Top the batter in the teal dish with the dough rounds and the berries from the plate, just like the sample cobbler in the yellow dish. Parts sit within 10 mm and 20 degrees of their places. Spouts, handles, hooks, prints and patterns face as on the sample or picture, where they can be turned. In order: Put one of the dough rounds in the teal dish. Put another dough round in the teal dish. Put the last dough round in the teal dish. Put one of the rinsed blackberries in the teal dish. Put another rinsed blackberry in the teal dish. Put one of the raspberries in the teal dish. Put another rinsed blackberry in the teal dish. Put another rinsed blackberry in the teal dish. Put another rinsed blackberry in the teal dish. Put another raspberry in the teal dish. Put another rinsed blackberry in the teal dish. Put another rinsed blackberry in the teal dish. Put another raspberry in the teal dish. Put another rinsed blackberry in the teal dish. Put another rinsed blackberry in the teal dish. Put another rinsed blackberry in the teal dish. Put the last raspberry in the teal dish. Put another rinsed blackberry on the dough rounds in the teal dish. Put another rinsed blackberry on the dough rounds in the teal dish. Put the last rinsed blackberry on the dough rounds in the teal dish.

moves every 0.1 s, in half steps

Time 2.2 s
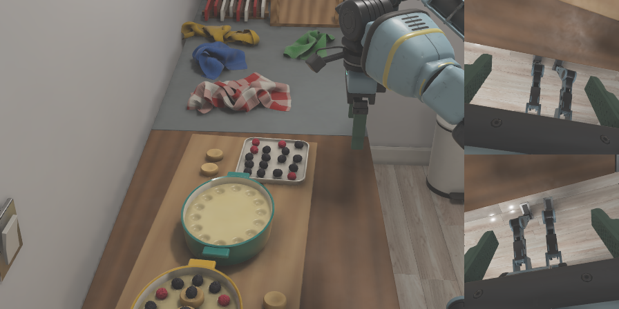C531 R581653601501600500512500599110e616616666 L556649524501600500511500599110e593612459

hold
B501498499
B503494496
B506488493
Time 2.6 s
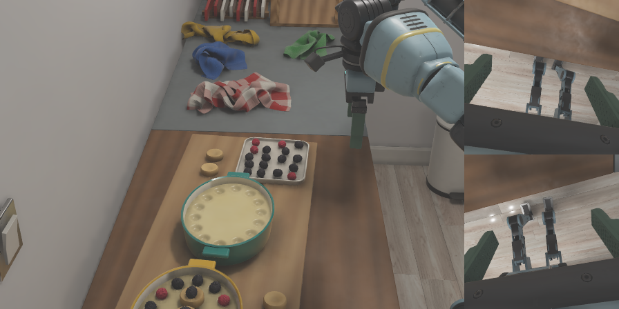C531 R581653603501600500513500599110e616616668 L556649526501600500512500599110e592612460

B509482489
B511477486
B513472483
B515468481
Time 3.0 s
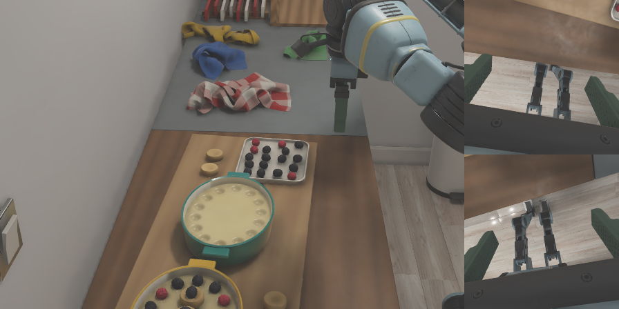C531 R580653616501600500517500599110e618616680 L552649540501600500516500599110e585612473

B517466479
B518465478
B518464478
B517464478
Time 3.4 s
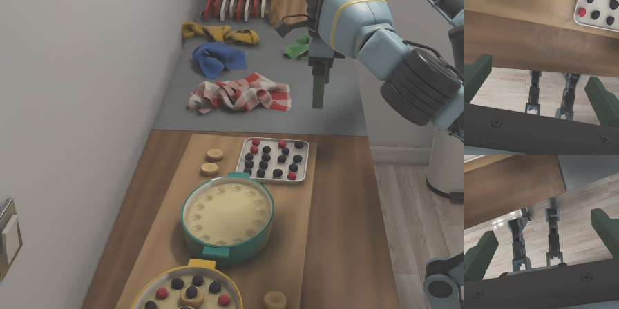C531 R578653641501600500524500597110e620616700 L545649567501600500523500597110e575612495

B516465479
B515468480
B514472483
B512476485
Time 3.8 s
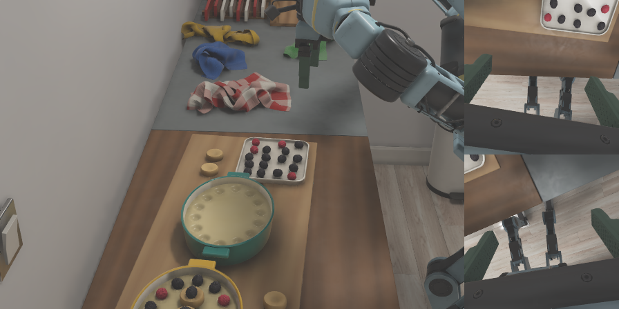C531 R579653661501600500529500596110e625616717 L541649589501600500528500596110e567612516

B509481488
B506487492
B504492496
hold
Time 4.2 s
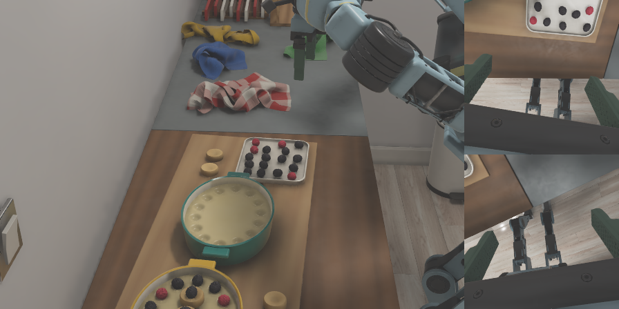C531 R580653669501600500531500595110e627616725 L540649597501600500530500595110e564612526

hold
hold
hold
hold
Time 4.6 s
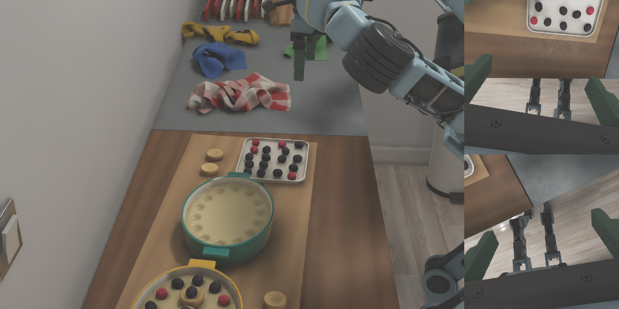C531 R580653668501600500531500595110e627616725 L540649597501600500530500595110e564612526

hold
hold
hold
L488512505500500500460
L476526511500500500460
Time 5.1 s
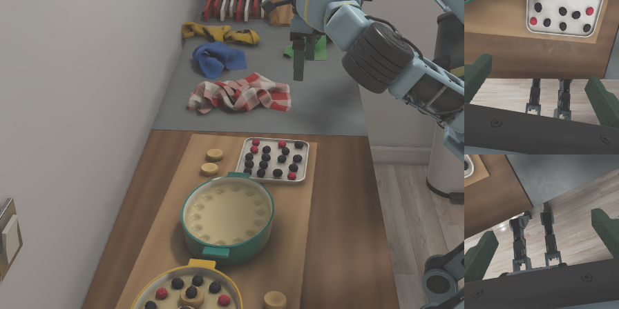C531 R580653668501600500531500595110e627616725 L540649597501600500530500595110e563612526

L456544520501500502460
L442558526501500504463
L434568530501500504500
L432572532503500505500e477530535
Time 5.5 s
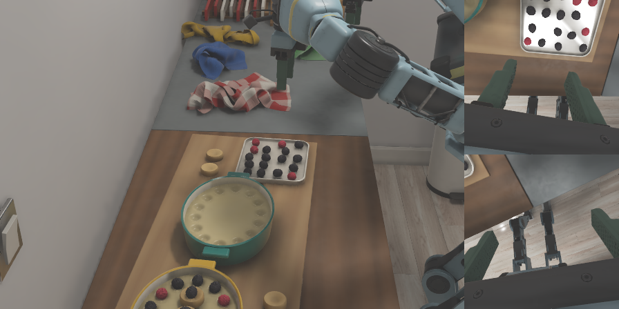C531 R580653668501600500531500595110e627616725 L528661602499600500530500595056e558618532

L430572531502500507500
L430570531502500507500
L429570533502500507500
L430572531502500507500
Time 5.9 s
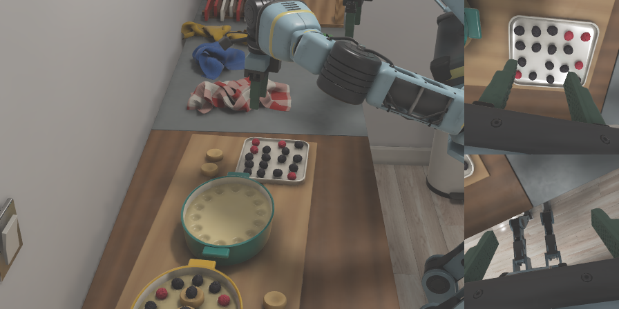C531 R580653668501600500531500595110e627616725 L513676609495600502530500595056e553626540

L430574531502500507500
L432572532503500505500
L434576530503500505500
L437578529504500507500
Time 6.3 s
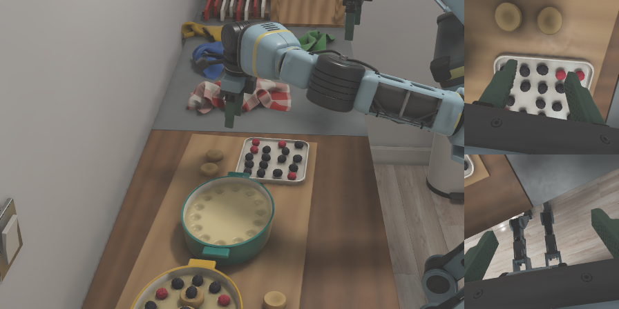C531 R580653668501600500531500595110e627616725 L499692615491600503530500595056e550636552

L444578525
L454576520502500507500
L471562514
L485542508
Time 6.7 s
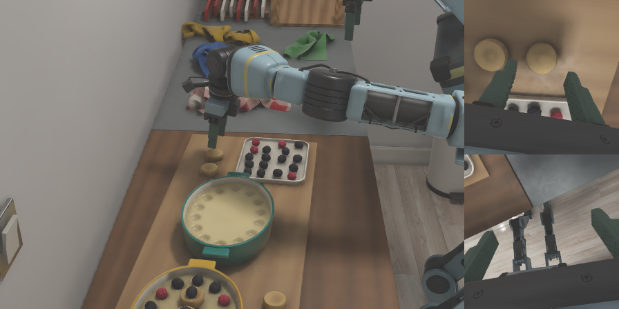C531 R579653668501600500531500595110e627616725 L489708619487599504530500595056e549647561

L495520503
hold
hold
hold
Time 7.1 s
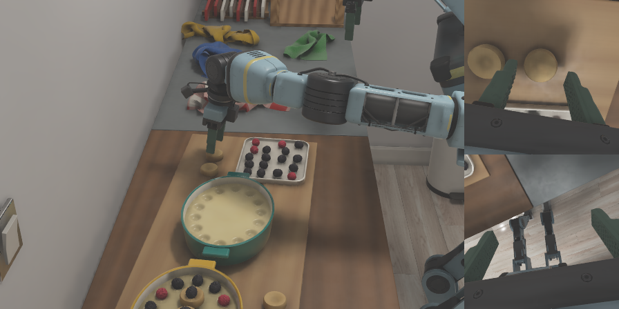C531 R580653668501600500531500595110e627616725 L489711619487599504530500595056e549649561

L500514500500500500497e502498501
L500530500500500500496
L500536500
L500532500500500500497
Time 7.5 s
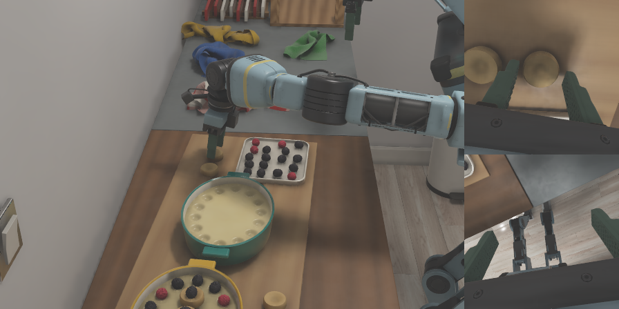C531 R580653668501600500531500595110e627616725 L489715619487599504530500595052e549650562

L500520500
L501510498500500500497
hold
L500500500500500500497
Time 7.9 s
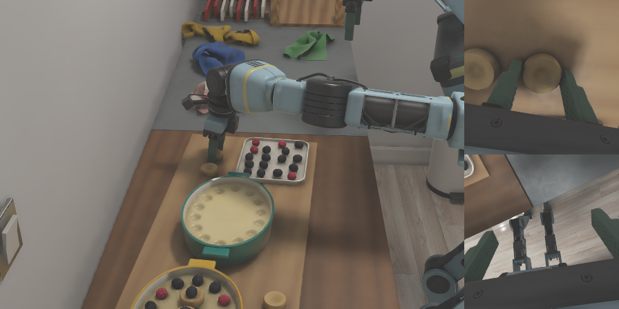C531 R580653668501600500531500595110e627616725 L489718619487599504530500595046e549652562

hold
hold
L500498500
L500482500
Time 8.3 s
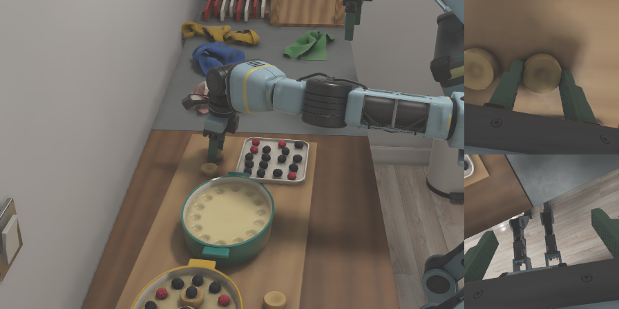C531 R580653668501600500531500595110e627616725 L489718619487599504530500595043e549652562

L499462496
L503440478
L507428456
L511434430
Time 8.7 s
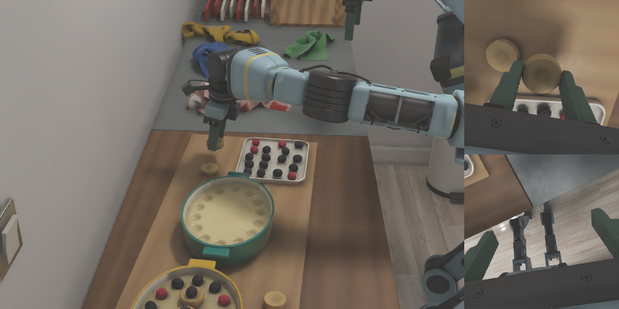C531 R579653668501600500531500595110e627616725 L489707615487599504530500595043e548645556

L514452412
L514470398
L515482396
L515490394e520486399
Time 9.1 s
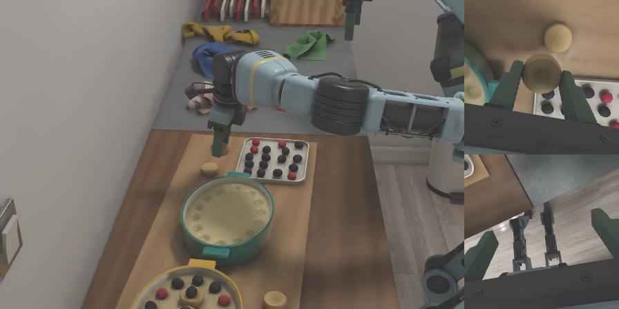C531 R579653668501600500531500595110e627616725 L493699592487599504530500595043e550639534

L517496394e525492403
L517498394e531498405
L517502394e534504410
L514500398e535506419
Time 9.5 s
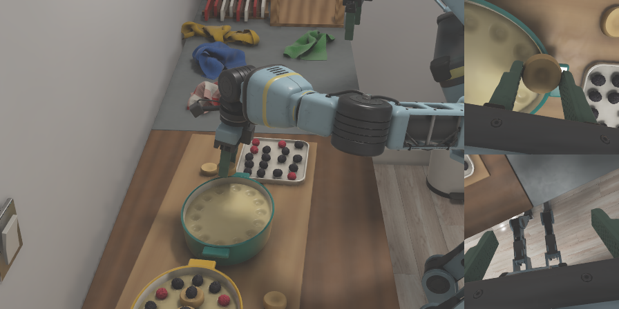C531 R580653668500600500531500595110e627616725 L497699572487599505530500595043e557638513

L514504406e534508431
L510510432
L506512460
L503510482
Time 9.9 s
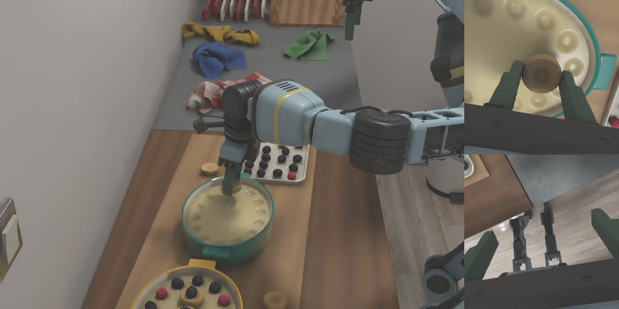C531 R580653668501600500531500595110e627616725 L499701556487599505530500595043e562640502

hold
hold
hold
L500514500
L498526499
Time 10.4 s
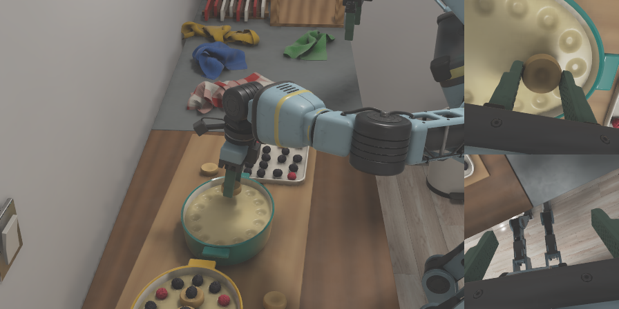C531 R580653668501600500531500595110e627616725 L499702556487599504530500595043e563641501

L501530498
L501526498
L500518500
L500510500499500502510
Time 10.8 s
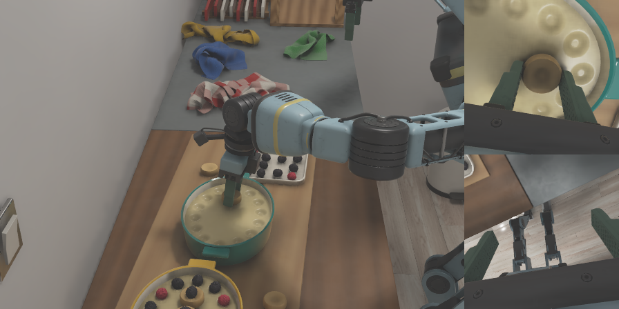C531 R580653668501600500531500595110e627616725 L499708556487599504530500595043e562643501

hold
hold
hold
L500496500
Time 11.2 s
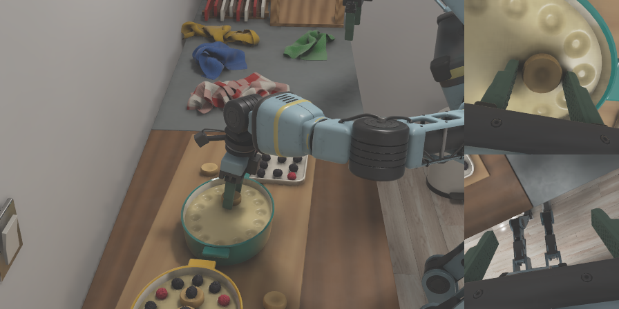C531 R580653668501600500531500595110e627616725 L499708556486599504530500595053e562643501

L499484502
L498470508
L490466533500500500503
L483470564
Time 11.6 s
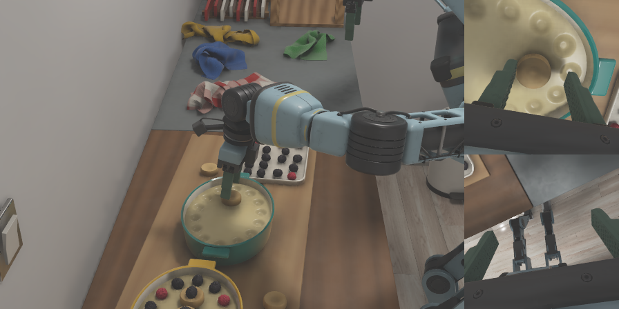C531 R580653668501600500531500595110e627616725 L498702560486599504530500595056e561642503

L476484585e465480573
L474496592
L473500596500500500500
L475502597
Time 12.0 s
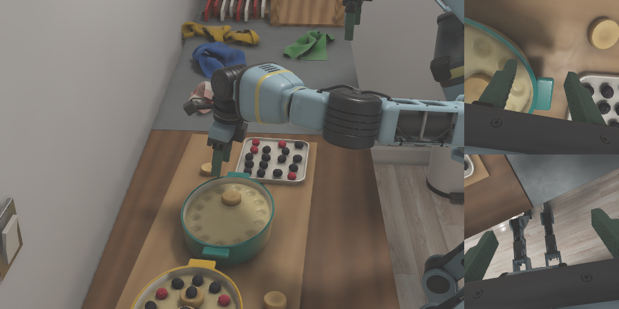C531 R580653668501600500531500595110e627616725 L493701577487599504530500595056e554639520

L474506594
L474512592
L477526583
L482538568
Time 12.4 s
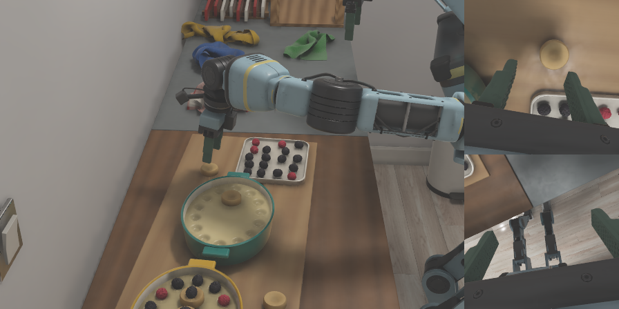C531 R580653668501600500531500595110e627616725 L487705599487599504530500595056e549642540

L488540540
L493534517
L497520503
hold
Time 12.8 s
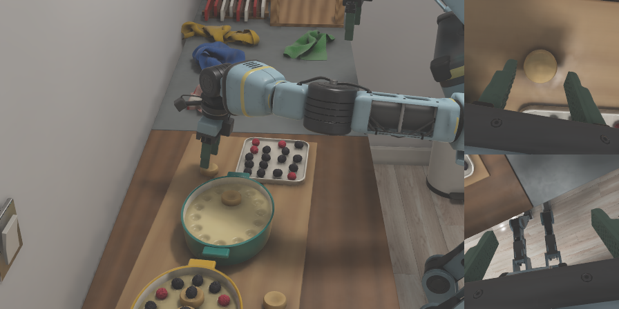C531 R579653668501600500531500595110e627616725 L486711602486599504530500595056e548647547

hold
L501514498500500500497
L501530498
L501536498
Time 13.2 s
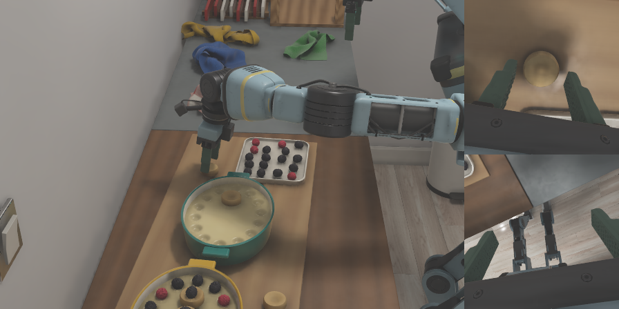C531 R580653668501600500531500595110e627616725 L486715602486599504531500595056e548648546

L500530500
L500520500
L499510502
L500504500500500500497
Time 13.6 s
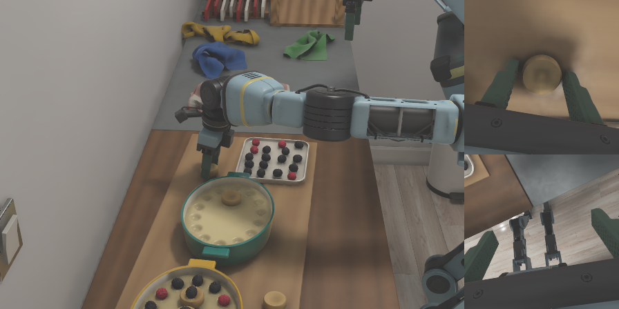C531 R580653668501600500531500595110e627616725 L486719602486599504531500595050e547651547

hold
L500500500501500498497
L500500500
L500500500500500500497
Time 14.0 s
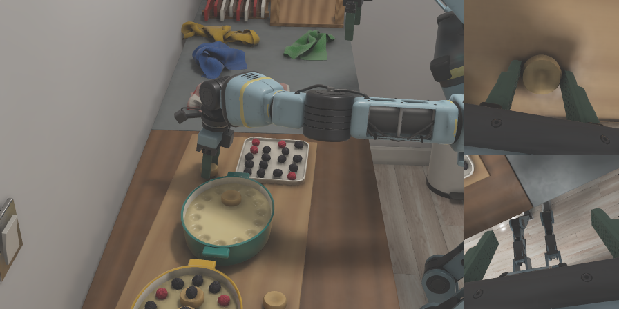C531 R580653668501600500531500595110e627616725 L486719602487599504531500595044e547651547

hold
L500500500500500500497
hold
L500496500
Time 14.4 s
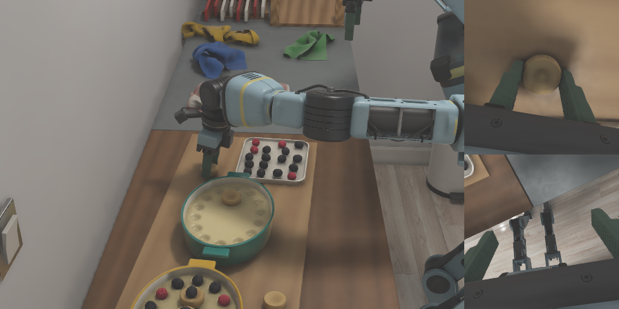C531 R580653668501600500531500595110e627616725 L486719602487599504531500595043e547651547

L500482500
L501464496
L503442482500498500496e504464480
L505430462500496500509e507452462
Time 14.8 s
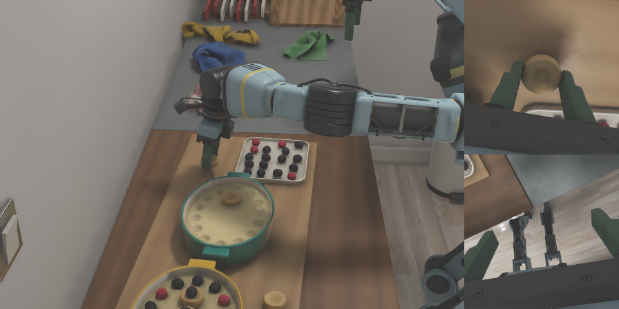C531 R579653668501600500531500595110e627616725 L486709600487599504530500595043e548647545

L506436437500494500500
L509452415500492500500
L511468401500492500500
L512480397500492500500
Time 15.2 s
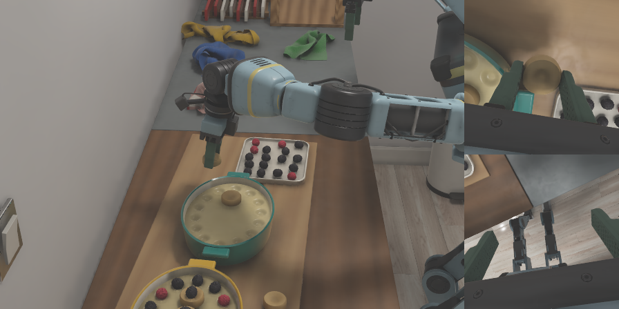C531 R579653668501600500531500595110e627616725 L488700581486599504524500597043e551640529

L514490398500490500500
L512494397500490500500
L512498397498492499500
L512500399499492498500e533502433
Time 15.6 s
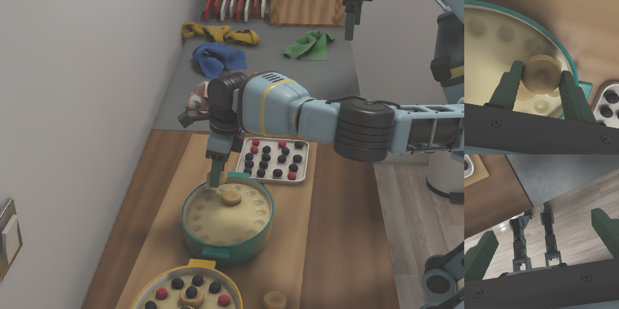C531 R580653668501600500531500595110e627616725 L491699562486599503519500598043e557640511

L512500397501490498500e537500434
L512500397500490500500
L511500401500492500500
L510504411498494499500
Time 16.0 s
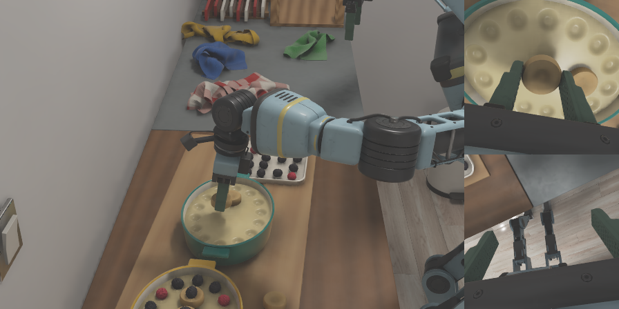C531 R580653668500600500531500595110e627616725 L494699538486599502511500599043e566641497

L507510435500496500500
L505514462500498500500
L503510484
hold
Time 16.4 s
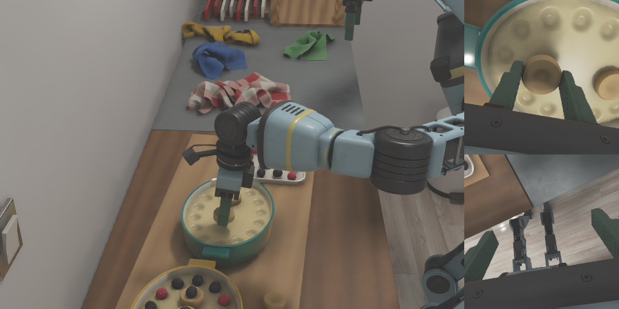C531 R580653668501600500531500595110e627616725 L495701531486599502510500599043e569644492

hold
L500514500
L500526500
L500530500
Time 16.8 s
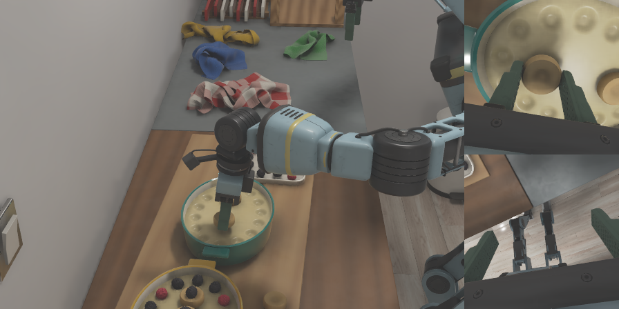C531 R580653668501600500531500595110e627616725 L495705531486599502510500599043e569645492

L500524500
L500516500
L500508500500500500510
hold
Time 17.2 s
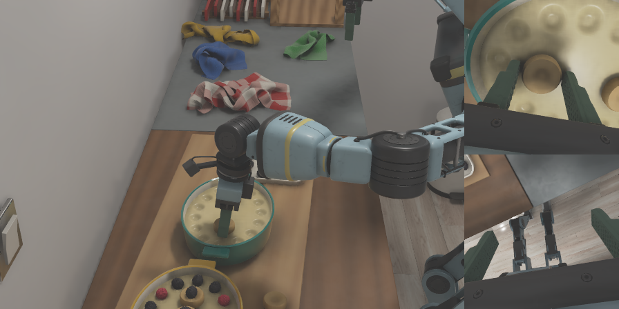C531 R580653668501600500531500595110e627616725 L495708531486599502510500599053e569646491

hold
hold
L500498500
L501484498
L504470493500498500503
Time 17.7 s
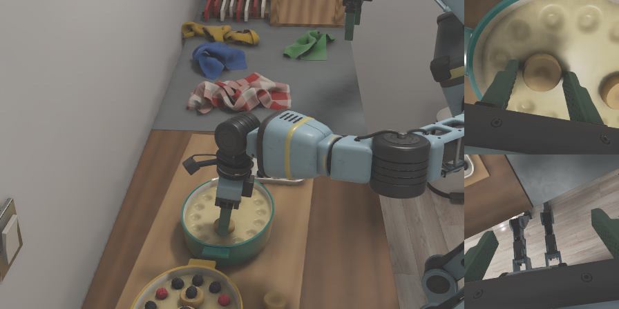C531 R579653668501600500531500595110e627616725 L495706530486599502510500599053e569646491

L516466467499492496500
L531474438498486491500
L541486418500478487500e538498464
L548496410501474484500e538504464
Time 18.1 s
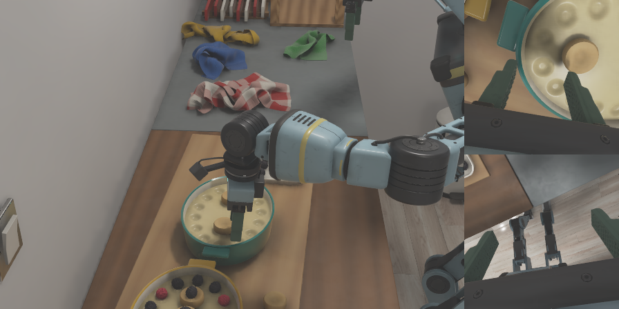C531 R580653668501600500531500595110e627616725 L502701517493600500498500600056e575645486

L548498410501472482500
L546502410502472480500
L546504410502472480500
L546512411503472482500
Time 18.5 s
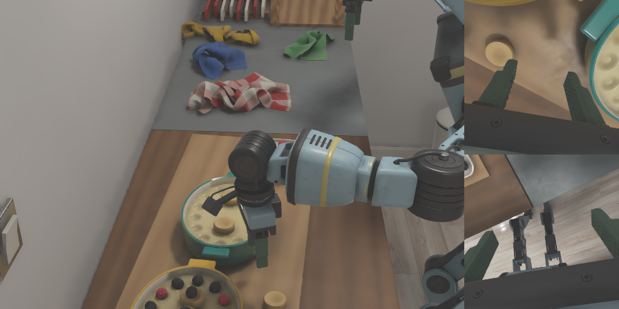C531 R580653668501600500531500595110e627616725 L513702498507600502477500597056e583648479

L541526420503474484500
L534540435503476484500
L520542460503484489500
L510534482502492494500
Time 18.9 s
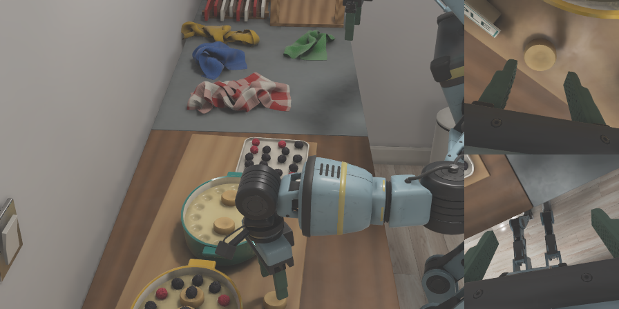C531 R580653668501600500531500595110e627616725 L519709486516599507463500593056e587652476

L504520495
hold
hold
hold
L498516499500500500497
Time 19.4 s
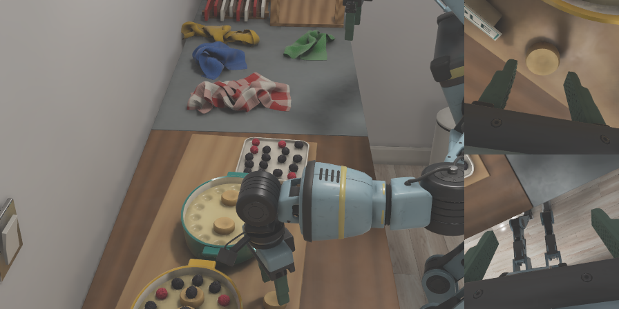C531 R580653668501600500531500595110e627616725 L519711486516598506462500593056e587652476

L496530499500500500496
L498536499
L500530500500500500497
L500520500
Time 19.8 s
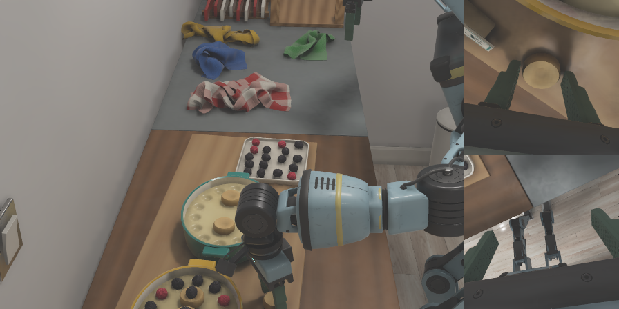C531 R579653668501600500531500595110e627616725 L519717486516598506462500593049e586654476

L498510499500500500497
hold
L500502500500500500497
hold
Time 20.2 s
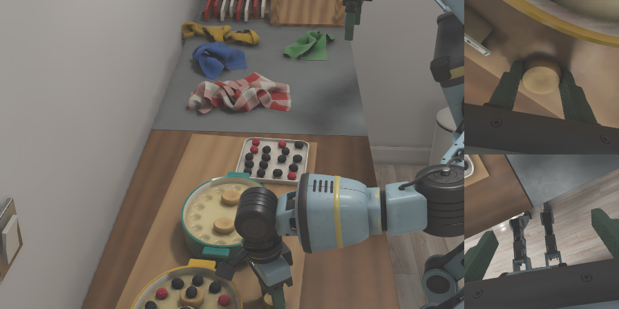C531 R580653668501600500531500595110e627616725 L519719486516598506462500593044e586654476

hold
L500498500
L500484500
L499464504500498500500
L494440519500494500500
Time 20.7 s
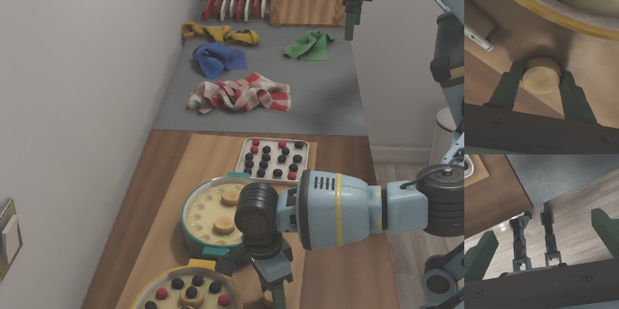C531 R579653668501600500531500595110e627616725 L519715486516598506462500592044e586653476

L487428536500492500500e488478511
L477436562500486500500e477472520
L471452583500482500500e467472528
L468470593500480500500e460472534
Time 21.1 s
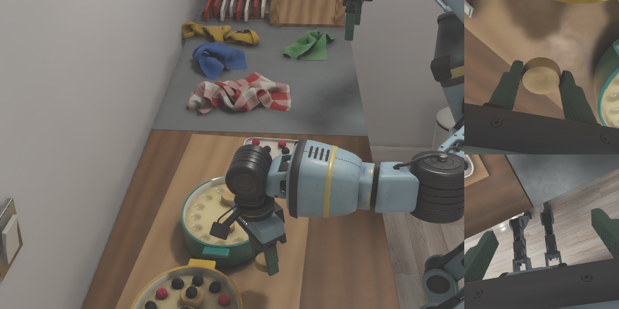C531 R580653668501600500531500595110e627616725 L514702498515598508453500588044e581648480

L465480596500480500500e457476539
L464490598502480501500e454484542
L464496600502480501500e454484547
L464498598500480500500
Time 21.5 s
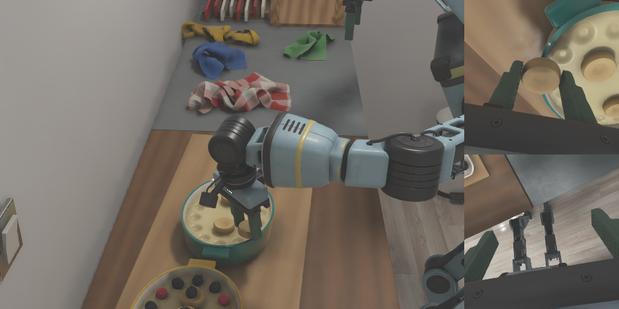C531 R580653668501600500531500595110e627616725 L506699519514599510440500580044e572644489

L464500598500480500500
L465500594502480501500
L470502585502482501500
L477508562500488500500
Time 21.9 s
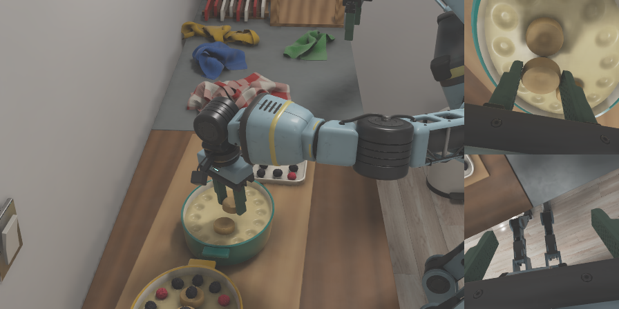C531 R579653668501600500531500595110e627616725 L499699538512598512429500571044e563642501

L486514538
L493512515
hold
hold
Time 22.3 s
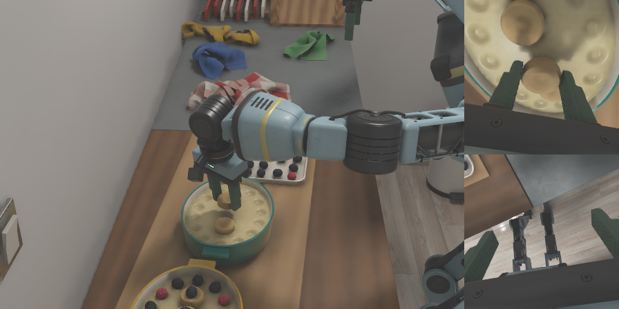C531 R579653668501600500531500595110e627616725 L497702543512598512428501569044e560643505

hold
L500512500
L501524498502500501500
L501528496
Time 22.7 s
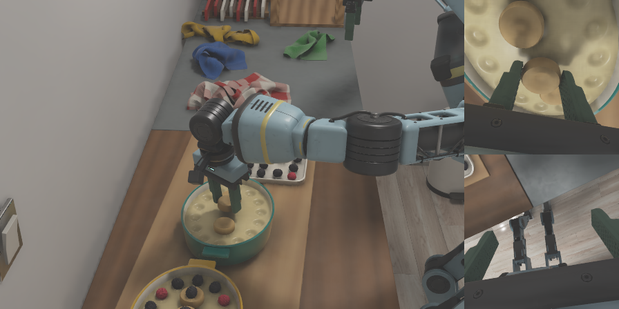C531 R580653668501600500531500595110e627616725 L497703543512598512428500569044e560644504

L501524498
L500516500
L500508500500500500509
L500504500
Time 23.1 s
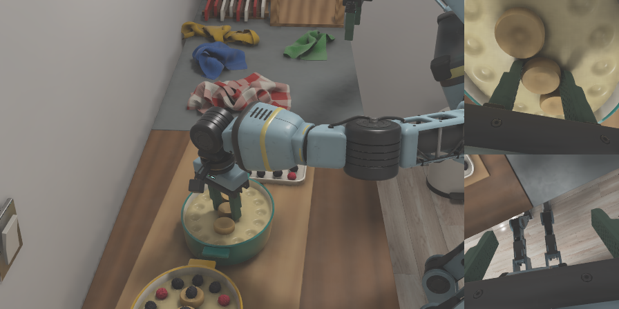C531 R580653668501600500531500595110e627616725 L497707543512598513428500569044e560645504

hold
hold
hold
hold
Re502500501 L503480503e502484501
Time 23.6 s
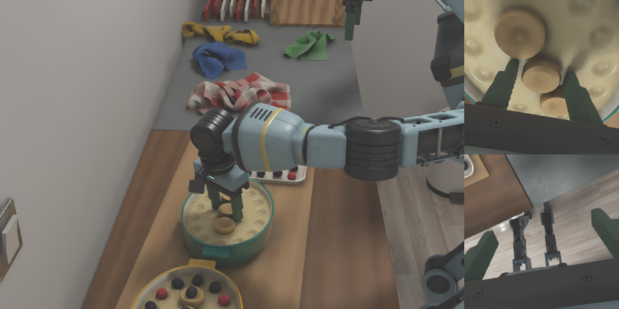C531 R580653668501600500531500595110e627616725 L497708543512598513428500569053e560645504

L507464511498500501474
L519462535497510503500
L533476558497522503500
L538488568497532503500
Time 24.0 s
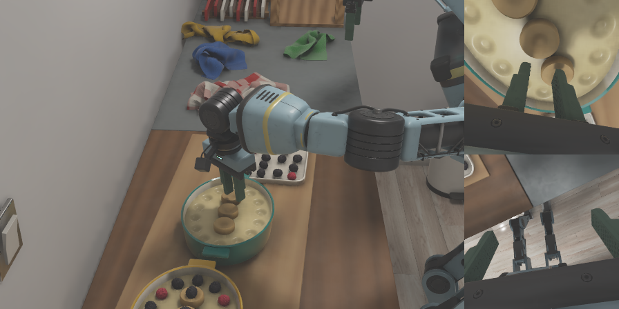C531 R580653668501600500531500595110e627616725 L502701552511599510435500576027e561641504

L540496568496536505500
L540500568496538505500
L538500568496538505500e491486524
L538500568496538505500e489484528
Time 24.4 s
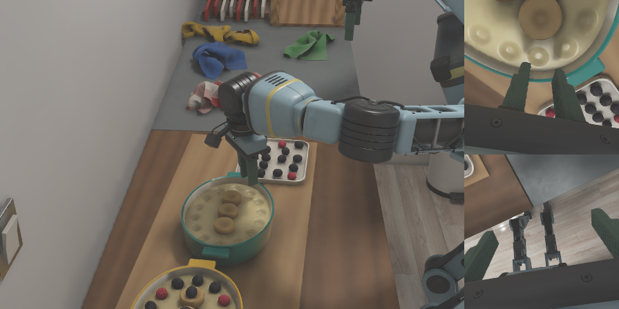C531 R580653668501600500531500595110e627616725 L509701565509599505456500590027e559639508

L538500568498536506500e489486528
L540500568498536506500
L540500568498538506500
L538502568500538506500
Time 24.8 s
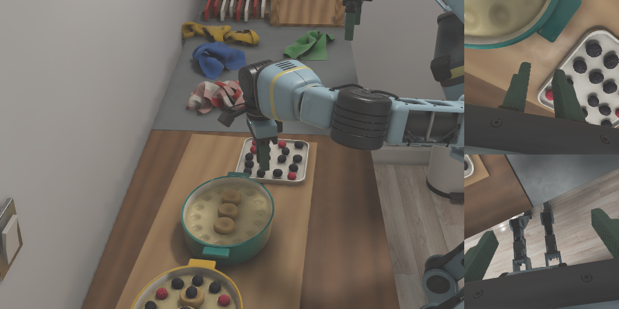C531 R580653668501600500531500595110e627615725 L519701581505600500486500599027e556636515

L538506568500538506500
L537518564500538506500
L535528559500534506500e488498538
L523536540501526504500
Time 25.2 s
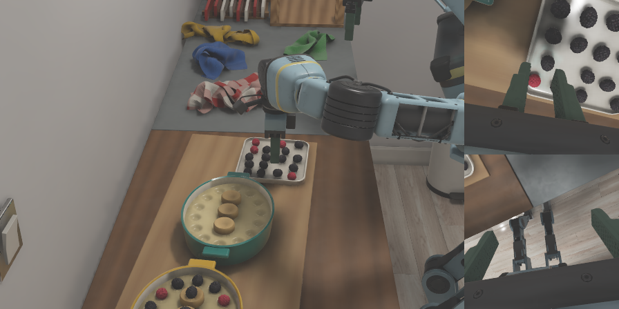C531 R580653668501600500531500595110e627616725 L525704593501600500510500599027e553636523

L512534522501514502500
L504522507502506501500
hold
hold
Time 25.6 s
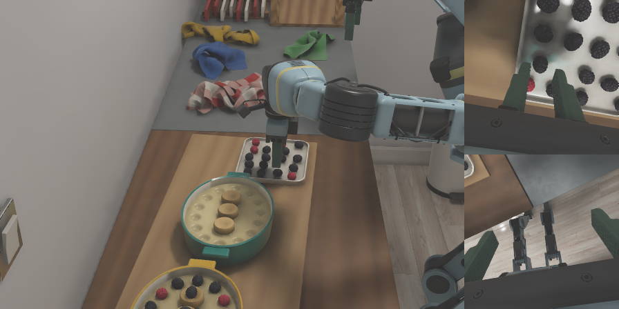C531 R579653668501600500531500595110e627616725 L527709596500600500517500599027e552638525

L500500500
L500504500
L500516500
L502530499
L502536499
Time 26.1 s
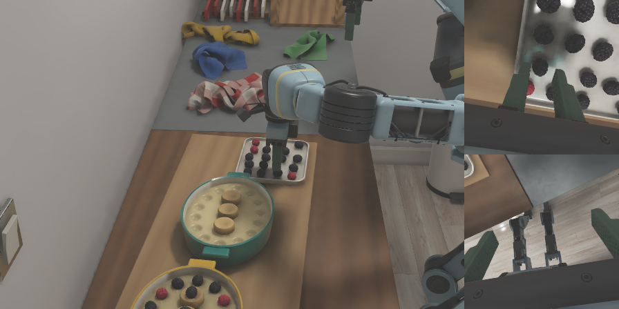C531 R580653668501600500531500595110e627616725 L527711596500600500517500599027e552639525

L501532498
L500522500
L500510500
L500504500
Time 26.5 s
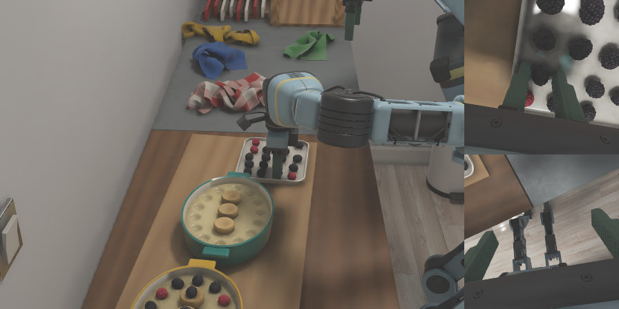C531 R579653668501600500531500595110e627616725 L527717596500600500517500599027e551642525

hold
hold
L500500500500500500492
hold
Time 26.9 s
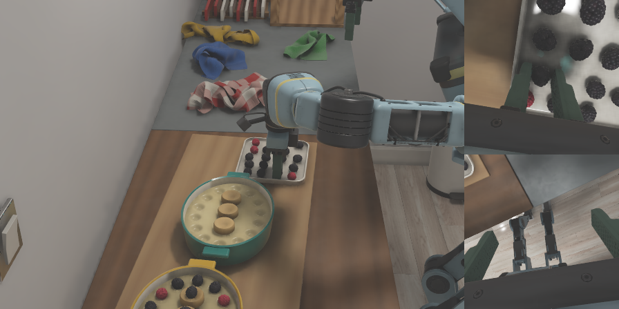C531 R580653668501600500531500595110e627616725 L527718596500600500517500599024e551642525

L500496500
L500482500
L499464496
L496444480
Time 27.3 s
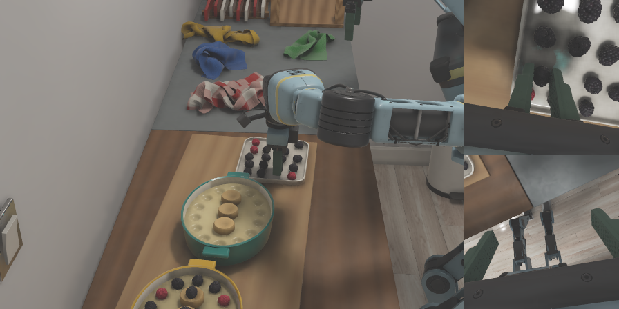C531 R579653668501600500531500595110e627616725 L527714595500600500517500599019e552640524

L491432462e518466468
L484440435
L481456419498500499500
L486480442
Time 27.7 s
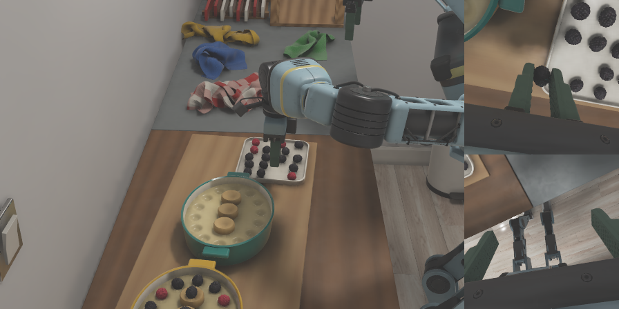C531 R580653668501600500531500595110e627616725 L525703585500600500517500599019e557636514

L494494479
hold
hold
hold
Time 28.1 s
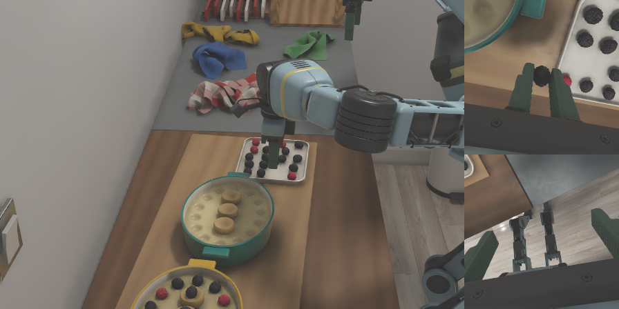C531 R580653668501600500531500595110e627616725 L524701580500600500517500599019e558636512

L496494486
L492490470
L487492446
L483498424
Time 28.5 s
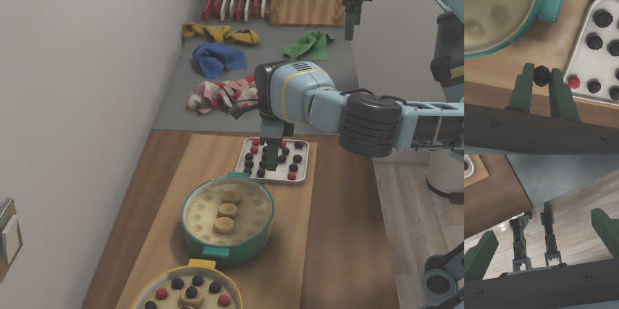C531 R580653668501600500531500595110e627615725 L522700574500600500517500599019e560637507

L479500410
L476498405e536512442
L475498403e537510446
L476500405e536516450
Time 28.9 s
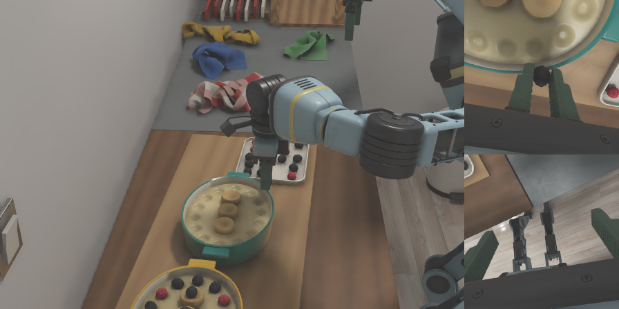C531 R580653668501600500531500595110e627616725 L518699554500600500517500599019e567640495

L477502411500500500500e531516459
L481504419e527516466
L484506441e520512477
L491512466e510508488
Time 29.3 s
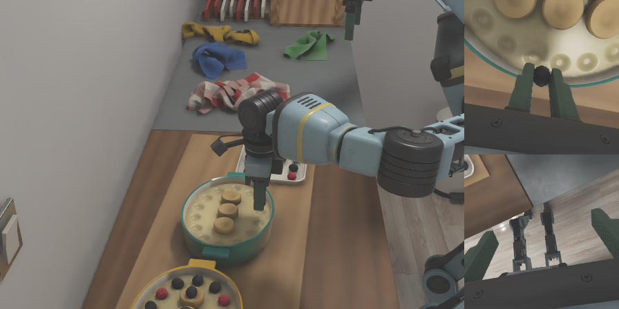C531 R580653668501600500531500595110e627615725 L514700539500600501517499599019e573643488

L496510486e503502497
hold
L500500500
hold
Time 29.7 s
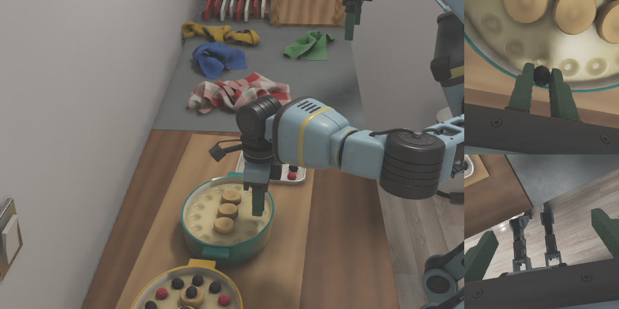C531 R580653668501600500531500595110e627615725 L513701536500600500517500599019e573643488

L500504500
L499514502
L499526502
L501532502
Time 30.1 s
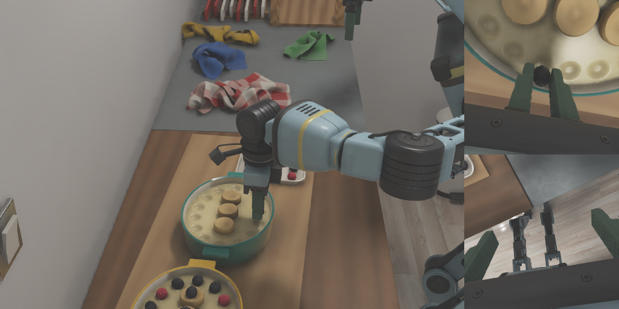C531 R580653668501600500531500595110e627615725 L513704536500600500517500599019e573644488

L502530501
L500520500
L500510500500500500508
hold
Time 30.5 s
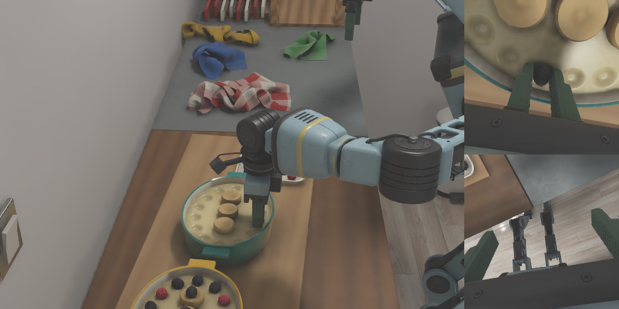C531 R580653668501600500531500595110e627615725 L513709536500600500517500599020e573646488

L500500500
hold
L500496500
L500480500
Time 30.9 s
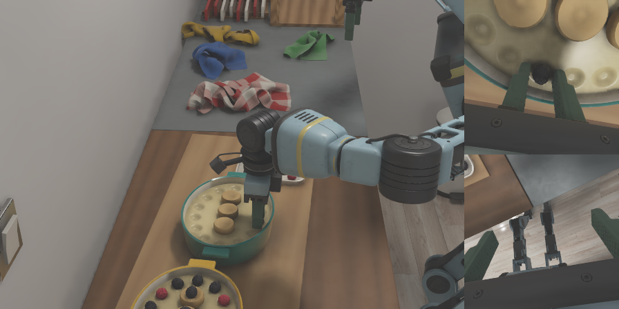C531 R580653668501600500531500595110e627615725 L513708536500600500517500599027e573646488

L502464507
L514462538
L527470571500502500500
L535482592500504500500e476478532
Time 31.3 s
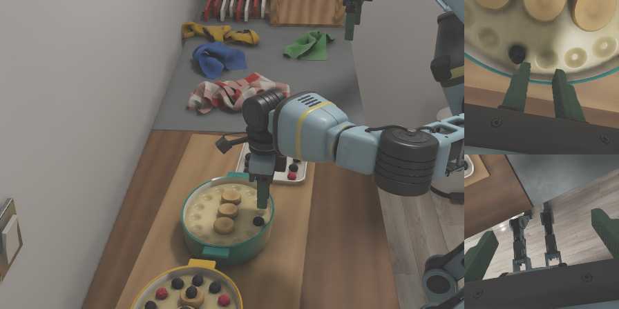C531 R580653668501600500531500595110e627615725 L517701546500600500518500598027e571643490

L538494601500504500500e471476539
L541500605e467478548
L541502606500502500500e464478556
L541502606500504500500
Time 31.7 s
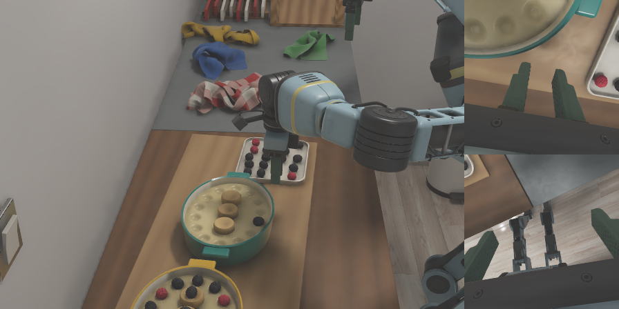C531 R580653668501600500531500595110e627616725 L525701568500600500520501598027e564638500

L539500606
L541500605501504498500
L540502604e468484578
L537516597502504501500e472488577
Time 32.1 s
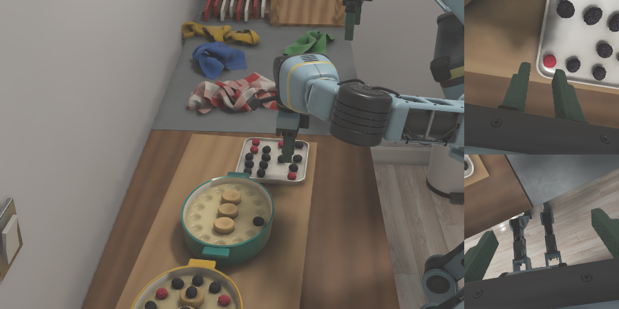C531 R580653668501600500531500595110e627616725 L533701588500600499522501598027e556635516

L533530585e476498572
L521538554
L507536525
L501524504
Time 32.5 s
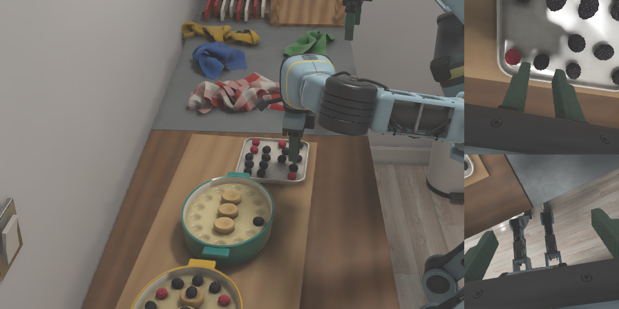C531 R579653668501600500531500595110e627616725 L537709601500600500523500597027e552636527

L500508500
hold
hold
L500516500
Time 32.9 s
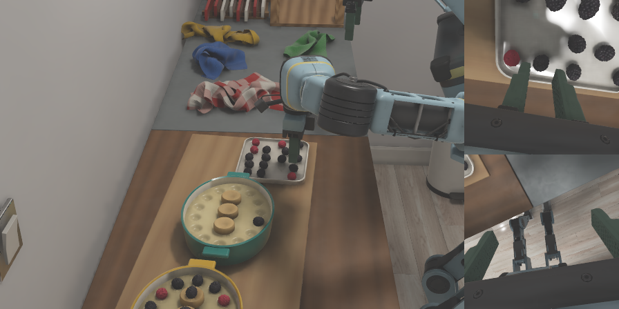C531 R580653668501600500531500595110e627616725 L537709601500600500523500597027e552637527

L500532500
L500538500
L500532500
L500522500
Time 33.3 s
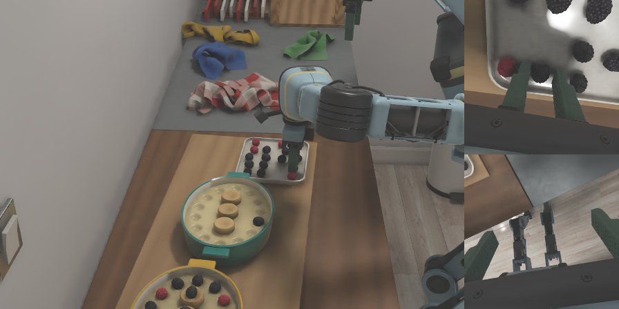C531 R579653668501600500531500595110e627616725 L538717601500600500523500597027e551640528

L500510500
hold
hold
L500500500500500500491
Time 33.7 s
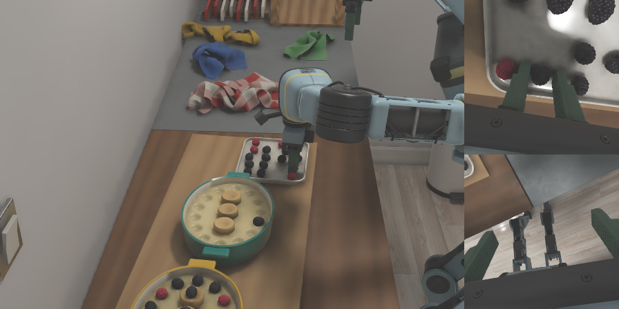C531 R580653668501600500531500595110e627616725 L538717601500600500523500597024e551641528

hold
hold
hold
L500498500
L500484500
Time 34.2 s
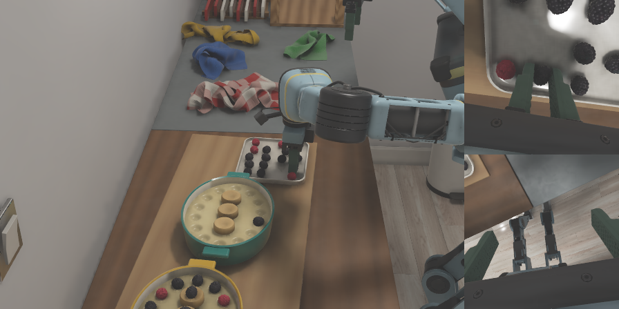C531 R580653668501600500531500595110e627616725 L538717601500600500523500597019e551641528

L499466498
L493444481
L486434462e518470462
L474440440e523476444
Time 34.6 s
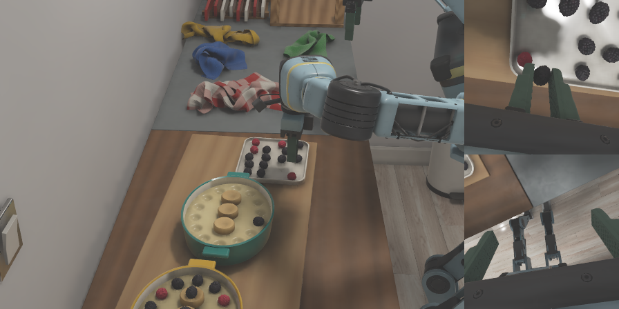C531 R580653668501600500531500595110e627615725 L535705596499600500523500597019e553636523

L467456423e525490437
L462472411e529498431
L461482407
L459490406
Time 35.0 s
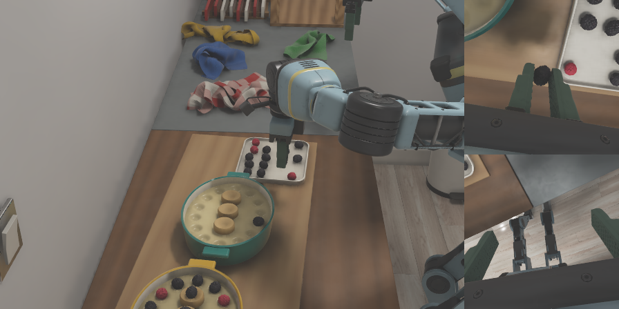C531 R579653668501600500531500595110e627616725 L529700579500600501523500597019e559635509

L459498406
L460500404
L461500407e528514454
L462500411498500499500e526510462
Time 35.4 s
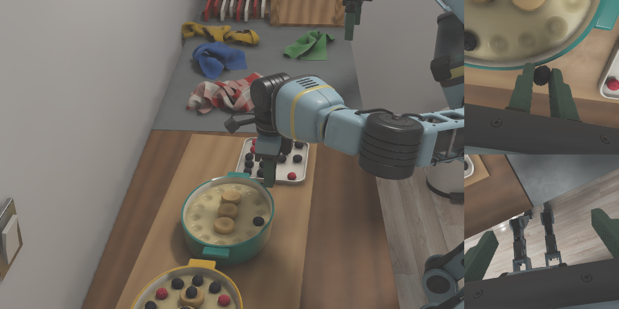C531 R580653668501600500531500595110e627615725 L519699557500600500523500597019e566640497

L466502421e522512469
L476510442e515512479
L485516466e507508490
L492510485
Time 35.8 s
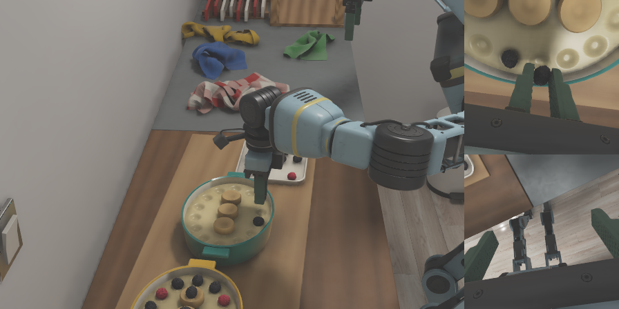C531 R579653668501600500531500595110e627616725 L515702546500600500523500597019e569642492

hold
hold
hold
hold
L502514501
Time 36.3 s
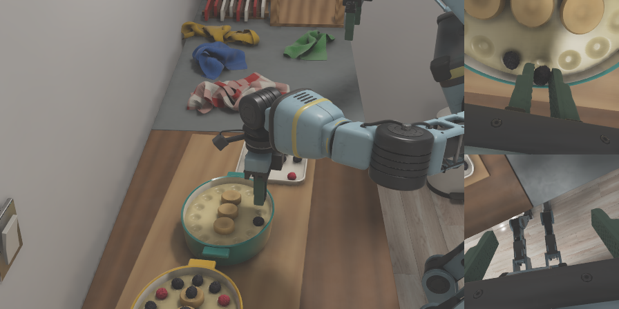C531 R580653668501600500531500595110e627616725 L514702545500600500523500597019e570642492

L502528501
L500534500
L499528502
L499520502
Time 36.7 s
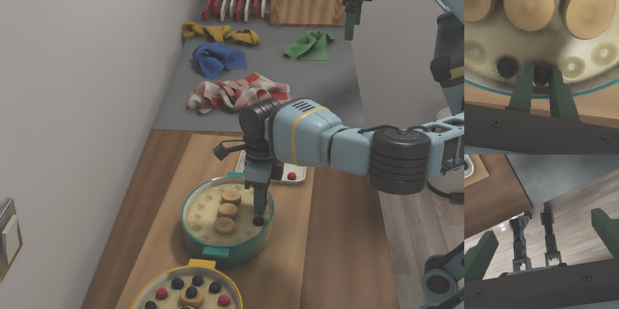C531 R579653668501600500531500595110e627616725 L515708546500600500523500597019e569644492

L500510500500500500508
hold
hold
L500500500
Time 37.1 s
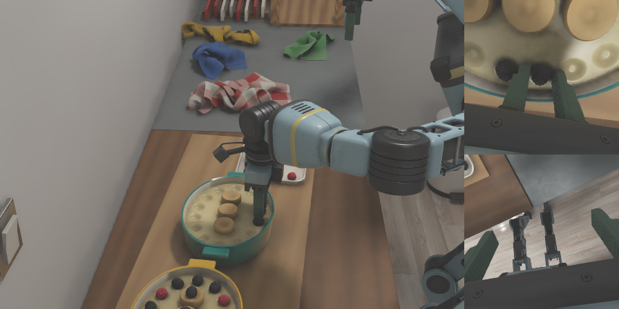C531 R580653668501600500531500595110e627616725 L515709546500600500523500597027e569644492

L500498500
L500482500
L500466506
L502462536
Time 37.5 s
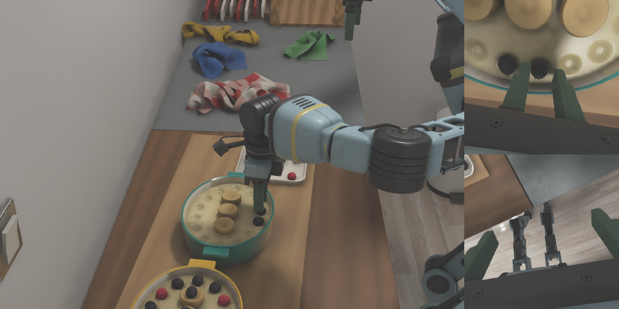C531 R579653668501600500531500595110e627616725 L515705546500600500523500597027e569643492

L503468568e473476540
L502482590500498500500e464472556
L500494602
L503500607500498500500
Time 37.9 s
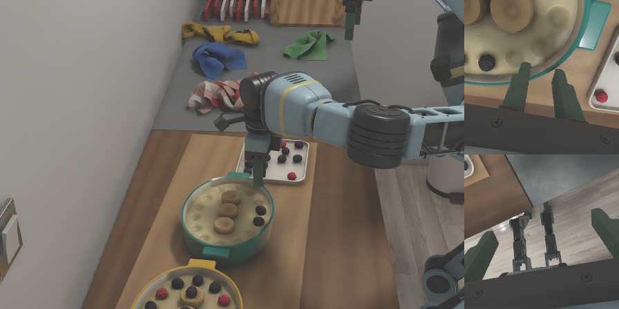C531 R580653668501600500531500595110e627615725 L515701566500600500522500597027e562639503

L503500607500496500500
L504500606
L503500607502498501500e470488585
L503500607502498501500e475486589
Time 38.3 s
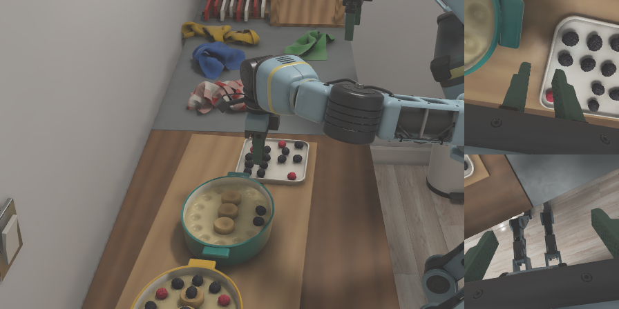C531 R579653668501600500531500595110e627616725 L515701589500600500520500598027e554637521

L503498607
L504500606500498500500
L504500606
L502502605502498501500
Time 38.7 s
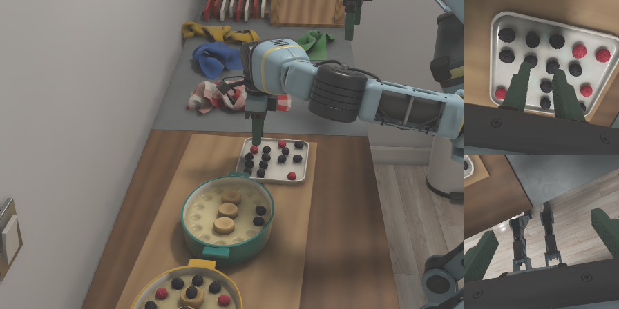C531 R579653668501600500531500595110e627616725 L516701612500600499519500598027e550636541

L502504605502496501500
L502518597
L502530582
L501538551e505520554
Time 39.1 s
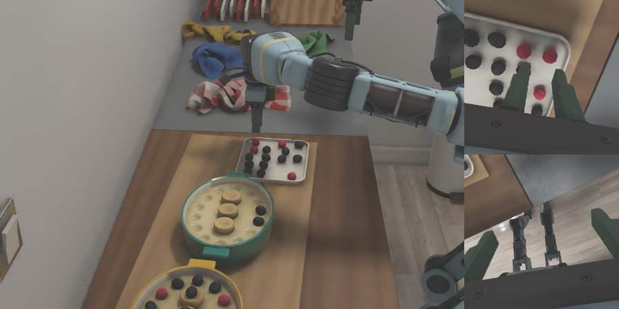C531 R580653668501600500531500595110e627616725 L516705631500600500517500599027e550641561

L499536523
L499522504
hold
hold
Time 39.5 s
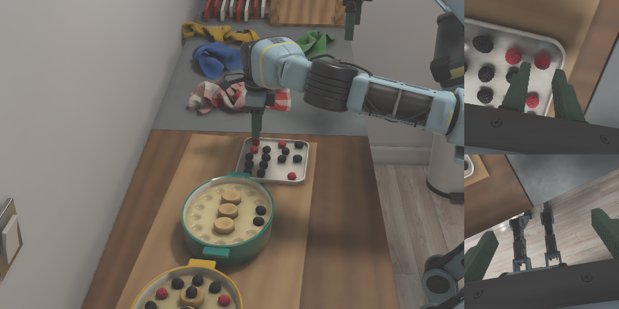C531 R580653668501600500531500595110e627616725 L516709632500600500517500599027e550643564

hold
L499516502500500500497
L502532501
L502538501
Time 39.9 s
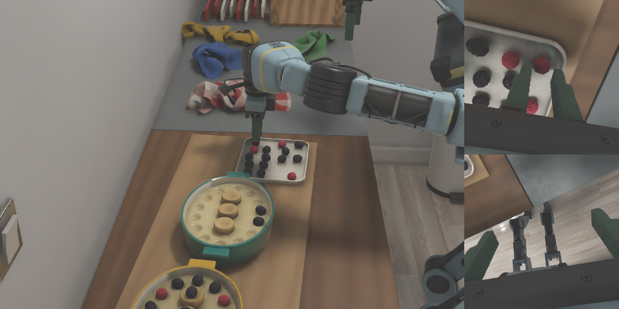C531 R580653668501600500531500595110e627616725 L516714633500600500517500599024e550645565

L500530500
L500520500
L500512500
hold
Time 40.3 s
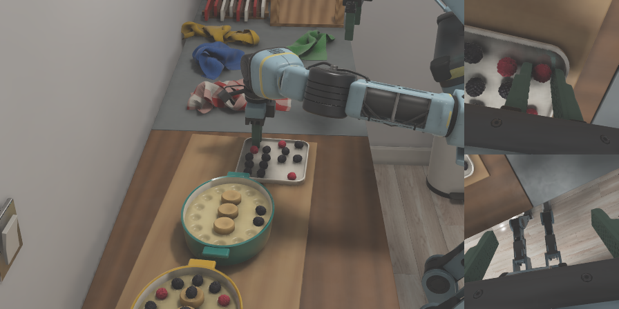C531 R580653668501600500531500595110e627616725 L516717633500600500517500599024e550647565

hold
L500500500500500500495
hold
hold
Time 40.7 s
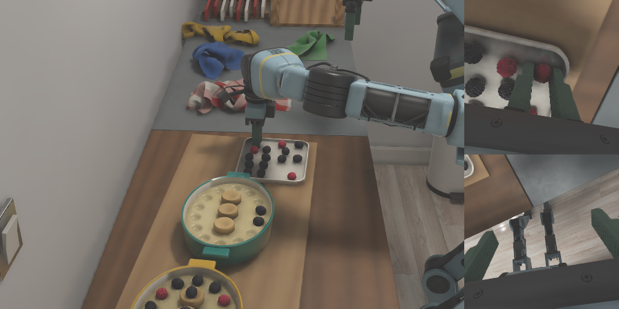C531 R580653668501600500531500595110e627616725 L516718633500600500517500599019e550647565

hold
L500496500
L501480498
L499462496
L499442477500498500500
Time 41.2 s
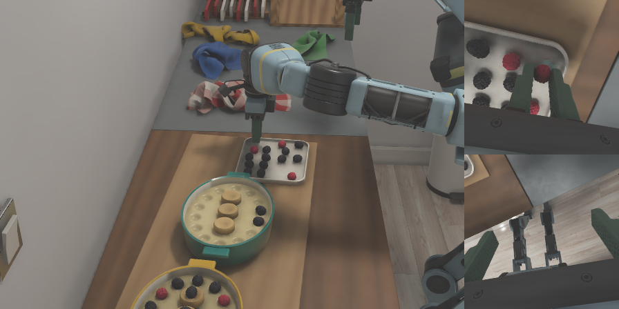C531 R580653668501600500531500595110e627616725 L516712632500600500517500599019e550645564

L500430452500494500500
L498444443500494500500
L500478466
hold
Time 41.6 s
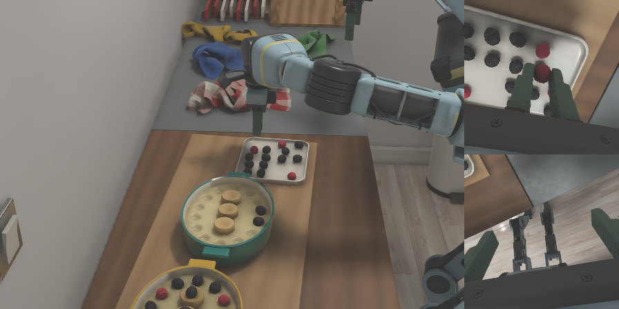C531 R580653668501600500531500595110e627616725 L516703623500600500514500599019e549639554

L499502502
hold
hold
hold
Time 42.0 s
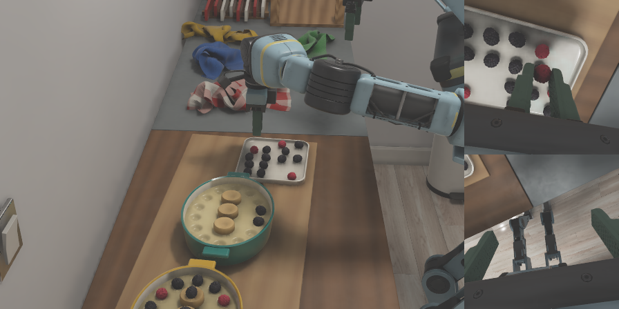C531 R580653668501600500531500595110e627616725 L516703623500600500514500599019e549639555

hold
L500488492
L499478475500498500500
L497478447500494500500
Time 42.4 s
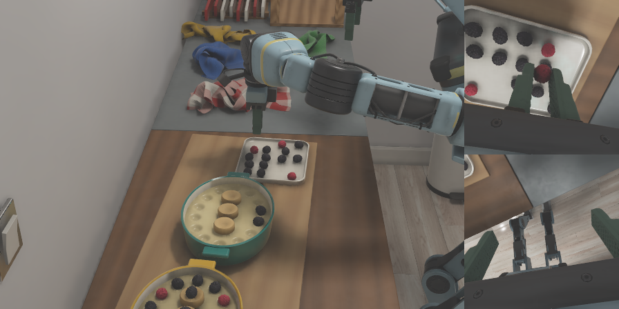C531 R579653668501600500531500595110e627616725 L516701621500600500513500599019e550638552

L497488422500492500500
L495496405500490500500
L497500399500490500500
L497500399500488500500e517492409
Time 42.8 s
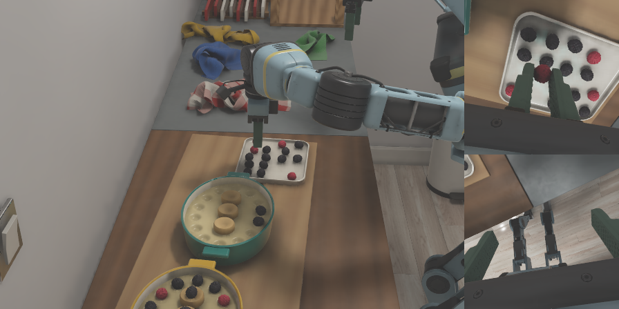C531 R579653668501600500531500595110e627616725 L515700599500600500506500600019e551637534

L495500398500488500500
L497500399501488498500
L495500398498490499500
L495500398498490499500
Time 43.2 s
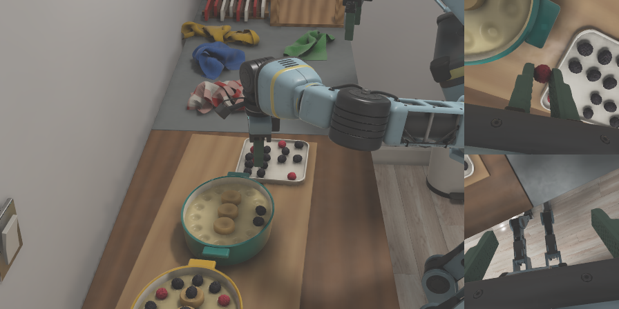C531 R580653668501600500531500595110e627616725 L515700578500600500497500600019e556637515

L497500399500488500500e535506425
L496500403500488500500
L497502413500492500500
L498508439498494499500
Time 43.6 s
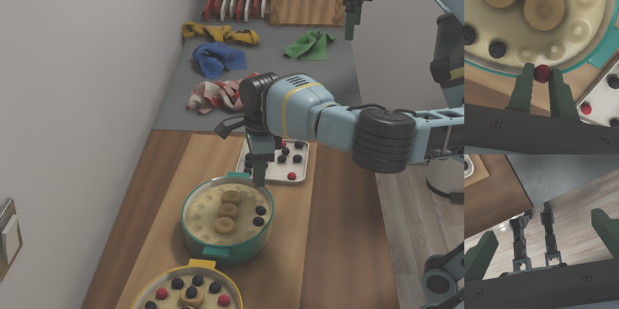C531 R580653668500600500531500595110e627616725 L514700558500600501490499600019e564639501

L499514462
L499510483
L499504496500500500500
L500500500
hold
L500502500
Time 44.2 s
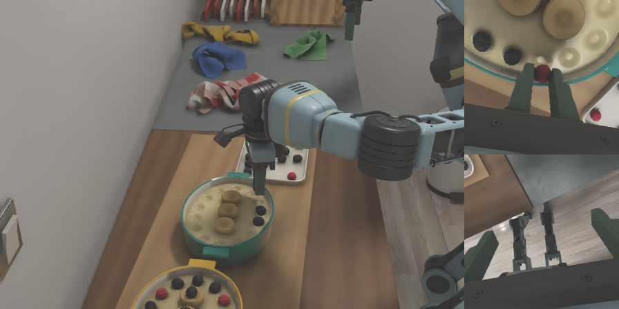C531 R580653668501600500531500595110e627616725 L514702555500600500489500599019e565641497

L500514500
L500526500
L500532500
L500530500
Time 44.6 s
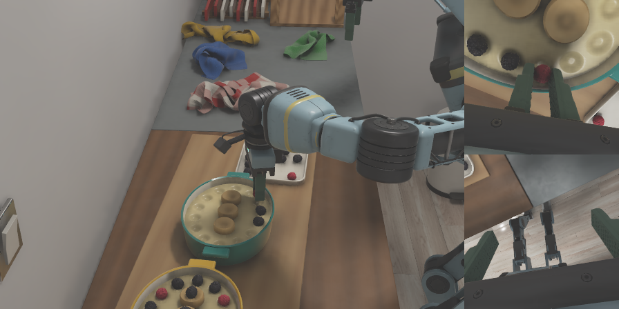C531 R580653668501600500531500595110e627616725 L514705555500600500489500599019e565642497

L500520500
L500508500500500500508
L500502500
L500498500
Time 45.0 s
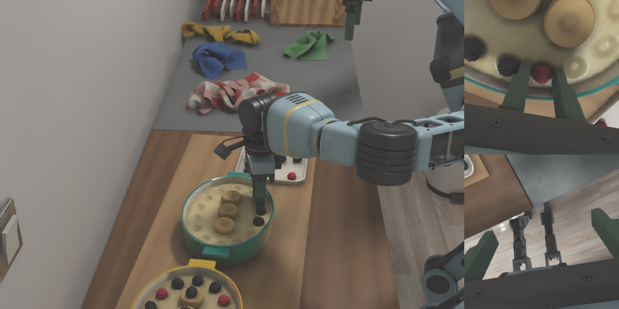C531 R580653668501600500531500595110e627616725 L514709555500600500489500599027e565643497

L500484500
L503468505e501482504
L514462529e496476513
L528466559500498500500e488476526
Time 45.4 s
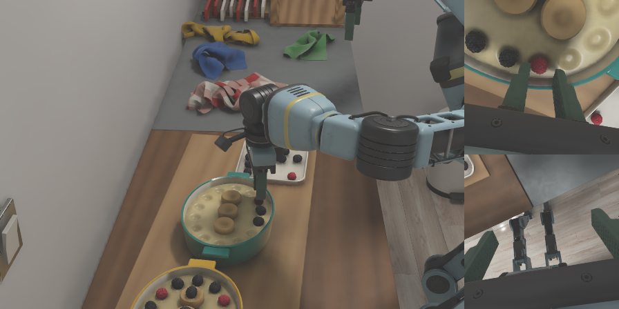C531 R580653668501600500531500595110e627616725 L515703557500600500489500599027e565640498

L538480581e480478538
L543492592500498500500
L544500595500496500500
L544502595501496498500
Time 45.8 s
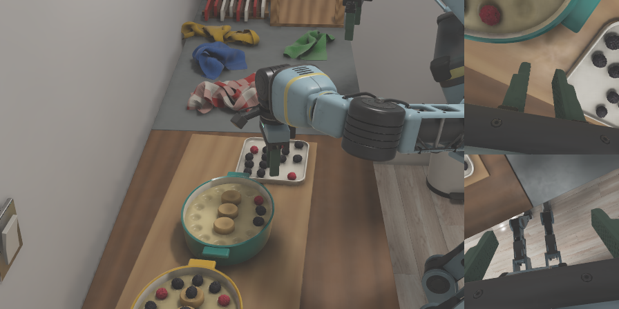C531 R580653668501600500531500595110e627616725 L524701576500600500487500599027e559637508

L544500595
L544500595502496501500e477482570
L546500596502496501500e480480573
L545502593500496500500e481488578
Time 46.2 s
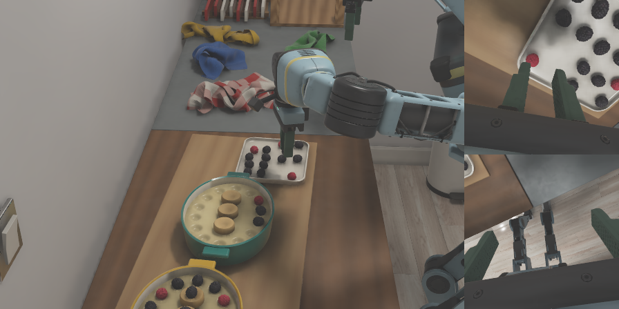C531 R580653668501600500531500595110e627615725 L533701596500600500484500599027e554633523

L539518585e482500572
L533534571500498500500e487504565
L522538544
L509536519
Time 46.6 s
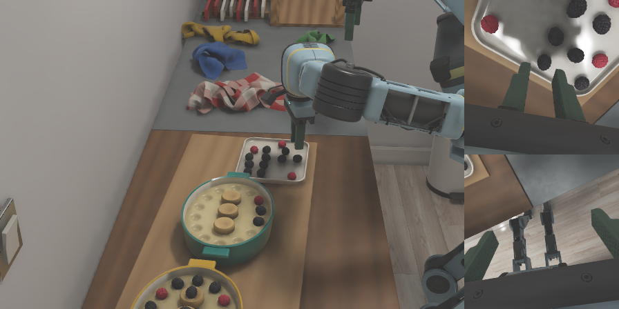C531 R580653668501600500531500595110e627616725 L540707611500600499482501598027e551634537

L501520504502500499500
hold
L500500500
hold
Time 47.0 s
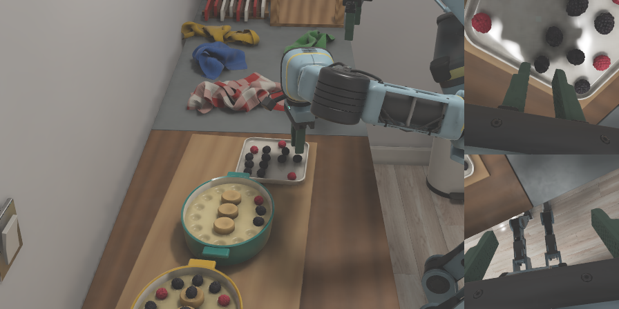C531 R580653668501600500531500595110e627616725 L540709612500600500482500598027e550636537

hold
hold
L498516499
L498532499
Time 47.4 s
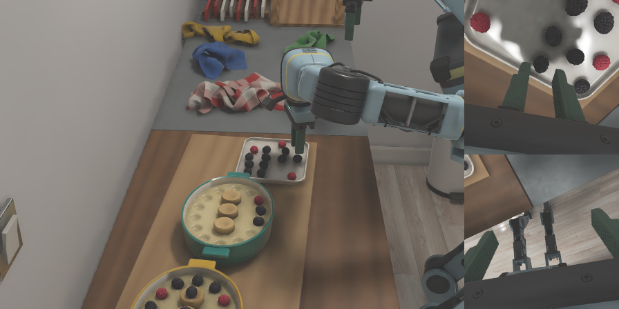C531 R580653668501600500531500595110e627616725 L540709612500600500482500598027e550636538

L500538500
L500532500
L500522500
L500510500
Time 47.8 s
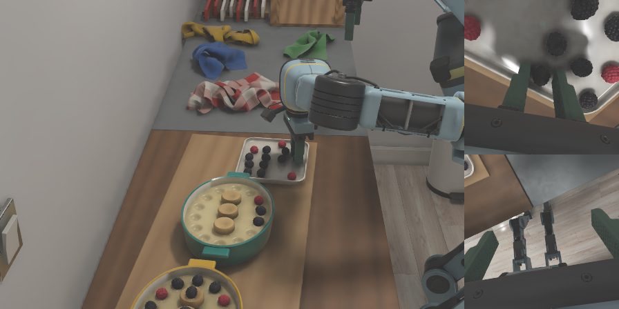C531 R579653668501600500531500595110e627616725 L540717612500600500483500598027e549640538

hold
hold
L500500500499500502491
hold
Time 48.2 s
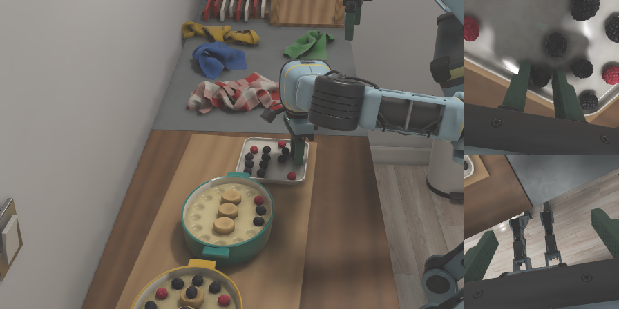C531 R580653668501600500531500595110e627616725 L540717612500600500482500598024e549640538

L500500500500500500500
hold
L498496499
L500480500
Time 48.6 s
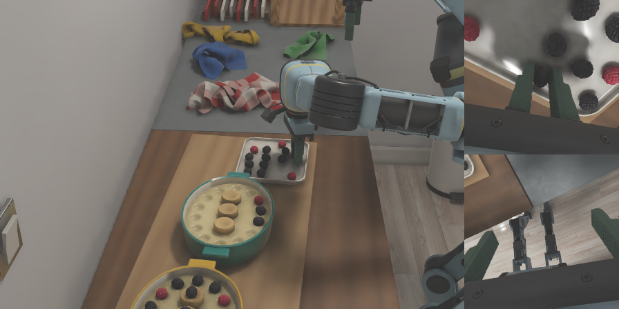C531 R580653668501600500531500595110e627616725 L540717612500600500482500598018e549640538

L497460495
L486438477500496500500
L470428453500494500500e516466455
L454440432500492500500e519474439
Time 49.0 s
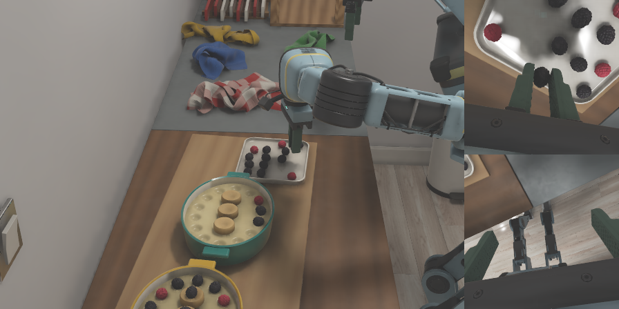C531 R580653668501600500531500595110e627616725 L538707609500600500481500598018e551635533

L444460416500488500500e519490431
L440478409500488500500e519502431
L437486406500488500500e519506437
L437496406498488499500
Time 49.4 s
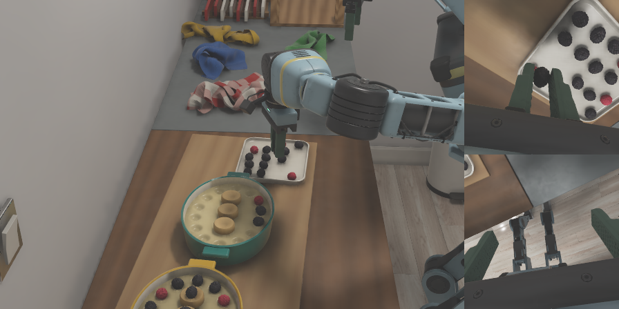C531 R579653668501600500531500595110e627616725 L525699588500600501472499596018e556634518

L437498404498488499500
L440500407500488500500
L444502416500490500500
L458510437500494500500
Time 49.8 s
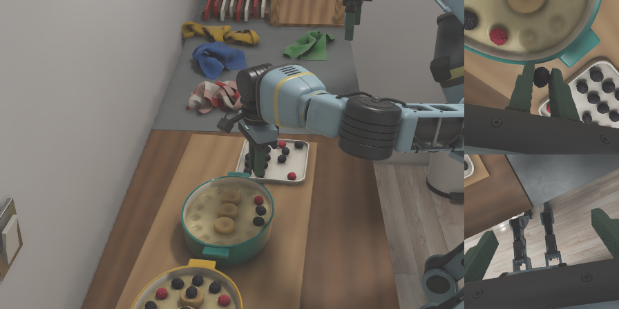C531 R580653668501600500531500595110e627616725 L512699568500600501464500593018e559638508

L474516461498496501500e505502489
L488512484e504500495
Le499498502
L500502500500500500500
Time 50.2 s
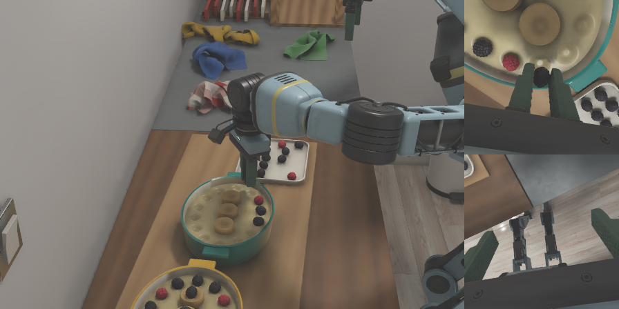C531 R580653668501600500531500595110e627616725 L509702563500600500462500593018e560639506

hold
L500502500
L500514500
L500526500
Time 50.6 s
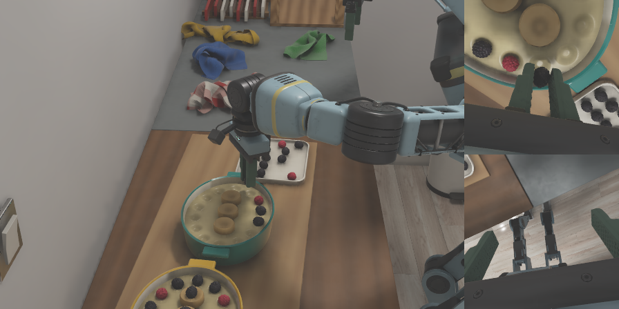C531 R580653668501600500531500595110e627616725 L509703563500600500462500593018e560639506

L500532500
L500528500
L500520500
L500508500500500500508
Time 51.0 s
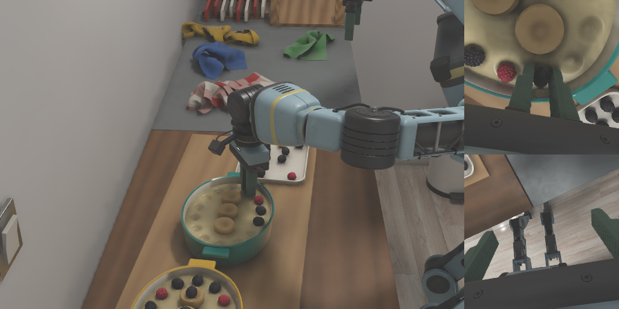C531 R579653668501600500531500595110e627616725 L509708563500600500462500593018e559641506

L500502500
hold
hold
L500498500
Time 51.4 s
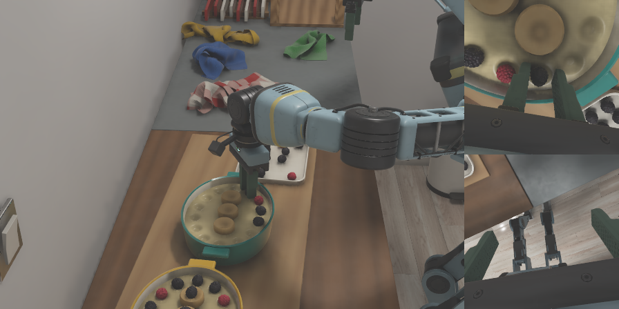C531 R580653668501600500531500595110e627616725 L509709563500600500462500593026e559641506

L500482500
L502466507
L515462532500494500500
L530468561500488500500
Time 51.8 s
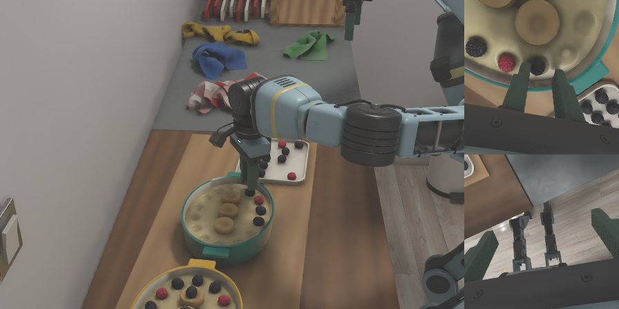C531 R580653668501600500531500595110e627616725 L510703566500600500461500592026e559639507

L539482585500484500500e485476543
L544494595500482500500e481476555
L546500597500482500500e480484561
L546500597501480498500e481488561
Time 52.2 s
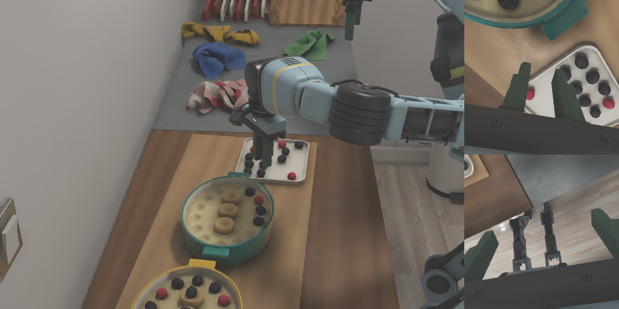C531 R580653668501600500531500595110e627616725 L519701585500600500450500586026e555635518

L546500597502480499500e484484568
L546502597502480501500
L542518588500482500500
L536532576500484500500
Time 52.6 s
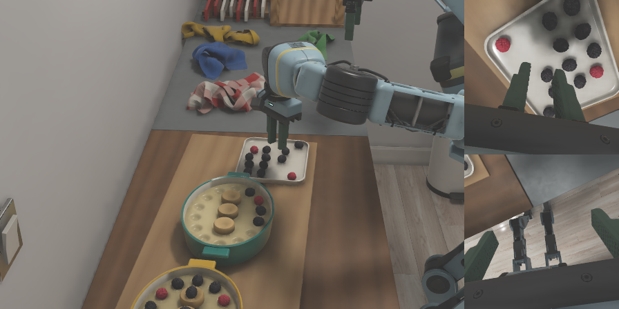C531 R580653668501600500531500595110e627616725 L527701603500600500439500579026e552633533

L521538548502488501500
L508536521
L503524505501498498500
hold
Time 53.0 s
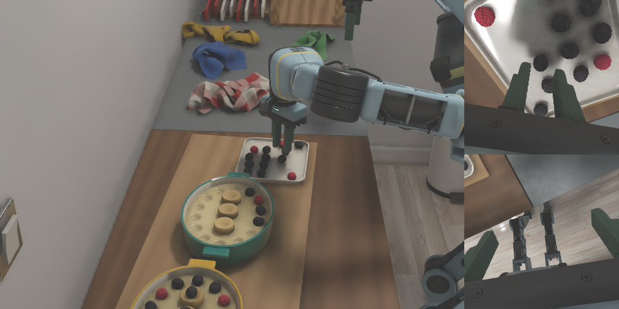C531 R579653668501600500531500595110e627616725 L531709612500600500433500574026e550636539

hold
hold
L500514500
L500530500
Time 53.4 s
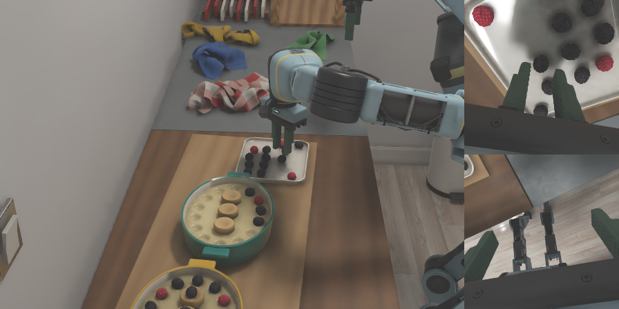C531 R580653668501600500531500595110e627616725 L531711612500600500433500574026e550636540

L500538500
L500532500
L500522500499500502500
L500510500
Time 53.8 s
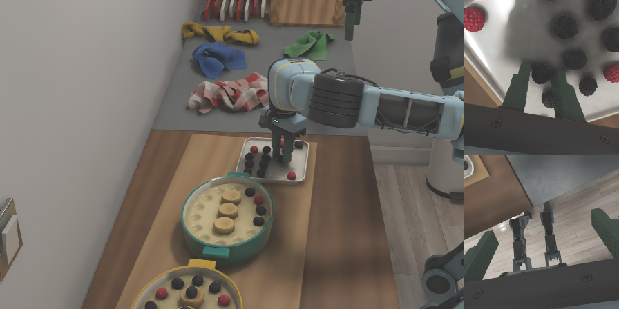C531 R579653668501600500531500595110e627616725 L531717612500600500433500574026e549640540

hold
hold
L500502500500500500492
hold
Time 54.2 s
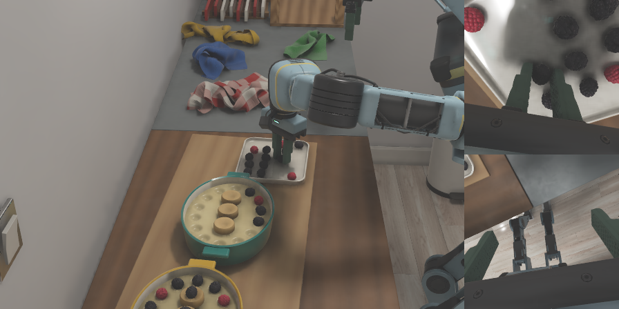C531 R580653668501600500531500595110e627616725 L531717612500600500433500574020e549640540

L500500500
hold
L501496498
L501482498e504486495
L497462497500498500500e507476492
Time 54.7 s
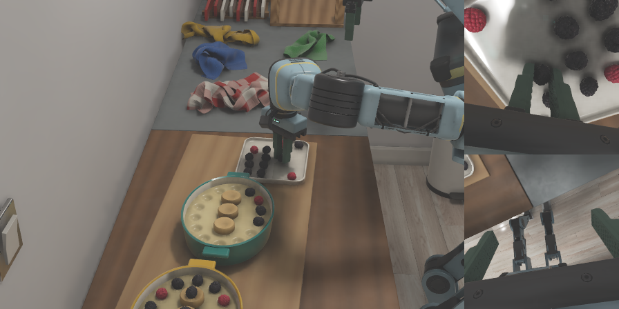C531 R579653668501600500531500595110e627615725 L531716612500600500433500574019e549639540

L488444484500494500500e510468480
L489460482500494500500
hold
hold
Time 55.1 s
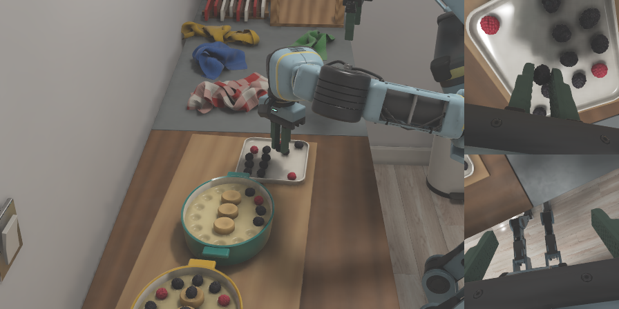C531 R580653668501600500531500595110e627616725 L529708609499600500431500572019e551635537

hold
L500500500
hold
L499494498
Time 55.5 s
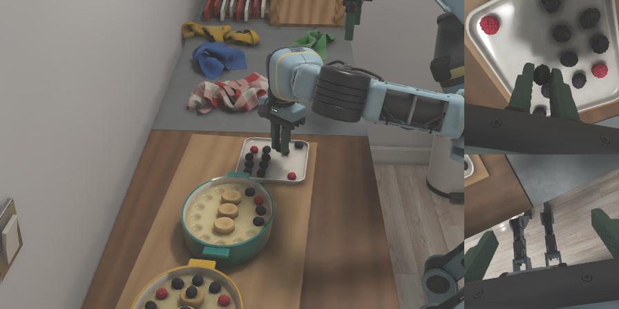C531 R580653668501600500531500595110e627616725 L529708609500600500431500572019e551635537

L495478494500496500500
L487464481500492500500
L470462455500484500500
L452468431501476498500
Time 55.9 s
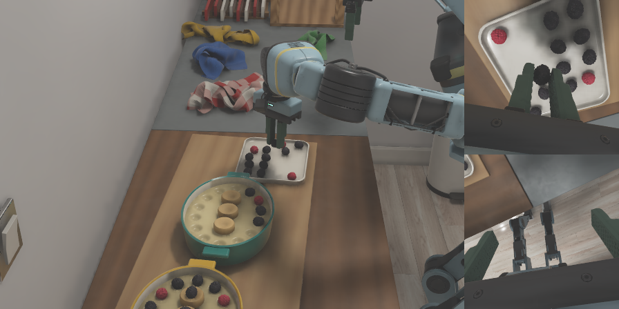C531 R580653668501600500531500595110e627616725 L525701603500600500425500566019e552632533

L440482415501472498500
L437494412500472500500e511504449
L435500409498470499500e512506453
L437498412500470500500e510508459
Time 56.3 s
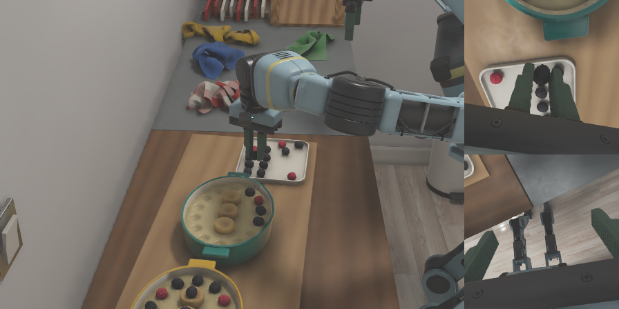C531 R580653668501600500531500595110e627616725 L511699584500600500412500548019e554633522

L439500412500472500500e512508462
L446504423500476500500
L462510445500484500500
L478514468
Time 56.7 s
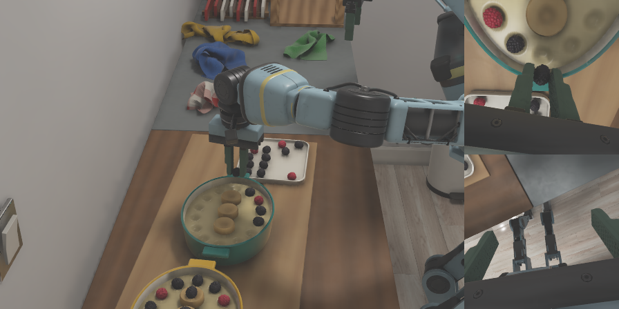C531 R579653668501600500531500595110e627615725 L502700570501600501406500535019e556636516

L489508488498498501500
L497502497
hold
hold
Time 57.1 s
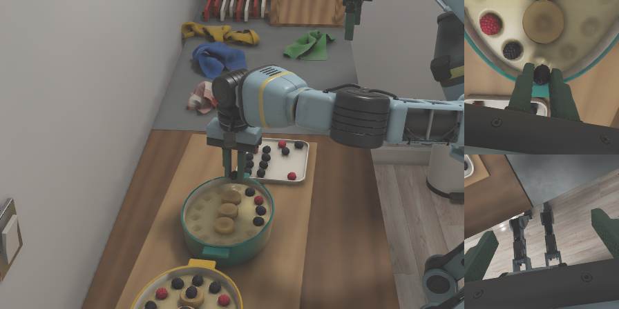C531 R580653668501600500531500595110e627615725 L501701568500600500406500534019e556636515

hold
L500514500
L500528500
L501534498
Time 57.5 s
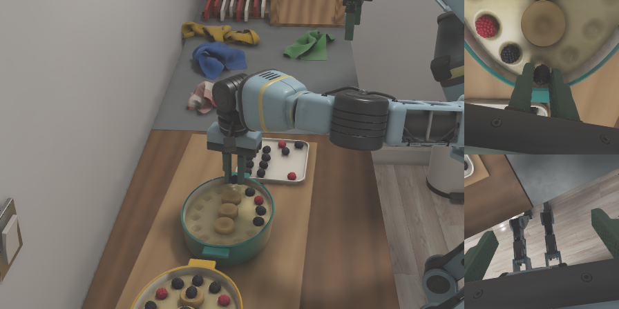C531 R580653668501600500531500595110e627615725 L501704568500600500406500534019e556638515

L500528500
L500518500
L500510500502500501508
hold
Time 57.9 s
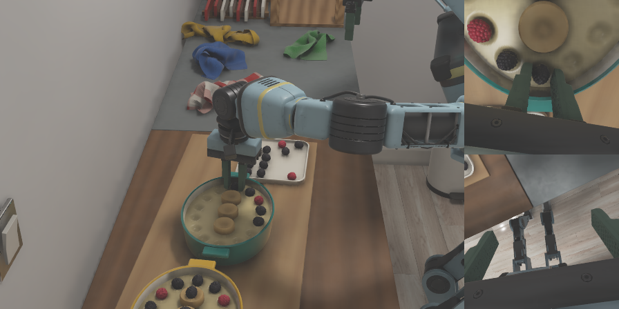C531 R580653668501600500531500595110e627615725 L501709568500600500406500534027e555640515

L500502500500500500500
hold
L500498500
L500482500
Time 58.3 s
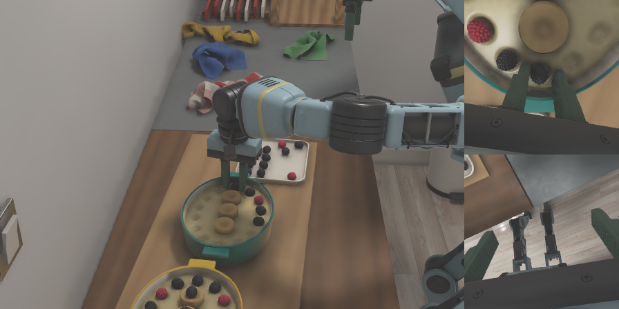C531 R579653668501600500531500595110e627615725 L501708568500600500406500534027e555640515

L503466505
L517462526500498500500
L534468554500496500500e500472521
L548480575500496500500
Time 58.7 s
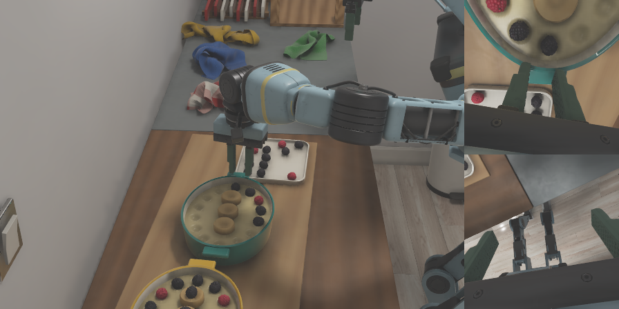C531 R579653668501600500531500595110e627616725 L506701576500600500405500532027e556636517

L554492585500494500500
L556498590500494500500
L557502588500494500500
L557500588500494500500e491482556
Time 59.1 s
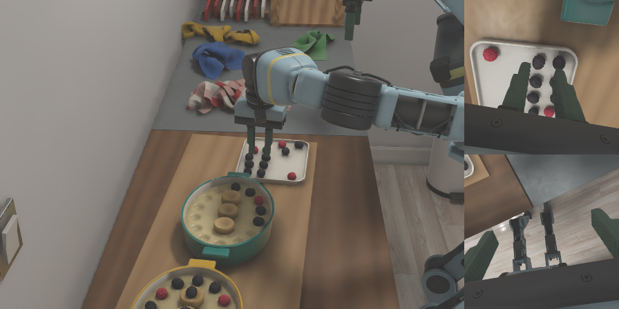C531 R579653668501600500531500595110e627616725 L518701595500600500404500528027e553633526

L557500588501492498500
L555500588501492498500
L554506585500494500500
L551518580502494501500
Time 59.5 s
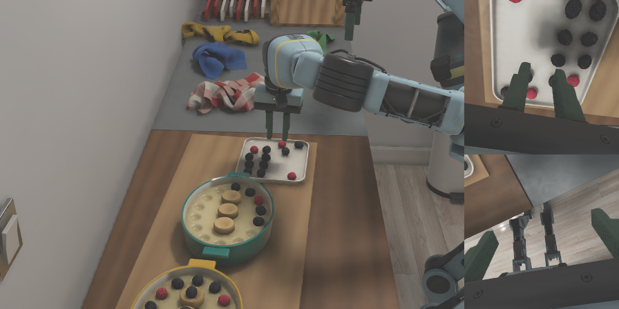C531 R579653668501600500531500595110e627616725 L529701613500600499403500523027e552630540

L544532568
L527538542500496500500e496512541
L509534517500498500500e498508520
L501522504
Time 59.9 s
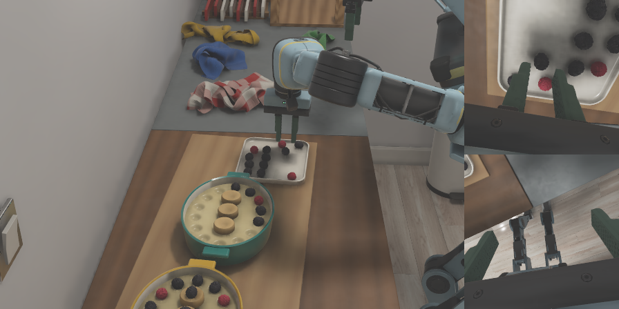C531 R580653668501600500531500595110e627616725 L534709621500600499402500521027e551632549

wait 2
L500500500
L500502500
L501516498
L501530498
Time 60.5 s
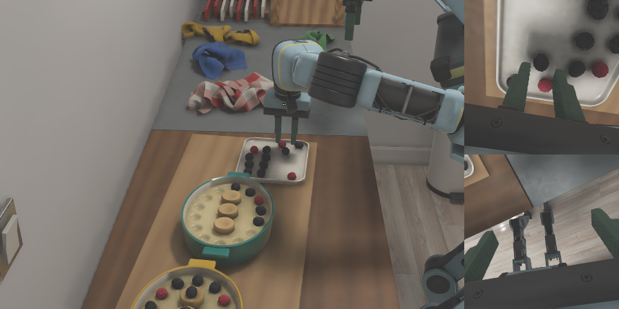C531 R580653668501600500531500595110e627616725 L534710621500600500402500521027e551633549

L500536500
L499532502
L500522500
L500510500
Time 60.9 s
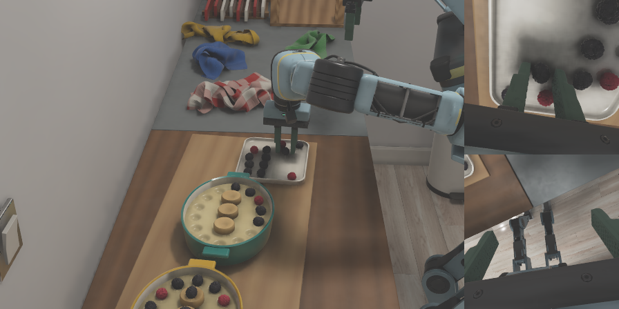C531 R579653668501600500531500595110e627616725 L534717621500600500402500521027e550637550

L500504500
hold
L500500500500500500491
hold
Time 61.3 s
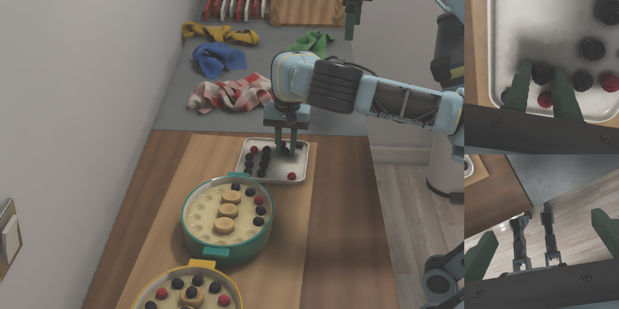C531 R580653668501600500531500595110e627616725 L534717621500600500402500521020e550637550

hold
hold
L500496500
L500480500
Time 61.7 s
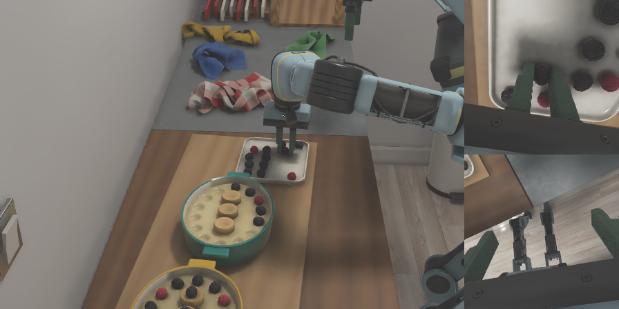C531 R580653668501600500531500595110e627616725 L534717621500600500402500521018e550637550

L497460495
L484440478500494500500
L467430457500488500500
L451440435500482500500e510472445
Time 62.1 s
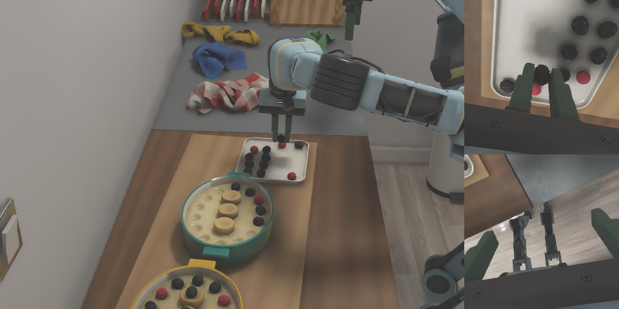C531 R580653668501600500531500595110e627616725 L529704615500600500401500515018e551632545

L438458421500478500500e510484440
L432476413500476500500e508496440
L431488410500478500500e507504444
L430492412500478500500e507508448
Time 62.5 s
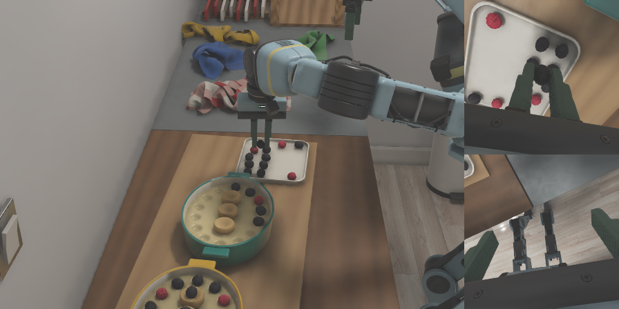C531 R580653668500600500531500595110e627615725 L515699596500600500400500498018e553630532

L431500410500476500500e505514456
L431502410500476500500e505512464
L431500410500478500500
L434500415500478500500
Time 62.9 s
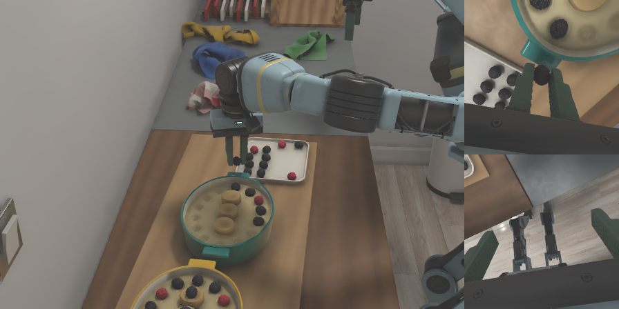C531 R580653668501600500531500595110e627616725 L501699577500600501402501481018e554633523

L438504421498480499500
L455510442498486501500
L473516465499492502500
L486510483
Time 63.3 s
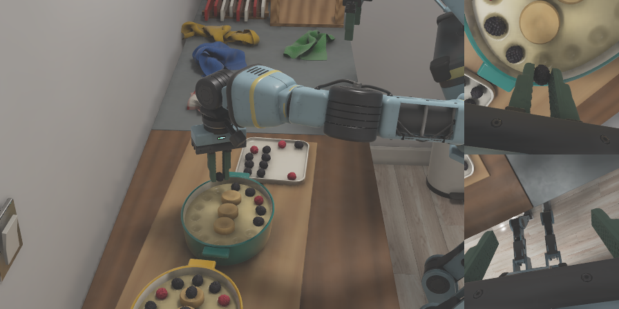C531 R579653668501600500531500595110e627616725 L492702566500600500404500472018e554637521

hold
hold
hold
hold
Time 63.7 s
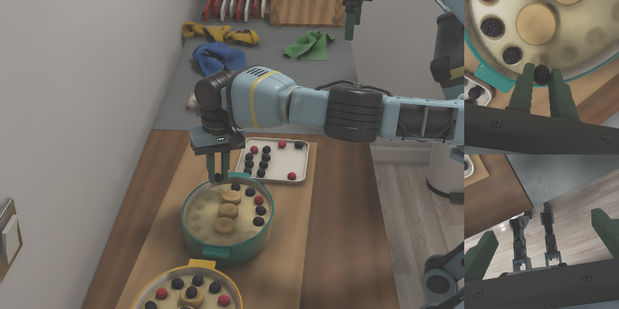C531 R580653668501600500531500595110e627616725 L492701566500600500404500472018e554637521

L502514501
L502528501
L500534500
L498528499
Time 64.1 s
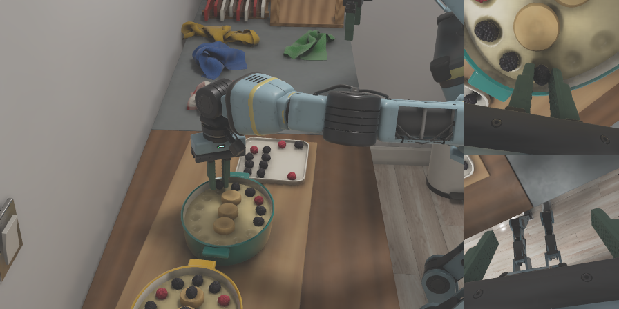C531 R579653668501600500531500595110e627616725 L492707566500600500404500472018e554639520

L500518500
L500510500500500500508
hold
hold
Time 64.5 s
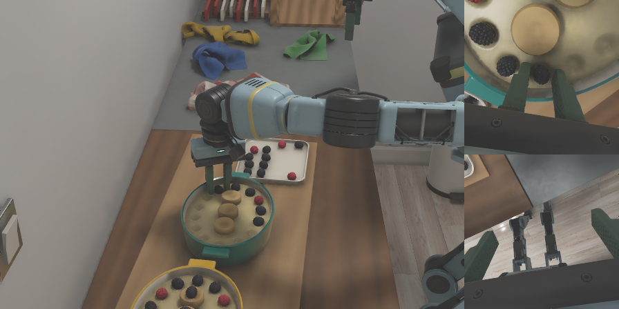C531 R580653668501600500531500595110e627616725 L492709566500600500404500472026e553640521

hold
L500496500
L500482500
L505466506500502500500
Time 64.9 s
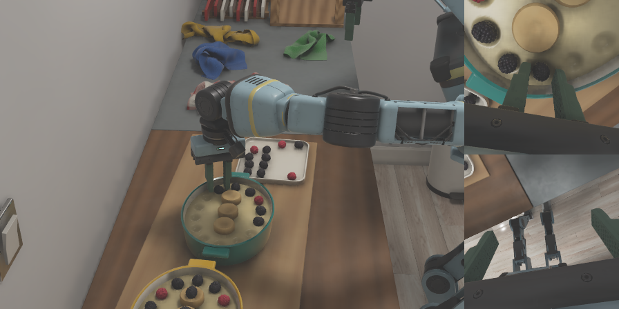C531 R579653668501600500531500595110e627616725 L492706566500600500404500472026e553640520

L520462531500510500500e503472509
L539470558498518499500
L550482578500528500500
L556496586500534500500
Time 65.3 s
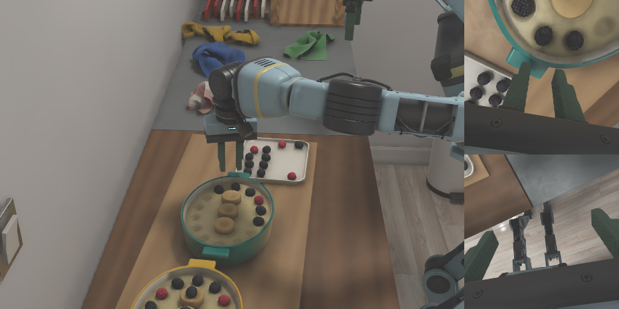C531 R580653668501600500531500595110e627615725 L500701579500600500401500488026e554635523

L556498590500536500500
L558500591500536500500
L557500588501538498500e494488548
L557500588501538498500
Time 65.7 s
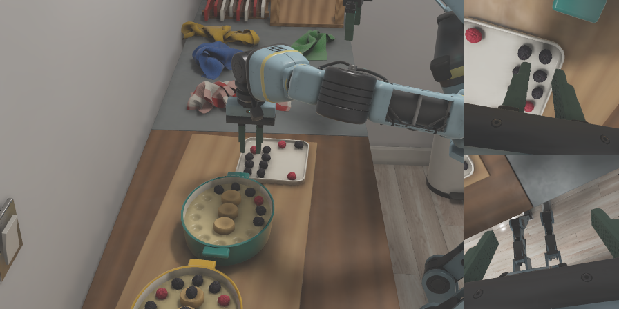C531 R580653668501600500531500595110e627616725 L512701598500600500401500515026e552633532

L557500588500536500500
L559500589500536500500
L557502588500536500500
L557504588500536500500
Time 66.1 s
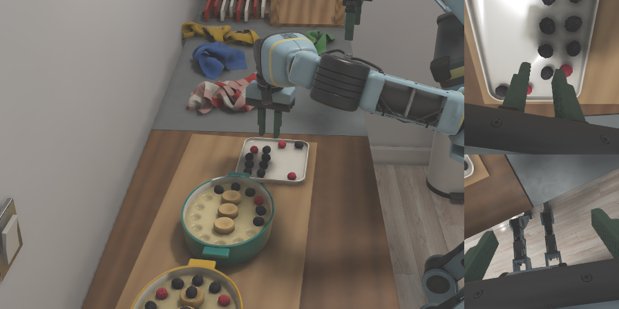C531 R580653668501600500531500595110e627616725 L524701617500600500409500541026e551632544

L552516583500534500500e502502563
L546530570501532498500
L528538544501522498500
L511538518502510501500
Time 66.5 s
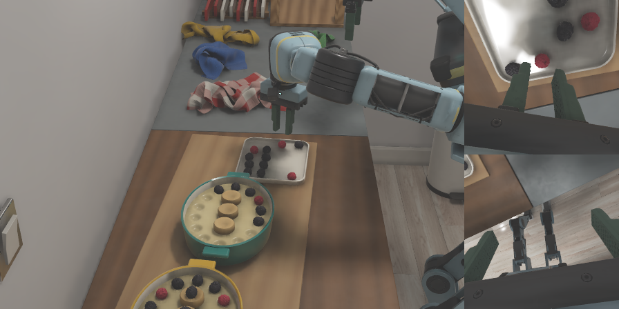C531 R580653668501600500531500595110e627616725 L532707630500600500419501558026e551634557

L501522502
L500508500500500500500
L500500500
hold
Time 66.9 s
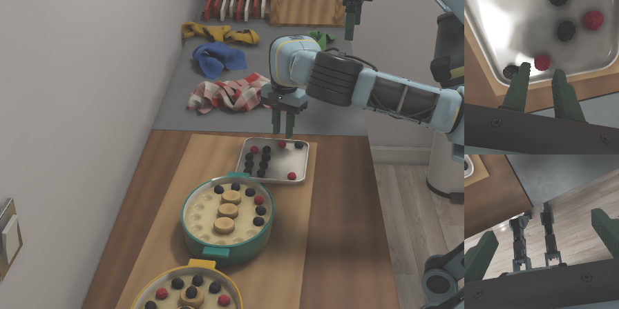C531 R580653668501600500531500595110e627616725 L533709630500600500419500559026e550636557

L500502500
L500516500
L499530502
L499536502
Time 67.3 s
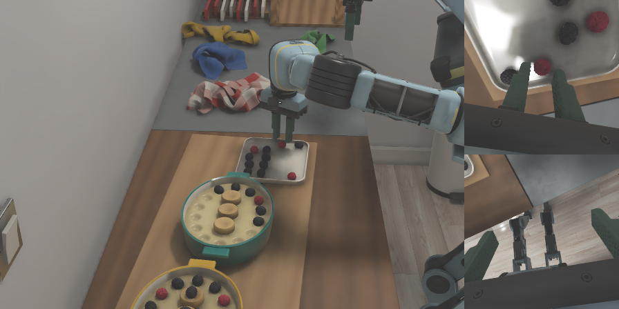C531 R580653668501600500531500595110e627616725 L533713630500600500419500559026e550638558

L499532502
L500522500
L500510500
hold
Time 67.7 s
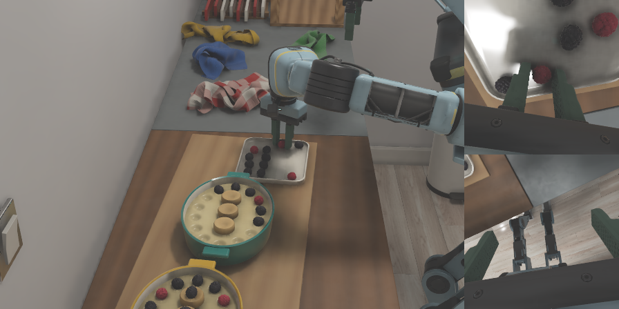C531 R580653668501600500531500595110e627616725 L532717630500600500419500559026e550640558

hold
L500500500500500500492
hold
hold
hold
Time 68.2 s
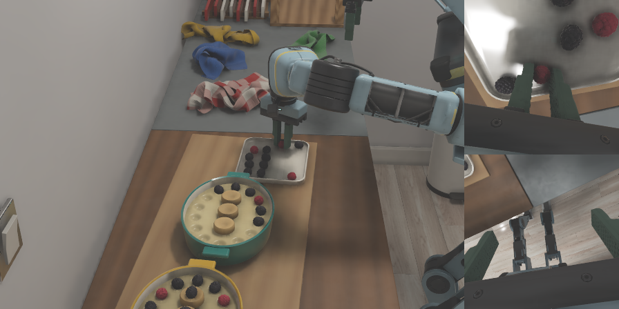C531 R580653668501600500531500595110e627616725 L532717630500600500419500559019e550640558

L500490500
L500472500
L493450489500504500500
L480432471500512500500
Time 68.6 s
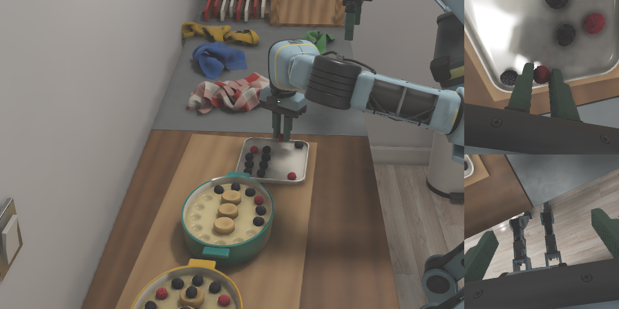C531 R580653668501600500531500595110e627616725 L531710628500600500420500560019e550638557

L466434448500522500500e504468451
L456450432500530500500e503478442
L448468422500536500500e500494437
L444482416500538500500e501502435
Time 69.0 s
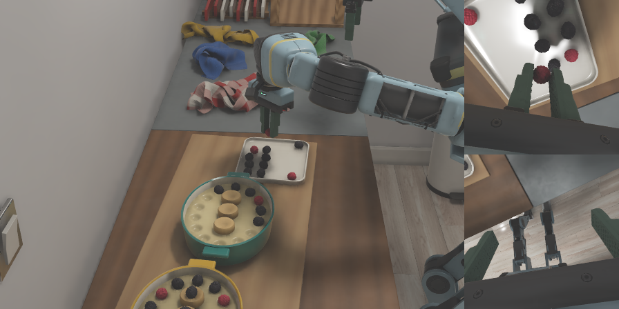C531 R580653668501600500531500595110e627616725 L523701616500600500433500575020e551633545

L443490414498538499500
L442494416500538500500
L442500416500538500500
L444500416499536502500
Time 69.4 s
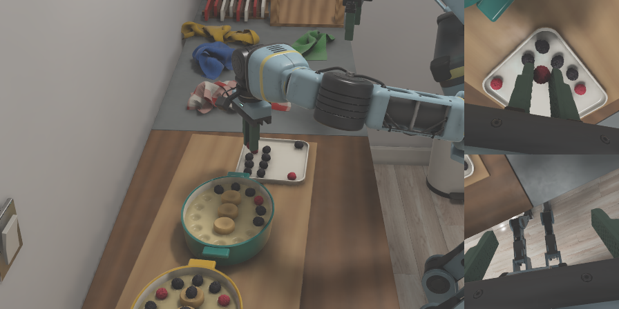C531 R580653668501600500531500595110e627616725 L509699595500600501460500592019e551636532

L443500414498536501500
L443500414498538499500
L442502416500538500500e505512470
L444500416500538500500e506508475
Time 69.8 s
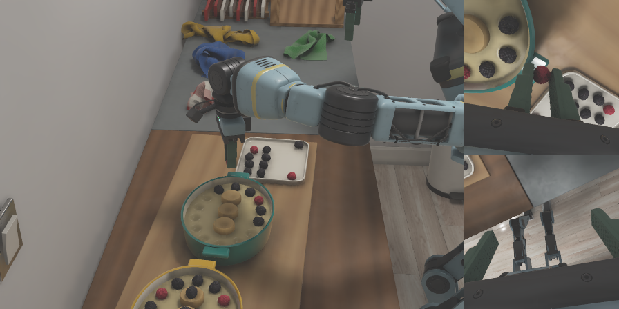C531 R579653668501600500531500595110e627616725 L497699577500600500486500599019e552639524

L444500416499536502500e502512480
L445500419499536502500e500512487
L456508432498528499500e499512496
L468514453498516499500
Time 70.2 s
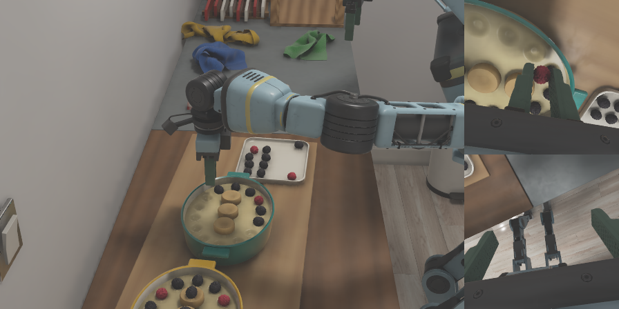C531 R580653668501600500531500595110e627616725 L488700562500600500507500600019e553642521

L482514476
L494508492499502502500
hold
L500498500
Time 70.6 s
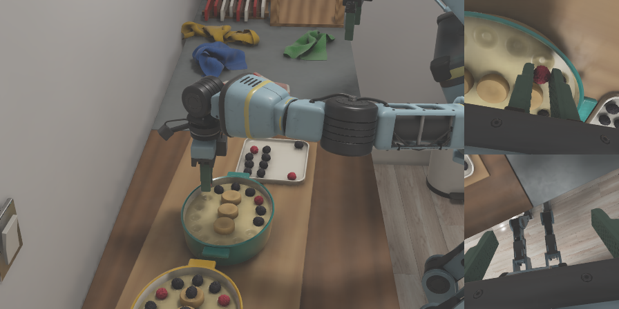C531 R580653668501600500531500595110e627616725 L486702559500600500510500599019e553643521

hold
L500508500
L500520500
L498530499
L498532499
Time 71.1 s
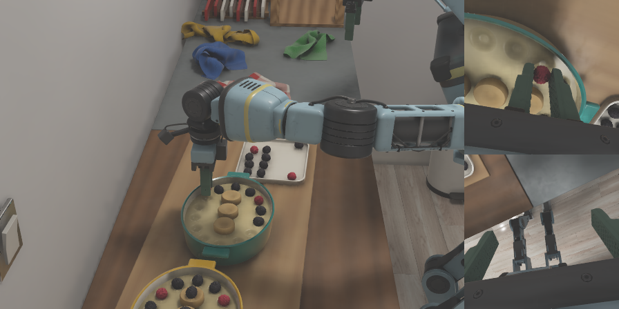C531 R580653668501600500531500595110e627616725 L486704559500600500510500599019e552645521

L500526500
L500514500
L500506500500500500508
hold
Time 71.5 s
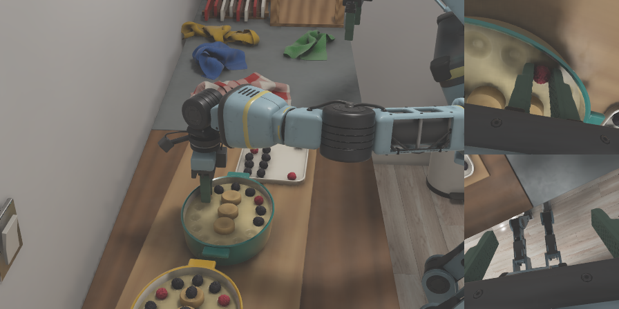C531 R580653668501600500531500595110e627616725 L486709559500600500510500599019e552646521

L500500500
hold
L500490500
L500474500
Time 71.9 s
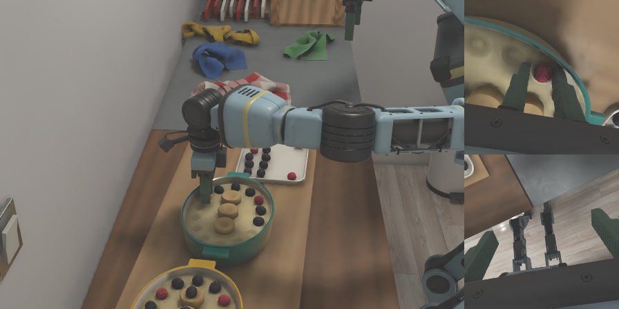C531 R579653668501600500531500595110e627616725 L486708559500600500510500599027e552646521

L510462516500496500500
L525462543500490500500
L538474568500484500500
L548488583500478500500e499480518
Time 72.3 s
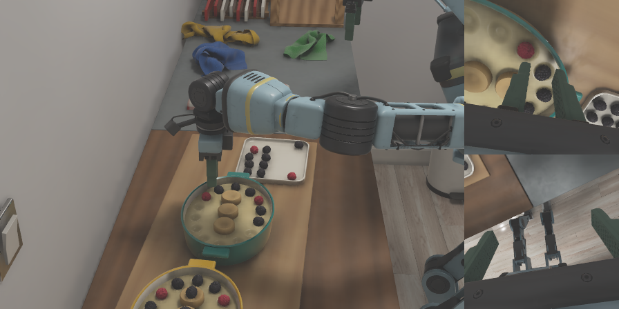C531 R580653668501600500531500595110e627616725 L490701567500600500503500600027e552642522

Re502494499 L552496589501472498500e497482524
L552500591502470499500e495484532
L554506590501472498500
L552496591500472500500
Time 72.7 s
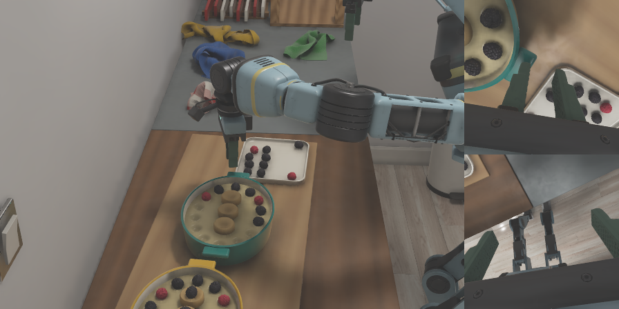C531 R580653668501600500531500595110e627615725 L500701584500600500485500599027e551639528

L554500592500470500500
L554500592502470501500
L554500592502472501500
L552500589500472500500e498488562
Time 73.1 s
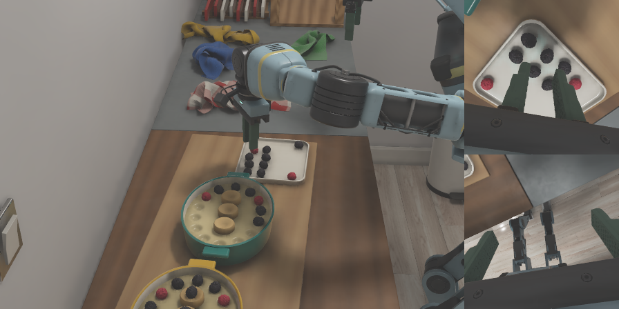C531 R580653668501600500531500595110e627615725 L512701606500600500462500593027e550637539

L550510584501472498500e499490565
L544526576501474498500
L533536556500480500500
L516540530500488500500
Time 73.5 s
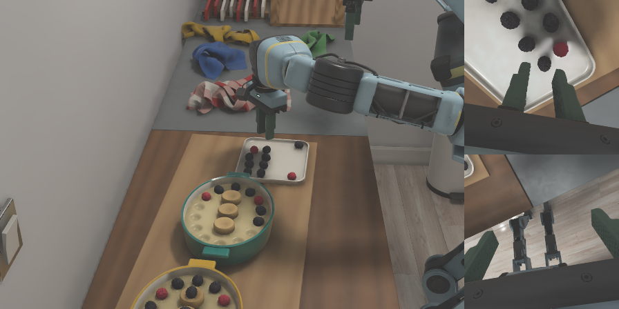C531 R580653668500600500531500595110e627615725 L521704621500600500447501585027e550637551

L503528509
hold
L500502500502500501500
hold
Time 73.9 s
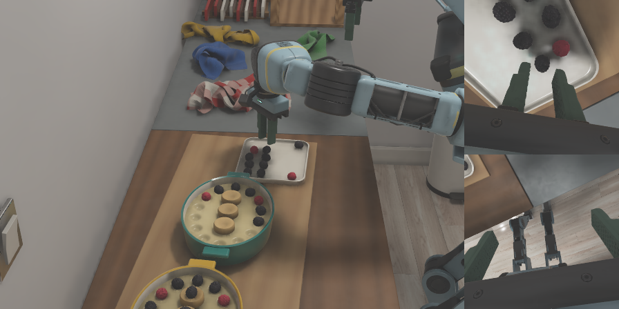C531 R580653668501600500531500595110e627615725 L522709623500600500444500583027e549639552

hold
L499516502
L501532502
L501538502
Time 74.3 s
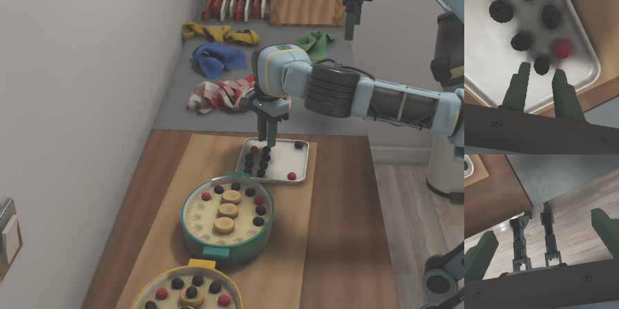C531 R580653668501600500531500595110e627615725 L522712623500600500444500583027e549641553

L499532502
L500522500
L500510500
L500504500
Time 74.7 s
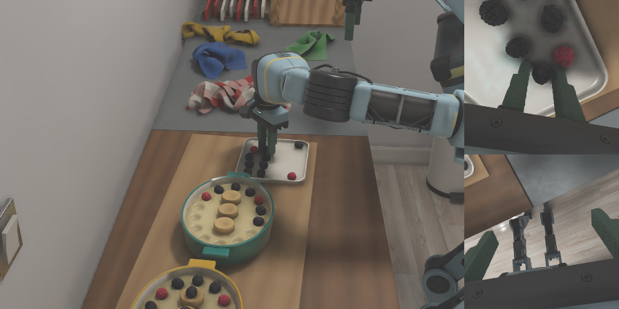C531 R580653668501600500531500595110e627615725 L522717623500600500444500583027e548643553

hold
hold
L500500500500500500491
hold
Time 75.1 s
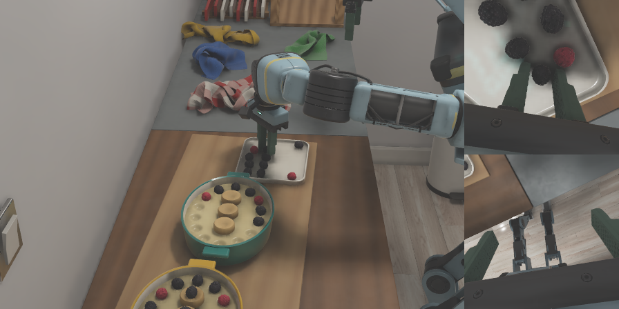C531 R580653668501600500531500595110e627615725 L522717623500600500444500583023e548643553

hold
hold
L500490500
L500474500
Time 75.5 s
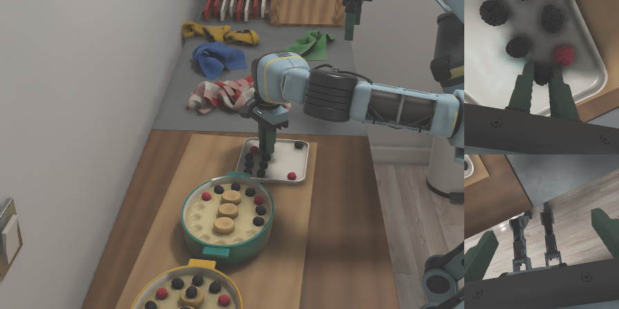C531 R579653668501600500531500595110e627615725 L522717623500600500444500583019e549643553

L495454490500502500500
L485436474500504500500
Re502500501 L473434452500508500500e505464462
L463446430500514500500
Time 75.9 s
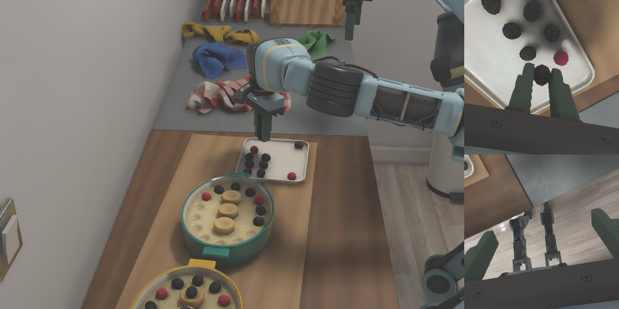C531 R580653668500600500531500595110e627615725 L518703616500600500448500585019e549637548

L454466417498518499500
L449478412500518500500
L448488411500518500500
L448494411500518500500
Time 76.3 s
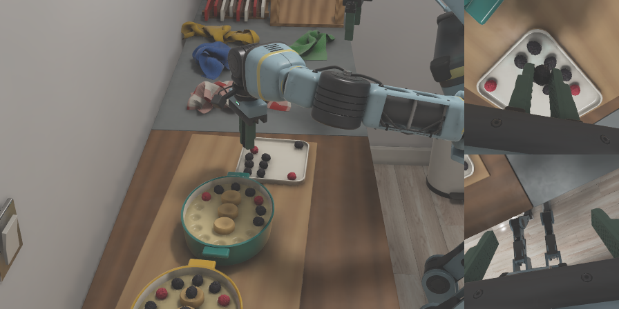C531 R580653668501600500531500595110e627615725 L507699597500600501460499592019e550637535

L448498409498518499500
L450500410498518499500e508504459
L450502410500518500500
L448500409499516502500
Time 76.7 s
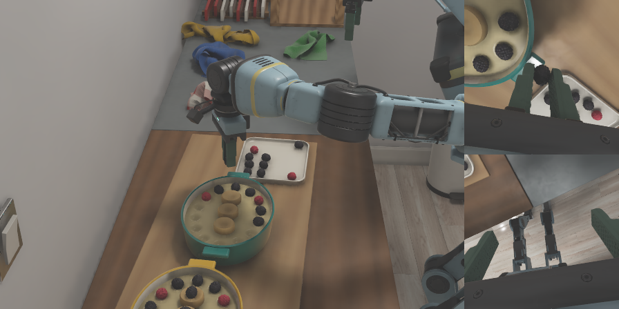C531 R580653668501600500531500595110e627615725 L497699578500600501472500596019e552639526

L448500411499516502500
L449500412500518500500
L451502412498518499500
L453502415498516499500
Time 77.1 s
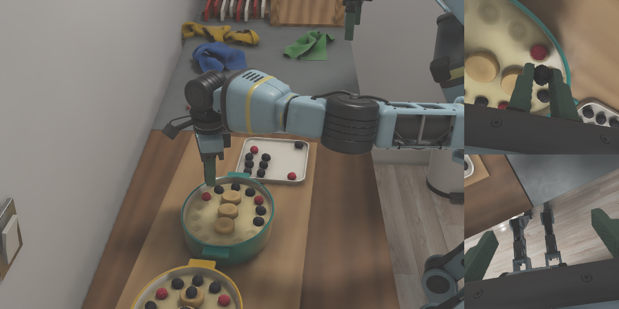C531 R580653668500600500531500595110e627615725 L487699561500600500483500599019e553642521

L460506432500512500500
L475512457
L487514479499504502500
L494508492
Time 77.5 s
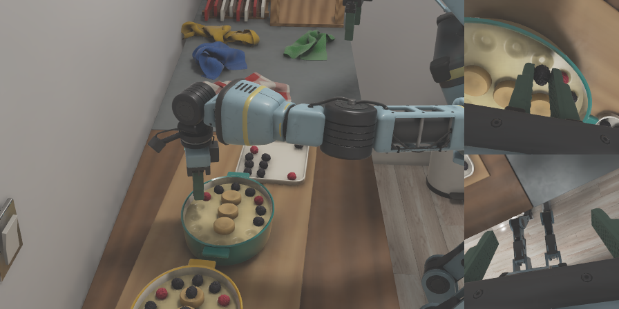C531 R579653668501600500531500595110e627615725 L482701550500600500489500599019e552644520

L499502498
hold
hold
L500514500
L500528500
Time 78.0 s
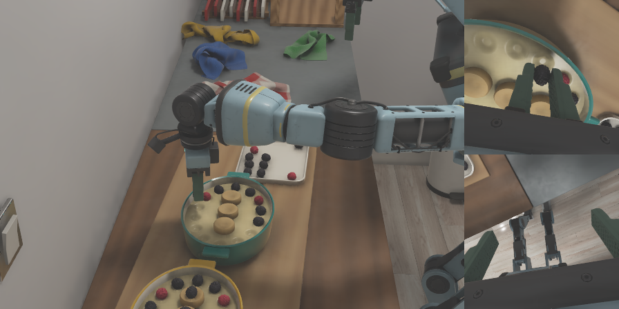C531 R580653668501600500531500595110e627615725 L481702550500600500490500599019e552645520

L498534499e497508503
L498528499
L499518502500498500500
L502510501500498500508
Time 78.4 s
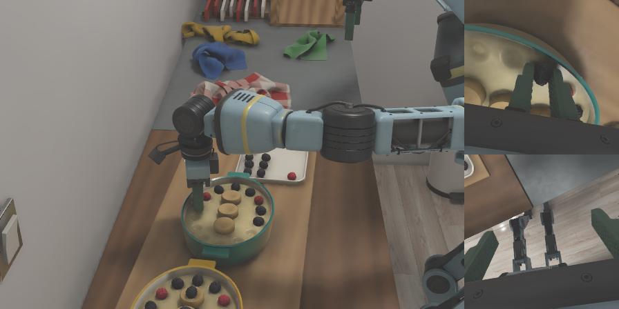C531 R580653668501600500531500595110e627615725 L481708550500600500489500599019e552647520

L500502500500500500500
hold
hold
L500496500
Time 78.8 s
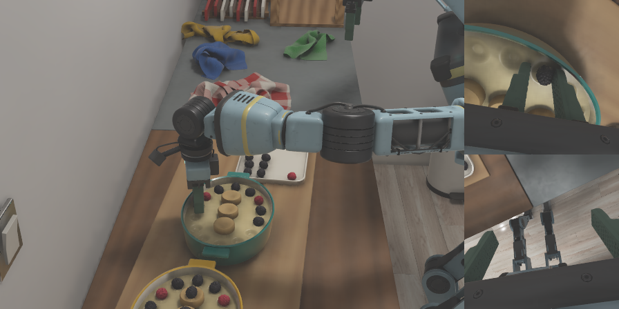C531 R580653668501600500531500595110e627615725 L481709550500600500489500599027e552647520

L500482500
L505466506
L519462529500496500500
L535468557500492500500
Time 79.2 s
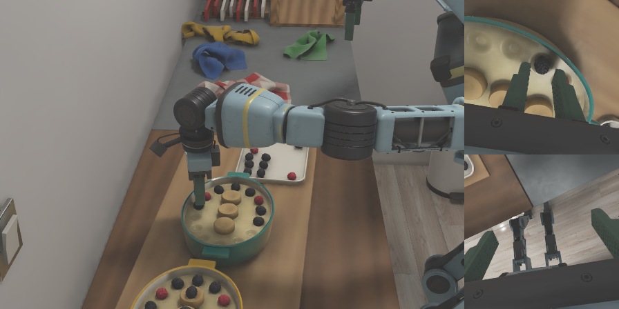C531 R579653668501600500531500595110e627615725 L482704551500600500489500599027e553644520

L548480577500488500500
L554492585500484500500
L556500590500484500500e500484515
L556502590500484500500e498484520
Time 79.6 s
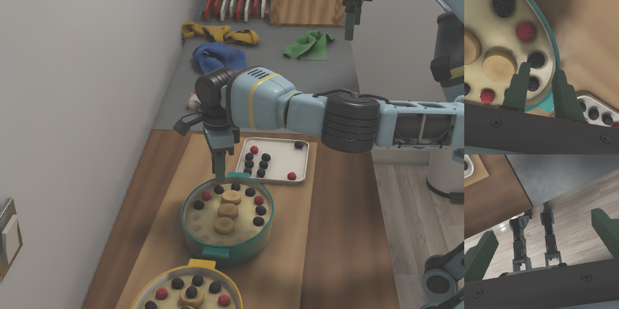C531 R580653668501600500531500595110e627615725 L492701568500600500479500598027e553641521

L558500591501482498500e496484528
Re498502501 L558498591501482498500
L556500590500482500500
L554504590500484500500
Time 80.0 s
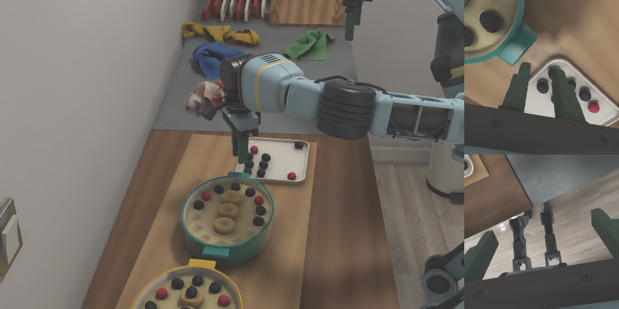C531 R580653668501600500531500595110e627616725 L506701589500600499465501594027e551638528

L556496592502484501500
L557504588502482499500e496484553
L551518580501484498500e496492555
L544532570500486500500
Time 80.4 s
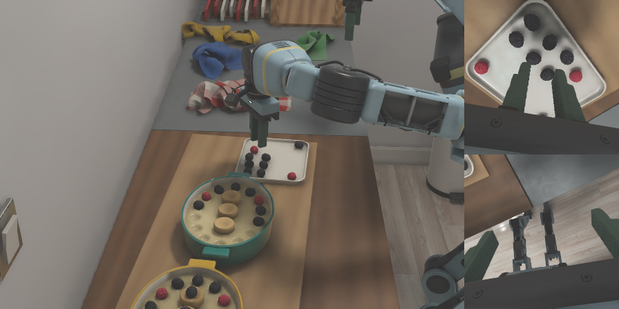C531 R580653668501600500531500595110e627616725 L517702608500600500454500589027e550636540

L527538544502490501500
L511538518
L503522503
hold
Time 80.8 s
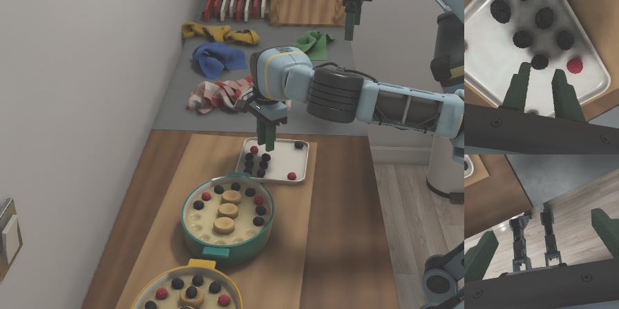C531 R579653668501600500531500595110e627615725 L521709614500600500450500587027e549639544

hold
hold
L498516499
L499532498
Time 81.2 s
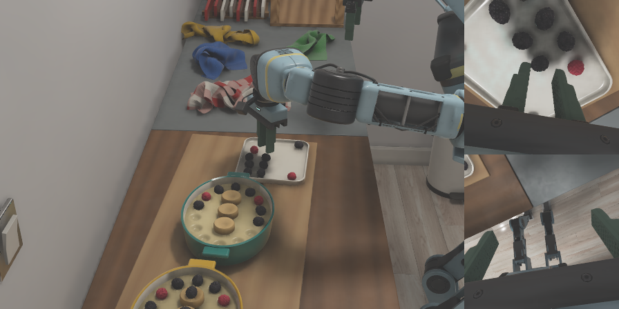C531 R580653668501600500531500595110e627615725 L521711614500600500450500587027e549639544

L501538498
L500530500
L500522500
L500512500
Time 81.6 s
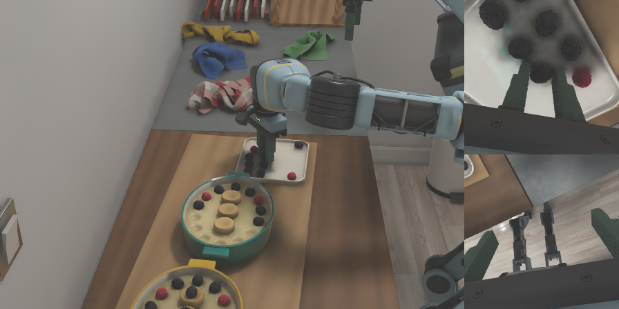C531 R580653668501600500531500595110e627615725 L521717614500600500450500587027e548643544

hold
hold
L500500500498500499492
hold
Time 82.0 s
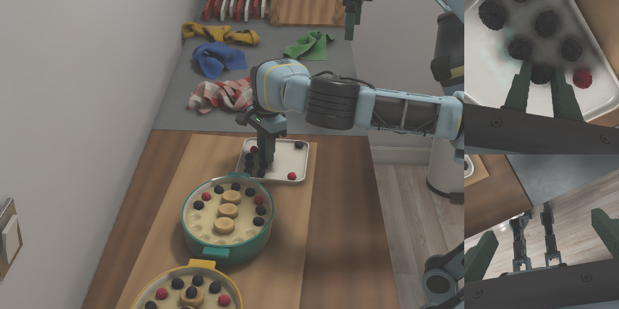C531 R580653668501600500531500595110e627615725 L521717614500600500450500587022e548643545

hold
hold
L500496500
L500482500
L499464498
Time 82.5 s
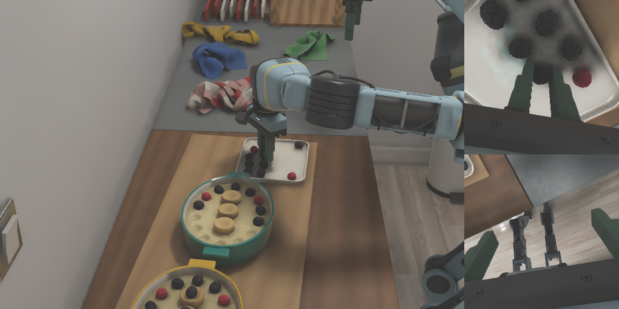C531 R579653668501600500531500595110e627615725 L521716614500600500450501587019e548642545

L491444483
L479434465
L465440441e511468455
L456456424500502500500
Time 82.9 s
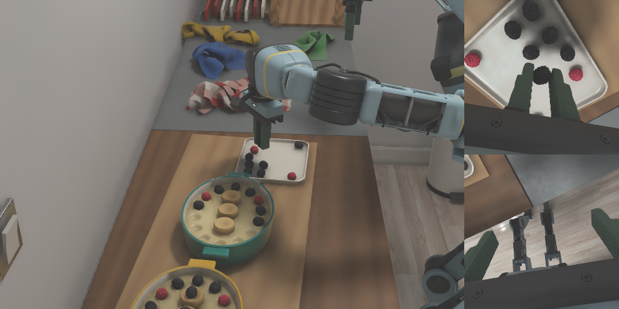C531 R580653668501600500531500595110e627615725 L517704607500600500450500587019e550636539

L451472414500504500500
L449484412
L448492409500502500500
L448496409500502500500
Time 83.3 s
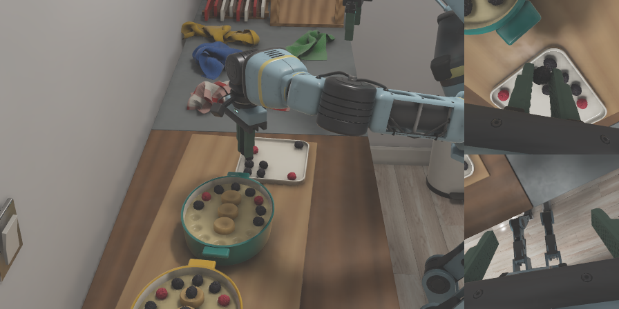C531 R580653668501600500531500595110e627615725 L508699590500600500452500588019e552637526

L450500410
L448500409500502500500
L448500409498504499500e508508473
L448500409e506506481
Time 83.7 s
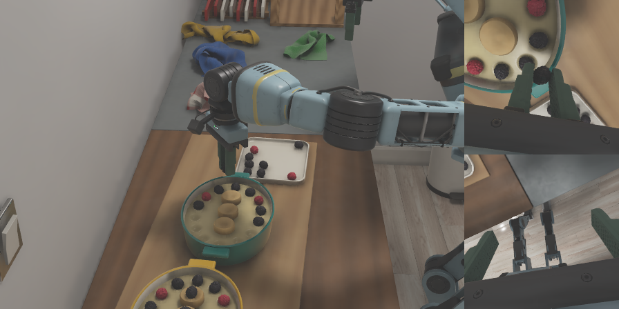C531 R580653668501600500531500595110e627615725 L496699568501600500454500589019e554639519

L448500411499502502500e502506486
L448500411499502502500
L453502415500502500500
L456502424500502500500
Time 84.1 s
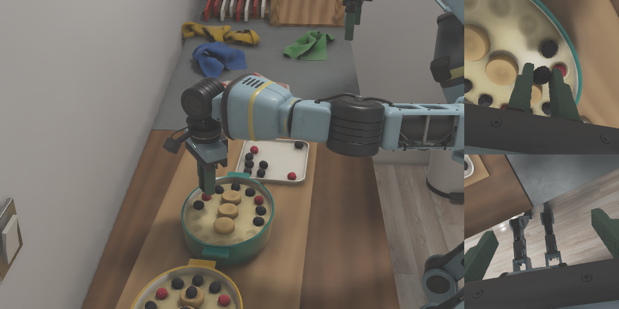C531 R580653668500600500531500595110e627616725 L485699549500600500455500589019e554641517

L469510445
L481514467
L491512487
L497504497
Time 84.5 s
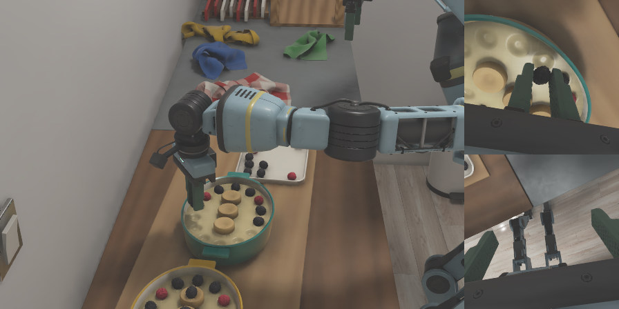C531 R580653668501600500531500595110e627616725 L480701541500600500456500590019e553644518

hold
hold
L498514499
L499528498
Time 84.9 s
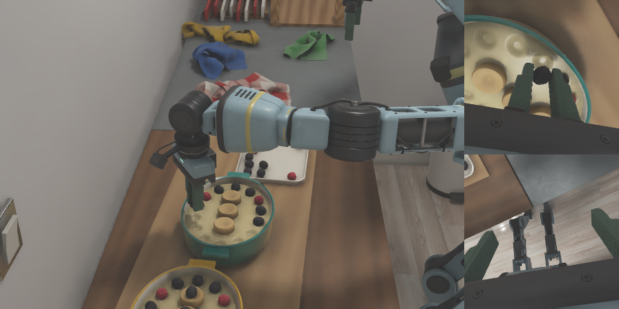C531 R580653668501600500531500595110e627616725 L480701541500600500456500590019e553644518

L501534498500502500500
L500528500
L499518502
L500510500500500500507
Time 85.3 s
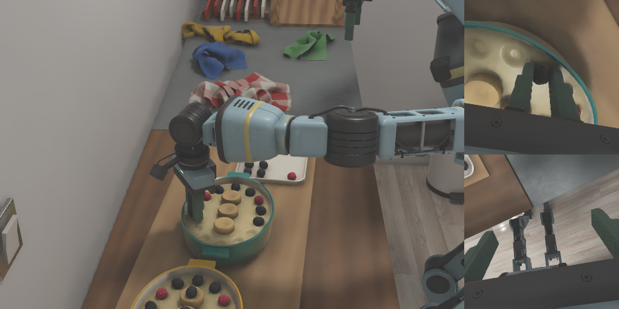C531 R580653668501600500531500595110e627616725 L480708541500600500457500590019e553647517

L500504500
L500498500
L499482502
L504464507
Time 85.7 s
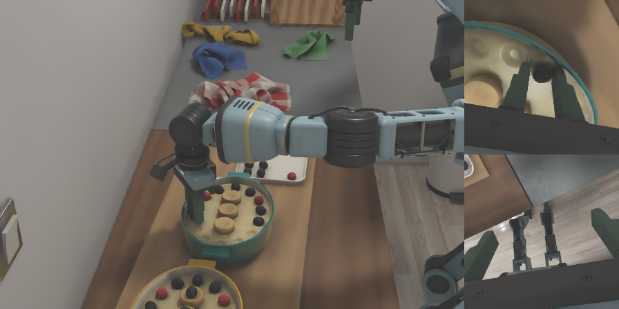C531 R579653668501600500531500595110e627616725 L480708541500600500457500590026e553647517

L515460534
L527468563500502500500
L537484586500504500500e500478508
L541494598500504500500e496482520
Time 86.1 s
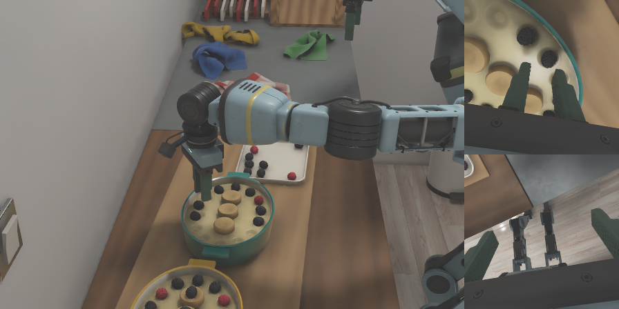C531 R580653668501600500531500595110e627615725 L485701553500600500458500591026e554642518

L543500601500504500500e495486524
L543502601500506500500e490490533
L541496600e491488537
L543500601501504498500e491492543
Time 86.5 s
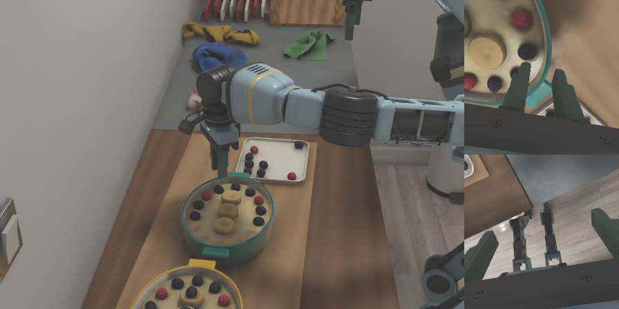C531 R579653668501600500531500595110e627615725 L492701572499600500461500592026e552639524

L543504599501506498500e489494549
L543502601500506500500
L543496601502504501500
L545500601500504500500
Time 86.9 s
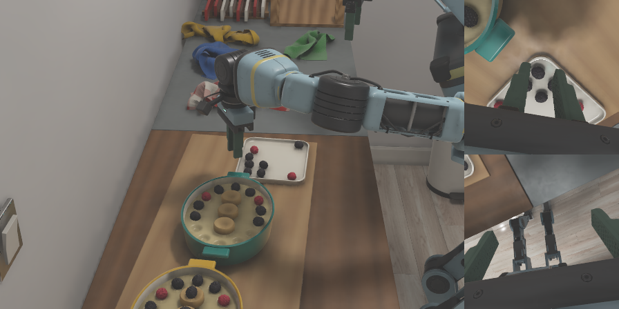C531 R580653668501600500531500595110e627616725 L503701596500600500464500593026e550638536

L541502598500504500500
L541504598500506500500
L539516591e500502569
L534530579500504500500e502506563
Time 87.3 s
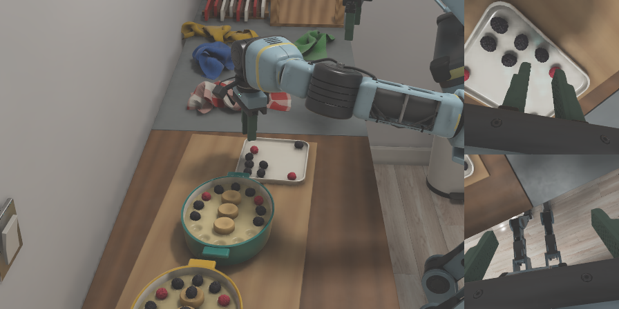C531 R580653668501600500531500595110e627616725 L511702617500600499467501595026e549638550

L520540550
L508538521502502499500
L501522504
L500506500
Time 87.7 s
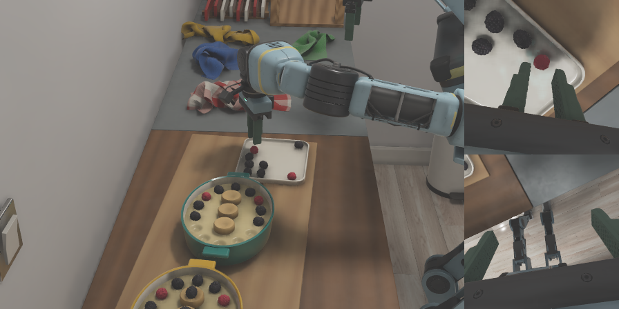C531 R579653668501600500531500595110e627616725 L514709623500600500469500595026e549642556

hold
hold
L498516499
L498532499
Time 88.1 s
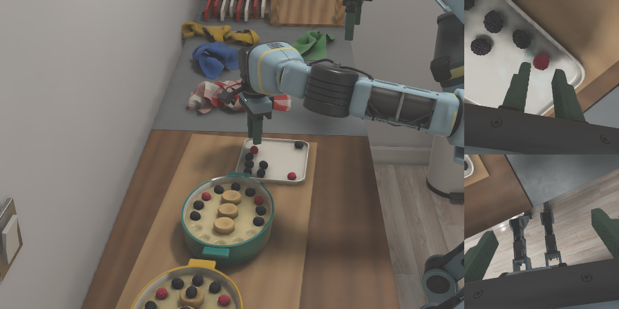C531 R580653668501600500531500595110e627615725 L514710624500600500469500595026e549642556

L501538498
L500532500
L500522500
L500510500
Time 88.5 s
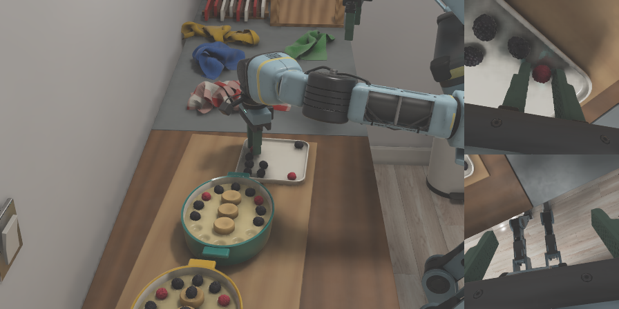C531 R580653668501600500531500595110e627616725 L514717623500600500469500595026e548646556

L500504500
hold
L500500500499500502492
hold
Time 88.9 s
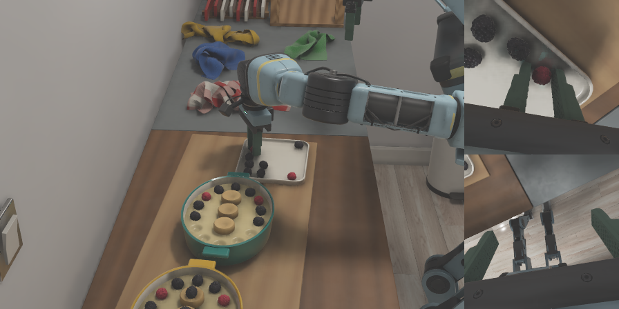C531 R580653668501600500531500595110e627616725 L514717623500600500469500595025e548646556

L500500500500500500500
L500500500
L500496500
L500482500
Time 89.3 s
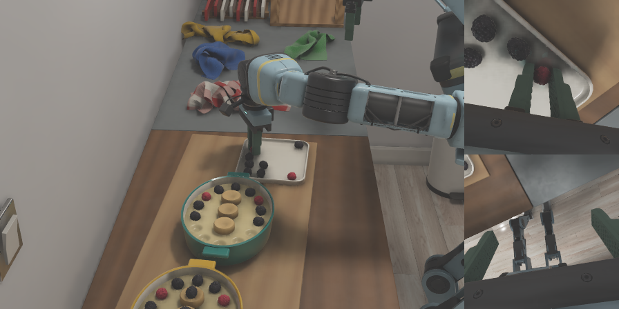C531 R579653668501600500531500595110e627616725 L514717623500600500469500595019e548646556

L499464498
L494442479
L490442470
L492468479
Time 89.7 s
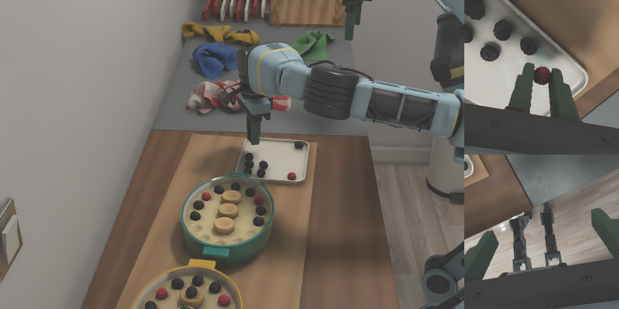C531 R580653668501600500531500595110e627615725 L513707620500600500469500595019e549641552

hold
hold
hold
hold
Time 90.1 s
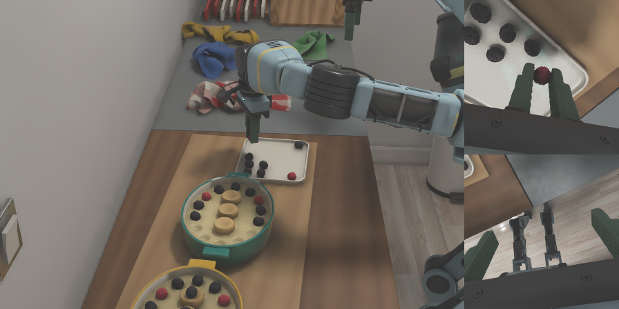C531 R579653668501600500531500595110e627616725 L513706619500600500469500595019e549640552

L498484493
L493470481
L482466455
L472472427500502500500
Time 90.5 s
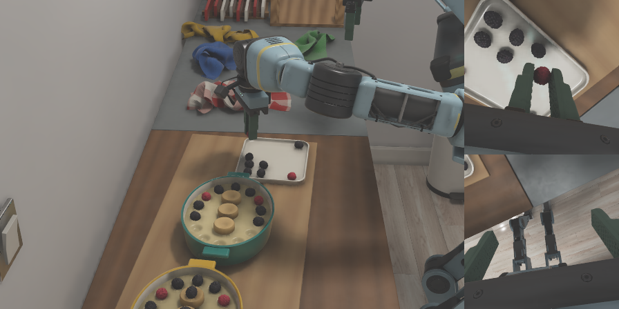C531 R580653668501600500531500595110e627616725 L511701615500600500469500595019e549638548

L465484408
L465494402500502500500
L464500399500504500500
L462500399e511500436
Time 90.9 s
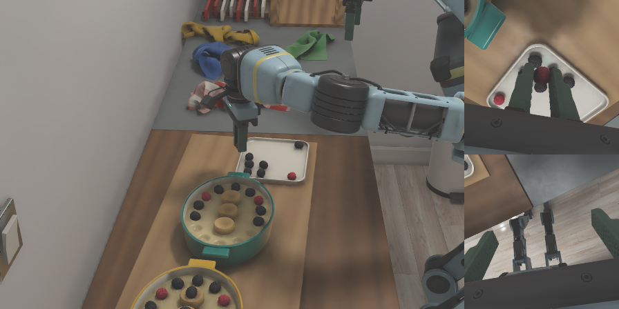C531 R579653668501600500531500595110e627616725 L505699597500600500470500596019e550639533

L461500400
L463500401500502500500
L463502401
L464502399498502499500
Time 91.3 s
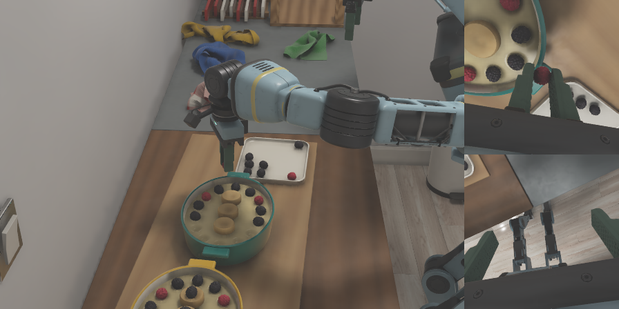C531 R580653668501600500531500595110e627616725 L497699575500600501472499596019e553640521

L463500401498502499500
L463500401500502500500e512504468
L463500401500502500500
L463498401499502502500
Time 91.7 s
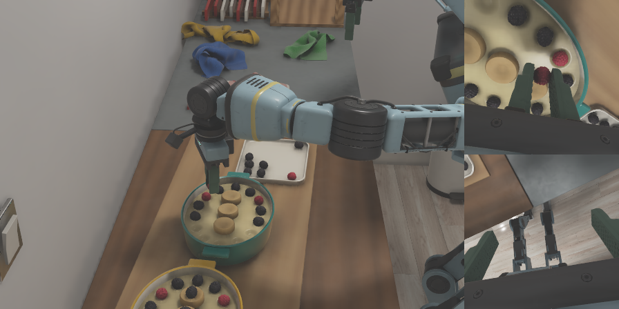C531 R580653668500600500531500595110e627615725 L488699551500600501474499597019e555642514

L466502406
L468502413500502500500
L477508437
L486514462
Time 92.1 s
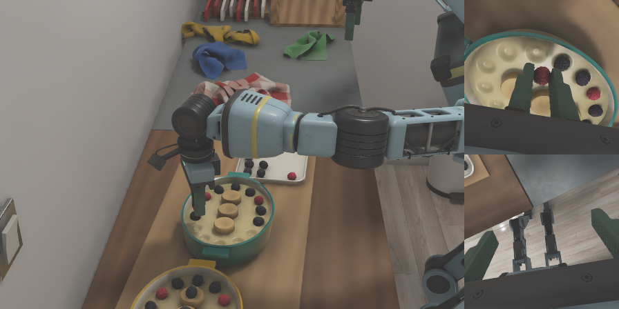C531 R580653668501600500531500595110e627615725 L482700534500600501475499597019e556644512

L493510483
hold
hold
hold
hold
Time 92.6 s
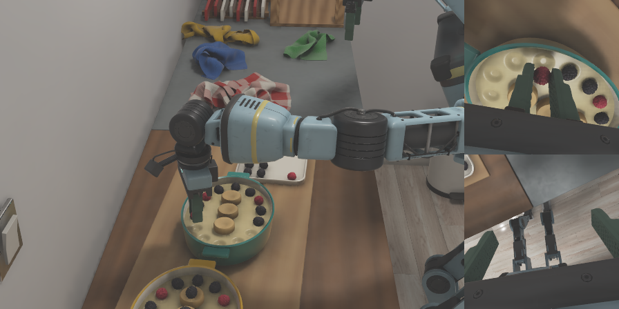C531 R580653668501600500531500595110e627615725 L481701531500600500475500597019e556645512

L499514502
L498528501
L498534501
L498528501
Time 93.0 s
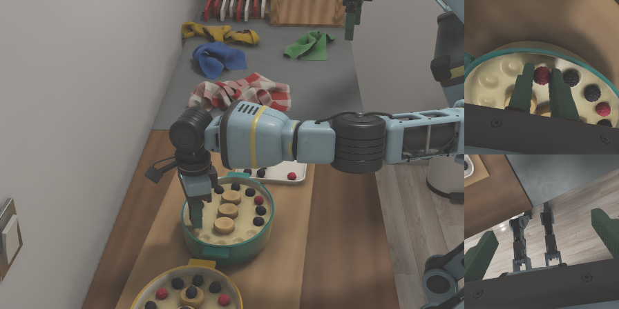C531 R580653668501600500531500595110e627615725 L481706531500600500475500597019e555647512

L500520500
L500508500500500500508
L500502500
hold
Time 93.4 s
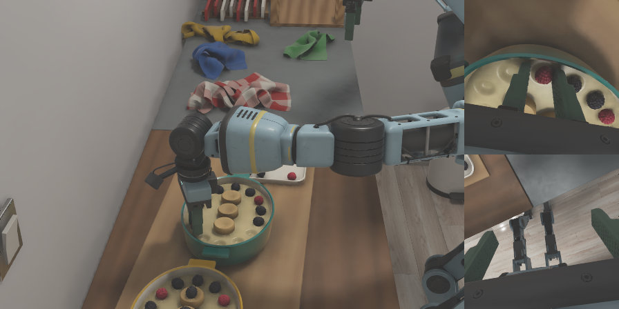C531 R580653668501600500531500595110e627615725 L481709531500600500475500597027e555648512

hold
L500498500
L502480501
L504462507
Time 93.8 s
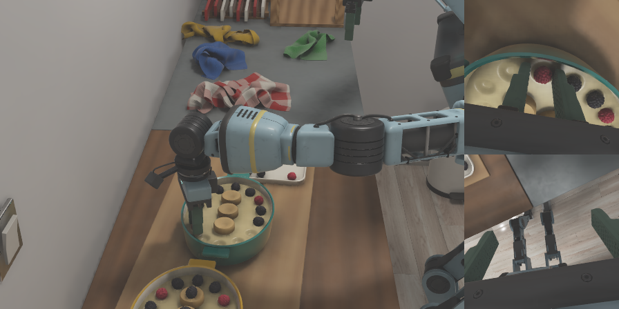C531 R579653668501600500531500595110e627615725 L481707531500600500475500597027e555648512

L520460537499498502500
L538470568498494499500e510472488
L549484588500488500500e507476496
L552494597500486500500e503480503
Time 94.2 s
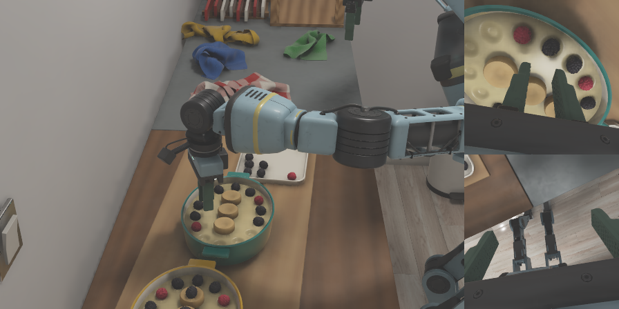C531 R580653668501600500531500595110e627615725 L487701544500600500471500596027e557643511

L553500602500486500500
L553500600501486498500
L553498602502486501500
L555502602502486501500
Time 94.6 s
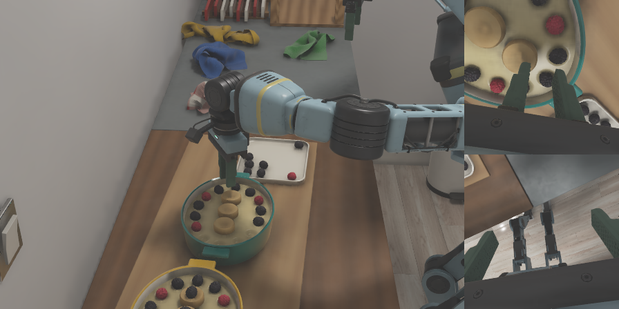C531 R580653668501600500531500595110e627615725 L499701565500600500461500592027e556640514

L553500602501486498500e487486542
L555500602501486498500e487480550
L553500600500486500500
L556504598500486500500
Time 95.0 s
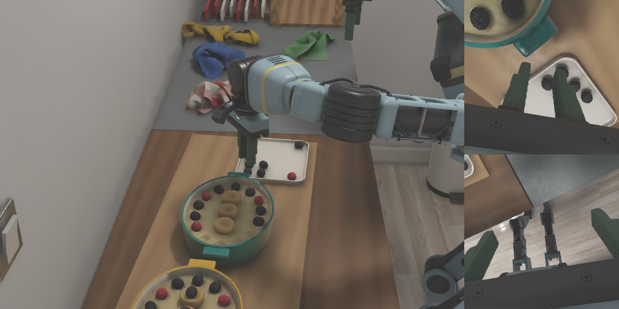C531 R580653668501600500531500595110e627615725 L510701587500600499452500588027e553637524

L551516593501486498500
L544530582502488499500
L527540554502492501500
L511538524500496500500
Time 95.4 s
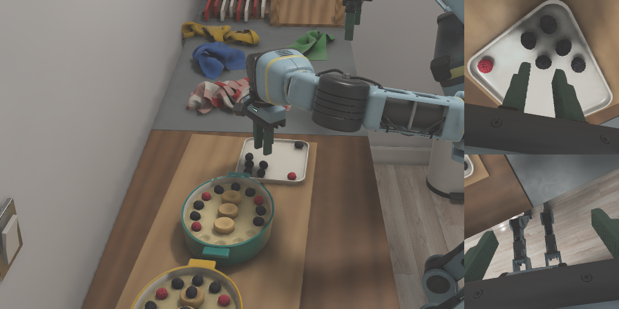C531 R580653668501600500531500595110e627615725 L519706604500600500444500583027e550638535

L503524505500498500500
hold
hold
L500500500
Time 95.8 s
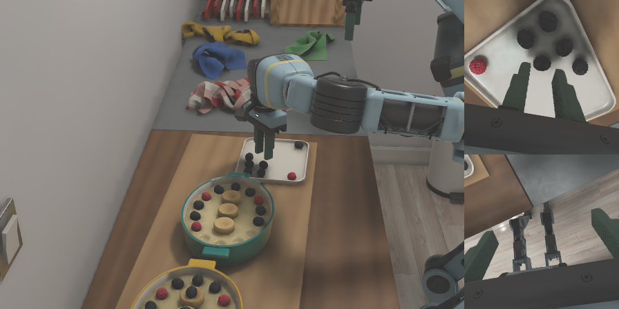C531 R580653668501600500531500595110e627615725 L519709605500600500444500583027e550640536

L500502500
L500516500
L499530502
L501536502e496514505
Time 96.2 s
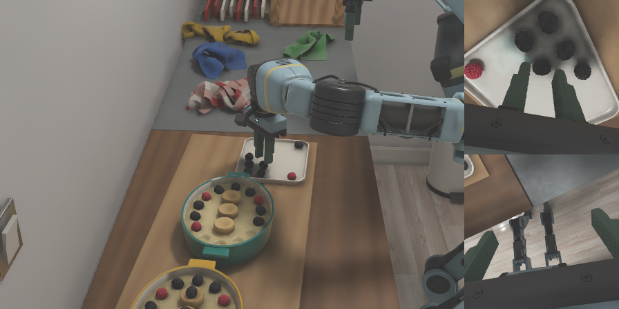C531 R580653668501600500531500595110e627615725 L519713605500600500444500583027e549641536

L500532500e499506504
L500522500e499504502
L500508500
hold
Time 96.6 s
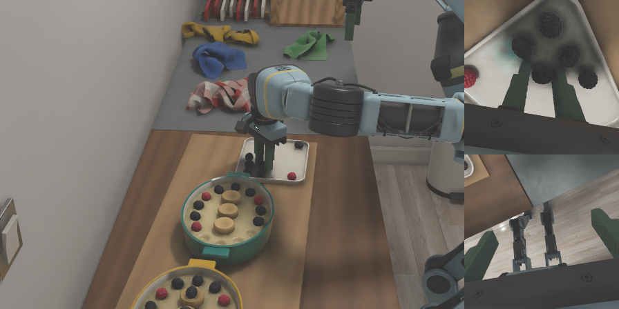C531 R580653668501600500531500595110e627615725 L520718605500600500444500583027e549643537

hold
hold
L500500500500500500493
hold
hold
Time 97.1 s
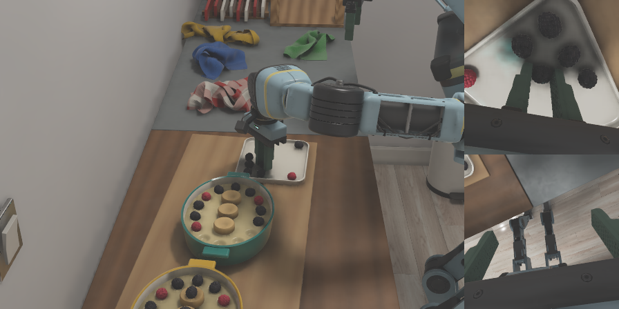C531 R580653668501600500531500595110e627615725 L519717605500600500444500583022e549643537

hold
L500490500
L500474500
L495452488
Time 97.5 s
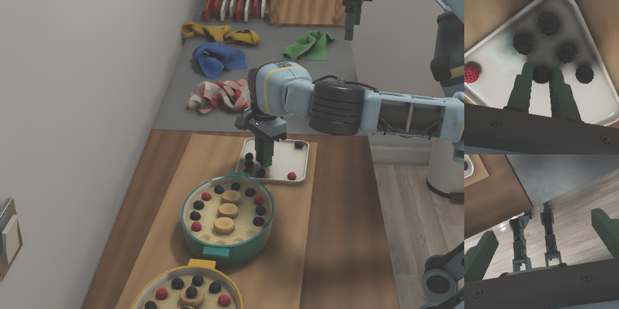C531 R579653668501600500531500595110e627615725 L519714605500600500444500583021e549642536

L487434467
L476432442
L467448423
L461468409
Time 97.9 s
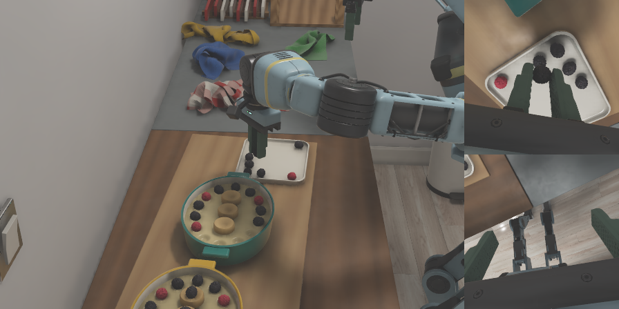C531 R580653668501600500531500595110e627615725 L514701591500600500444500583021e552637527

L459482402e519500437
L457490399e519500443
L457496399e521506446
L457498399e519508451
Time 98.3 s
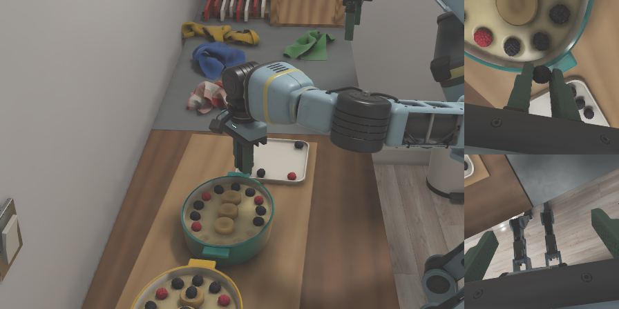C531 R580653668501600500531500595110e627616725 L505699570500600500444500583021e556637514

L457500399
L457498401
L459502402
L457500399
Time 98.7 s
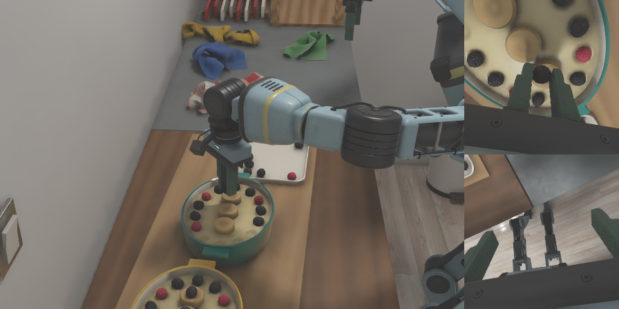C531 R580653668501600500531500595110e627616725 L496699549500600500444500583021e560640506

L457500399
L459502402
L459502406e498504499
L467506423
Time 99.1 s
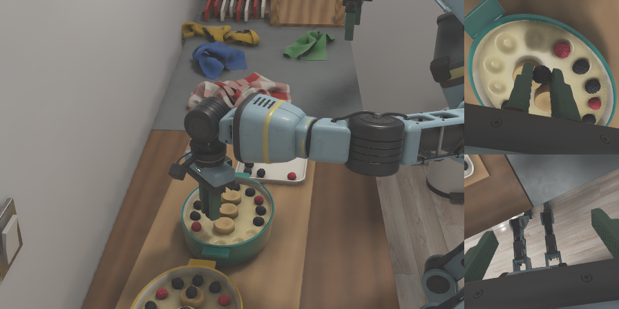C531 R579653668501600500531500595110e627616725 L487700528500600500444500583021e561643504

L478510449
L489514474
hold
hold
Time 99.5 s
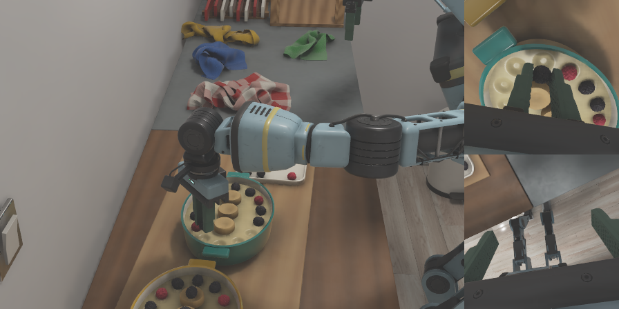C531 R579653668501600500531500595110e627616725 L485702523500600500444500583021e560644504

hold
L500514500
L500528500
L500534500
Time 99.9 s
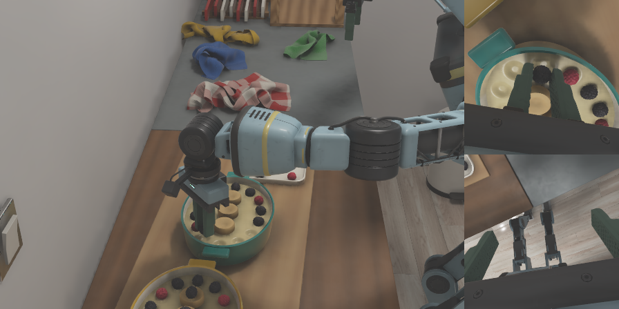C531 R580653668501600500531500595110e627616725 L485705523500600500444500583021e560645504

L500528500
L500520500
L500510500500500500506
hold
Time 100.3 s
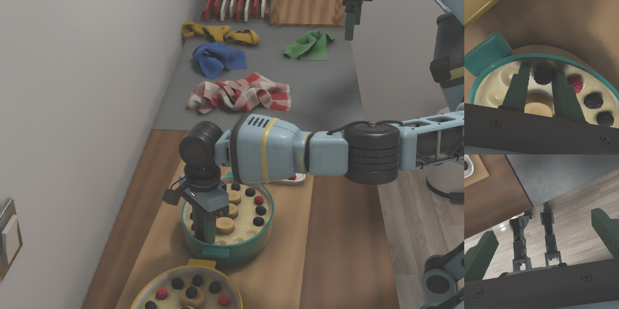C531 R580653668501600500531500595110e627616725 L485709523500600500444500583027e560647504

L499498502
L499482502
L502466507
L517460528
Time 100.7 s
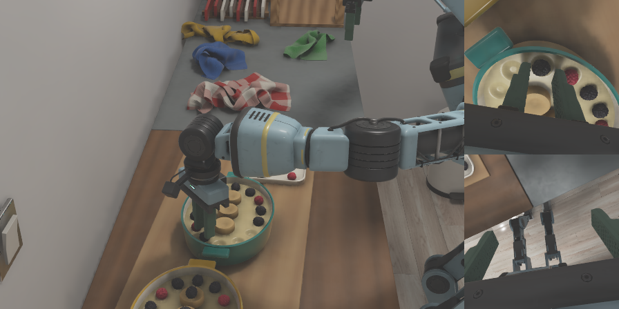C531 R579653668501600500531500595110e627616725 L486704524500600500444500583027e560646504

L533468556
L543480578
L548492590e502484501
L551500593e501484504
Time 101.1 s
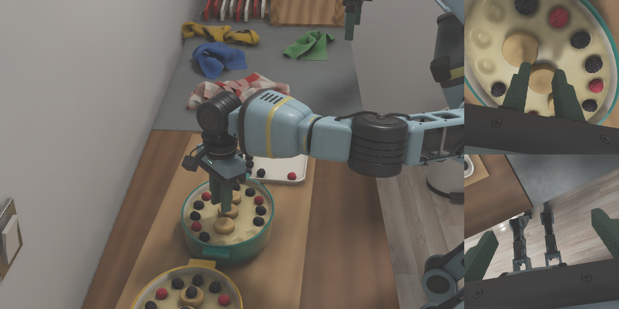C531 R580653668501600500531500595110e627616725 L495701541500600499444500583027e562642502

L551502593e497488510
L552502591e493488517
L551500593
L551500593
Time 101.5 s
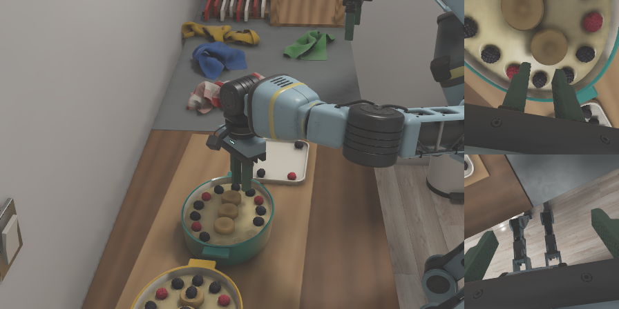C531 R580653668501600500531500595110e627616725 L506701561500600499444500583027e560639505

L551500593
L551500593
L552500591e482486547
L553500593e482484551
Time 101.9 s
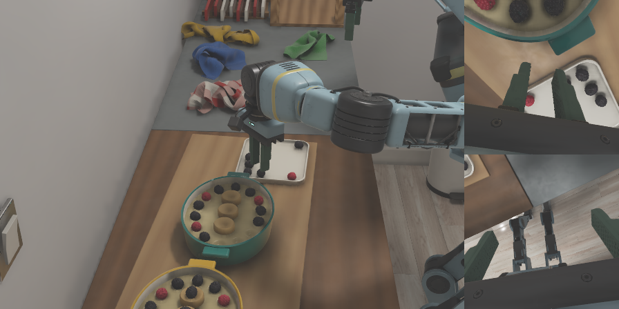C531 R579653668501600500531500595110e627616725 L516701578500600499444500583027e556637514

L551500593e483484556
L551500593e485486558
L551500593e484488566
L551500593e486492567
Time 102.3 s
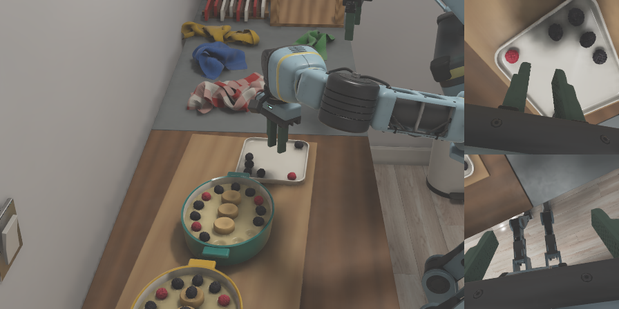C531 R580653668501600500531500595110e627616725 L528701601500600499444500583027e553634527

L551500593e489492570
L552502591e492494575
L550500590e495496578
L549510586e498500575
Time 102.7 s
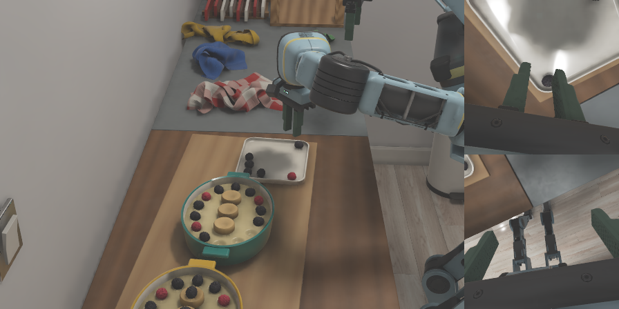C531 R580653668501600500531500595110e627615725 L539701620500600499444500583027e551633544

L542522575e500506569
L527530550e500510548
L511532524
L503522505
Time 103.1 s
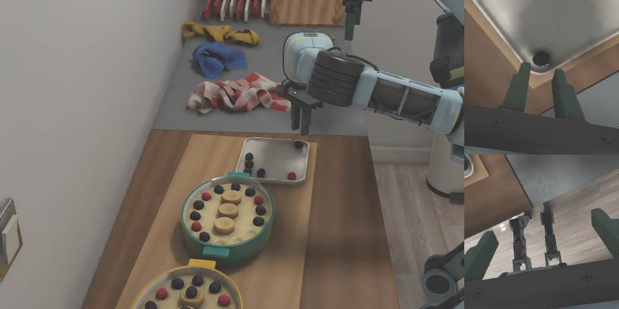C531 R580653668501600500531500595110e627616725 L544707629500600499443501583027e551635555

L500506500
hold
hold
L497506497502492501497
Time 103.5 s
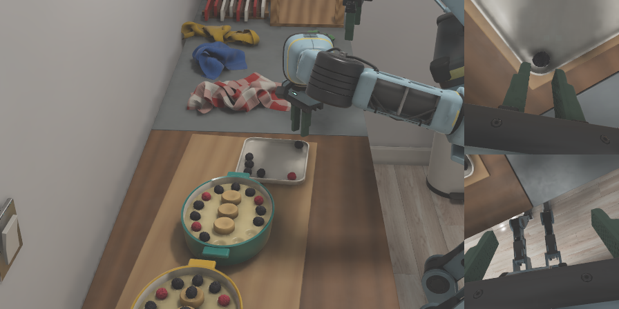C531 R580653668501600500531500595110e627616725 L544707630500600500443500582027e550635555

L494514494502484499500
L492524491501480498500
L492532493500482500500
L495538496
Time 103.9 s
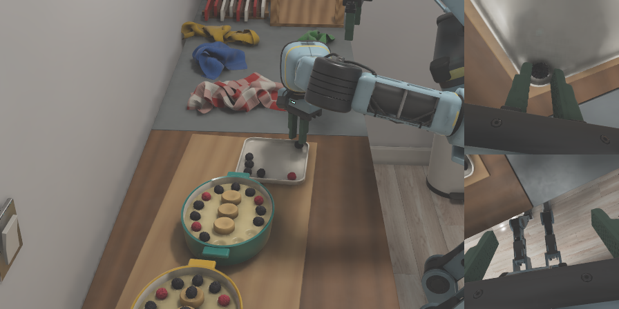C531 R580653668501600500531500595110e627616725 L542713628500600500433500574024e550637554

L499536498
L502524501500500500500
L505510504
hold
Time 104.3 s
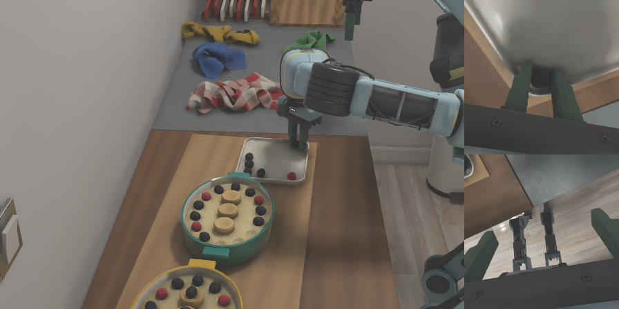C531 R580653668501600500531500595110e627616725 L543717628500600500433500574024e549640554

L501500502
L500500500500500500496
L500500500
L500496500
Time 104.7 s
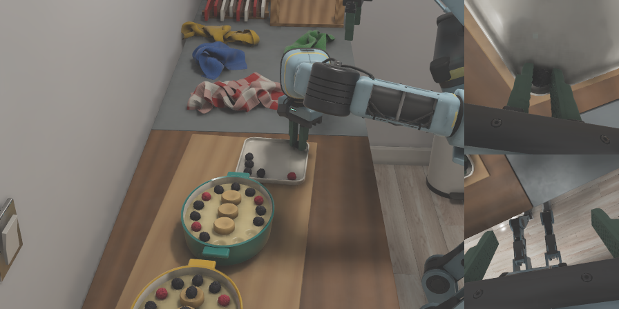C531 R580653668501600500531500595110e627616725 L543717628500600500433500574021e549640555

L500482500
L499462498
L491442481500496500500
L482432457500494500500e507462456
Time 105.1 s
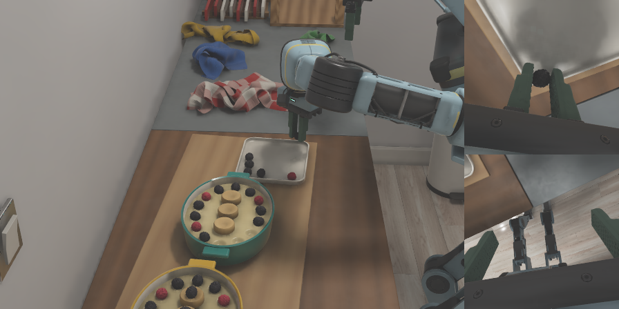C531 R580653668501600500531500595110e627616725 L541708626500600500431500573020e550637552

L470440432500490500500e510462434
L461456415500484500500
L458476406498482499500
L454484403498482499500
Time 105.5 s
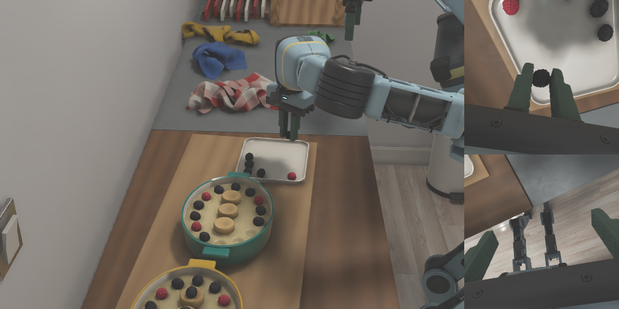C531 R580653668501600500531500595110e627616725 L533700607500600500424500565020e552632536

L454494403500482500500
L456498403500482500500e519502422
L456500403500482500500
L456500403500480500500
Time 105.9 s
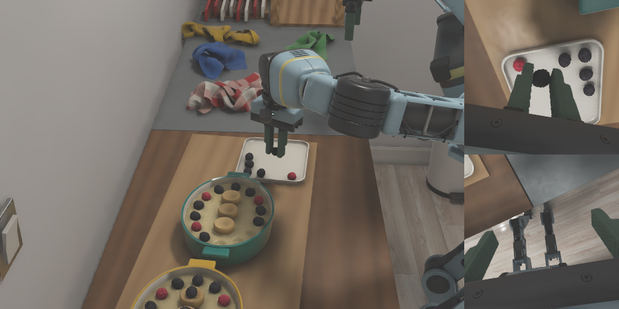C531 R580653668501600500531500595110e627616725 L524699587500600501416500554020e556633519

L456502403498480499500
L454500403498482499500
L456500403500482500500e524512447
L456500403500482500500e525510451
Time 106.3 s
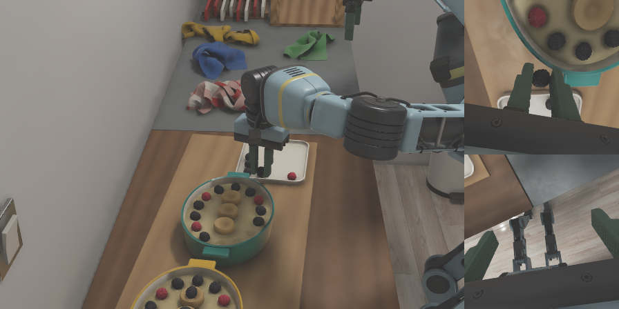C531 R579653668501600500531500595110e627616725 L515699566500600501409500541020e561636506

L456500403500482500500e523512457
L456500403498482499500e521510465
L454500403498480501500e520510468
L454500403499480502500e516510474
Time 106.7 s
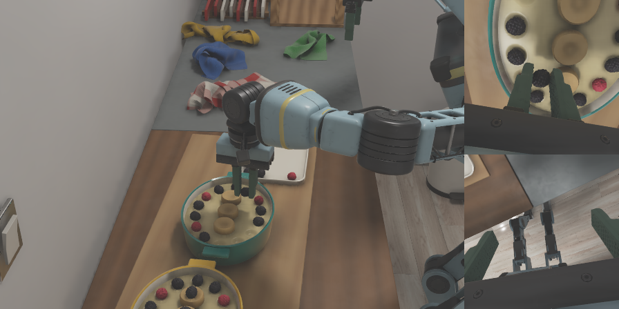C531 R580653668501600500531500595110e627616725 L505699545500600500404500528020e565639498

L456500403500482500500
L456502403500482500500
L457502408500484500500
L463502416498486499500
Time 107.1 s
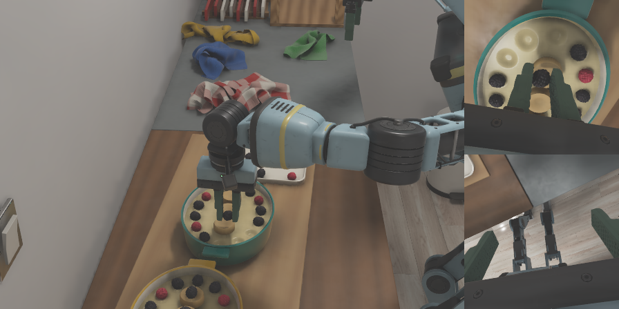C531 R580653668501600500531500595110e627615725 L496700524501600501401500516020e567641495

L473508437
L482514463499496502500
L490512484
L497504495
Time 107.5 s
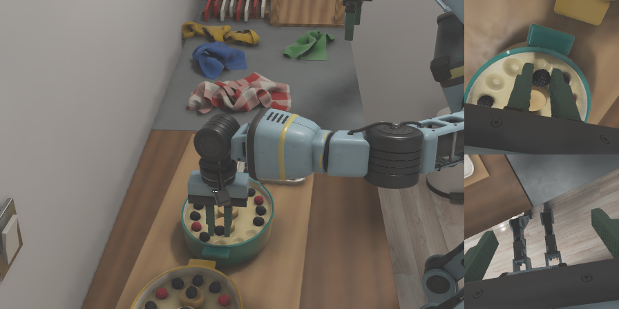C531 R580653668501600500531500595110e627615725 L493702517500600500401500513020e567643495

hold
hold
L502514501
L502528501
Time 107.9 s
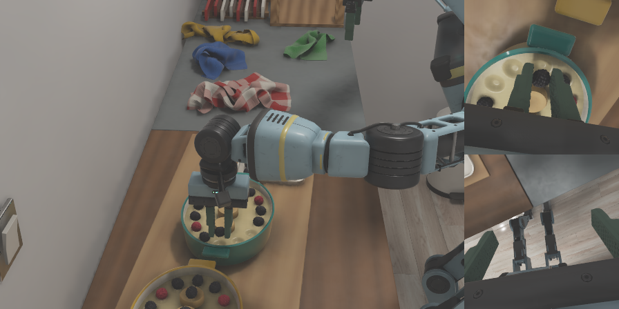C531 R580653668501600500531500595110e627615725 L493704517500600500401500513020e567643495

L500534500
L500528500
L500518500
L500510500500500500507
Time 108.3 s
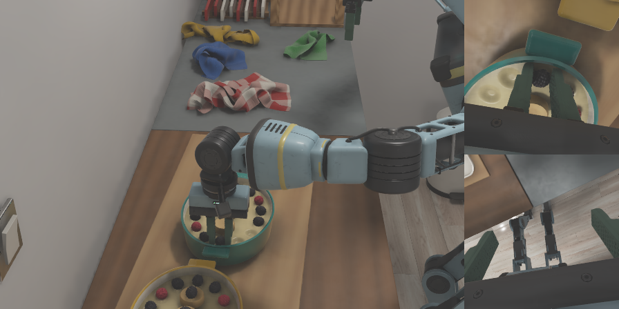C531 R579653668501600500531500595110e627615725 L493708517500600500401500513020e567646494

hold
hold
hold
L499498502
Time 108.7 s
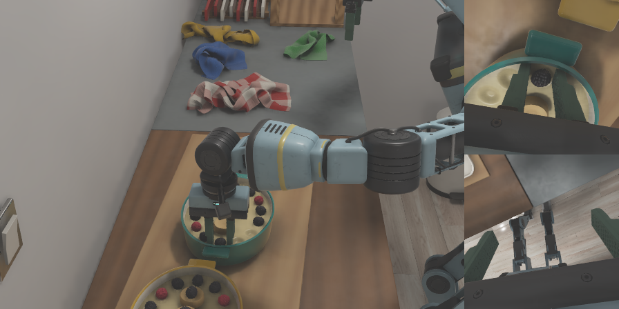C531 R580653668501600500531500595110e627615725 L493709517500600500401500513027e567646494

L501480502e504486501
L503462509500502500500
L513460539500508500500
L524470574500514500500
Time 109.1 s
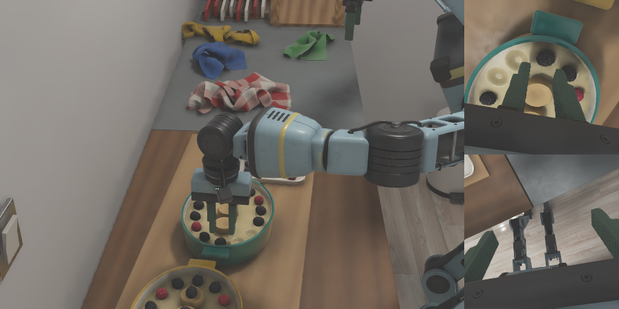C531 R580653668501600500531500595110e627616725 L495702523500600500401500517027e567643495

L532484595500522500500
L533494606500526500500
L534500609500528500500e483484528
L536500609500528500500e479482535
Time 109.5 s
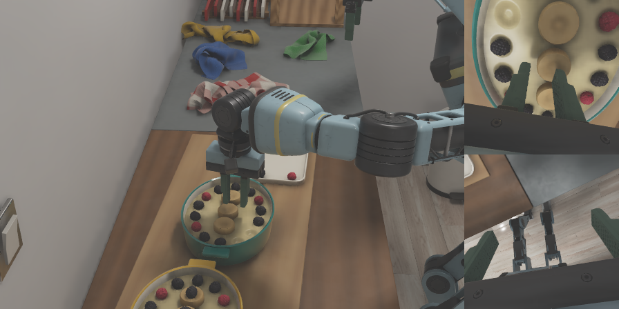C531 R580653668501600500531500595110e627616725 L501701542500600500406500533027e565640499

L535498611500528500500e477484541
L535502611501528498500e475486547
L536502609501528498500
L536500609500528500500
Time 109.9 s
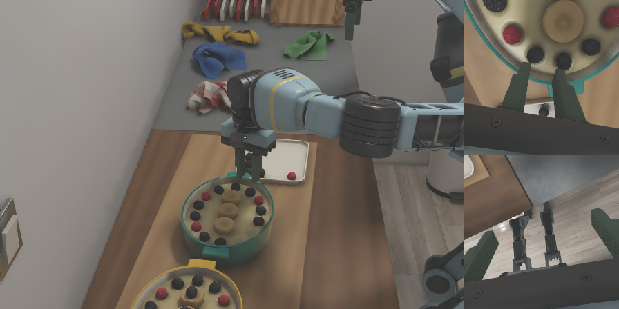C531 R580653668501600500531500595110e627615725 L509701566500600500415500552027e559637509

L536500609500528500500
L535502607502528501500
L532514602502528501500e477494570
L528528588500524500500
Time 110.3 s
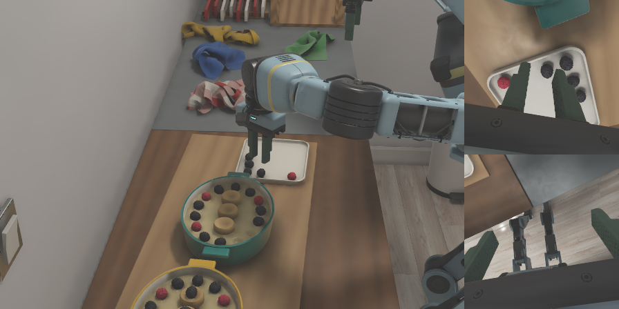C531 R580653668501600500531500595110e627616725 L516702589500600500427500569027e554636523

L518538558500516500500
L509540526
L502524507502502501500
L500508500
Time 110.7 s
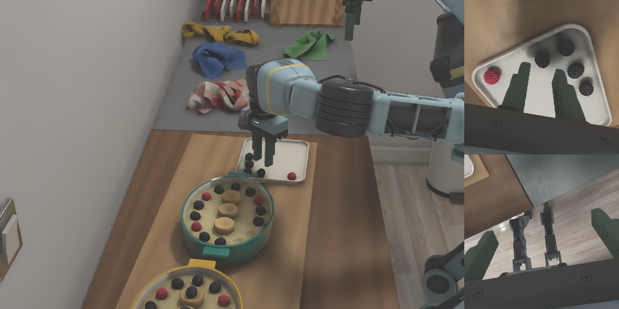C531 R579653668501600500531500595110e627616725 L519709597500600500433500574027e551638529

hold
hold
L500516500
L500532500
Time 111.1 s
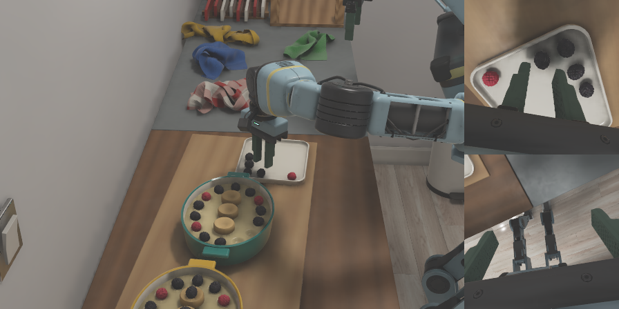C531 R580653668501600500531500595110e627616725 L518711597500600500433500574027e551639529

L500538500
L500534500
L498522499
L498510499
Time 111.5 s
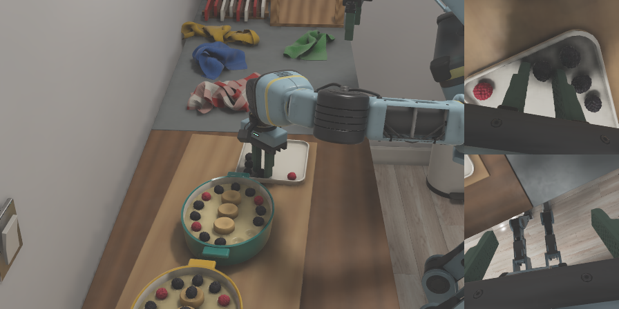C531 R580653668501600500531500595110e627616725 L518717597500600500433500574027e550642529

hold
L500500500501500498491
hold
hold
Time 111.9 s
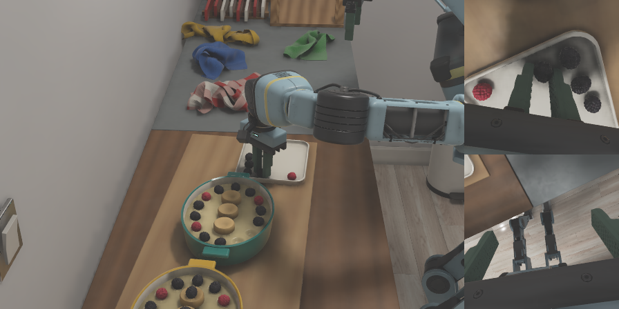C531 R580653668501600500531500595110e627616725 L518717597501600500433500574019e550643529

hold
L501496498
L501482498
L499464496
L495444482500494500500
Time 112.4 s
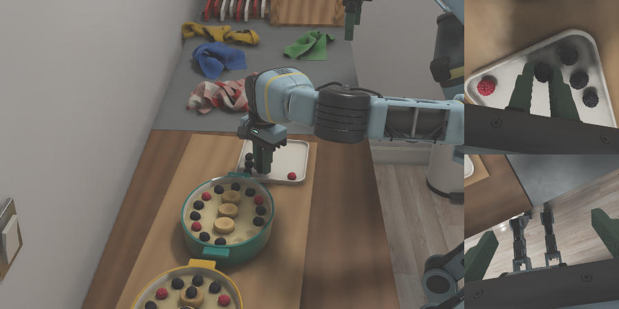C531 R579653668501600500531500595110e627616725 L518714596500600500433500574019e551641529

L492436464500486500500e515466471
L494456471
L498486487
L499502498498500499500
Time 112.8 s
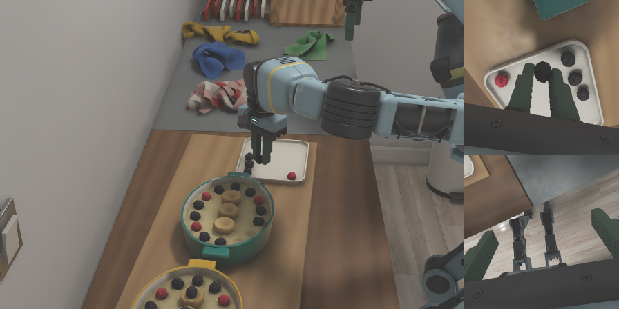C531 R580653668501600500531500595110e627616725 L517705591500600501428500570019e553636524

hold
hold
L498486491500498500500
L496472480500494500500
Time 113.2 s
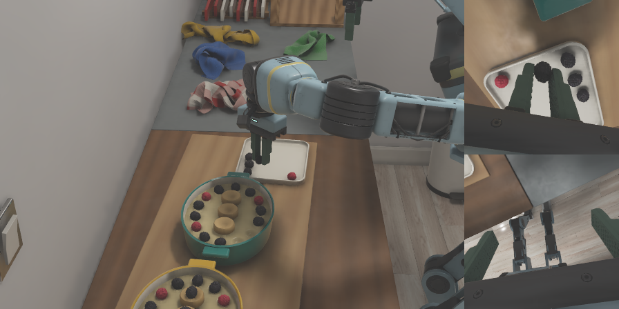C531 R580653668501600500531500595110e627616725 L517705591500600500428500570019e553636524

L491470455502484501500
L487480433500474500500
L482490415500468500500
L480498413500466500500
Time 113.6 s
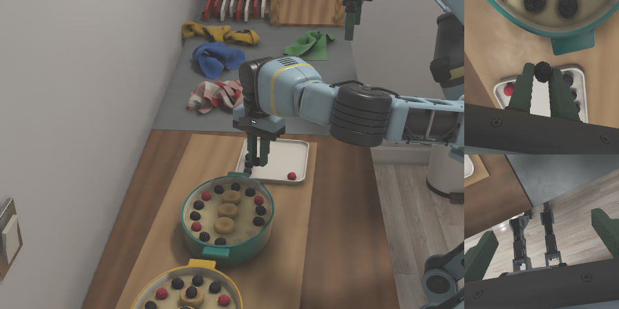C531 R580653668501600500531500595110e627616725 L514699578500600500417500556019e557635514

L481500411500464500500e528502444
L480498413500466500500
L481498411500466500500
L481500411500466500500
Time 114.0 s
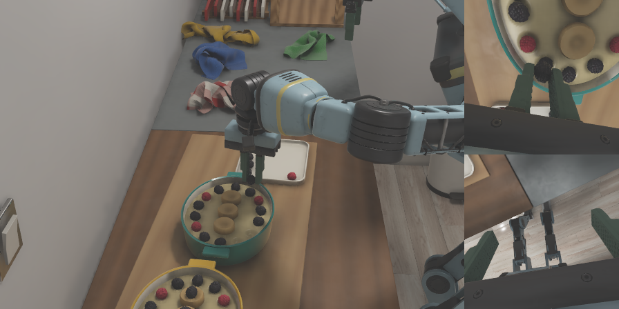C531 R580653668501600500531500595110e627616725 L510699559500600501406500533019e563637502

L481500411498464499500
L480500413498464499500
L480502413500466500500e524504468
L480502413500466500500
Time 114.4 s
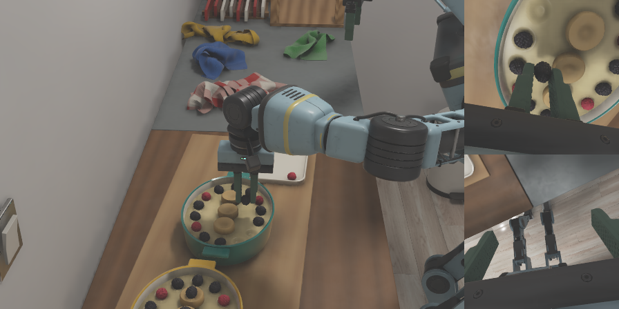C531 R580653668501600500531500595110e627616725 L506700540500600500400500508019e568639494

L482500413500468500500
L483502419500470500500
L486508442499480502500
L492512464498490501500
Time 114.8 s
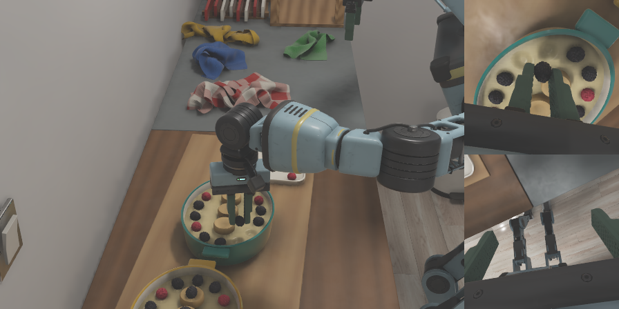C531 R580653668501600500531500595110e627616725 L503700523500600501401500487019e572642489

L496510484
hold
L500500500
hold
L500502500
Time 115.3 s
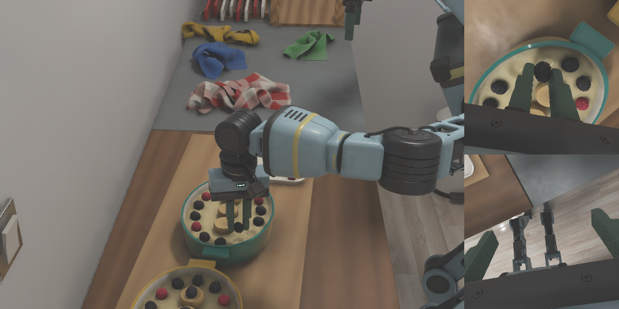C531 R580653668501600500531500595110e627616725 L503701521500600500401500486019e572642489

L500514500
L500528500
L500532500
L502528501
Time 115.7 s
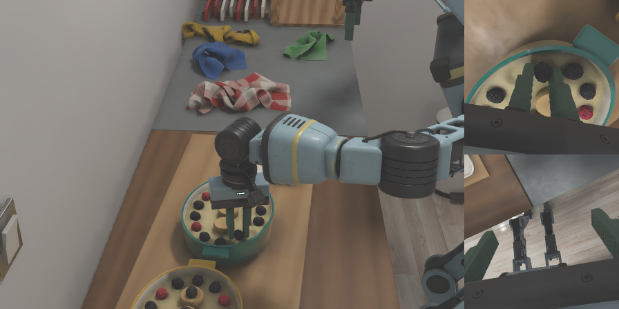C531 R579653668501600500531500595110e627616725 L503707521500600500401500486019e572644489

L500518500
L500510500500500500508
hold
hold
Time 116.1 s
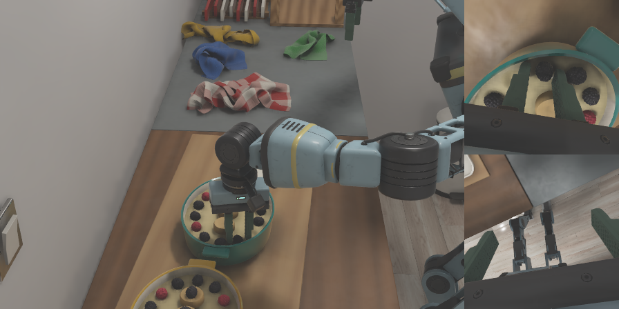C531 R580653668501600500531500595110e627616725 L503709521500600500401500486027e572645489

hold
L500498500
L500482500
L502464507
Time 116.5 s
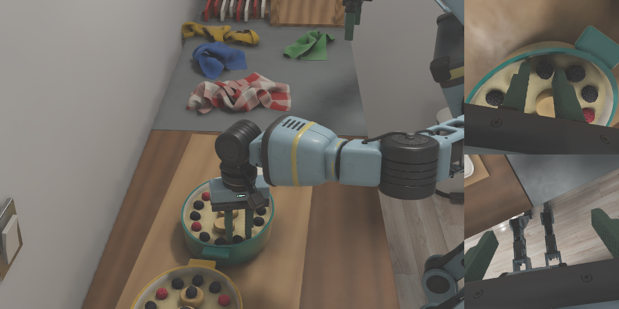C531 R579653668501600500531500595110e627616725 L503706521500600500401500486027e572644489

L515460534
L531468564500502500500e498478508
L541482586
L544494595500502500500
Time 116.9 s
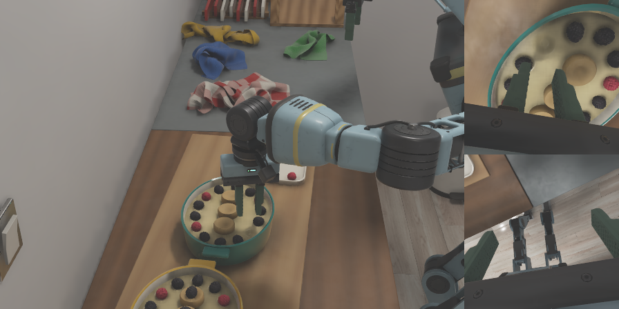C531 R580653668501600500531500595110e627616725 L509701536500600499401499487027e572641490

L545500599501504498500
L545500599e481482528
L547500600502502501500e476478537
L547500600502502501500e475478541
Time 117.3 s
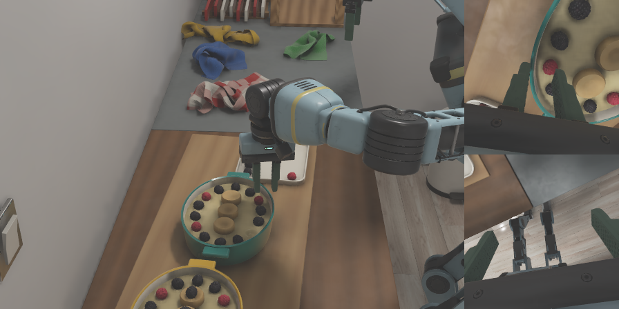C531 R579653668501600500531500595110e627616725 L519701557500600500401500488027e567637496

L547500600500504500500
L545500599500504500500
L545502599
L546504597502502499500e473480563
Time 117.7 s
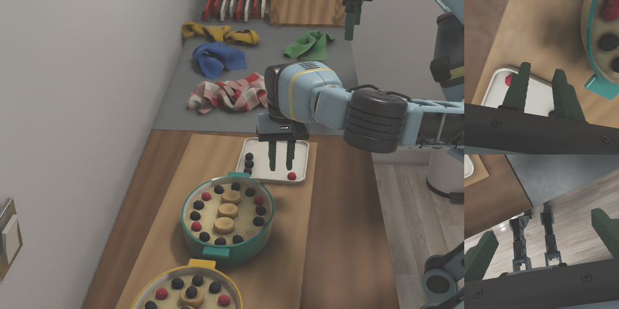C531 R579653668501600500531500595110e627616725 L529701578500600500400500491027e561634507

L544516591502504499500
L536528576
L523538549
L510538522
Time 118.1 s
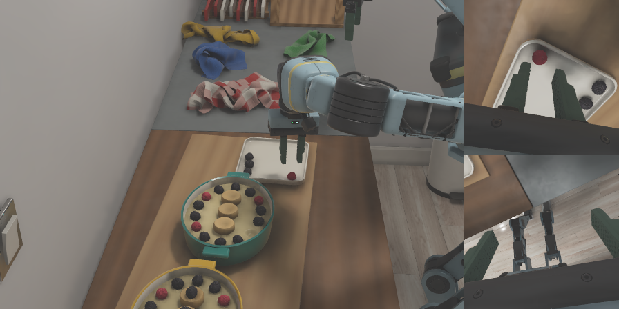C531 R580653668501600500531500595110e627616725 L535707592500600500400500492027e556633520

L503524505
hold
hold
hold
L501516498
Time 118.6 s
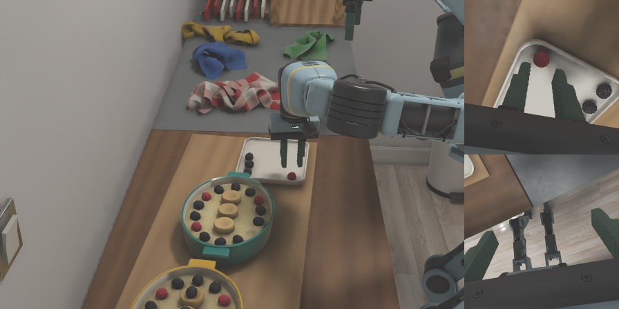C531 R580653668501600500531500595110e627616725 L535709592500600500400500492027e555634520

L501532498
L501536498
L500532500
L500522500
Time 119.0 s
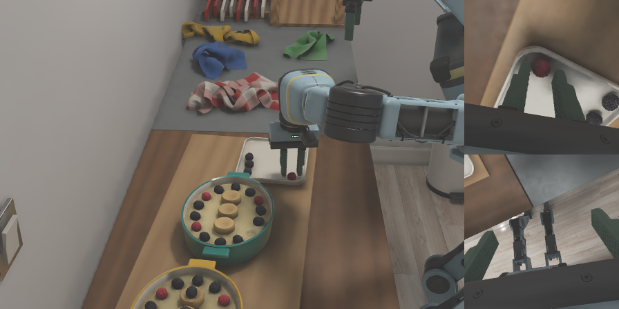C531 R579653668501600500531500595110e627616725 L536716592500600500400500492027e554637521

L500512500
hold
hold
L500500500500500500491
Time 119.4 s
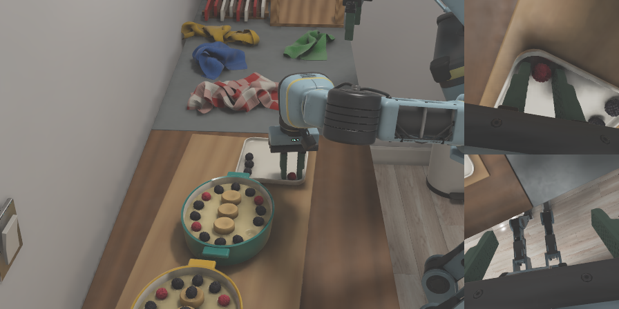C531 R580653668501600500531500595110e627616725 L536717592500600500400500492027e554638521

hold
hold
hold
L500496500
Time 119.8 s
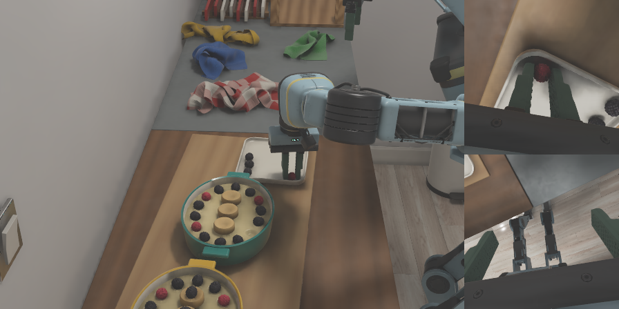C531 R580653668501600500531500595110e627616725 L536717592500600500400500492019e554638521

L500480500
L497458495e509478492
L489438474500498500500e518470476
L480430450498494499500
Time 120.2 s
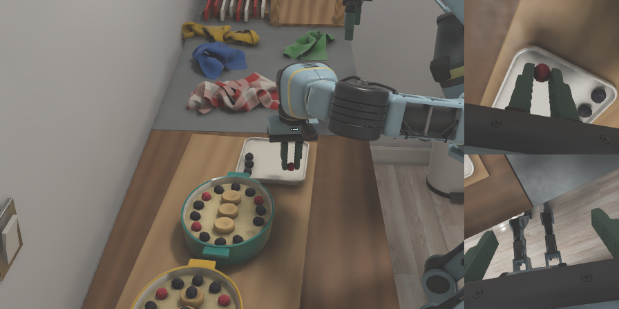C531 R580653668501600500531500595110e627616725 L534709590500600500400500492018e556634518

L469442424498490499500
L461460407500488500500
L457478399500486500500e535508431
L456486397500486500500e536510438
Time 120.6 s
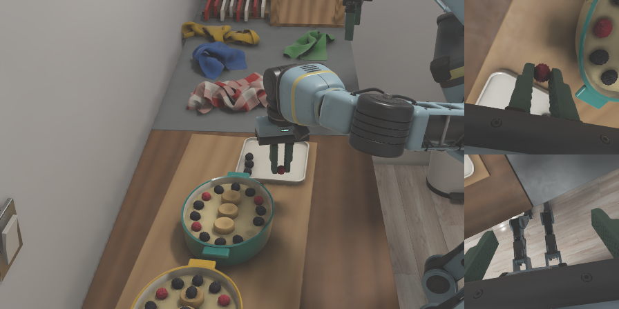C531 R580653668501600500531500595110e627616725 L526699569500600500402500482018e563634504

L454494396500486500500e534516443
L454500396498486499500e532520449
L456500397498488499500e527522458
L456498397500488500500e528516463
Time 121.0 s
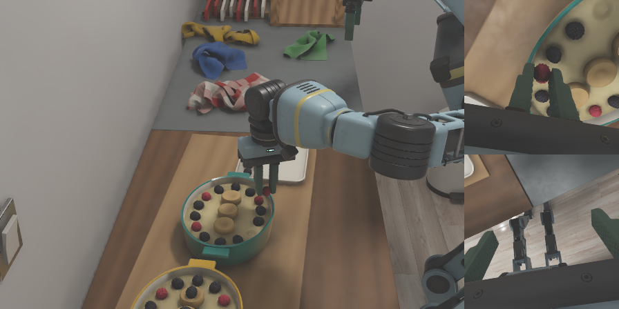C531 R579653668501600500531500595110e627616725 L516699546500600500404501472018e570638493

L457500401499486502500e522526467
L461504409498488501500e513530477
L471510431498492499500
L482514457
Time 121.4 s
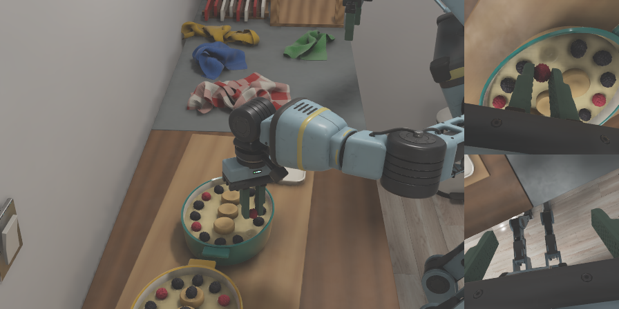C531 R579653668501600500531500595110e627616725 L509700529500600500406501465018e574643488

L491510481
hold
hold
L499514502
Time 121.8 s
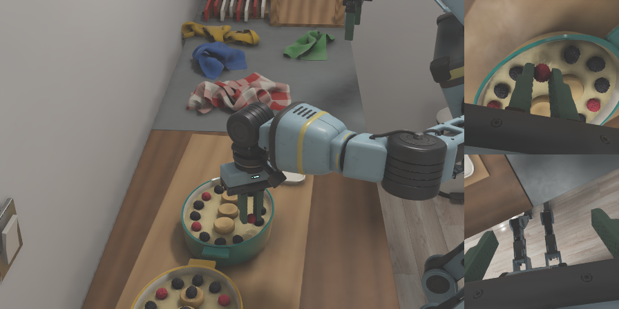C531 R580653668501600500531500595110e627616725 L509701528500600500406500465018e574643487

L499528502
L500534500500498500500
L500530500
L500520500
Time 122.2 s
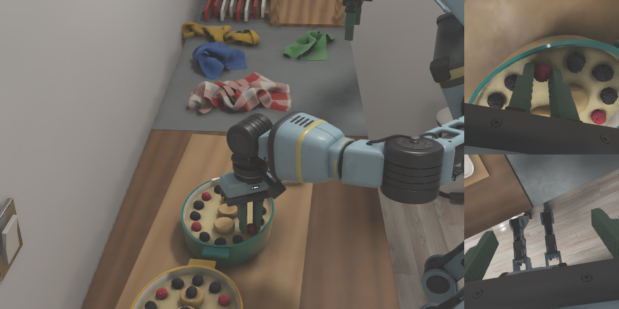C531 R579653668501600500531500595110e627616725 L509708528500600500407500464018e573645487

L502510501500500500508
hold
hold
hold
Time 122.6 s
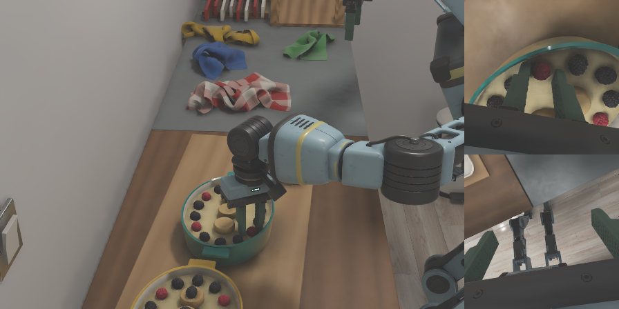C531 R580653668501600500531500595110e627616725 L509709528500600500407500464026e573646487

L498498499
L499480502
L500462508500502500500
L502460540500508500500
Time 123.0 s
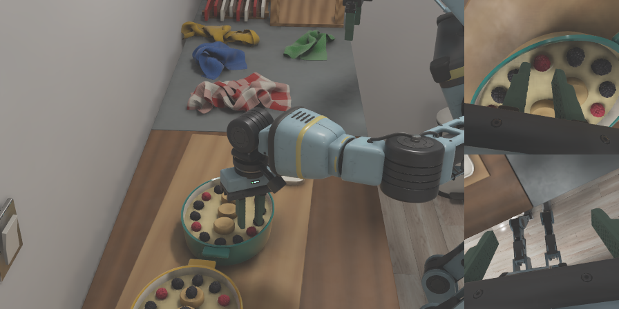C531 R580653668501600500531500595110e627616725 L509704529500600500406500465026e573645487

L503470574500516500500e476474532
L503484601500524500500e462472549
L502494609500528500500e458480556
L503500614500530500500e459484561
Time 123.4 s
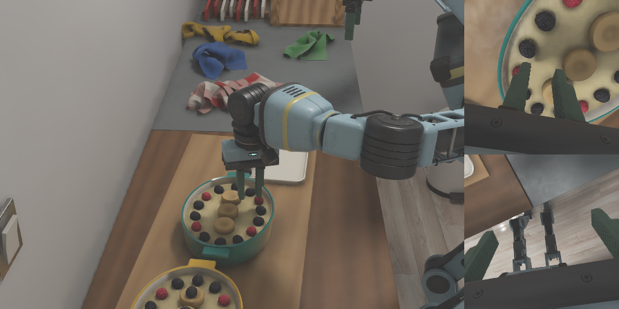C531 R580653668501600500531500595110e627616725 L509701551500600500401500483026e566640496

L504502612500530500500e456486570
L504500612500530500500e459488573
L503500614502530501500e462490576
L503500614502530501500
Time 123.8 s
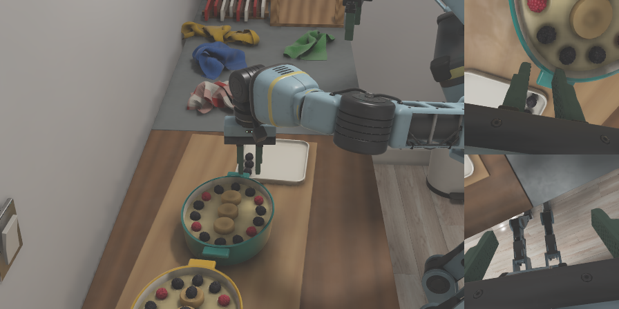C531 R580653668501600500531500595110e627616725 L509701572500600500400500503026e557637512

L504504610500530500500
L504516604500528500500
L502530590500526500500
L501538559500518500500
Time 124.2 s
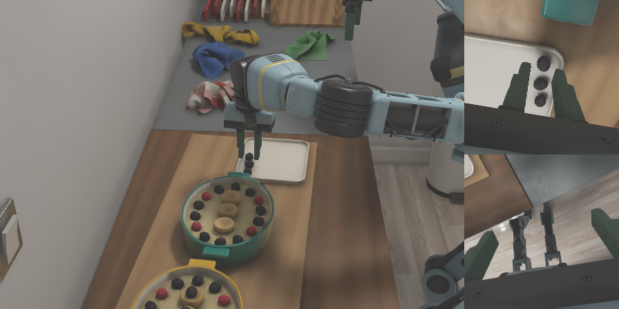C531 R580653668501600500531500595110e627615725 L510705596500600499403500525026e551639530

L501538525502508501500
L498524506502502501500
hold
hold
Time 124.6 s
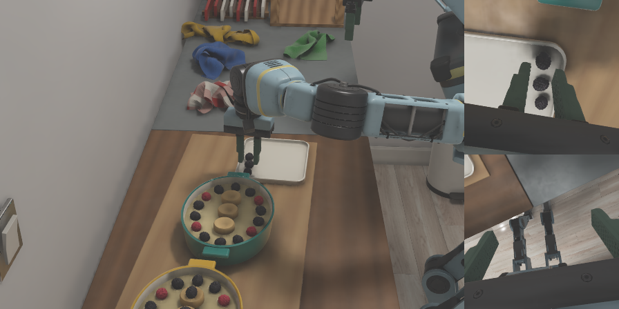C531 R580653668501600500531500595110e627615725 L510709597500600500404500527026e550641533

hold
L499516504
L500532506e497506510
L500540506
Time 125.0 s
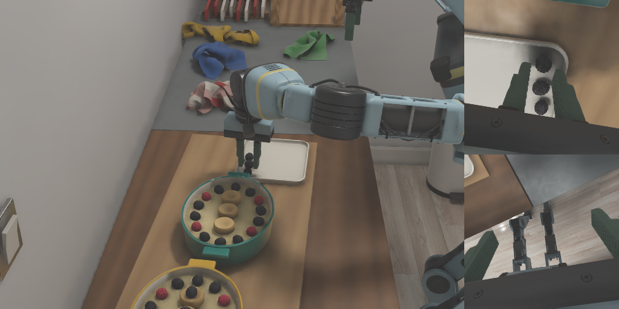C531 R579653668501600500531500595110e627616725 L510714598500600500404500527026e549642534

L499532502
L499522498
L498510493
hold
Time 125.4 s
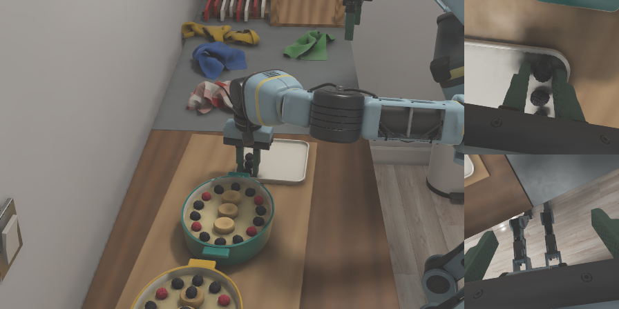C531 R580653668501600500531500595110e627616725 L510717598500600500404500527026e549644534

L499500498
L501500498500500500492
hold
L500498500
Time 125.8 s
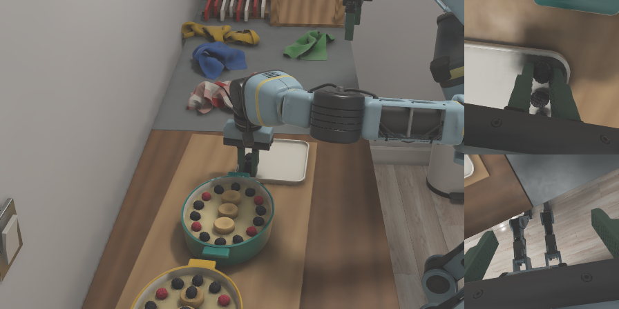C531 R580653668501600500531500595110e627616725 L510717597500600500404500527020e549644533

hold
L500496500
L500480500
L499460496
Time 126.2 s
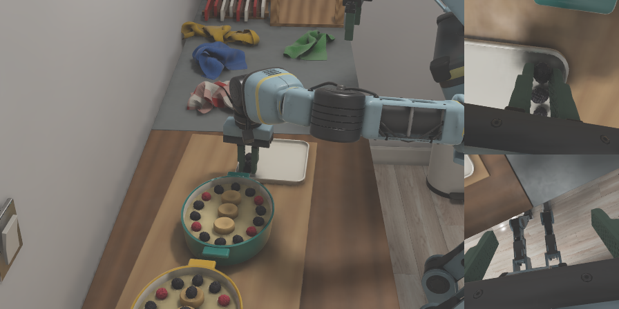C531 R579653668501600500531500595110e627616725 L509714597500600500404500527019e549644533

L496436480
L495436469
L496462480
hold
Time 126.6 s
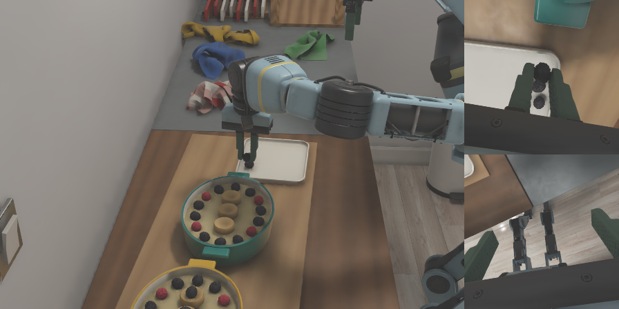C531 R580653668501600500531500595110e627616725 L509704593500600500404500527019e551639529

hold
L500500500
hold
hold
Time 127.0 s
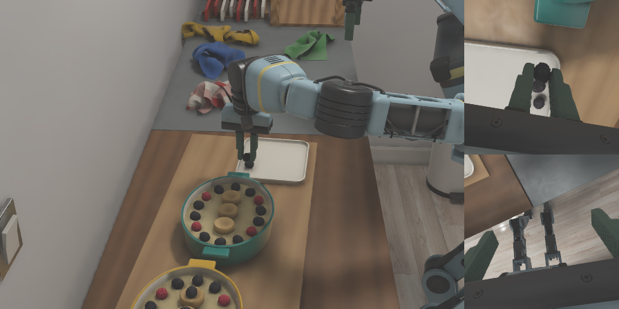C531 R580653668501600500531500595110e627616725 L509704593500600500404500527019e551639529

hold
L498484493
L494470477
L487468448
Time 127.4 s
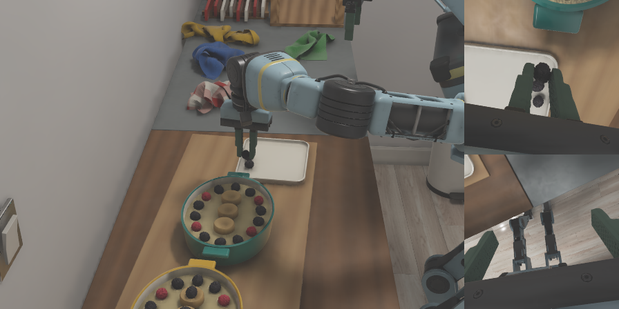C531 R580653668501600500531500595110e627616725 L508700590500600500404500527019e552638528

L481478417
L478490399
L476498394
L476500392e524504440
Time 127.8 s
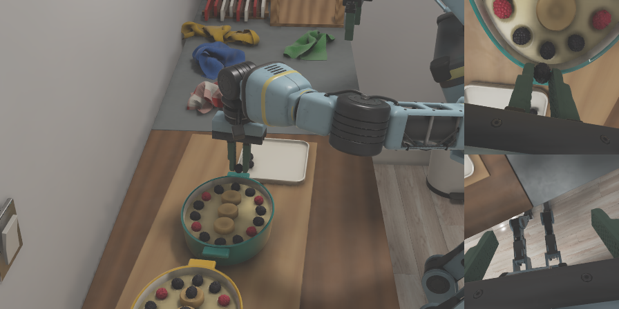C531 R580653668501600500531500595110e627616725 L504698571500600500404500527019e556639514

L476500394
L476498394
L476500392
L477500397
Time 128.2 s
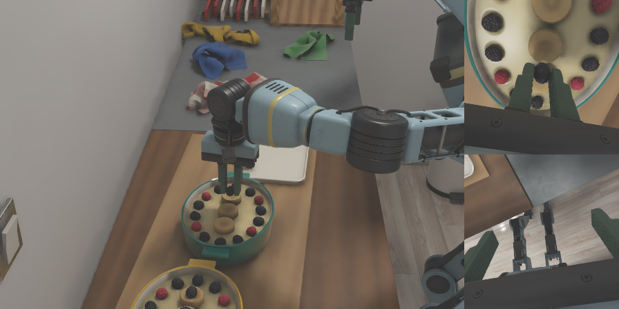C531 R580653668501600500531500595110e627616725 L498698545500600501404500527019e561641503

L478502406
L485500426
L490500451e510500486
L494500477e506494495
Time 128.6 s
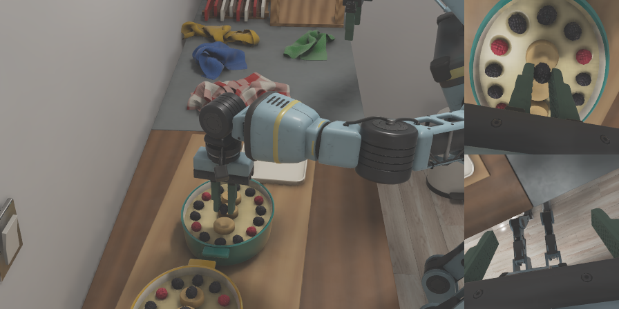C531 R580653668501600500531500595110e627616725 L496698532500600501404500527019e565642498

hold
hold
hold
hold
L500512500
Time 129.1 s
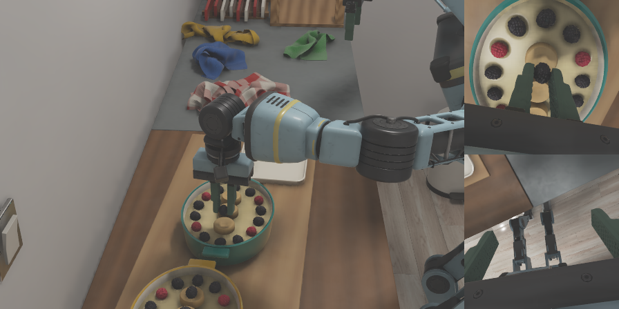C531 R580653668501600500531500595110e627616725 L495698531500600500404500527019e565642498

L500524500
L501530498
L500526500
L500518500
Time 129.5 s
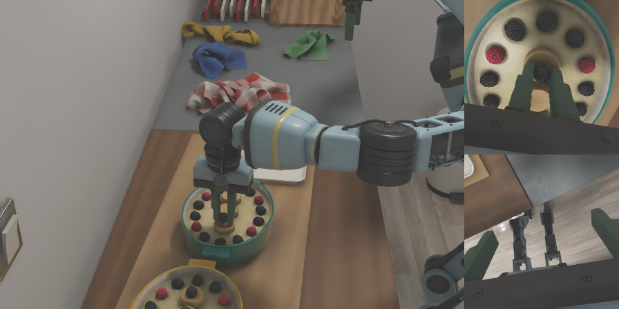C531 R579653668501600500531500595110e627616725 L495704531500600500404500527019e565644497

L500508500500500500508
hold
L500502500
hold
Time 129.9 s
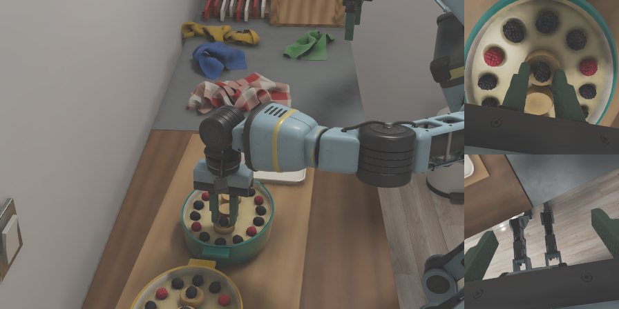C531 R580653668501600500531500595110e627616725 L495705531500600500404500527027e564644497

L500498500
L500480500
L502464507
L507462538500504500500
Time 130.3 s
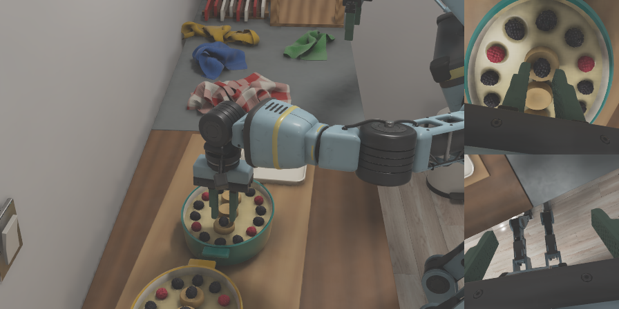C531 R579653668501600500531500595110e627616725 L495701532500600500404500527027e565643498

L516470572498510499500
L520484594498516499500
L523496603500518500500e478486539
L524502608500520500500e478482546
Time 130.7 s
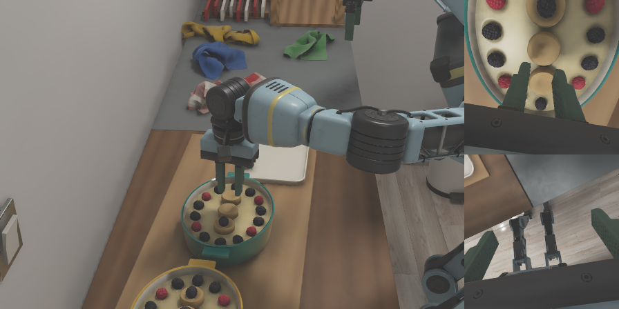C531 R580653668501600500531500595110e627616725 L499697550500600500407500536027e561640504

L524500608500520500500
L522500607500520500500
L524500608502520501500
L524500608502520501500
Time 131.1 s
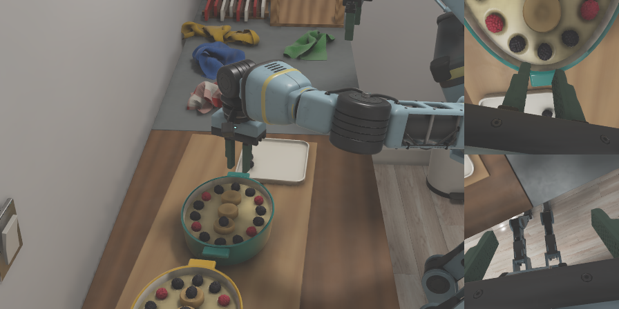C531 R580653668501600500531500595110e627616725 L504697573500600500413500550027e555638516

L523500605500520500500
L522504607500520500500e481490576
L523512605500520500500
L519532589500518500500
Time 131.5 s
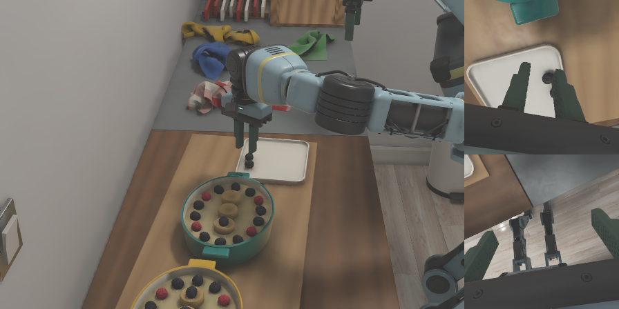C531 R580653668501600500531500595110e627616725 L509698596500600499422500562027e551637532

L516552572501516498500
L508554542502512501500
L503542518502506501500
L501522502
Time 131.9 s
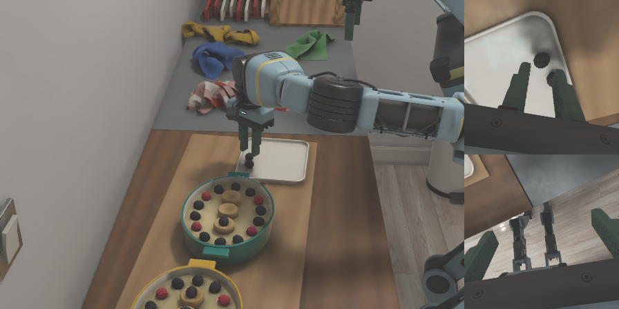C531 R579653668501600500531500595110e627616725 L511708606500600500427500569027e549642540

hold
L500500500
hold
L500504500500500500497
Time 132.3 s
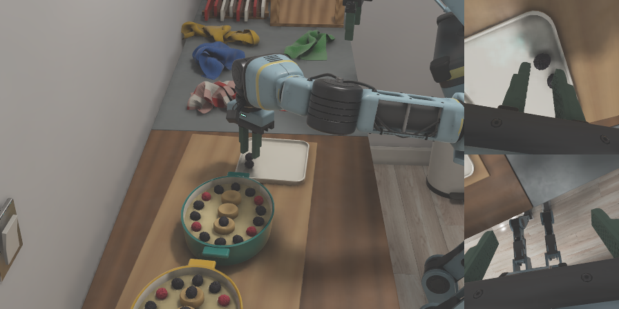C531 R580653668501600500531500595110e627616725 L511709606500600500428500569027e549642540

L499516502
L499530502
L499534502
L500532500
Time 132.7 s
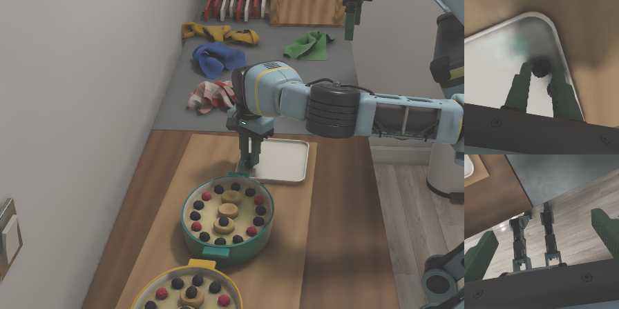C531 R579653668501600500531500595110e627616725 L511715606500600500428500569024e548645540

L500522500
L500510500
hold
L500502500
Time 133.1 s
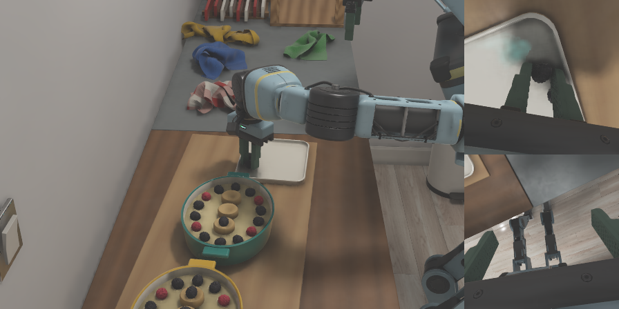C531 R580653668501600500531500595110e627616725 L511717606500600500428500569024e548647541

L500502500500500500495
hold
hold
hold
L500490500
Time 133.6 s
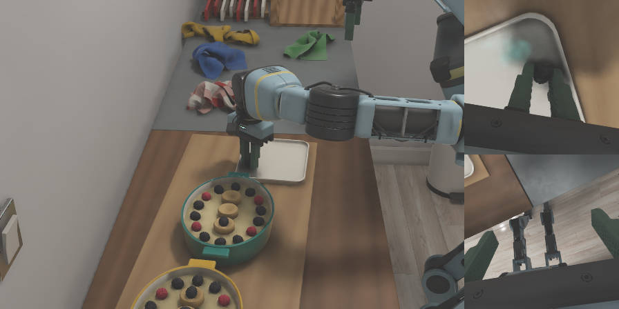C531 R580653668501600500531500595110e627616725 L511718606500600500428500569019e548647541

L500472500
L497448491
L494426473e507460477
L494434465
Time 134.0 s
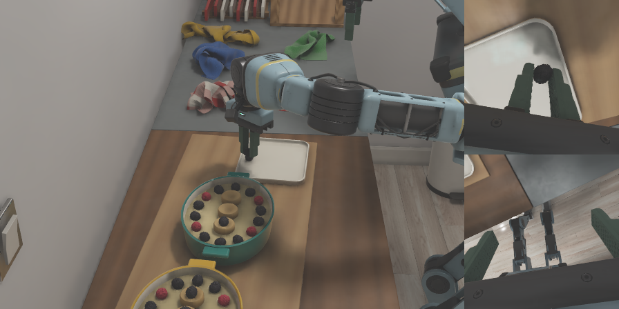C531 R580653668501600500531500595110e627616725 L510705603500600500428500569019e549642538

L497466476
hold
hold
hold
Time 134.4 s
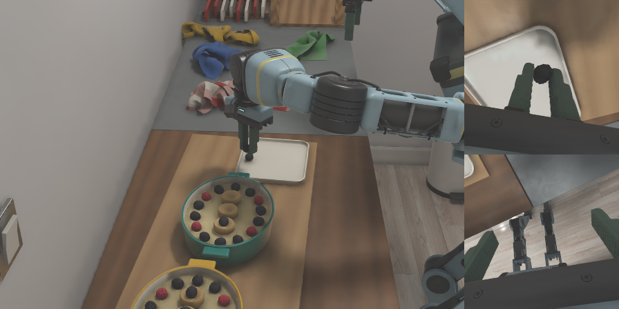C531 R579653668501600500531500595110e627616725 L510703601500600500428500569019e550640536

hold
L498486491
L494474477
L488474450
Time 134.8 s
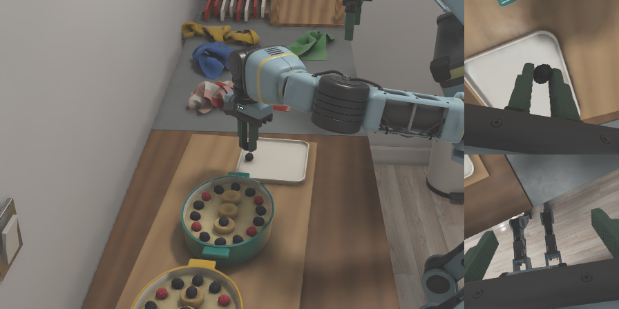C531 R580653668501600500531500595110e627616725 L509700598500600500428500569019e550638534

L483484424
L480492406
L478496401
L478498399e522504434
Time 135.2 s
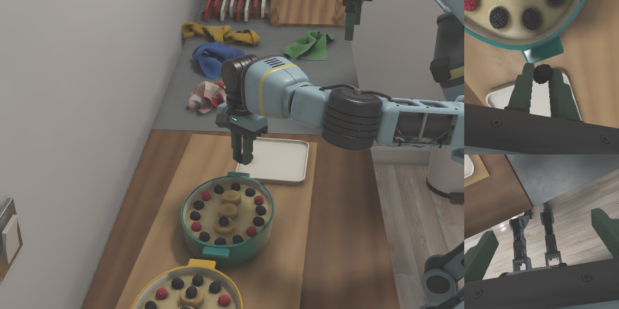C531 R580653668501600500531500595110e627616725 L505698578500600500428500569019e553639520

L478500399e522500442
L478500399
L478500401
L477500403
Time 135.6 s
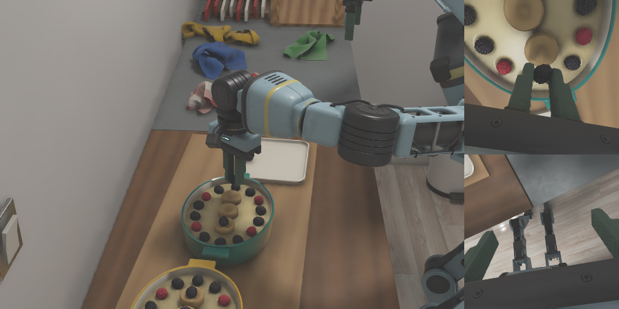C531 R580653668501600500531500595110e627616725 L500698556500600500428500569019e559640508

L480500415
L484500435
L490500457
L496500478
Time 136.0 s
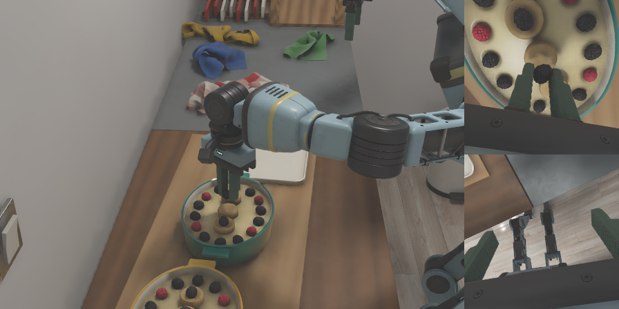C531 R580653668501600500531500595110e627616725 L498698544500600500428500569019e562642502

hold
hold
hold
L499512502
L500524500
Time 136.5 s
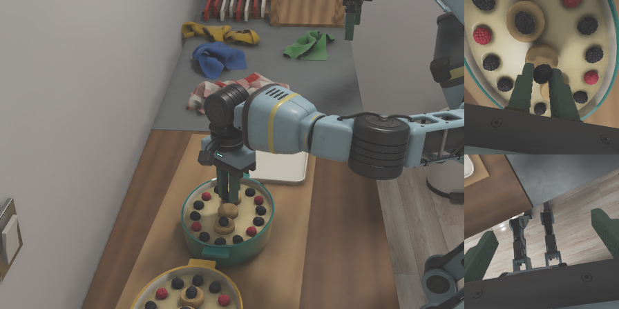C531 R580653668501600500531500595110e627616725 L498700544500600500428500569019e562643501

L500530500
L498526499
L500518500
L500508500500500500508
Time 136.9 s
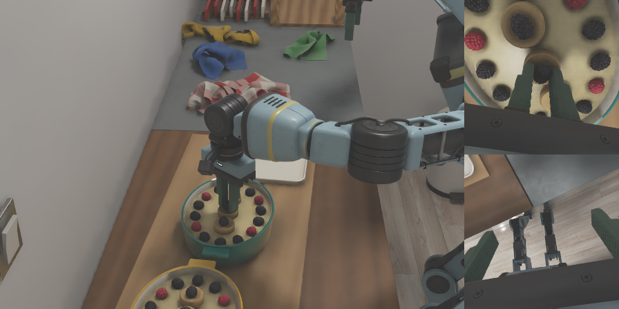C531 R579653668501600500531500595110e627616725 L498704544500600500428500569019e562645501

L500502500
hold
hold
L500498500
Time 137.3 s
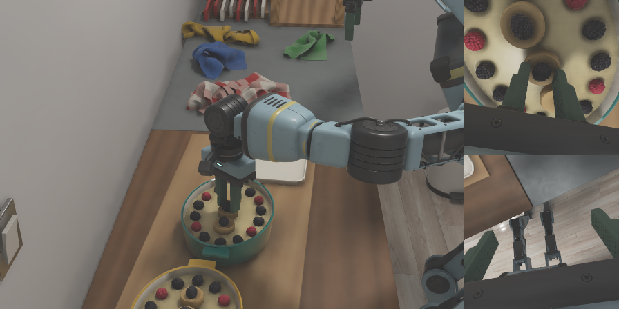C531 R580653668501600500531500595110e627616725 L498705544500600500428500569027e562645501

L500484500
L502468507e503480503
L506464535500506500500
L513468567500514500500
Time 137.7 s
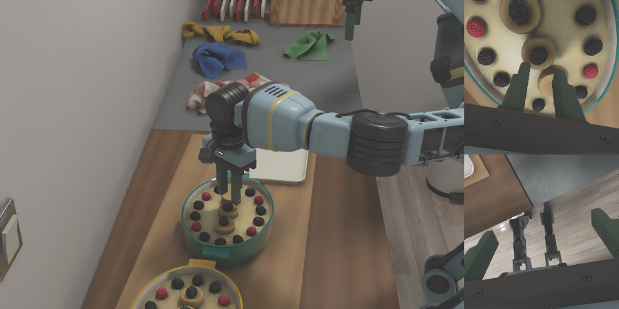C531 R580653668501600500531500595110e627616725 L499699548500600500430500571027e561642503

L517482589498524499500
L519494598498530499500
L519500602500532500500
L519500602502532501500e476490558
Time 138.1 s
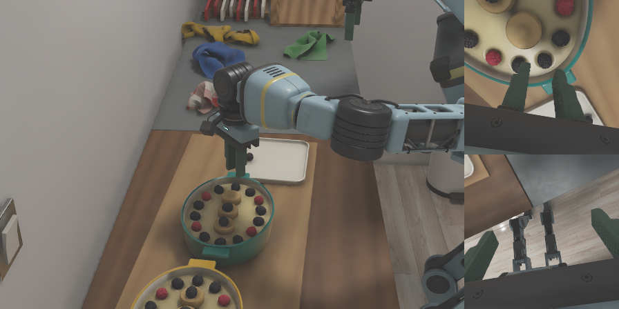C531 R579653668501600500531500595110e627616725 L502697569500600500447500585027e556640513

L521502603500532500500e478486565
L519500602500532500500
L519502602500530500500
L519500602502530501500
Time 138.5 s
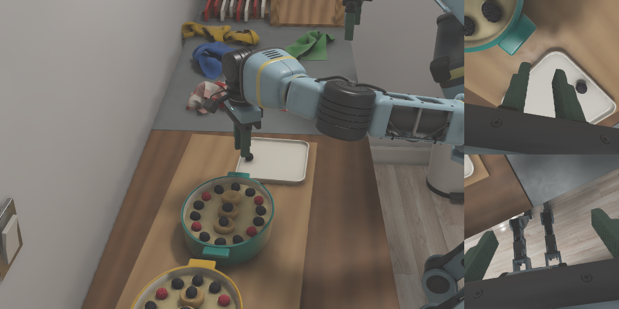C531 R580653668501600500531500595110e627616725 L506697591500600499468500595027e552638527

L520508600500532500500
L519518598500532500500
L518536587500530500500
L513548569500526500500
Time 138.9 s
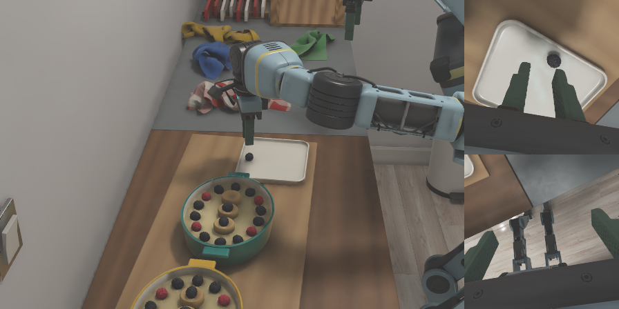C531 R580653668501600500531500595110e627616725 L510701609500600499488501599027e549641543

L507548540502516501500
L503538518502508501500
L501522502
hold
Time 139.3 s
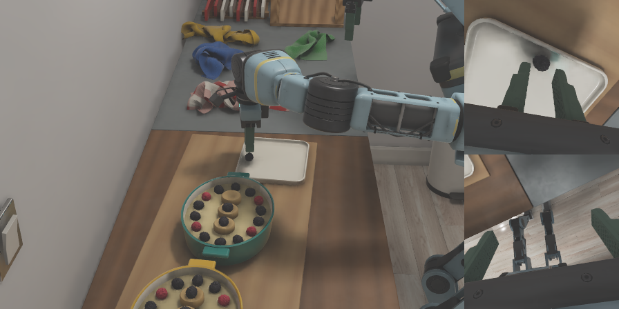C531 R579653668501600500531500595110e627616725 L511709615500600500496500600027e548645548

hold
L500500500
L500502500
L500516500
L500530500e499508504
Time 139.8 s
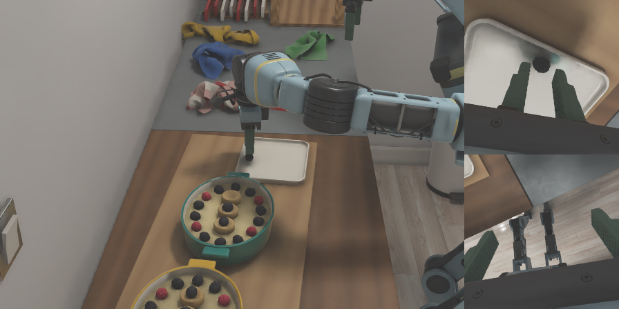C531 R580653668501600500531500595110e627616725 L511712614500600500496500600027e548646548

L500536500
L500532500
L500524500
L500510500
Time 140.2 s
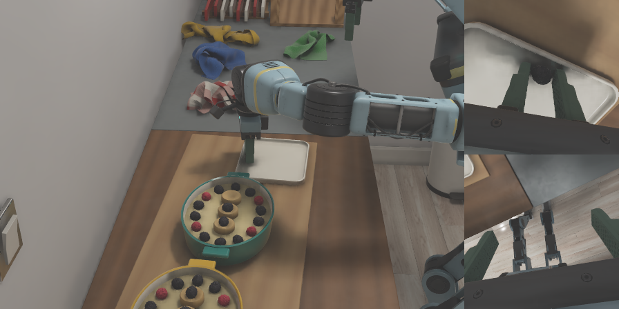C531 R579653668501600500531500595110e627616725 L511717615500600500496500600027e548649548

hold
L500500500500500500492
L500500500
hold
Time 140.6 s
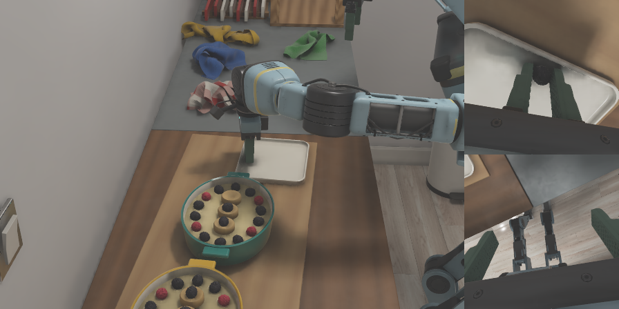C531 R580653668501600500531500595110e627615725 L511717614500600500496500600021e548649548

hold
L500498500
L500484500
L499464498
L496440484
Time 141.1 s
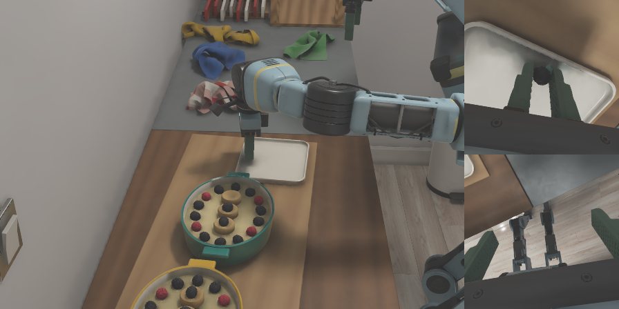C531 R579653668501600500531500595110e627615725 L511714614500600500496500600020e548647548

L493424467500502500500
L488428442
L484444420500504500500
L482464407e513480429
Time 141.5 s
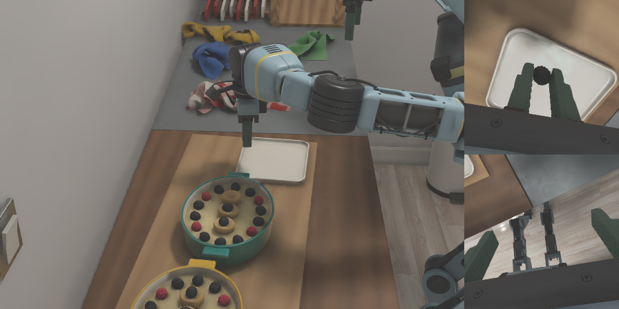C531 R580653668501600500531500595110e627615725 L509701605500600500497500600020e549641538

L480476402498504499500
L478486399498504499500
L479492397500504500500
L481498398
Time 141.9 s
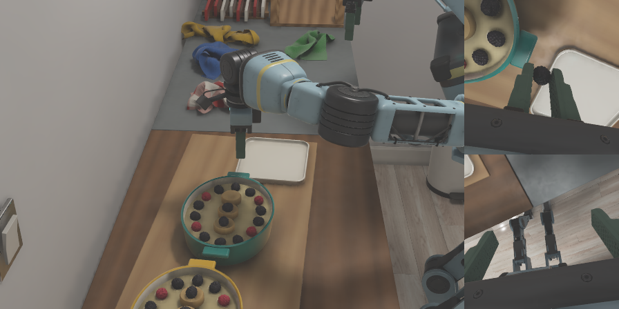C531 R580653668501600500531500595110e627616725 L504696582500600500500500600020e553640522

L481500398500502500500
L480502402498504499500e523506444
L480502413e519502458
L486508437e516502469
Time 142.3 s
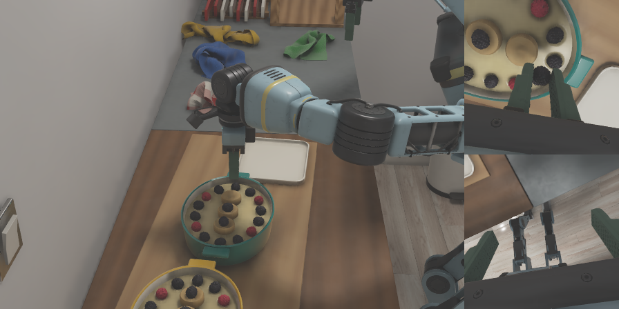C531 R580653668501600500531500595110e627616725 L500696561500600500503500600020e558641510

L493514462500500500500e508510480
L497510482e503508490
L499506496e501502498
hold
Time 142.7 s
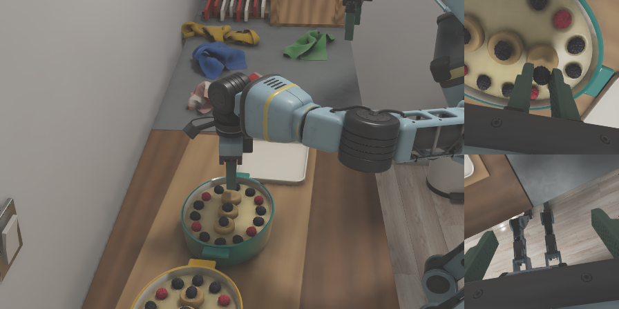C531 R579653668501600500531500595110e627616725 L499698556500600500503500600020e559642507

hold
L500512500
L500524500
L500530500
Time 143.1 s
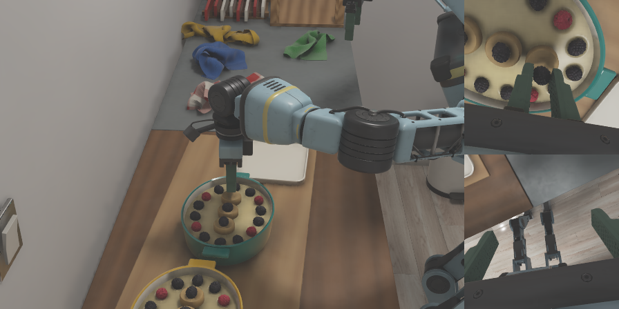C531 R580653668501600500531500595110e627616725 L499701556500600500503500600020e559643507

L500526500
L500516500
L500508500500500500507
hold
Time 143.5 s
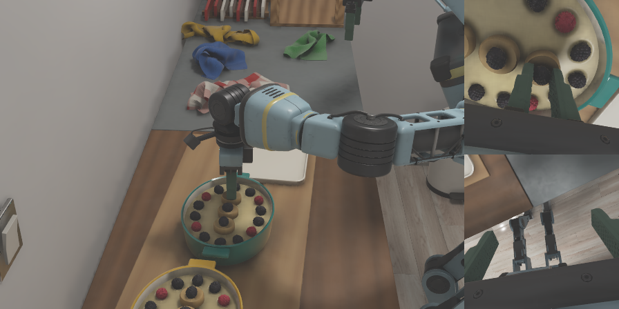C531 R580653668501600500531500595110e627616725 L499705556500600500503500600024e558645507

hold
hold
L500498500
L500482500
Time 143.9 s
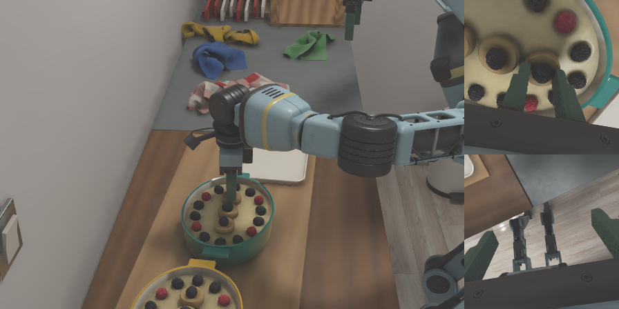C531 R580653668501600500531500595110e627615725 L499705556500600500503500600027e558645507

L500460500500500500540
L504432499499500502540
L509410498500500506540
L516398494500500508540e519460485
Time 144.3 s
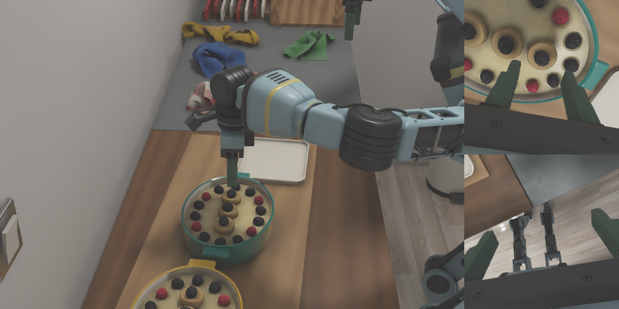C531 R579653668501600500531500595110e627615725 L500691556498600500503500600056e560640506

L526396489500498508540e525456480
L540402485499498510540
L552410480499498510500
L568422475499498510500
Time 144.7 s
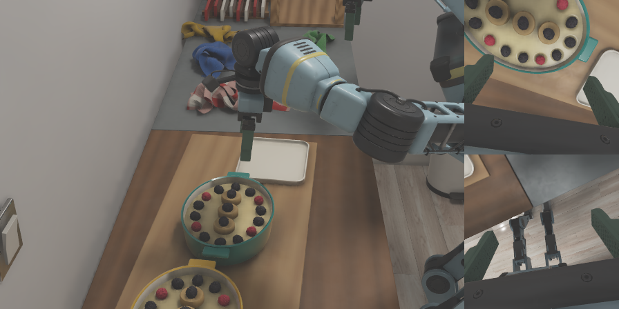C531 R579653668501600500531500595110e627616725 L508670553490600499501501600110e566633500

L580438470500498508500
L587460468500498508500
L587478468500498508500e550510444
L568492475501500504500
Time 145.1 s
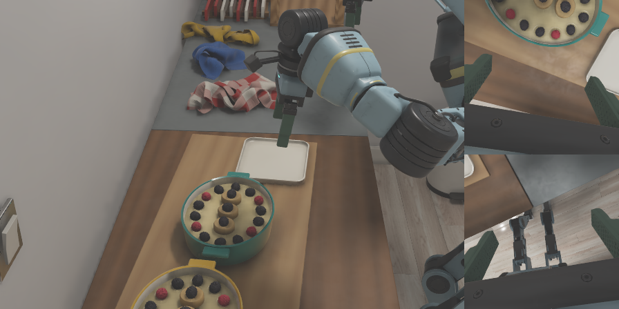C531 R580653668501600500531500595110e627616725 L524661547484599499500501600110e577633488

L547498483
L523502492
L507502498500500500500
hold
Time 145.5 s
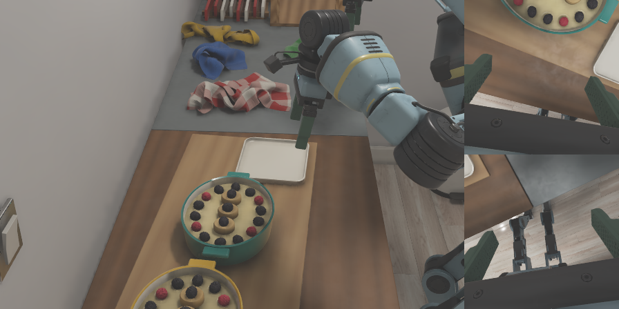C531 R580653668501600500531500595110e627616725 L532660544483598499500501600110e580635484

hold
hold
hold
hold
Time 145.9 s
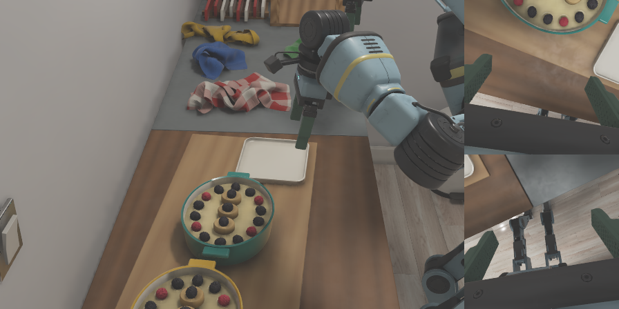C531 R580653668501600500531500595110e627616725 L532660544482598499500501600110e580635484

hold
hold
hold
hold
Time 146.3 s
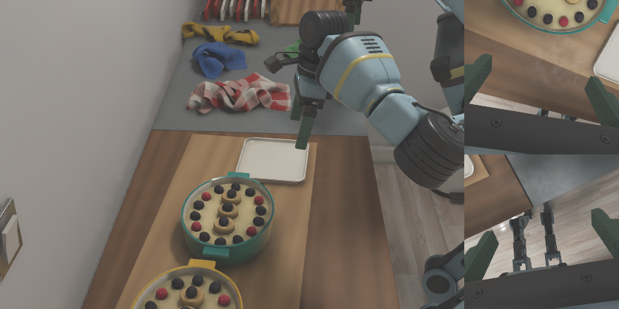C531 R580653668501600500531500595110e627616725 L532660544482598499500501600110e580635484

done
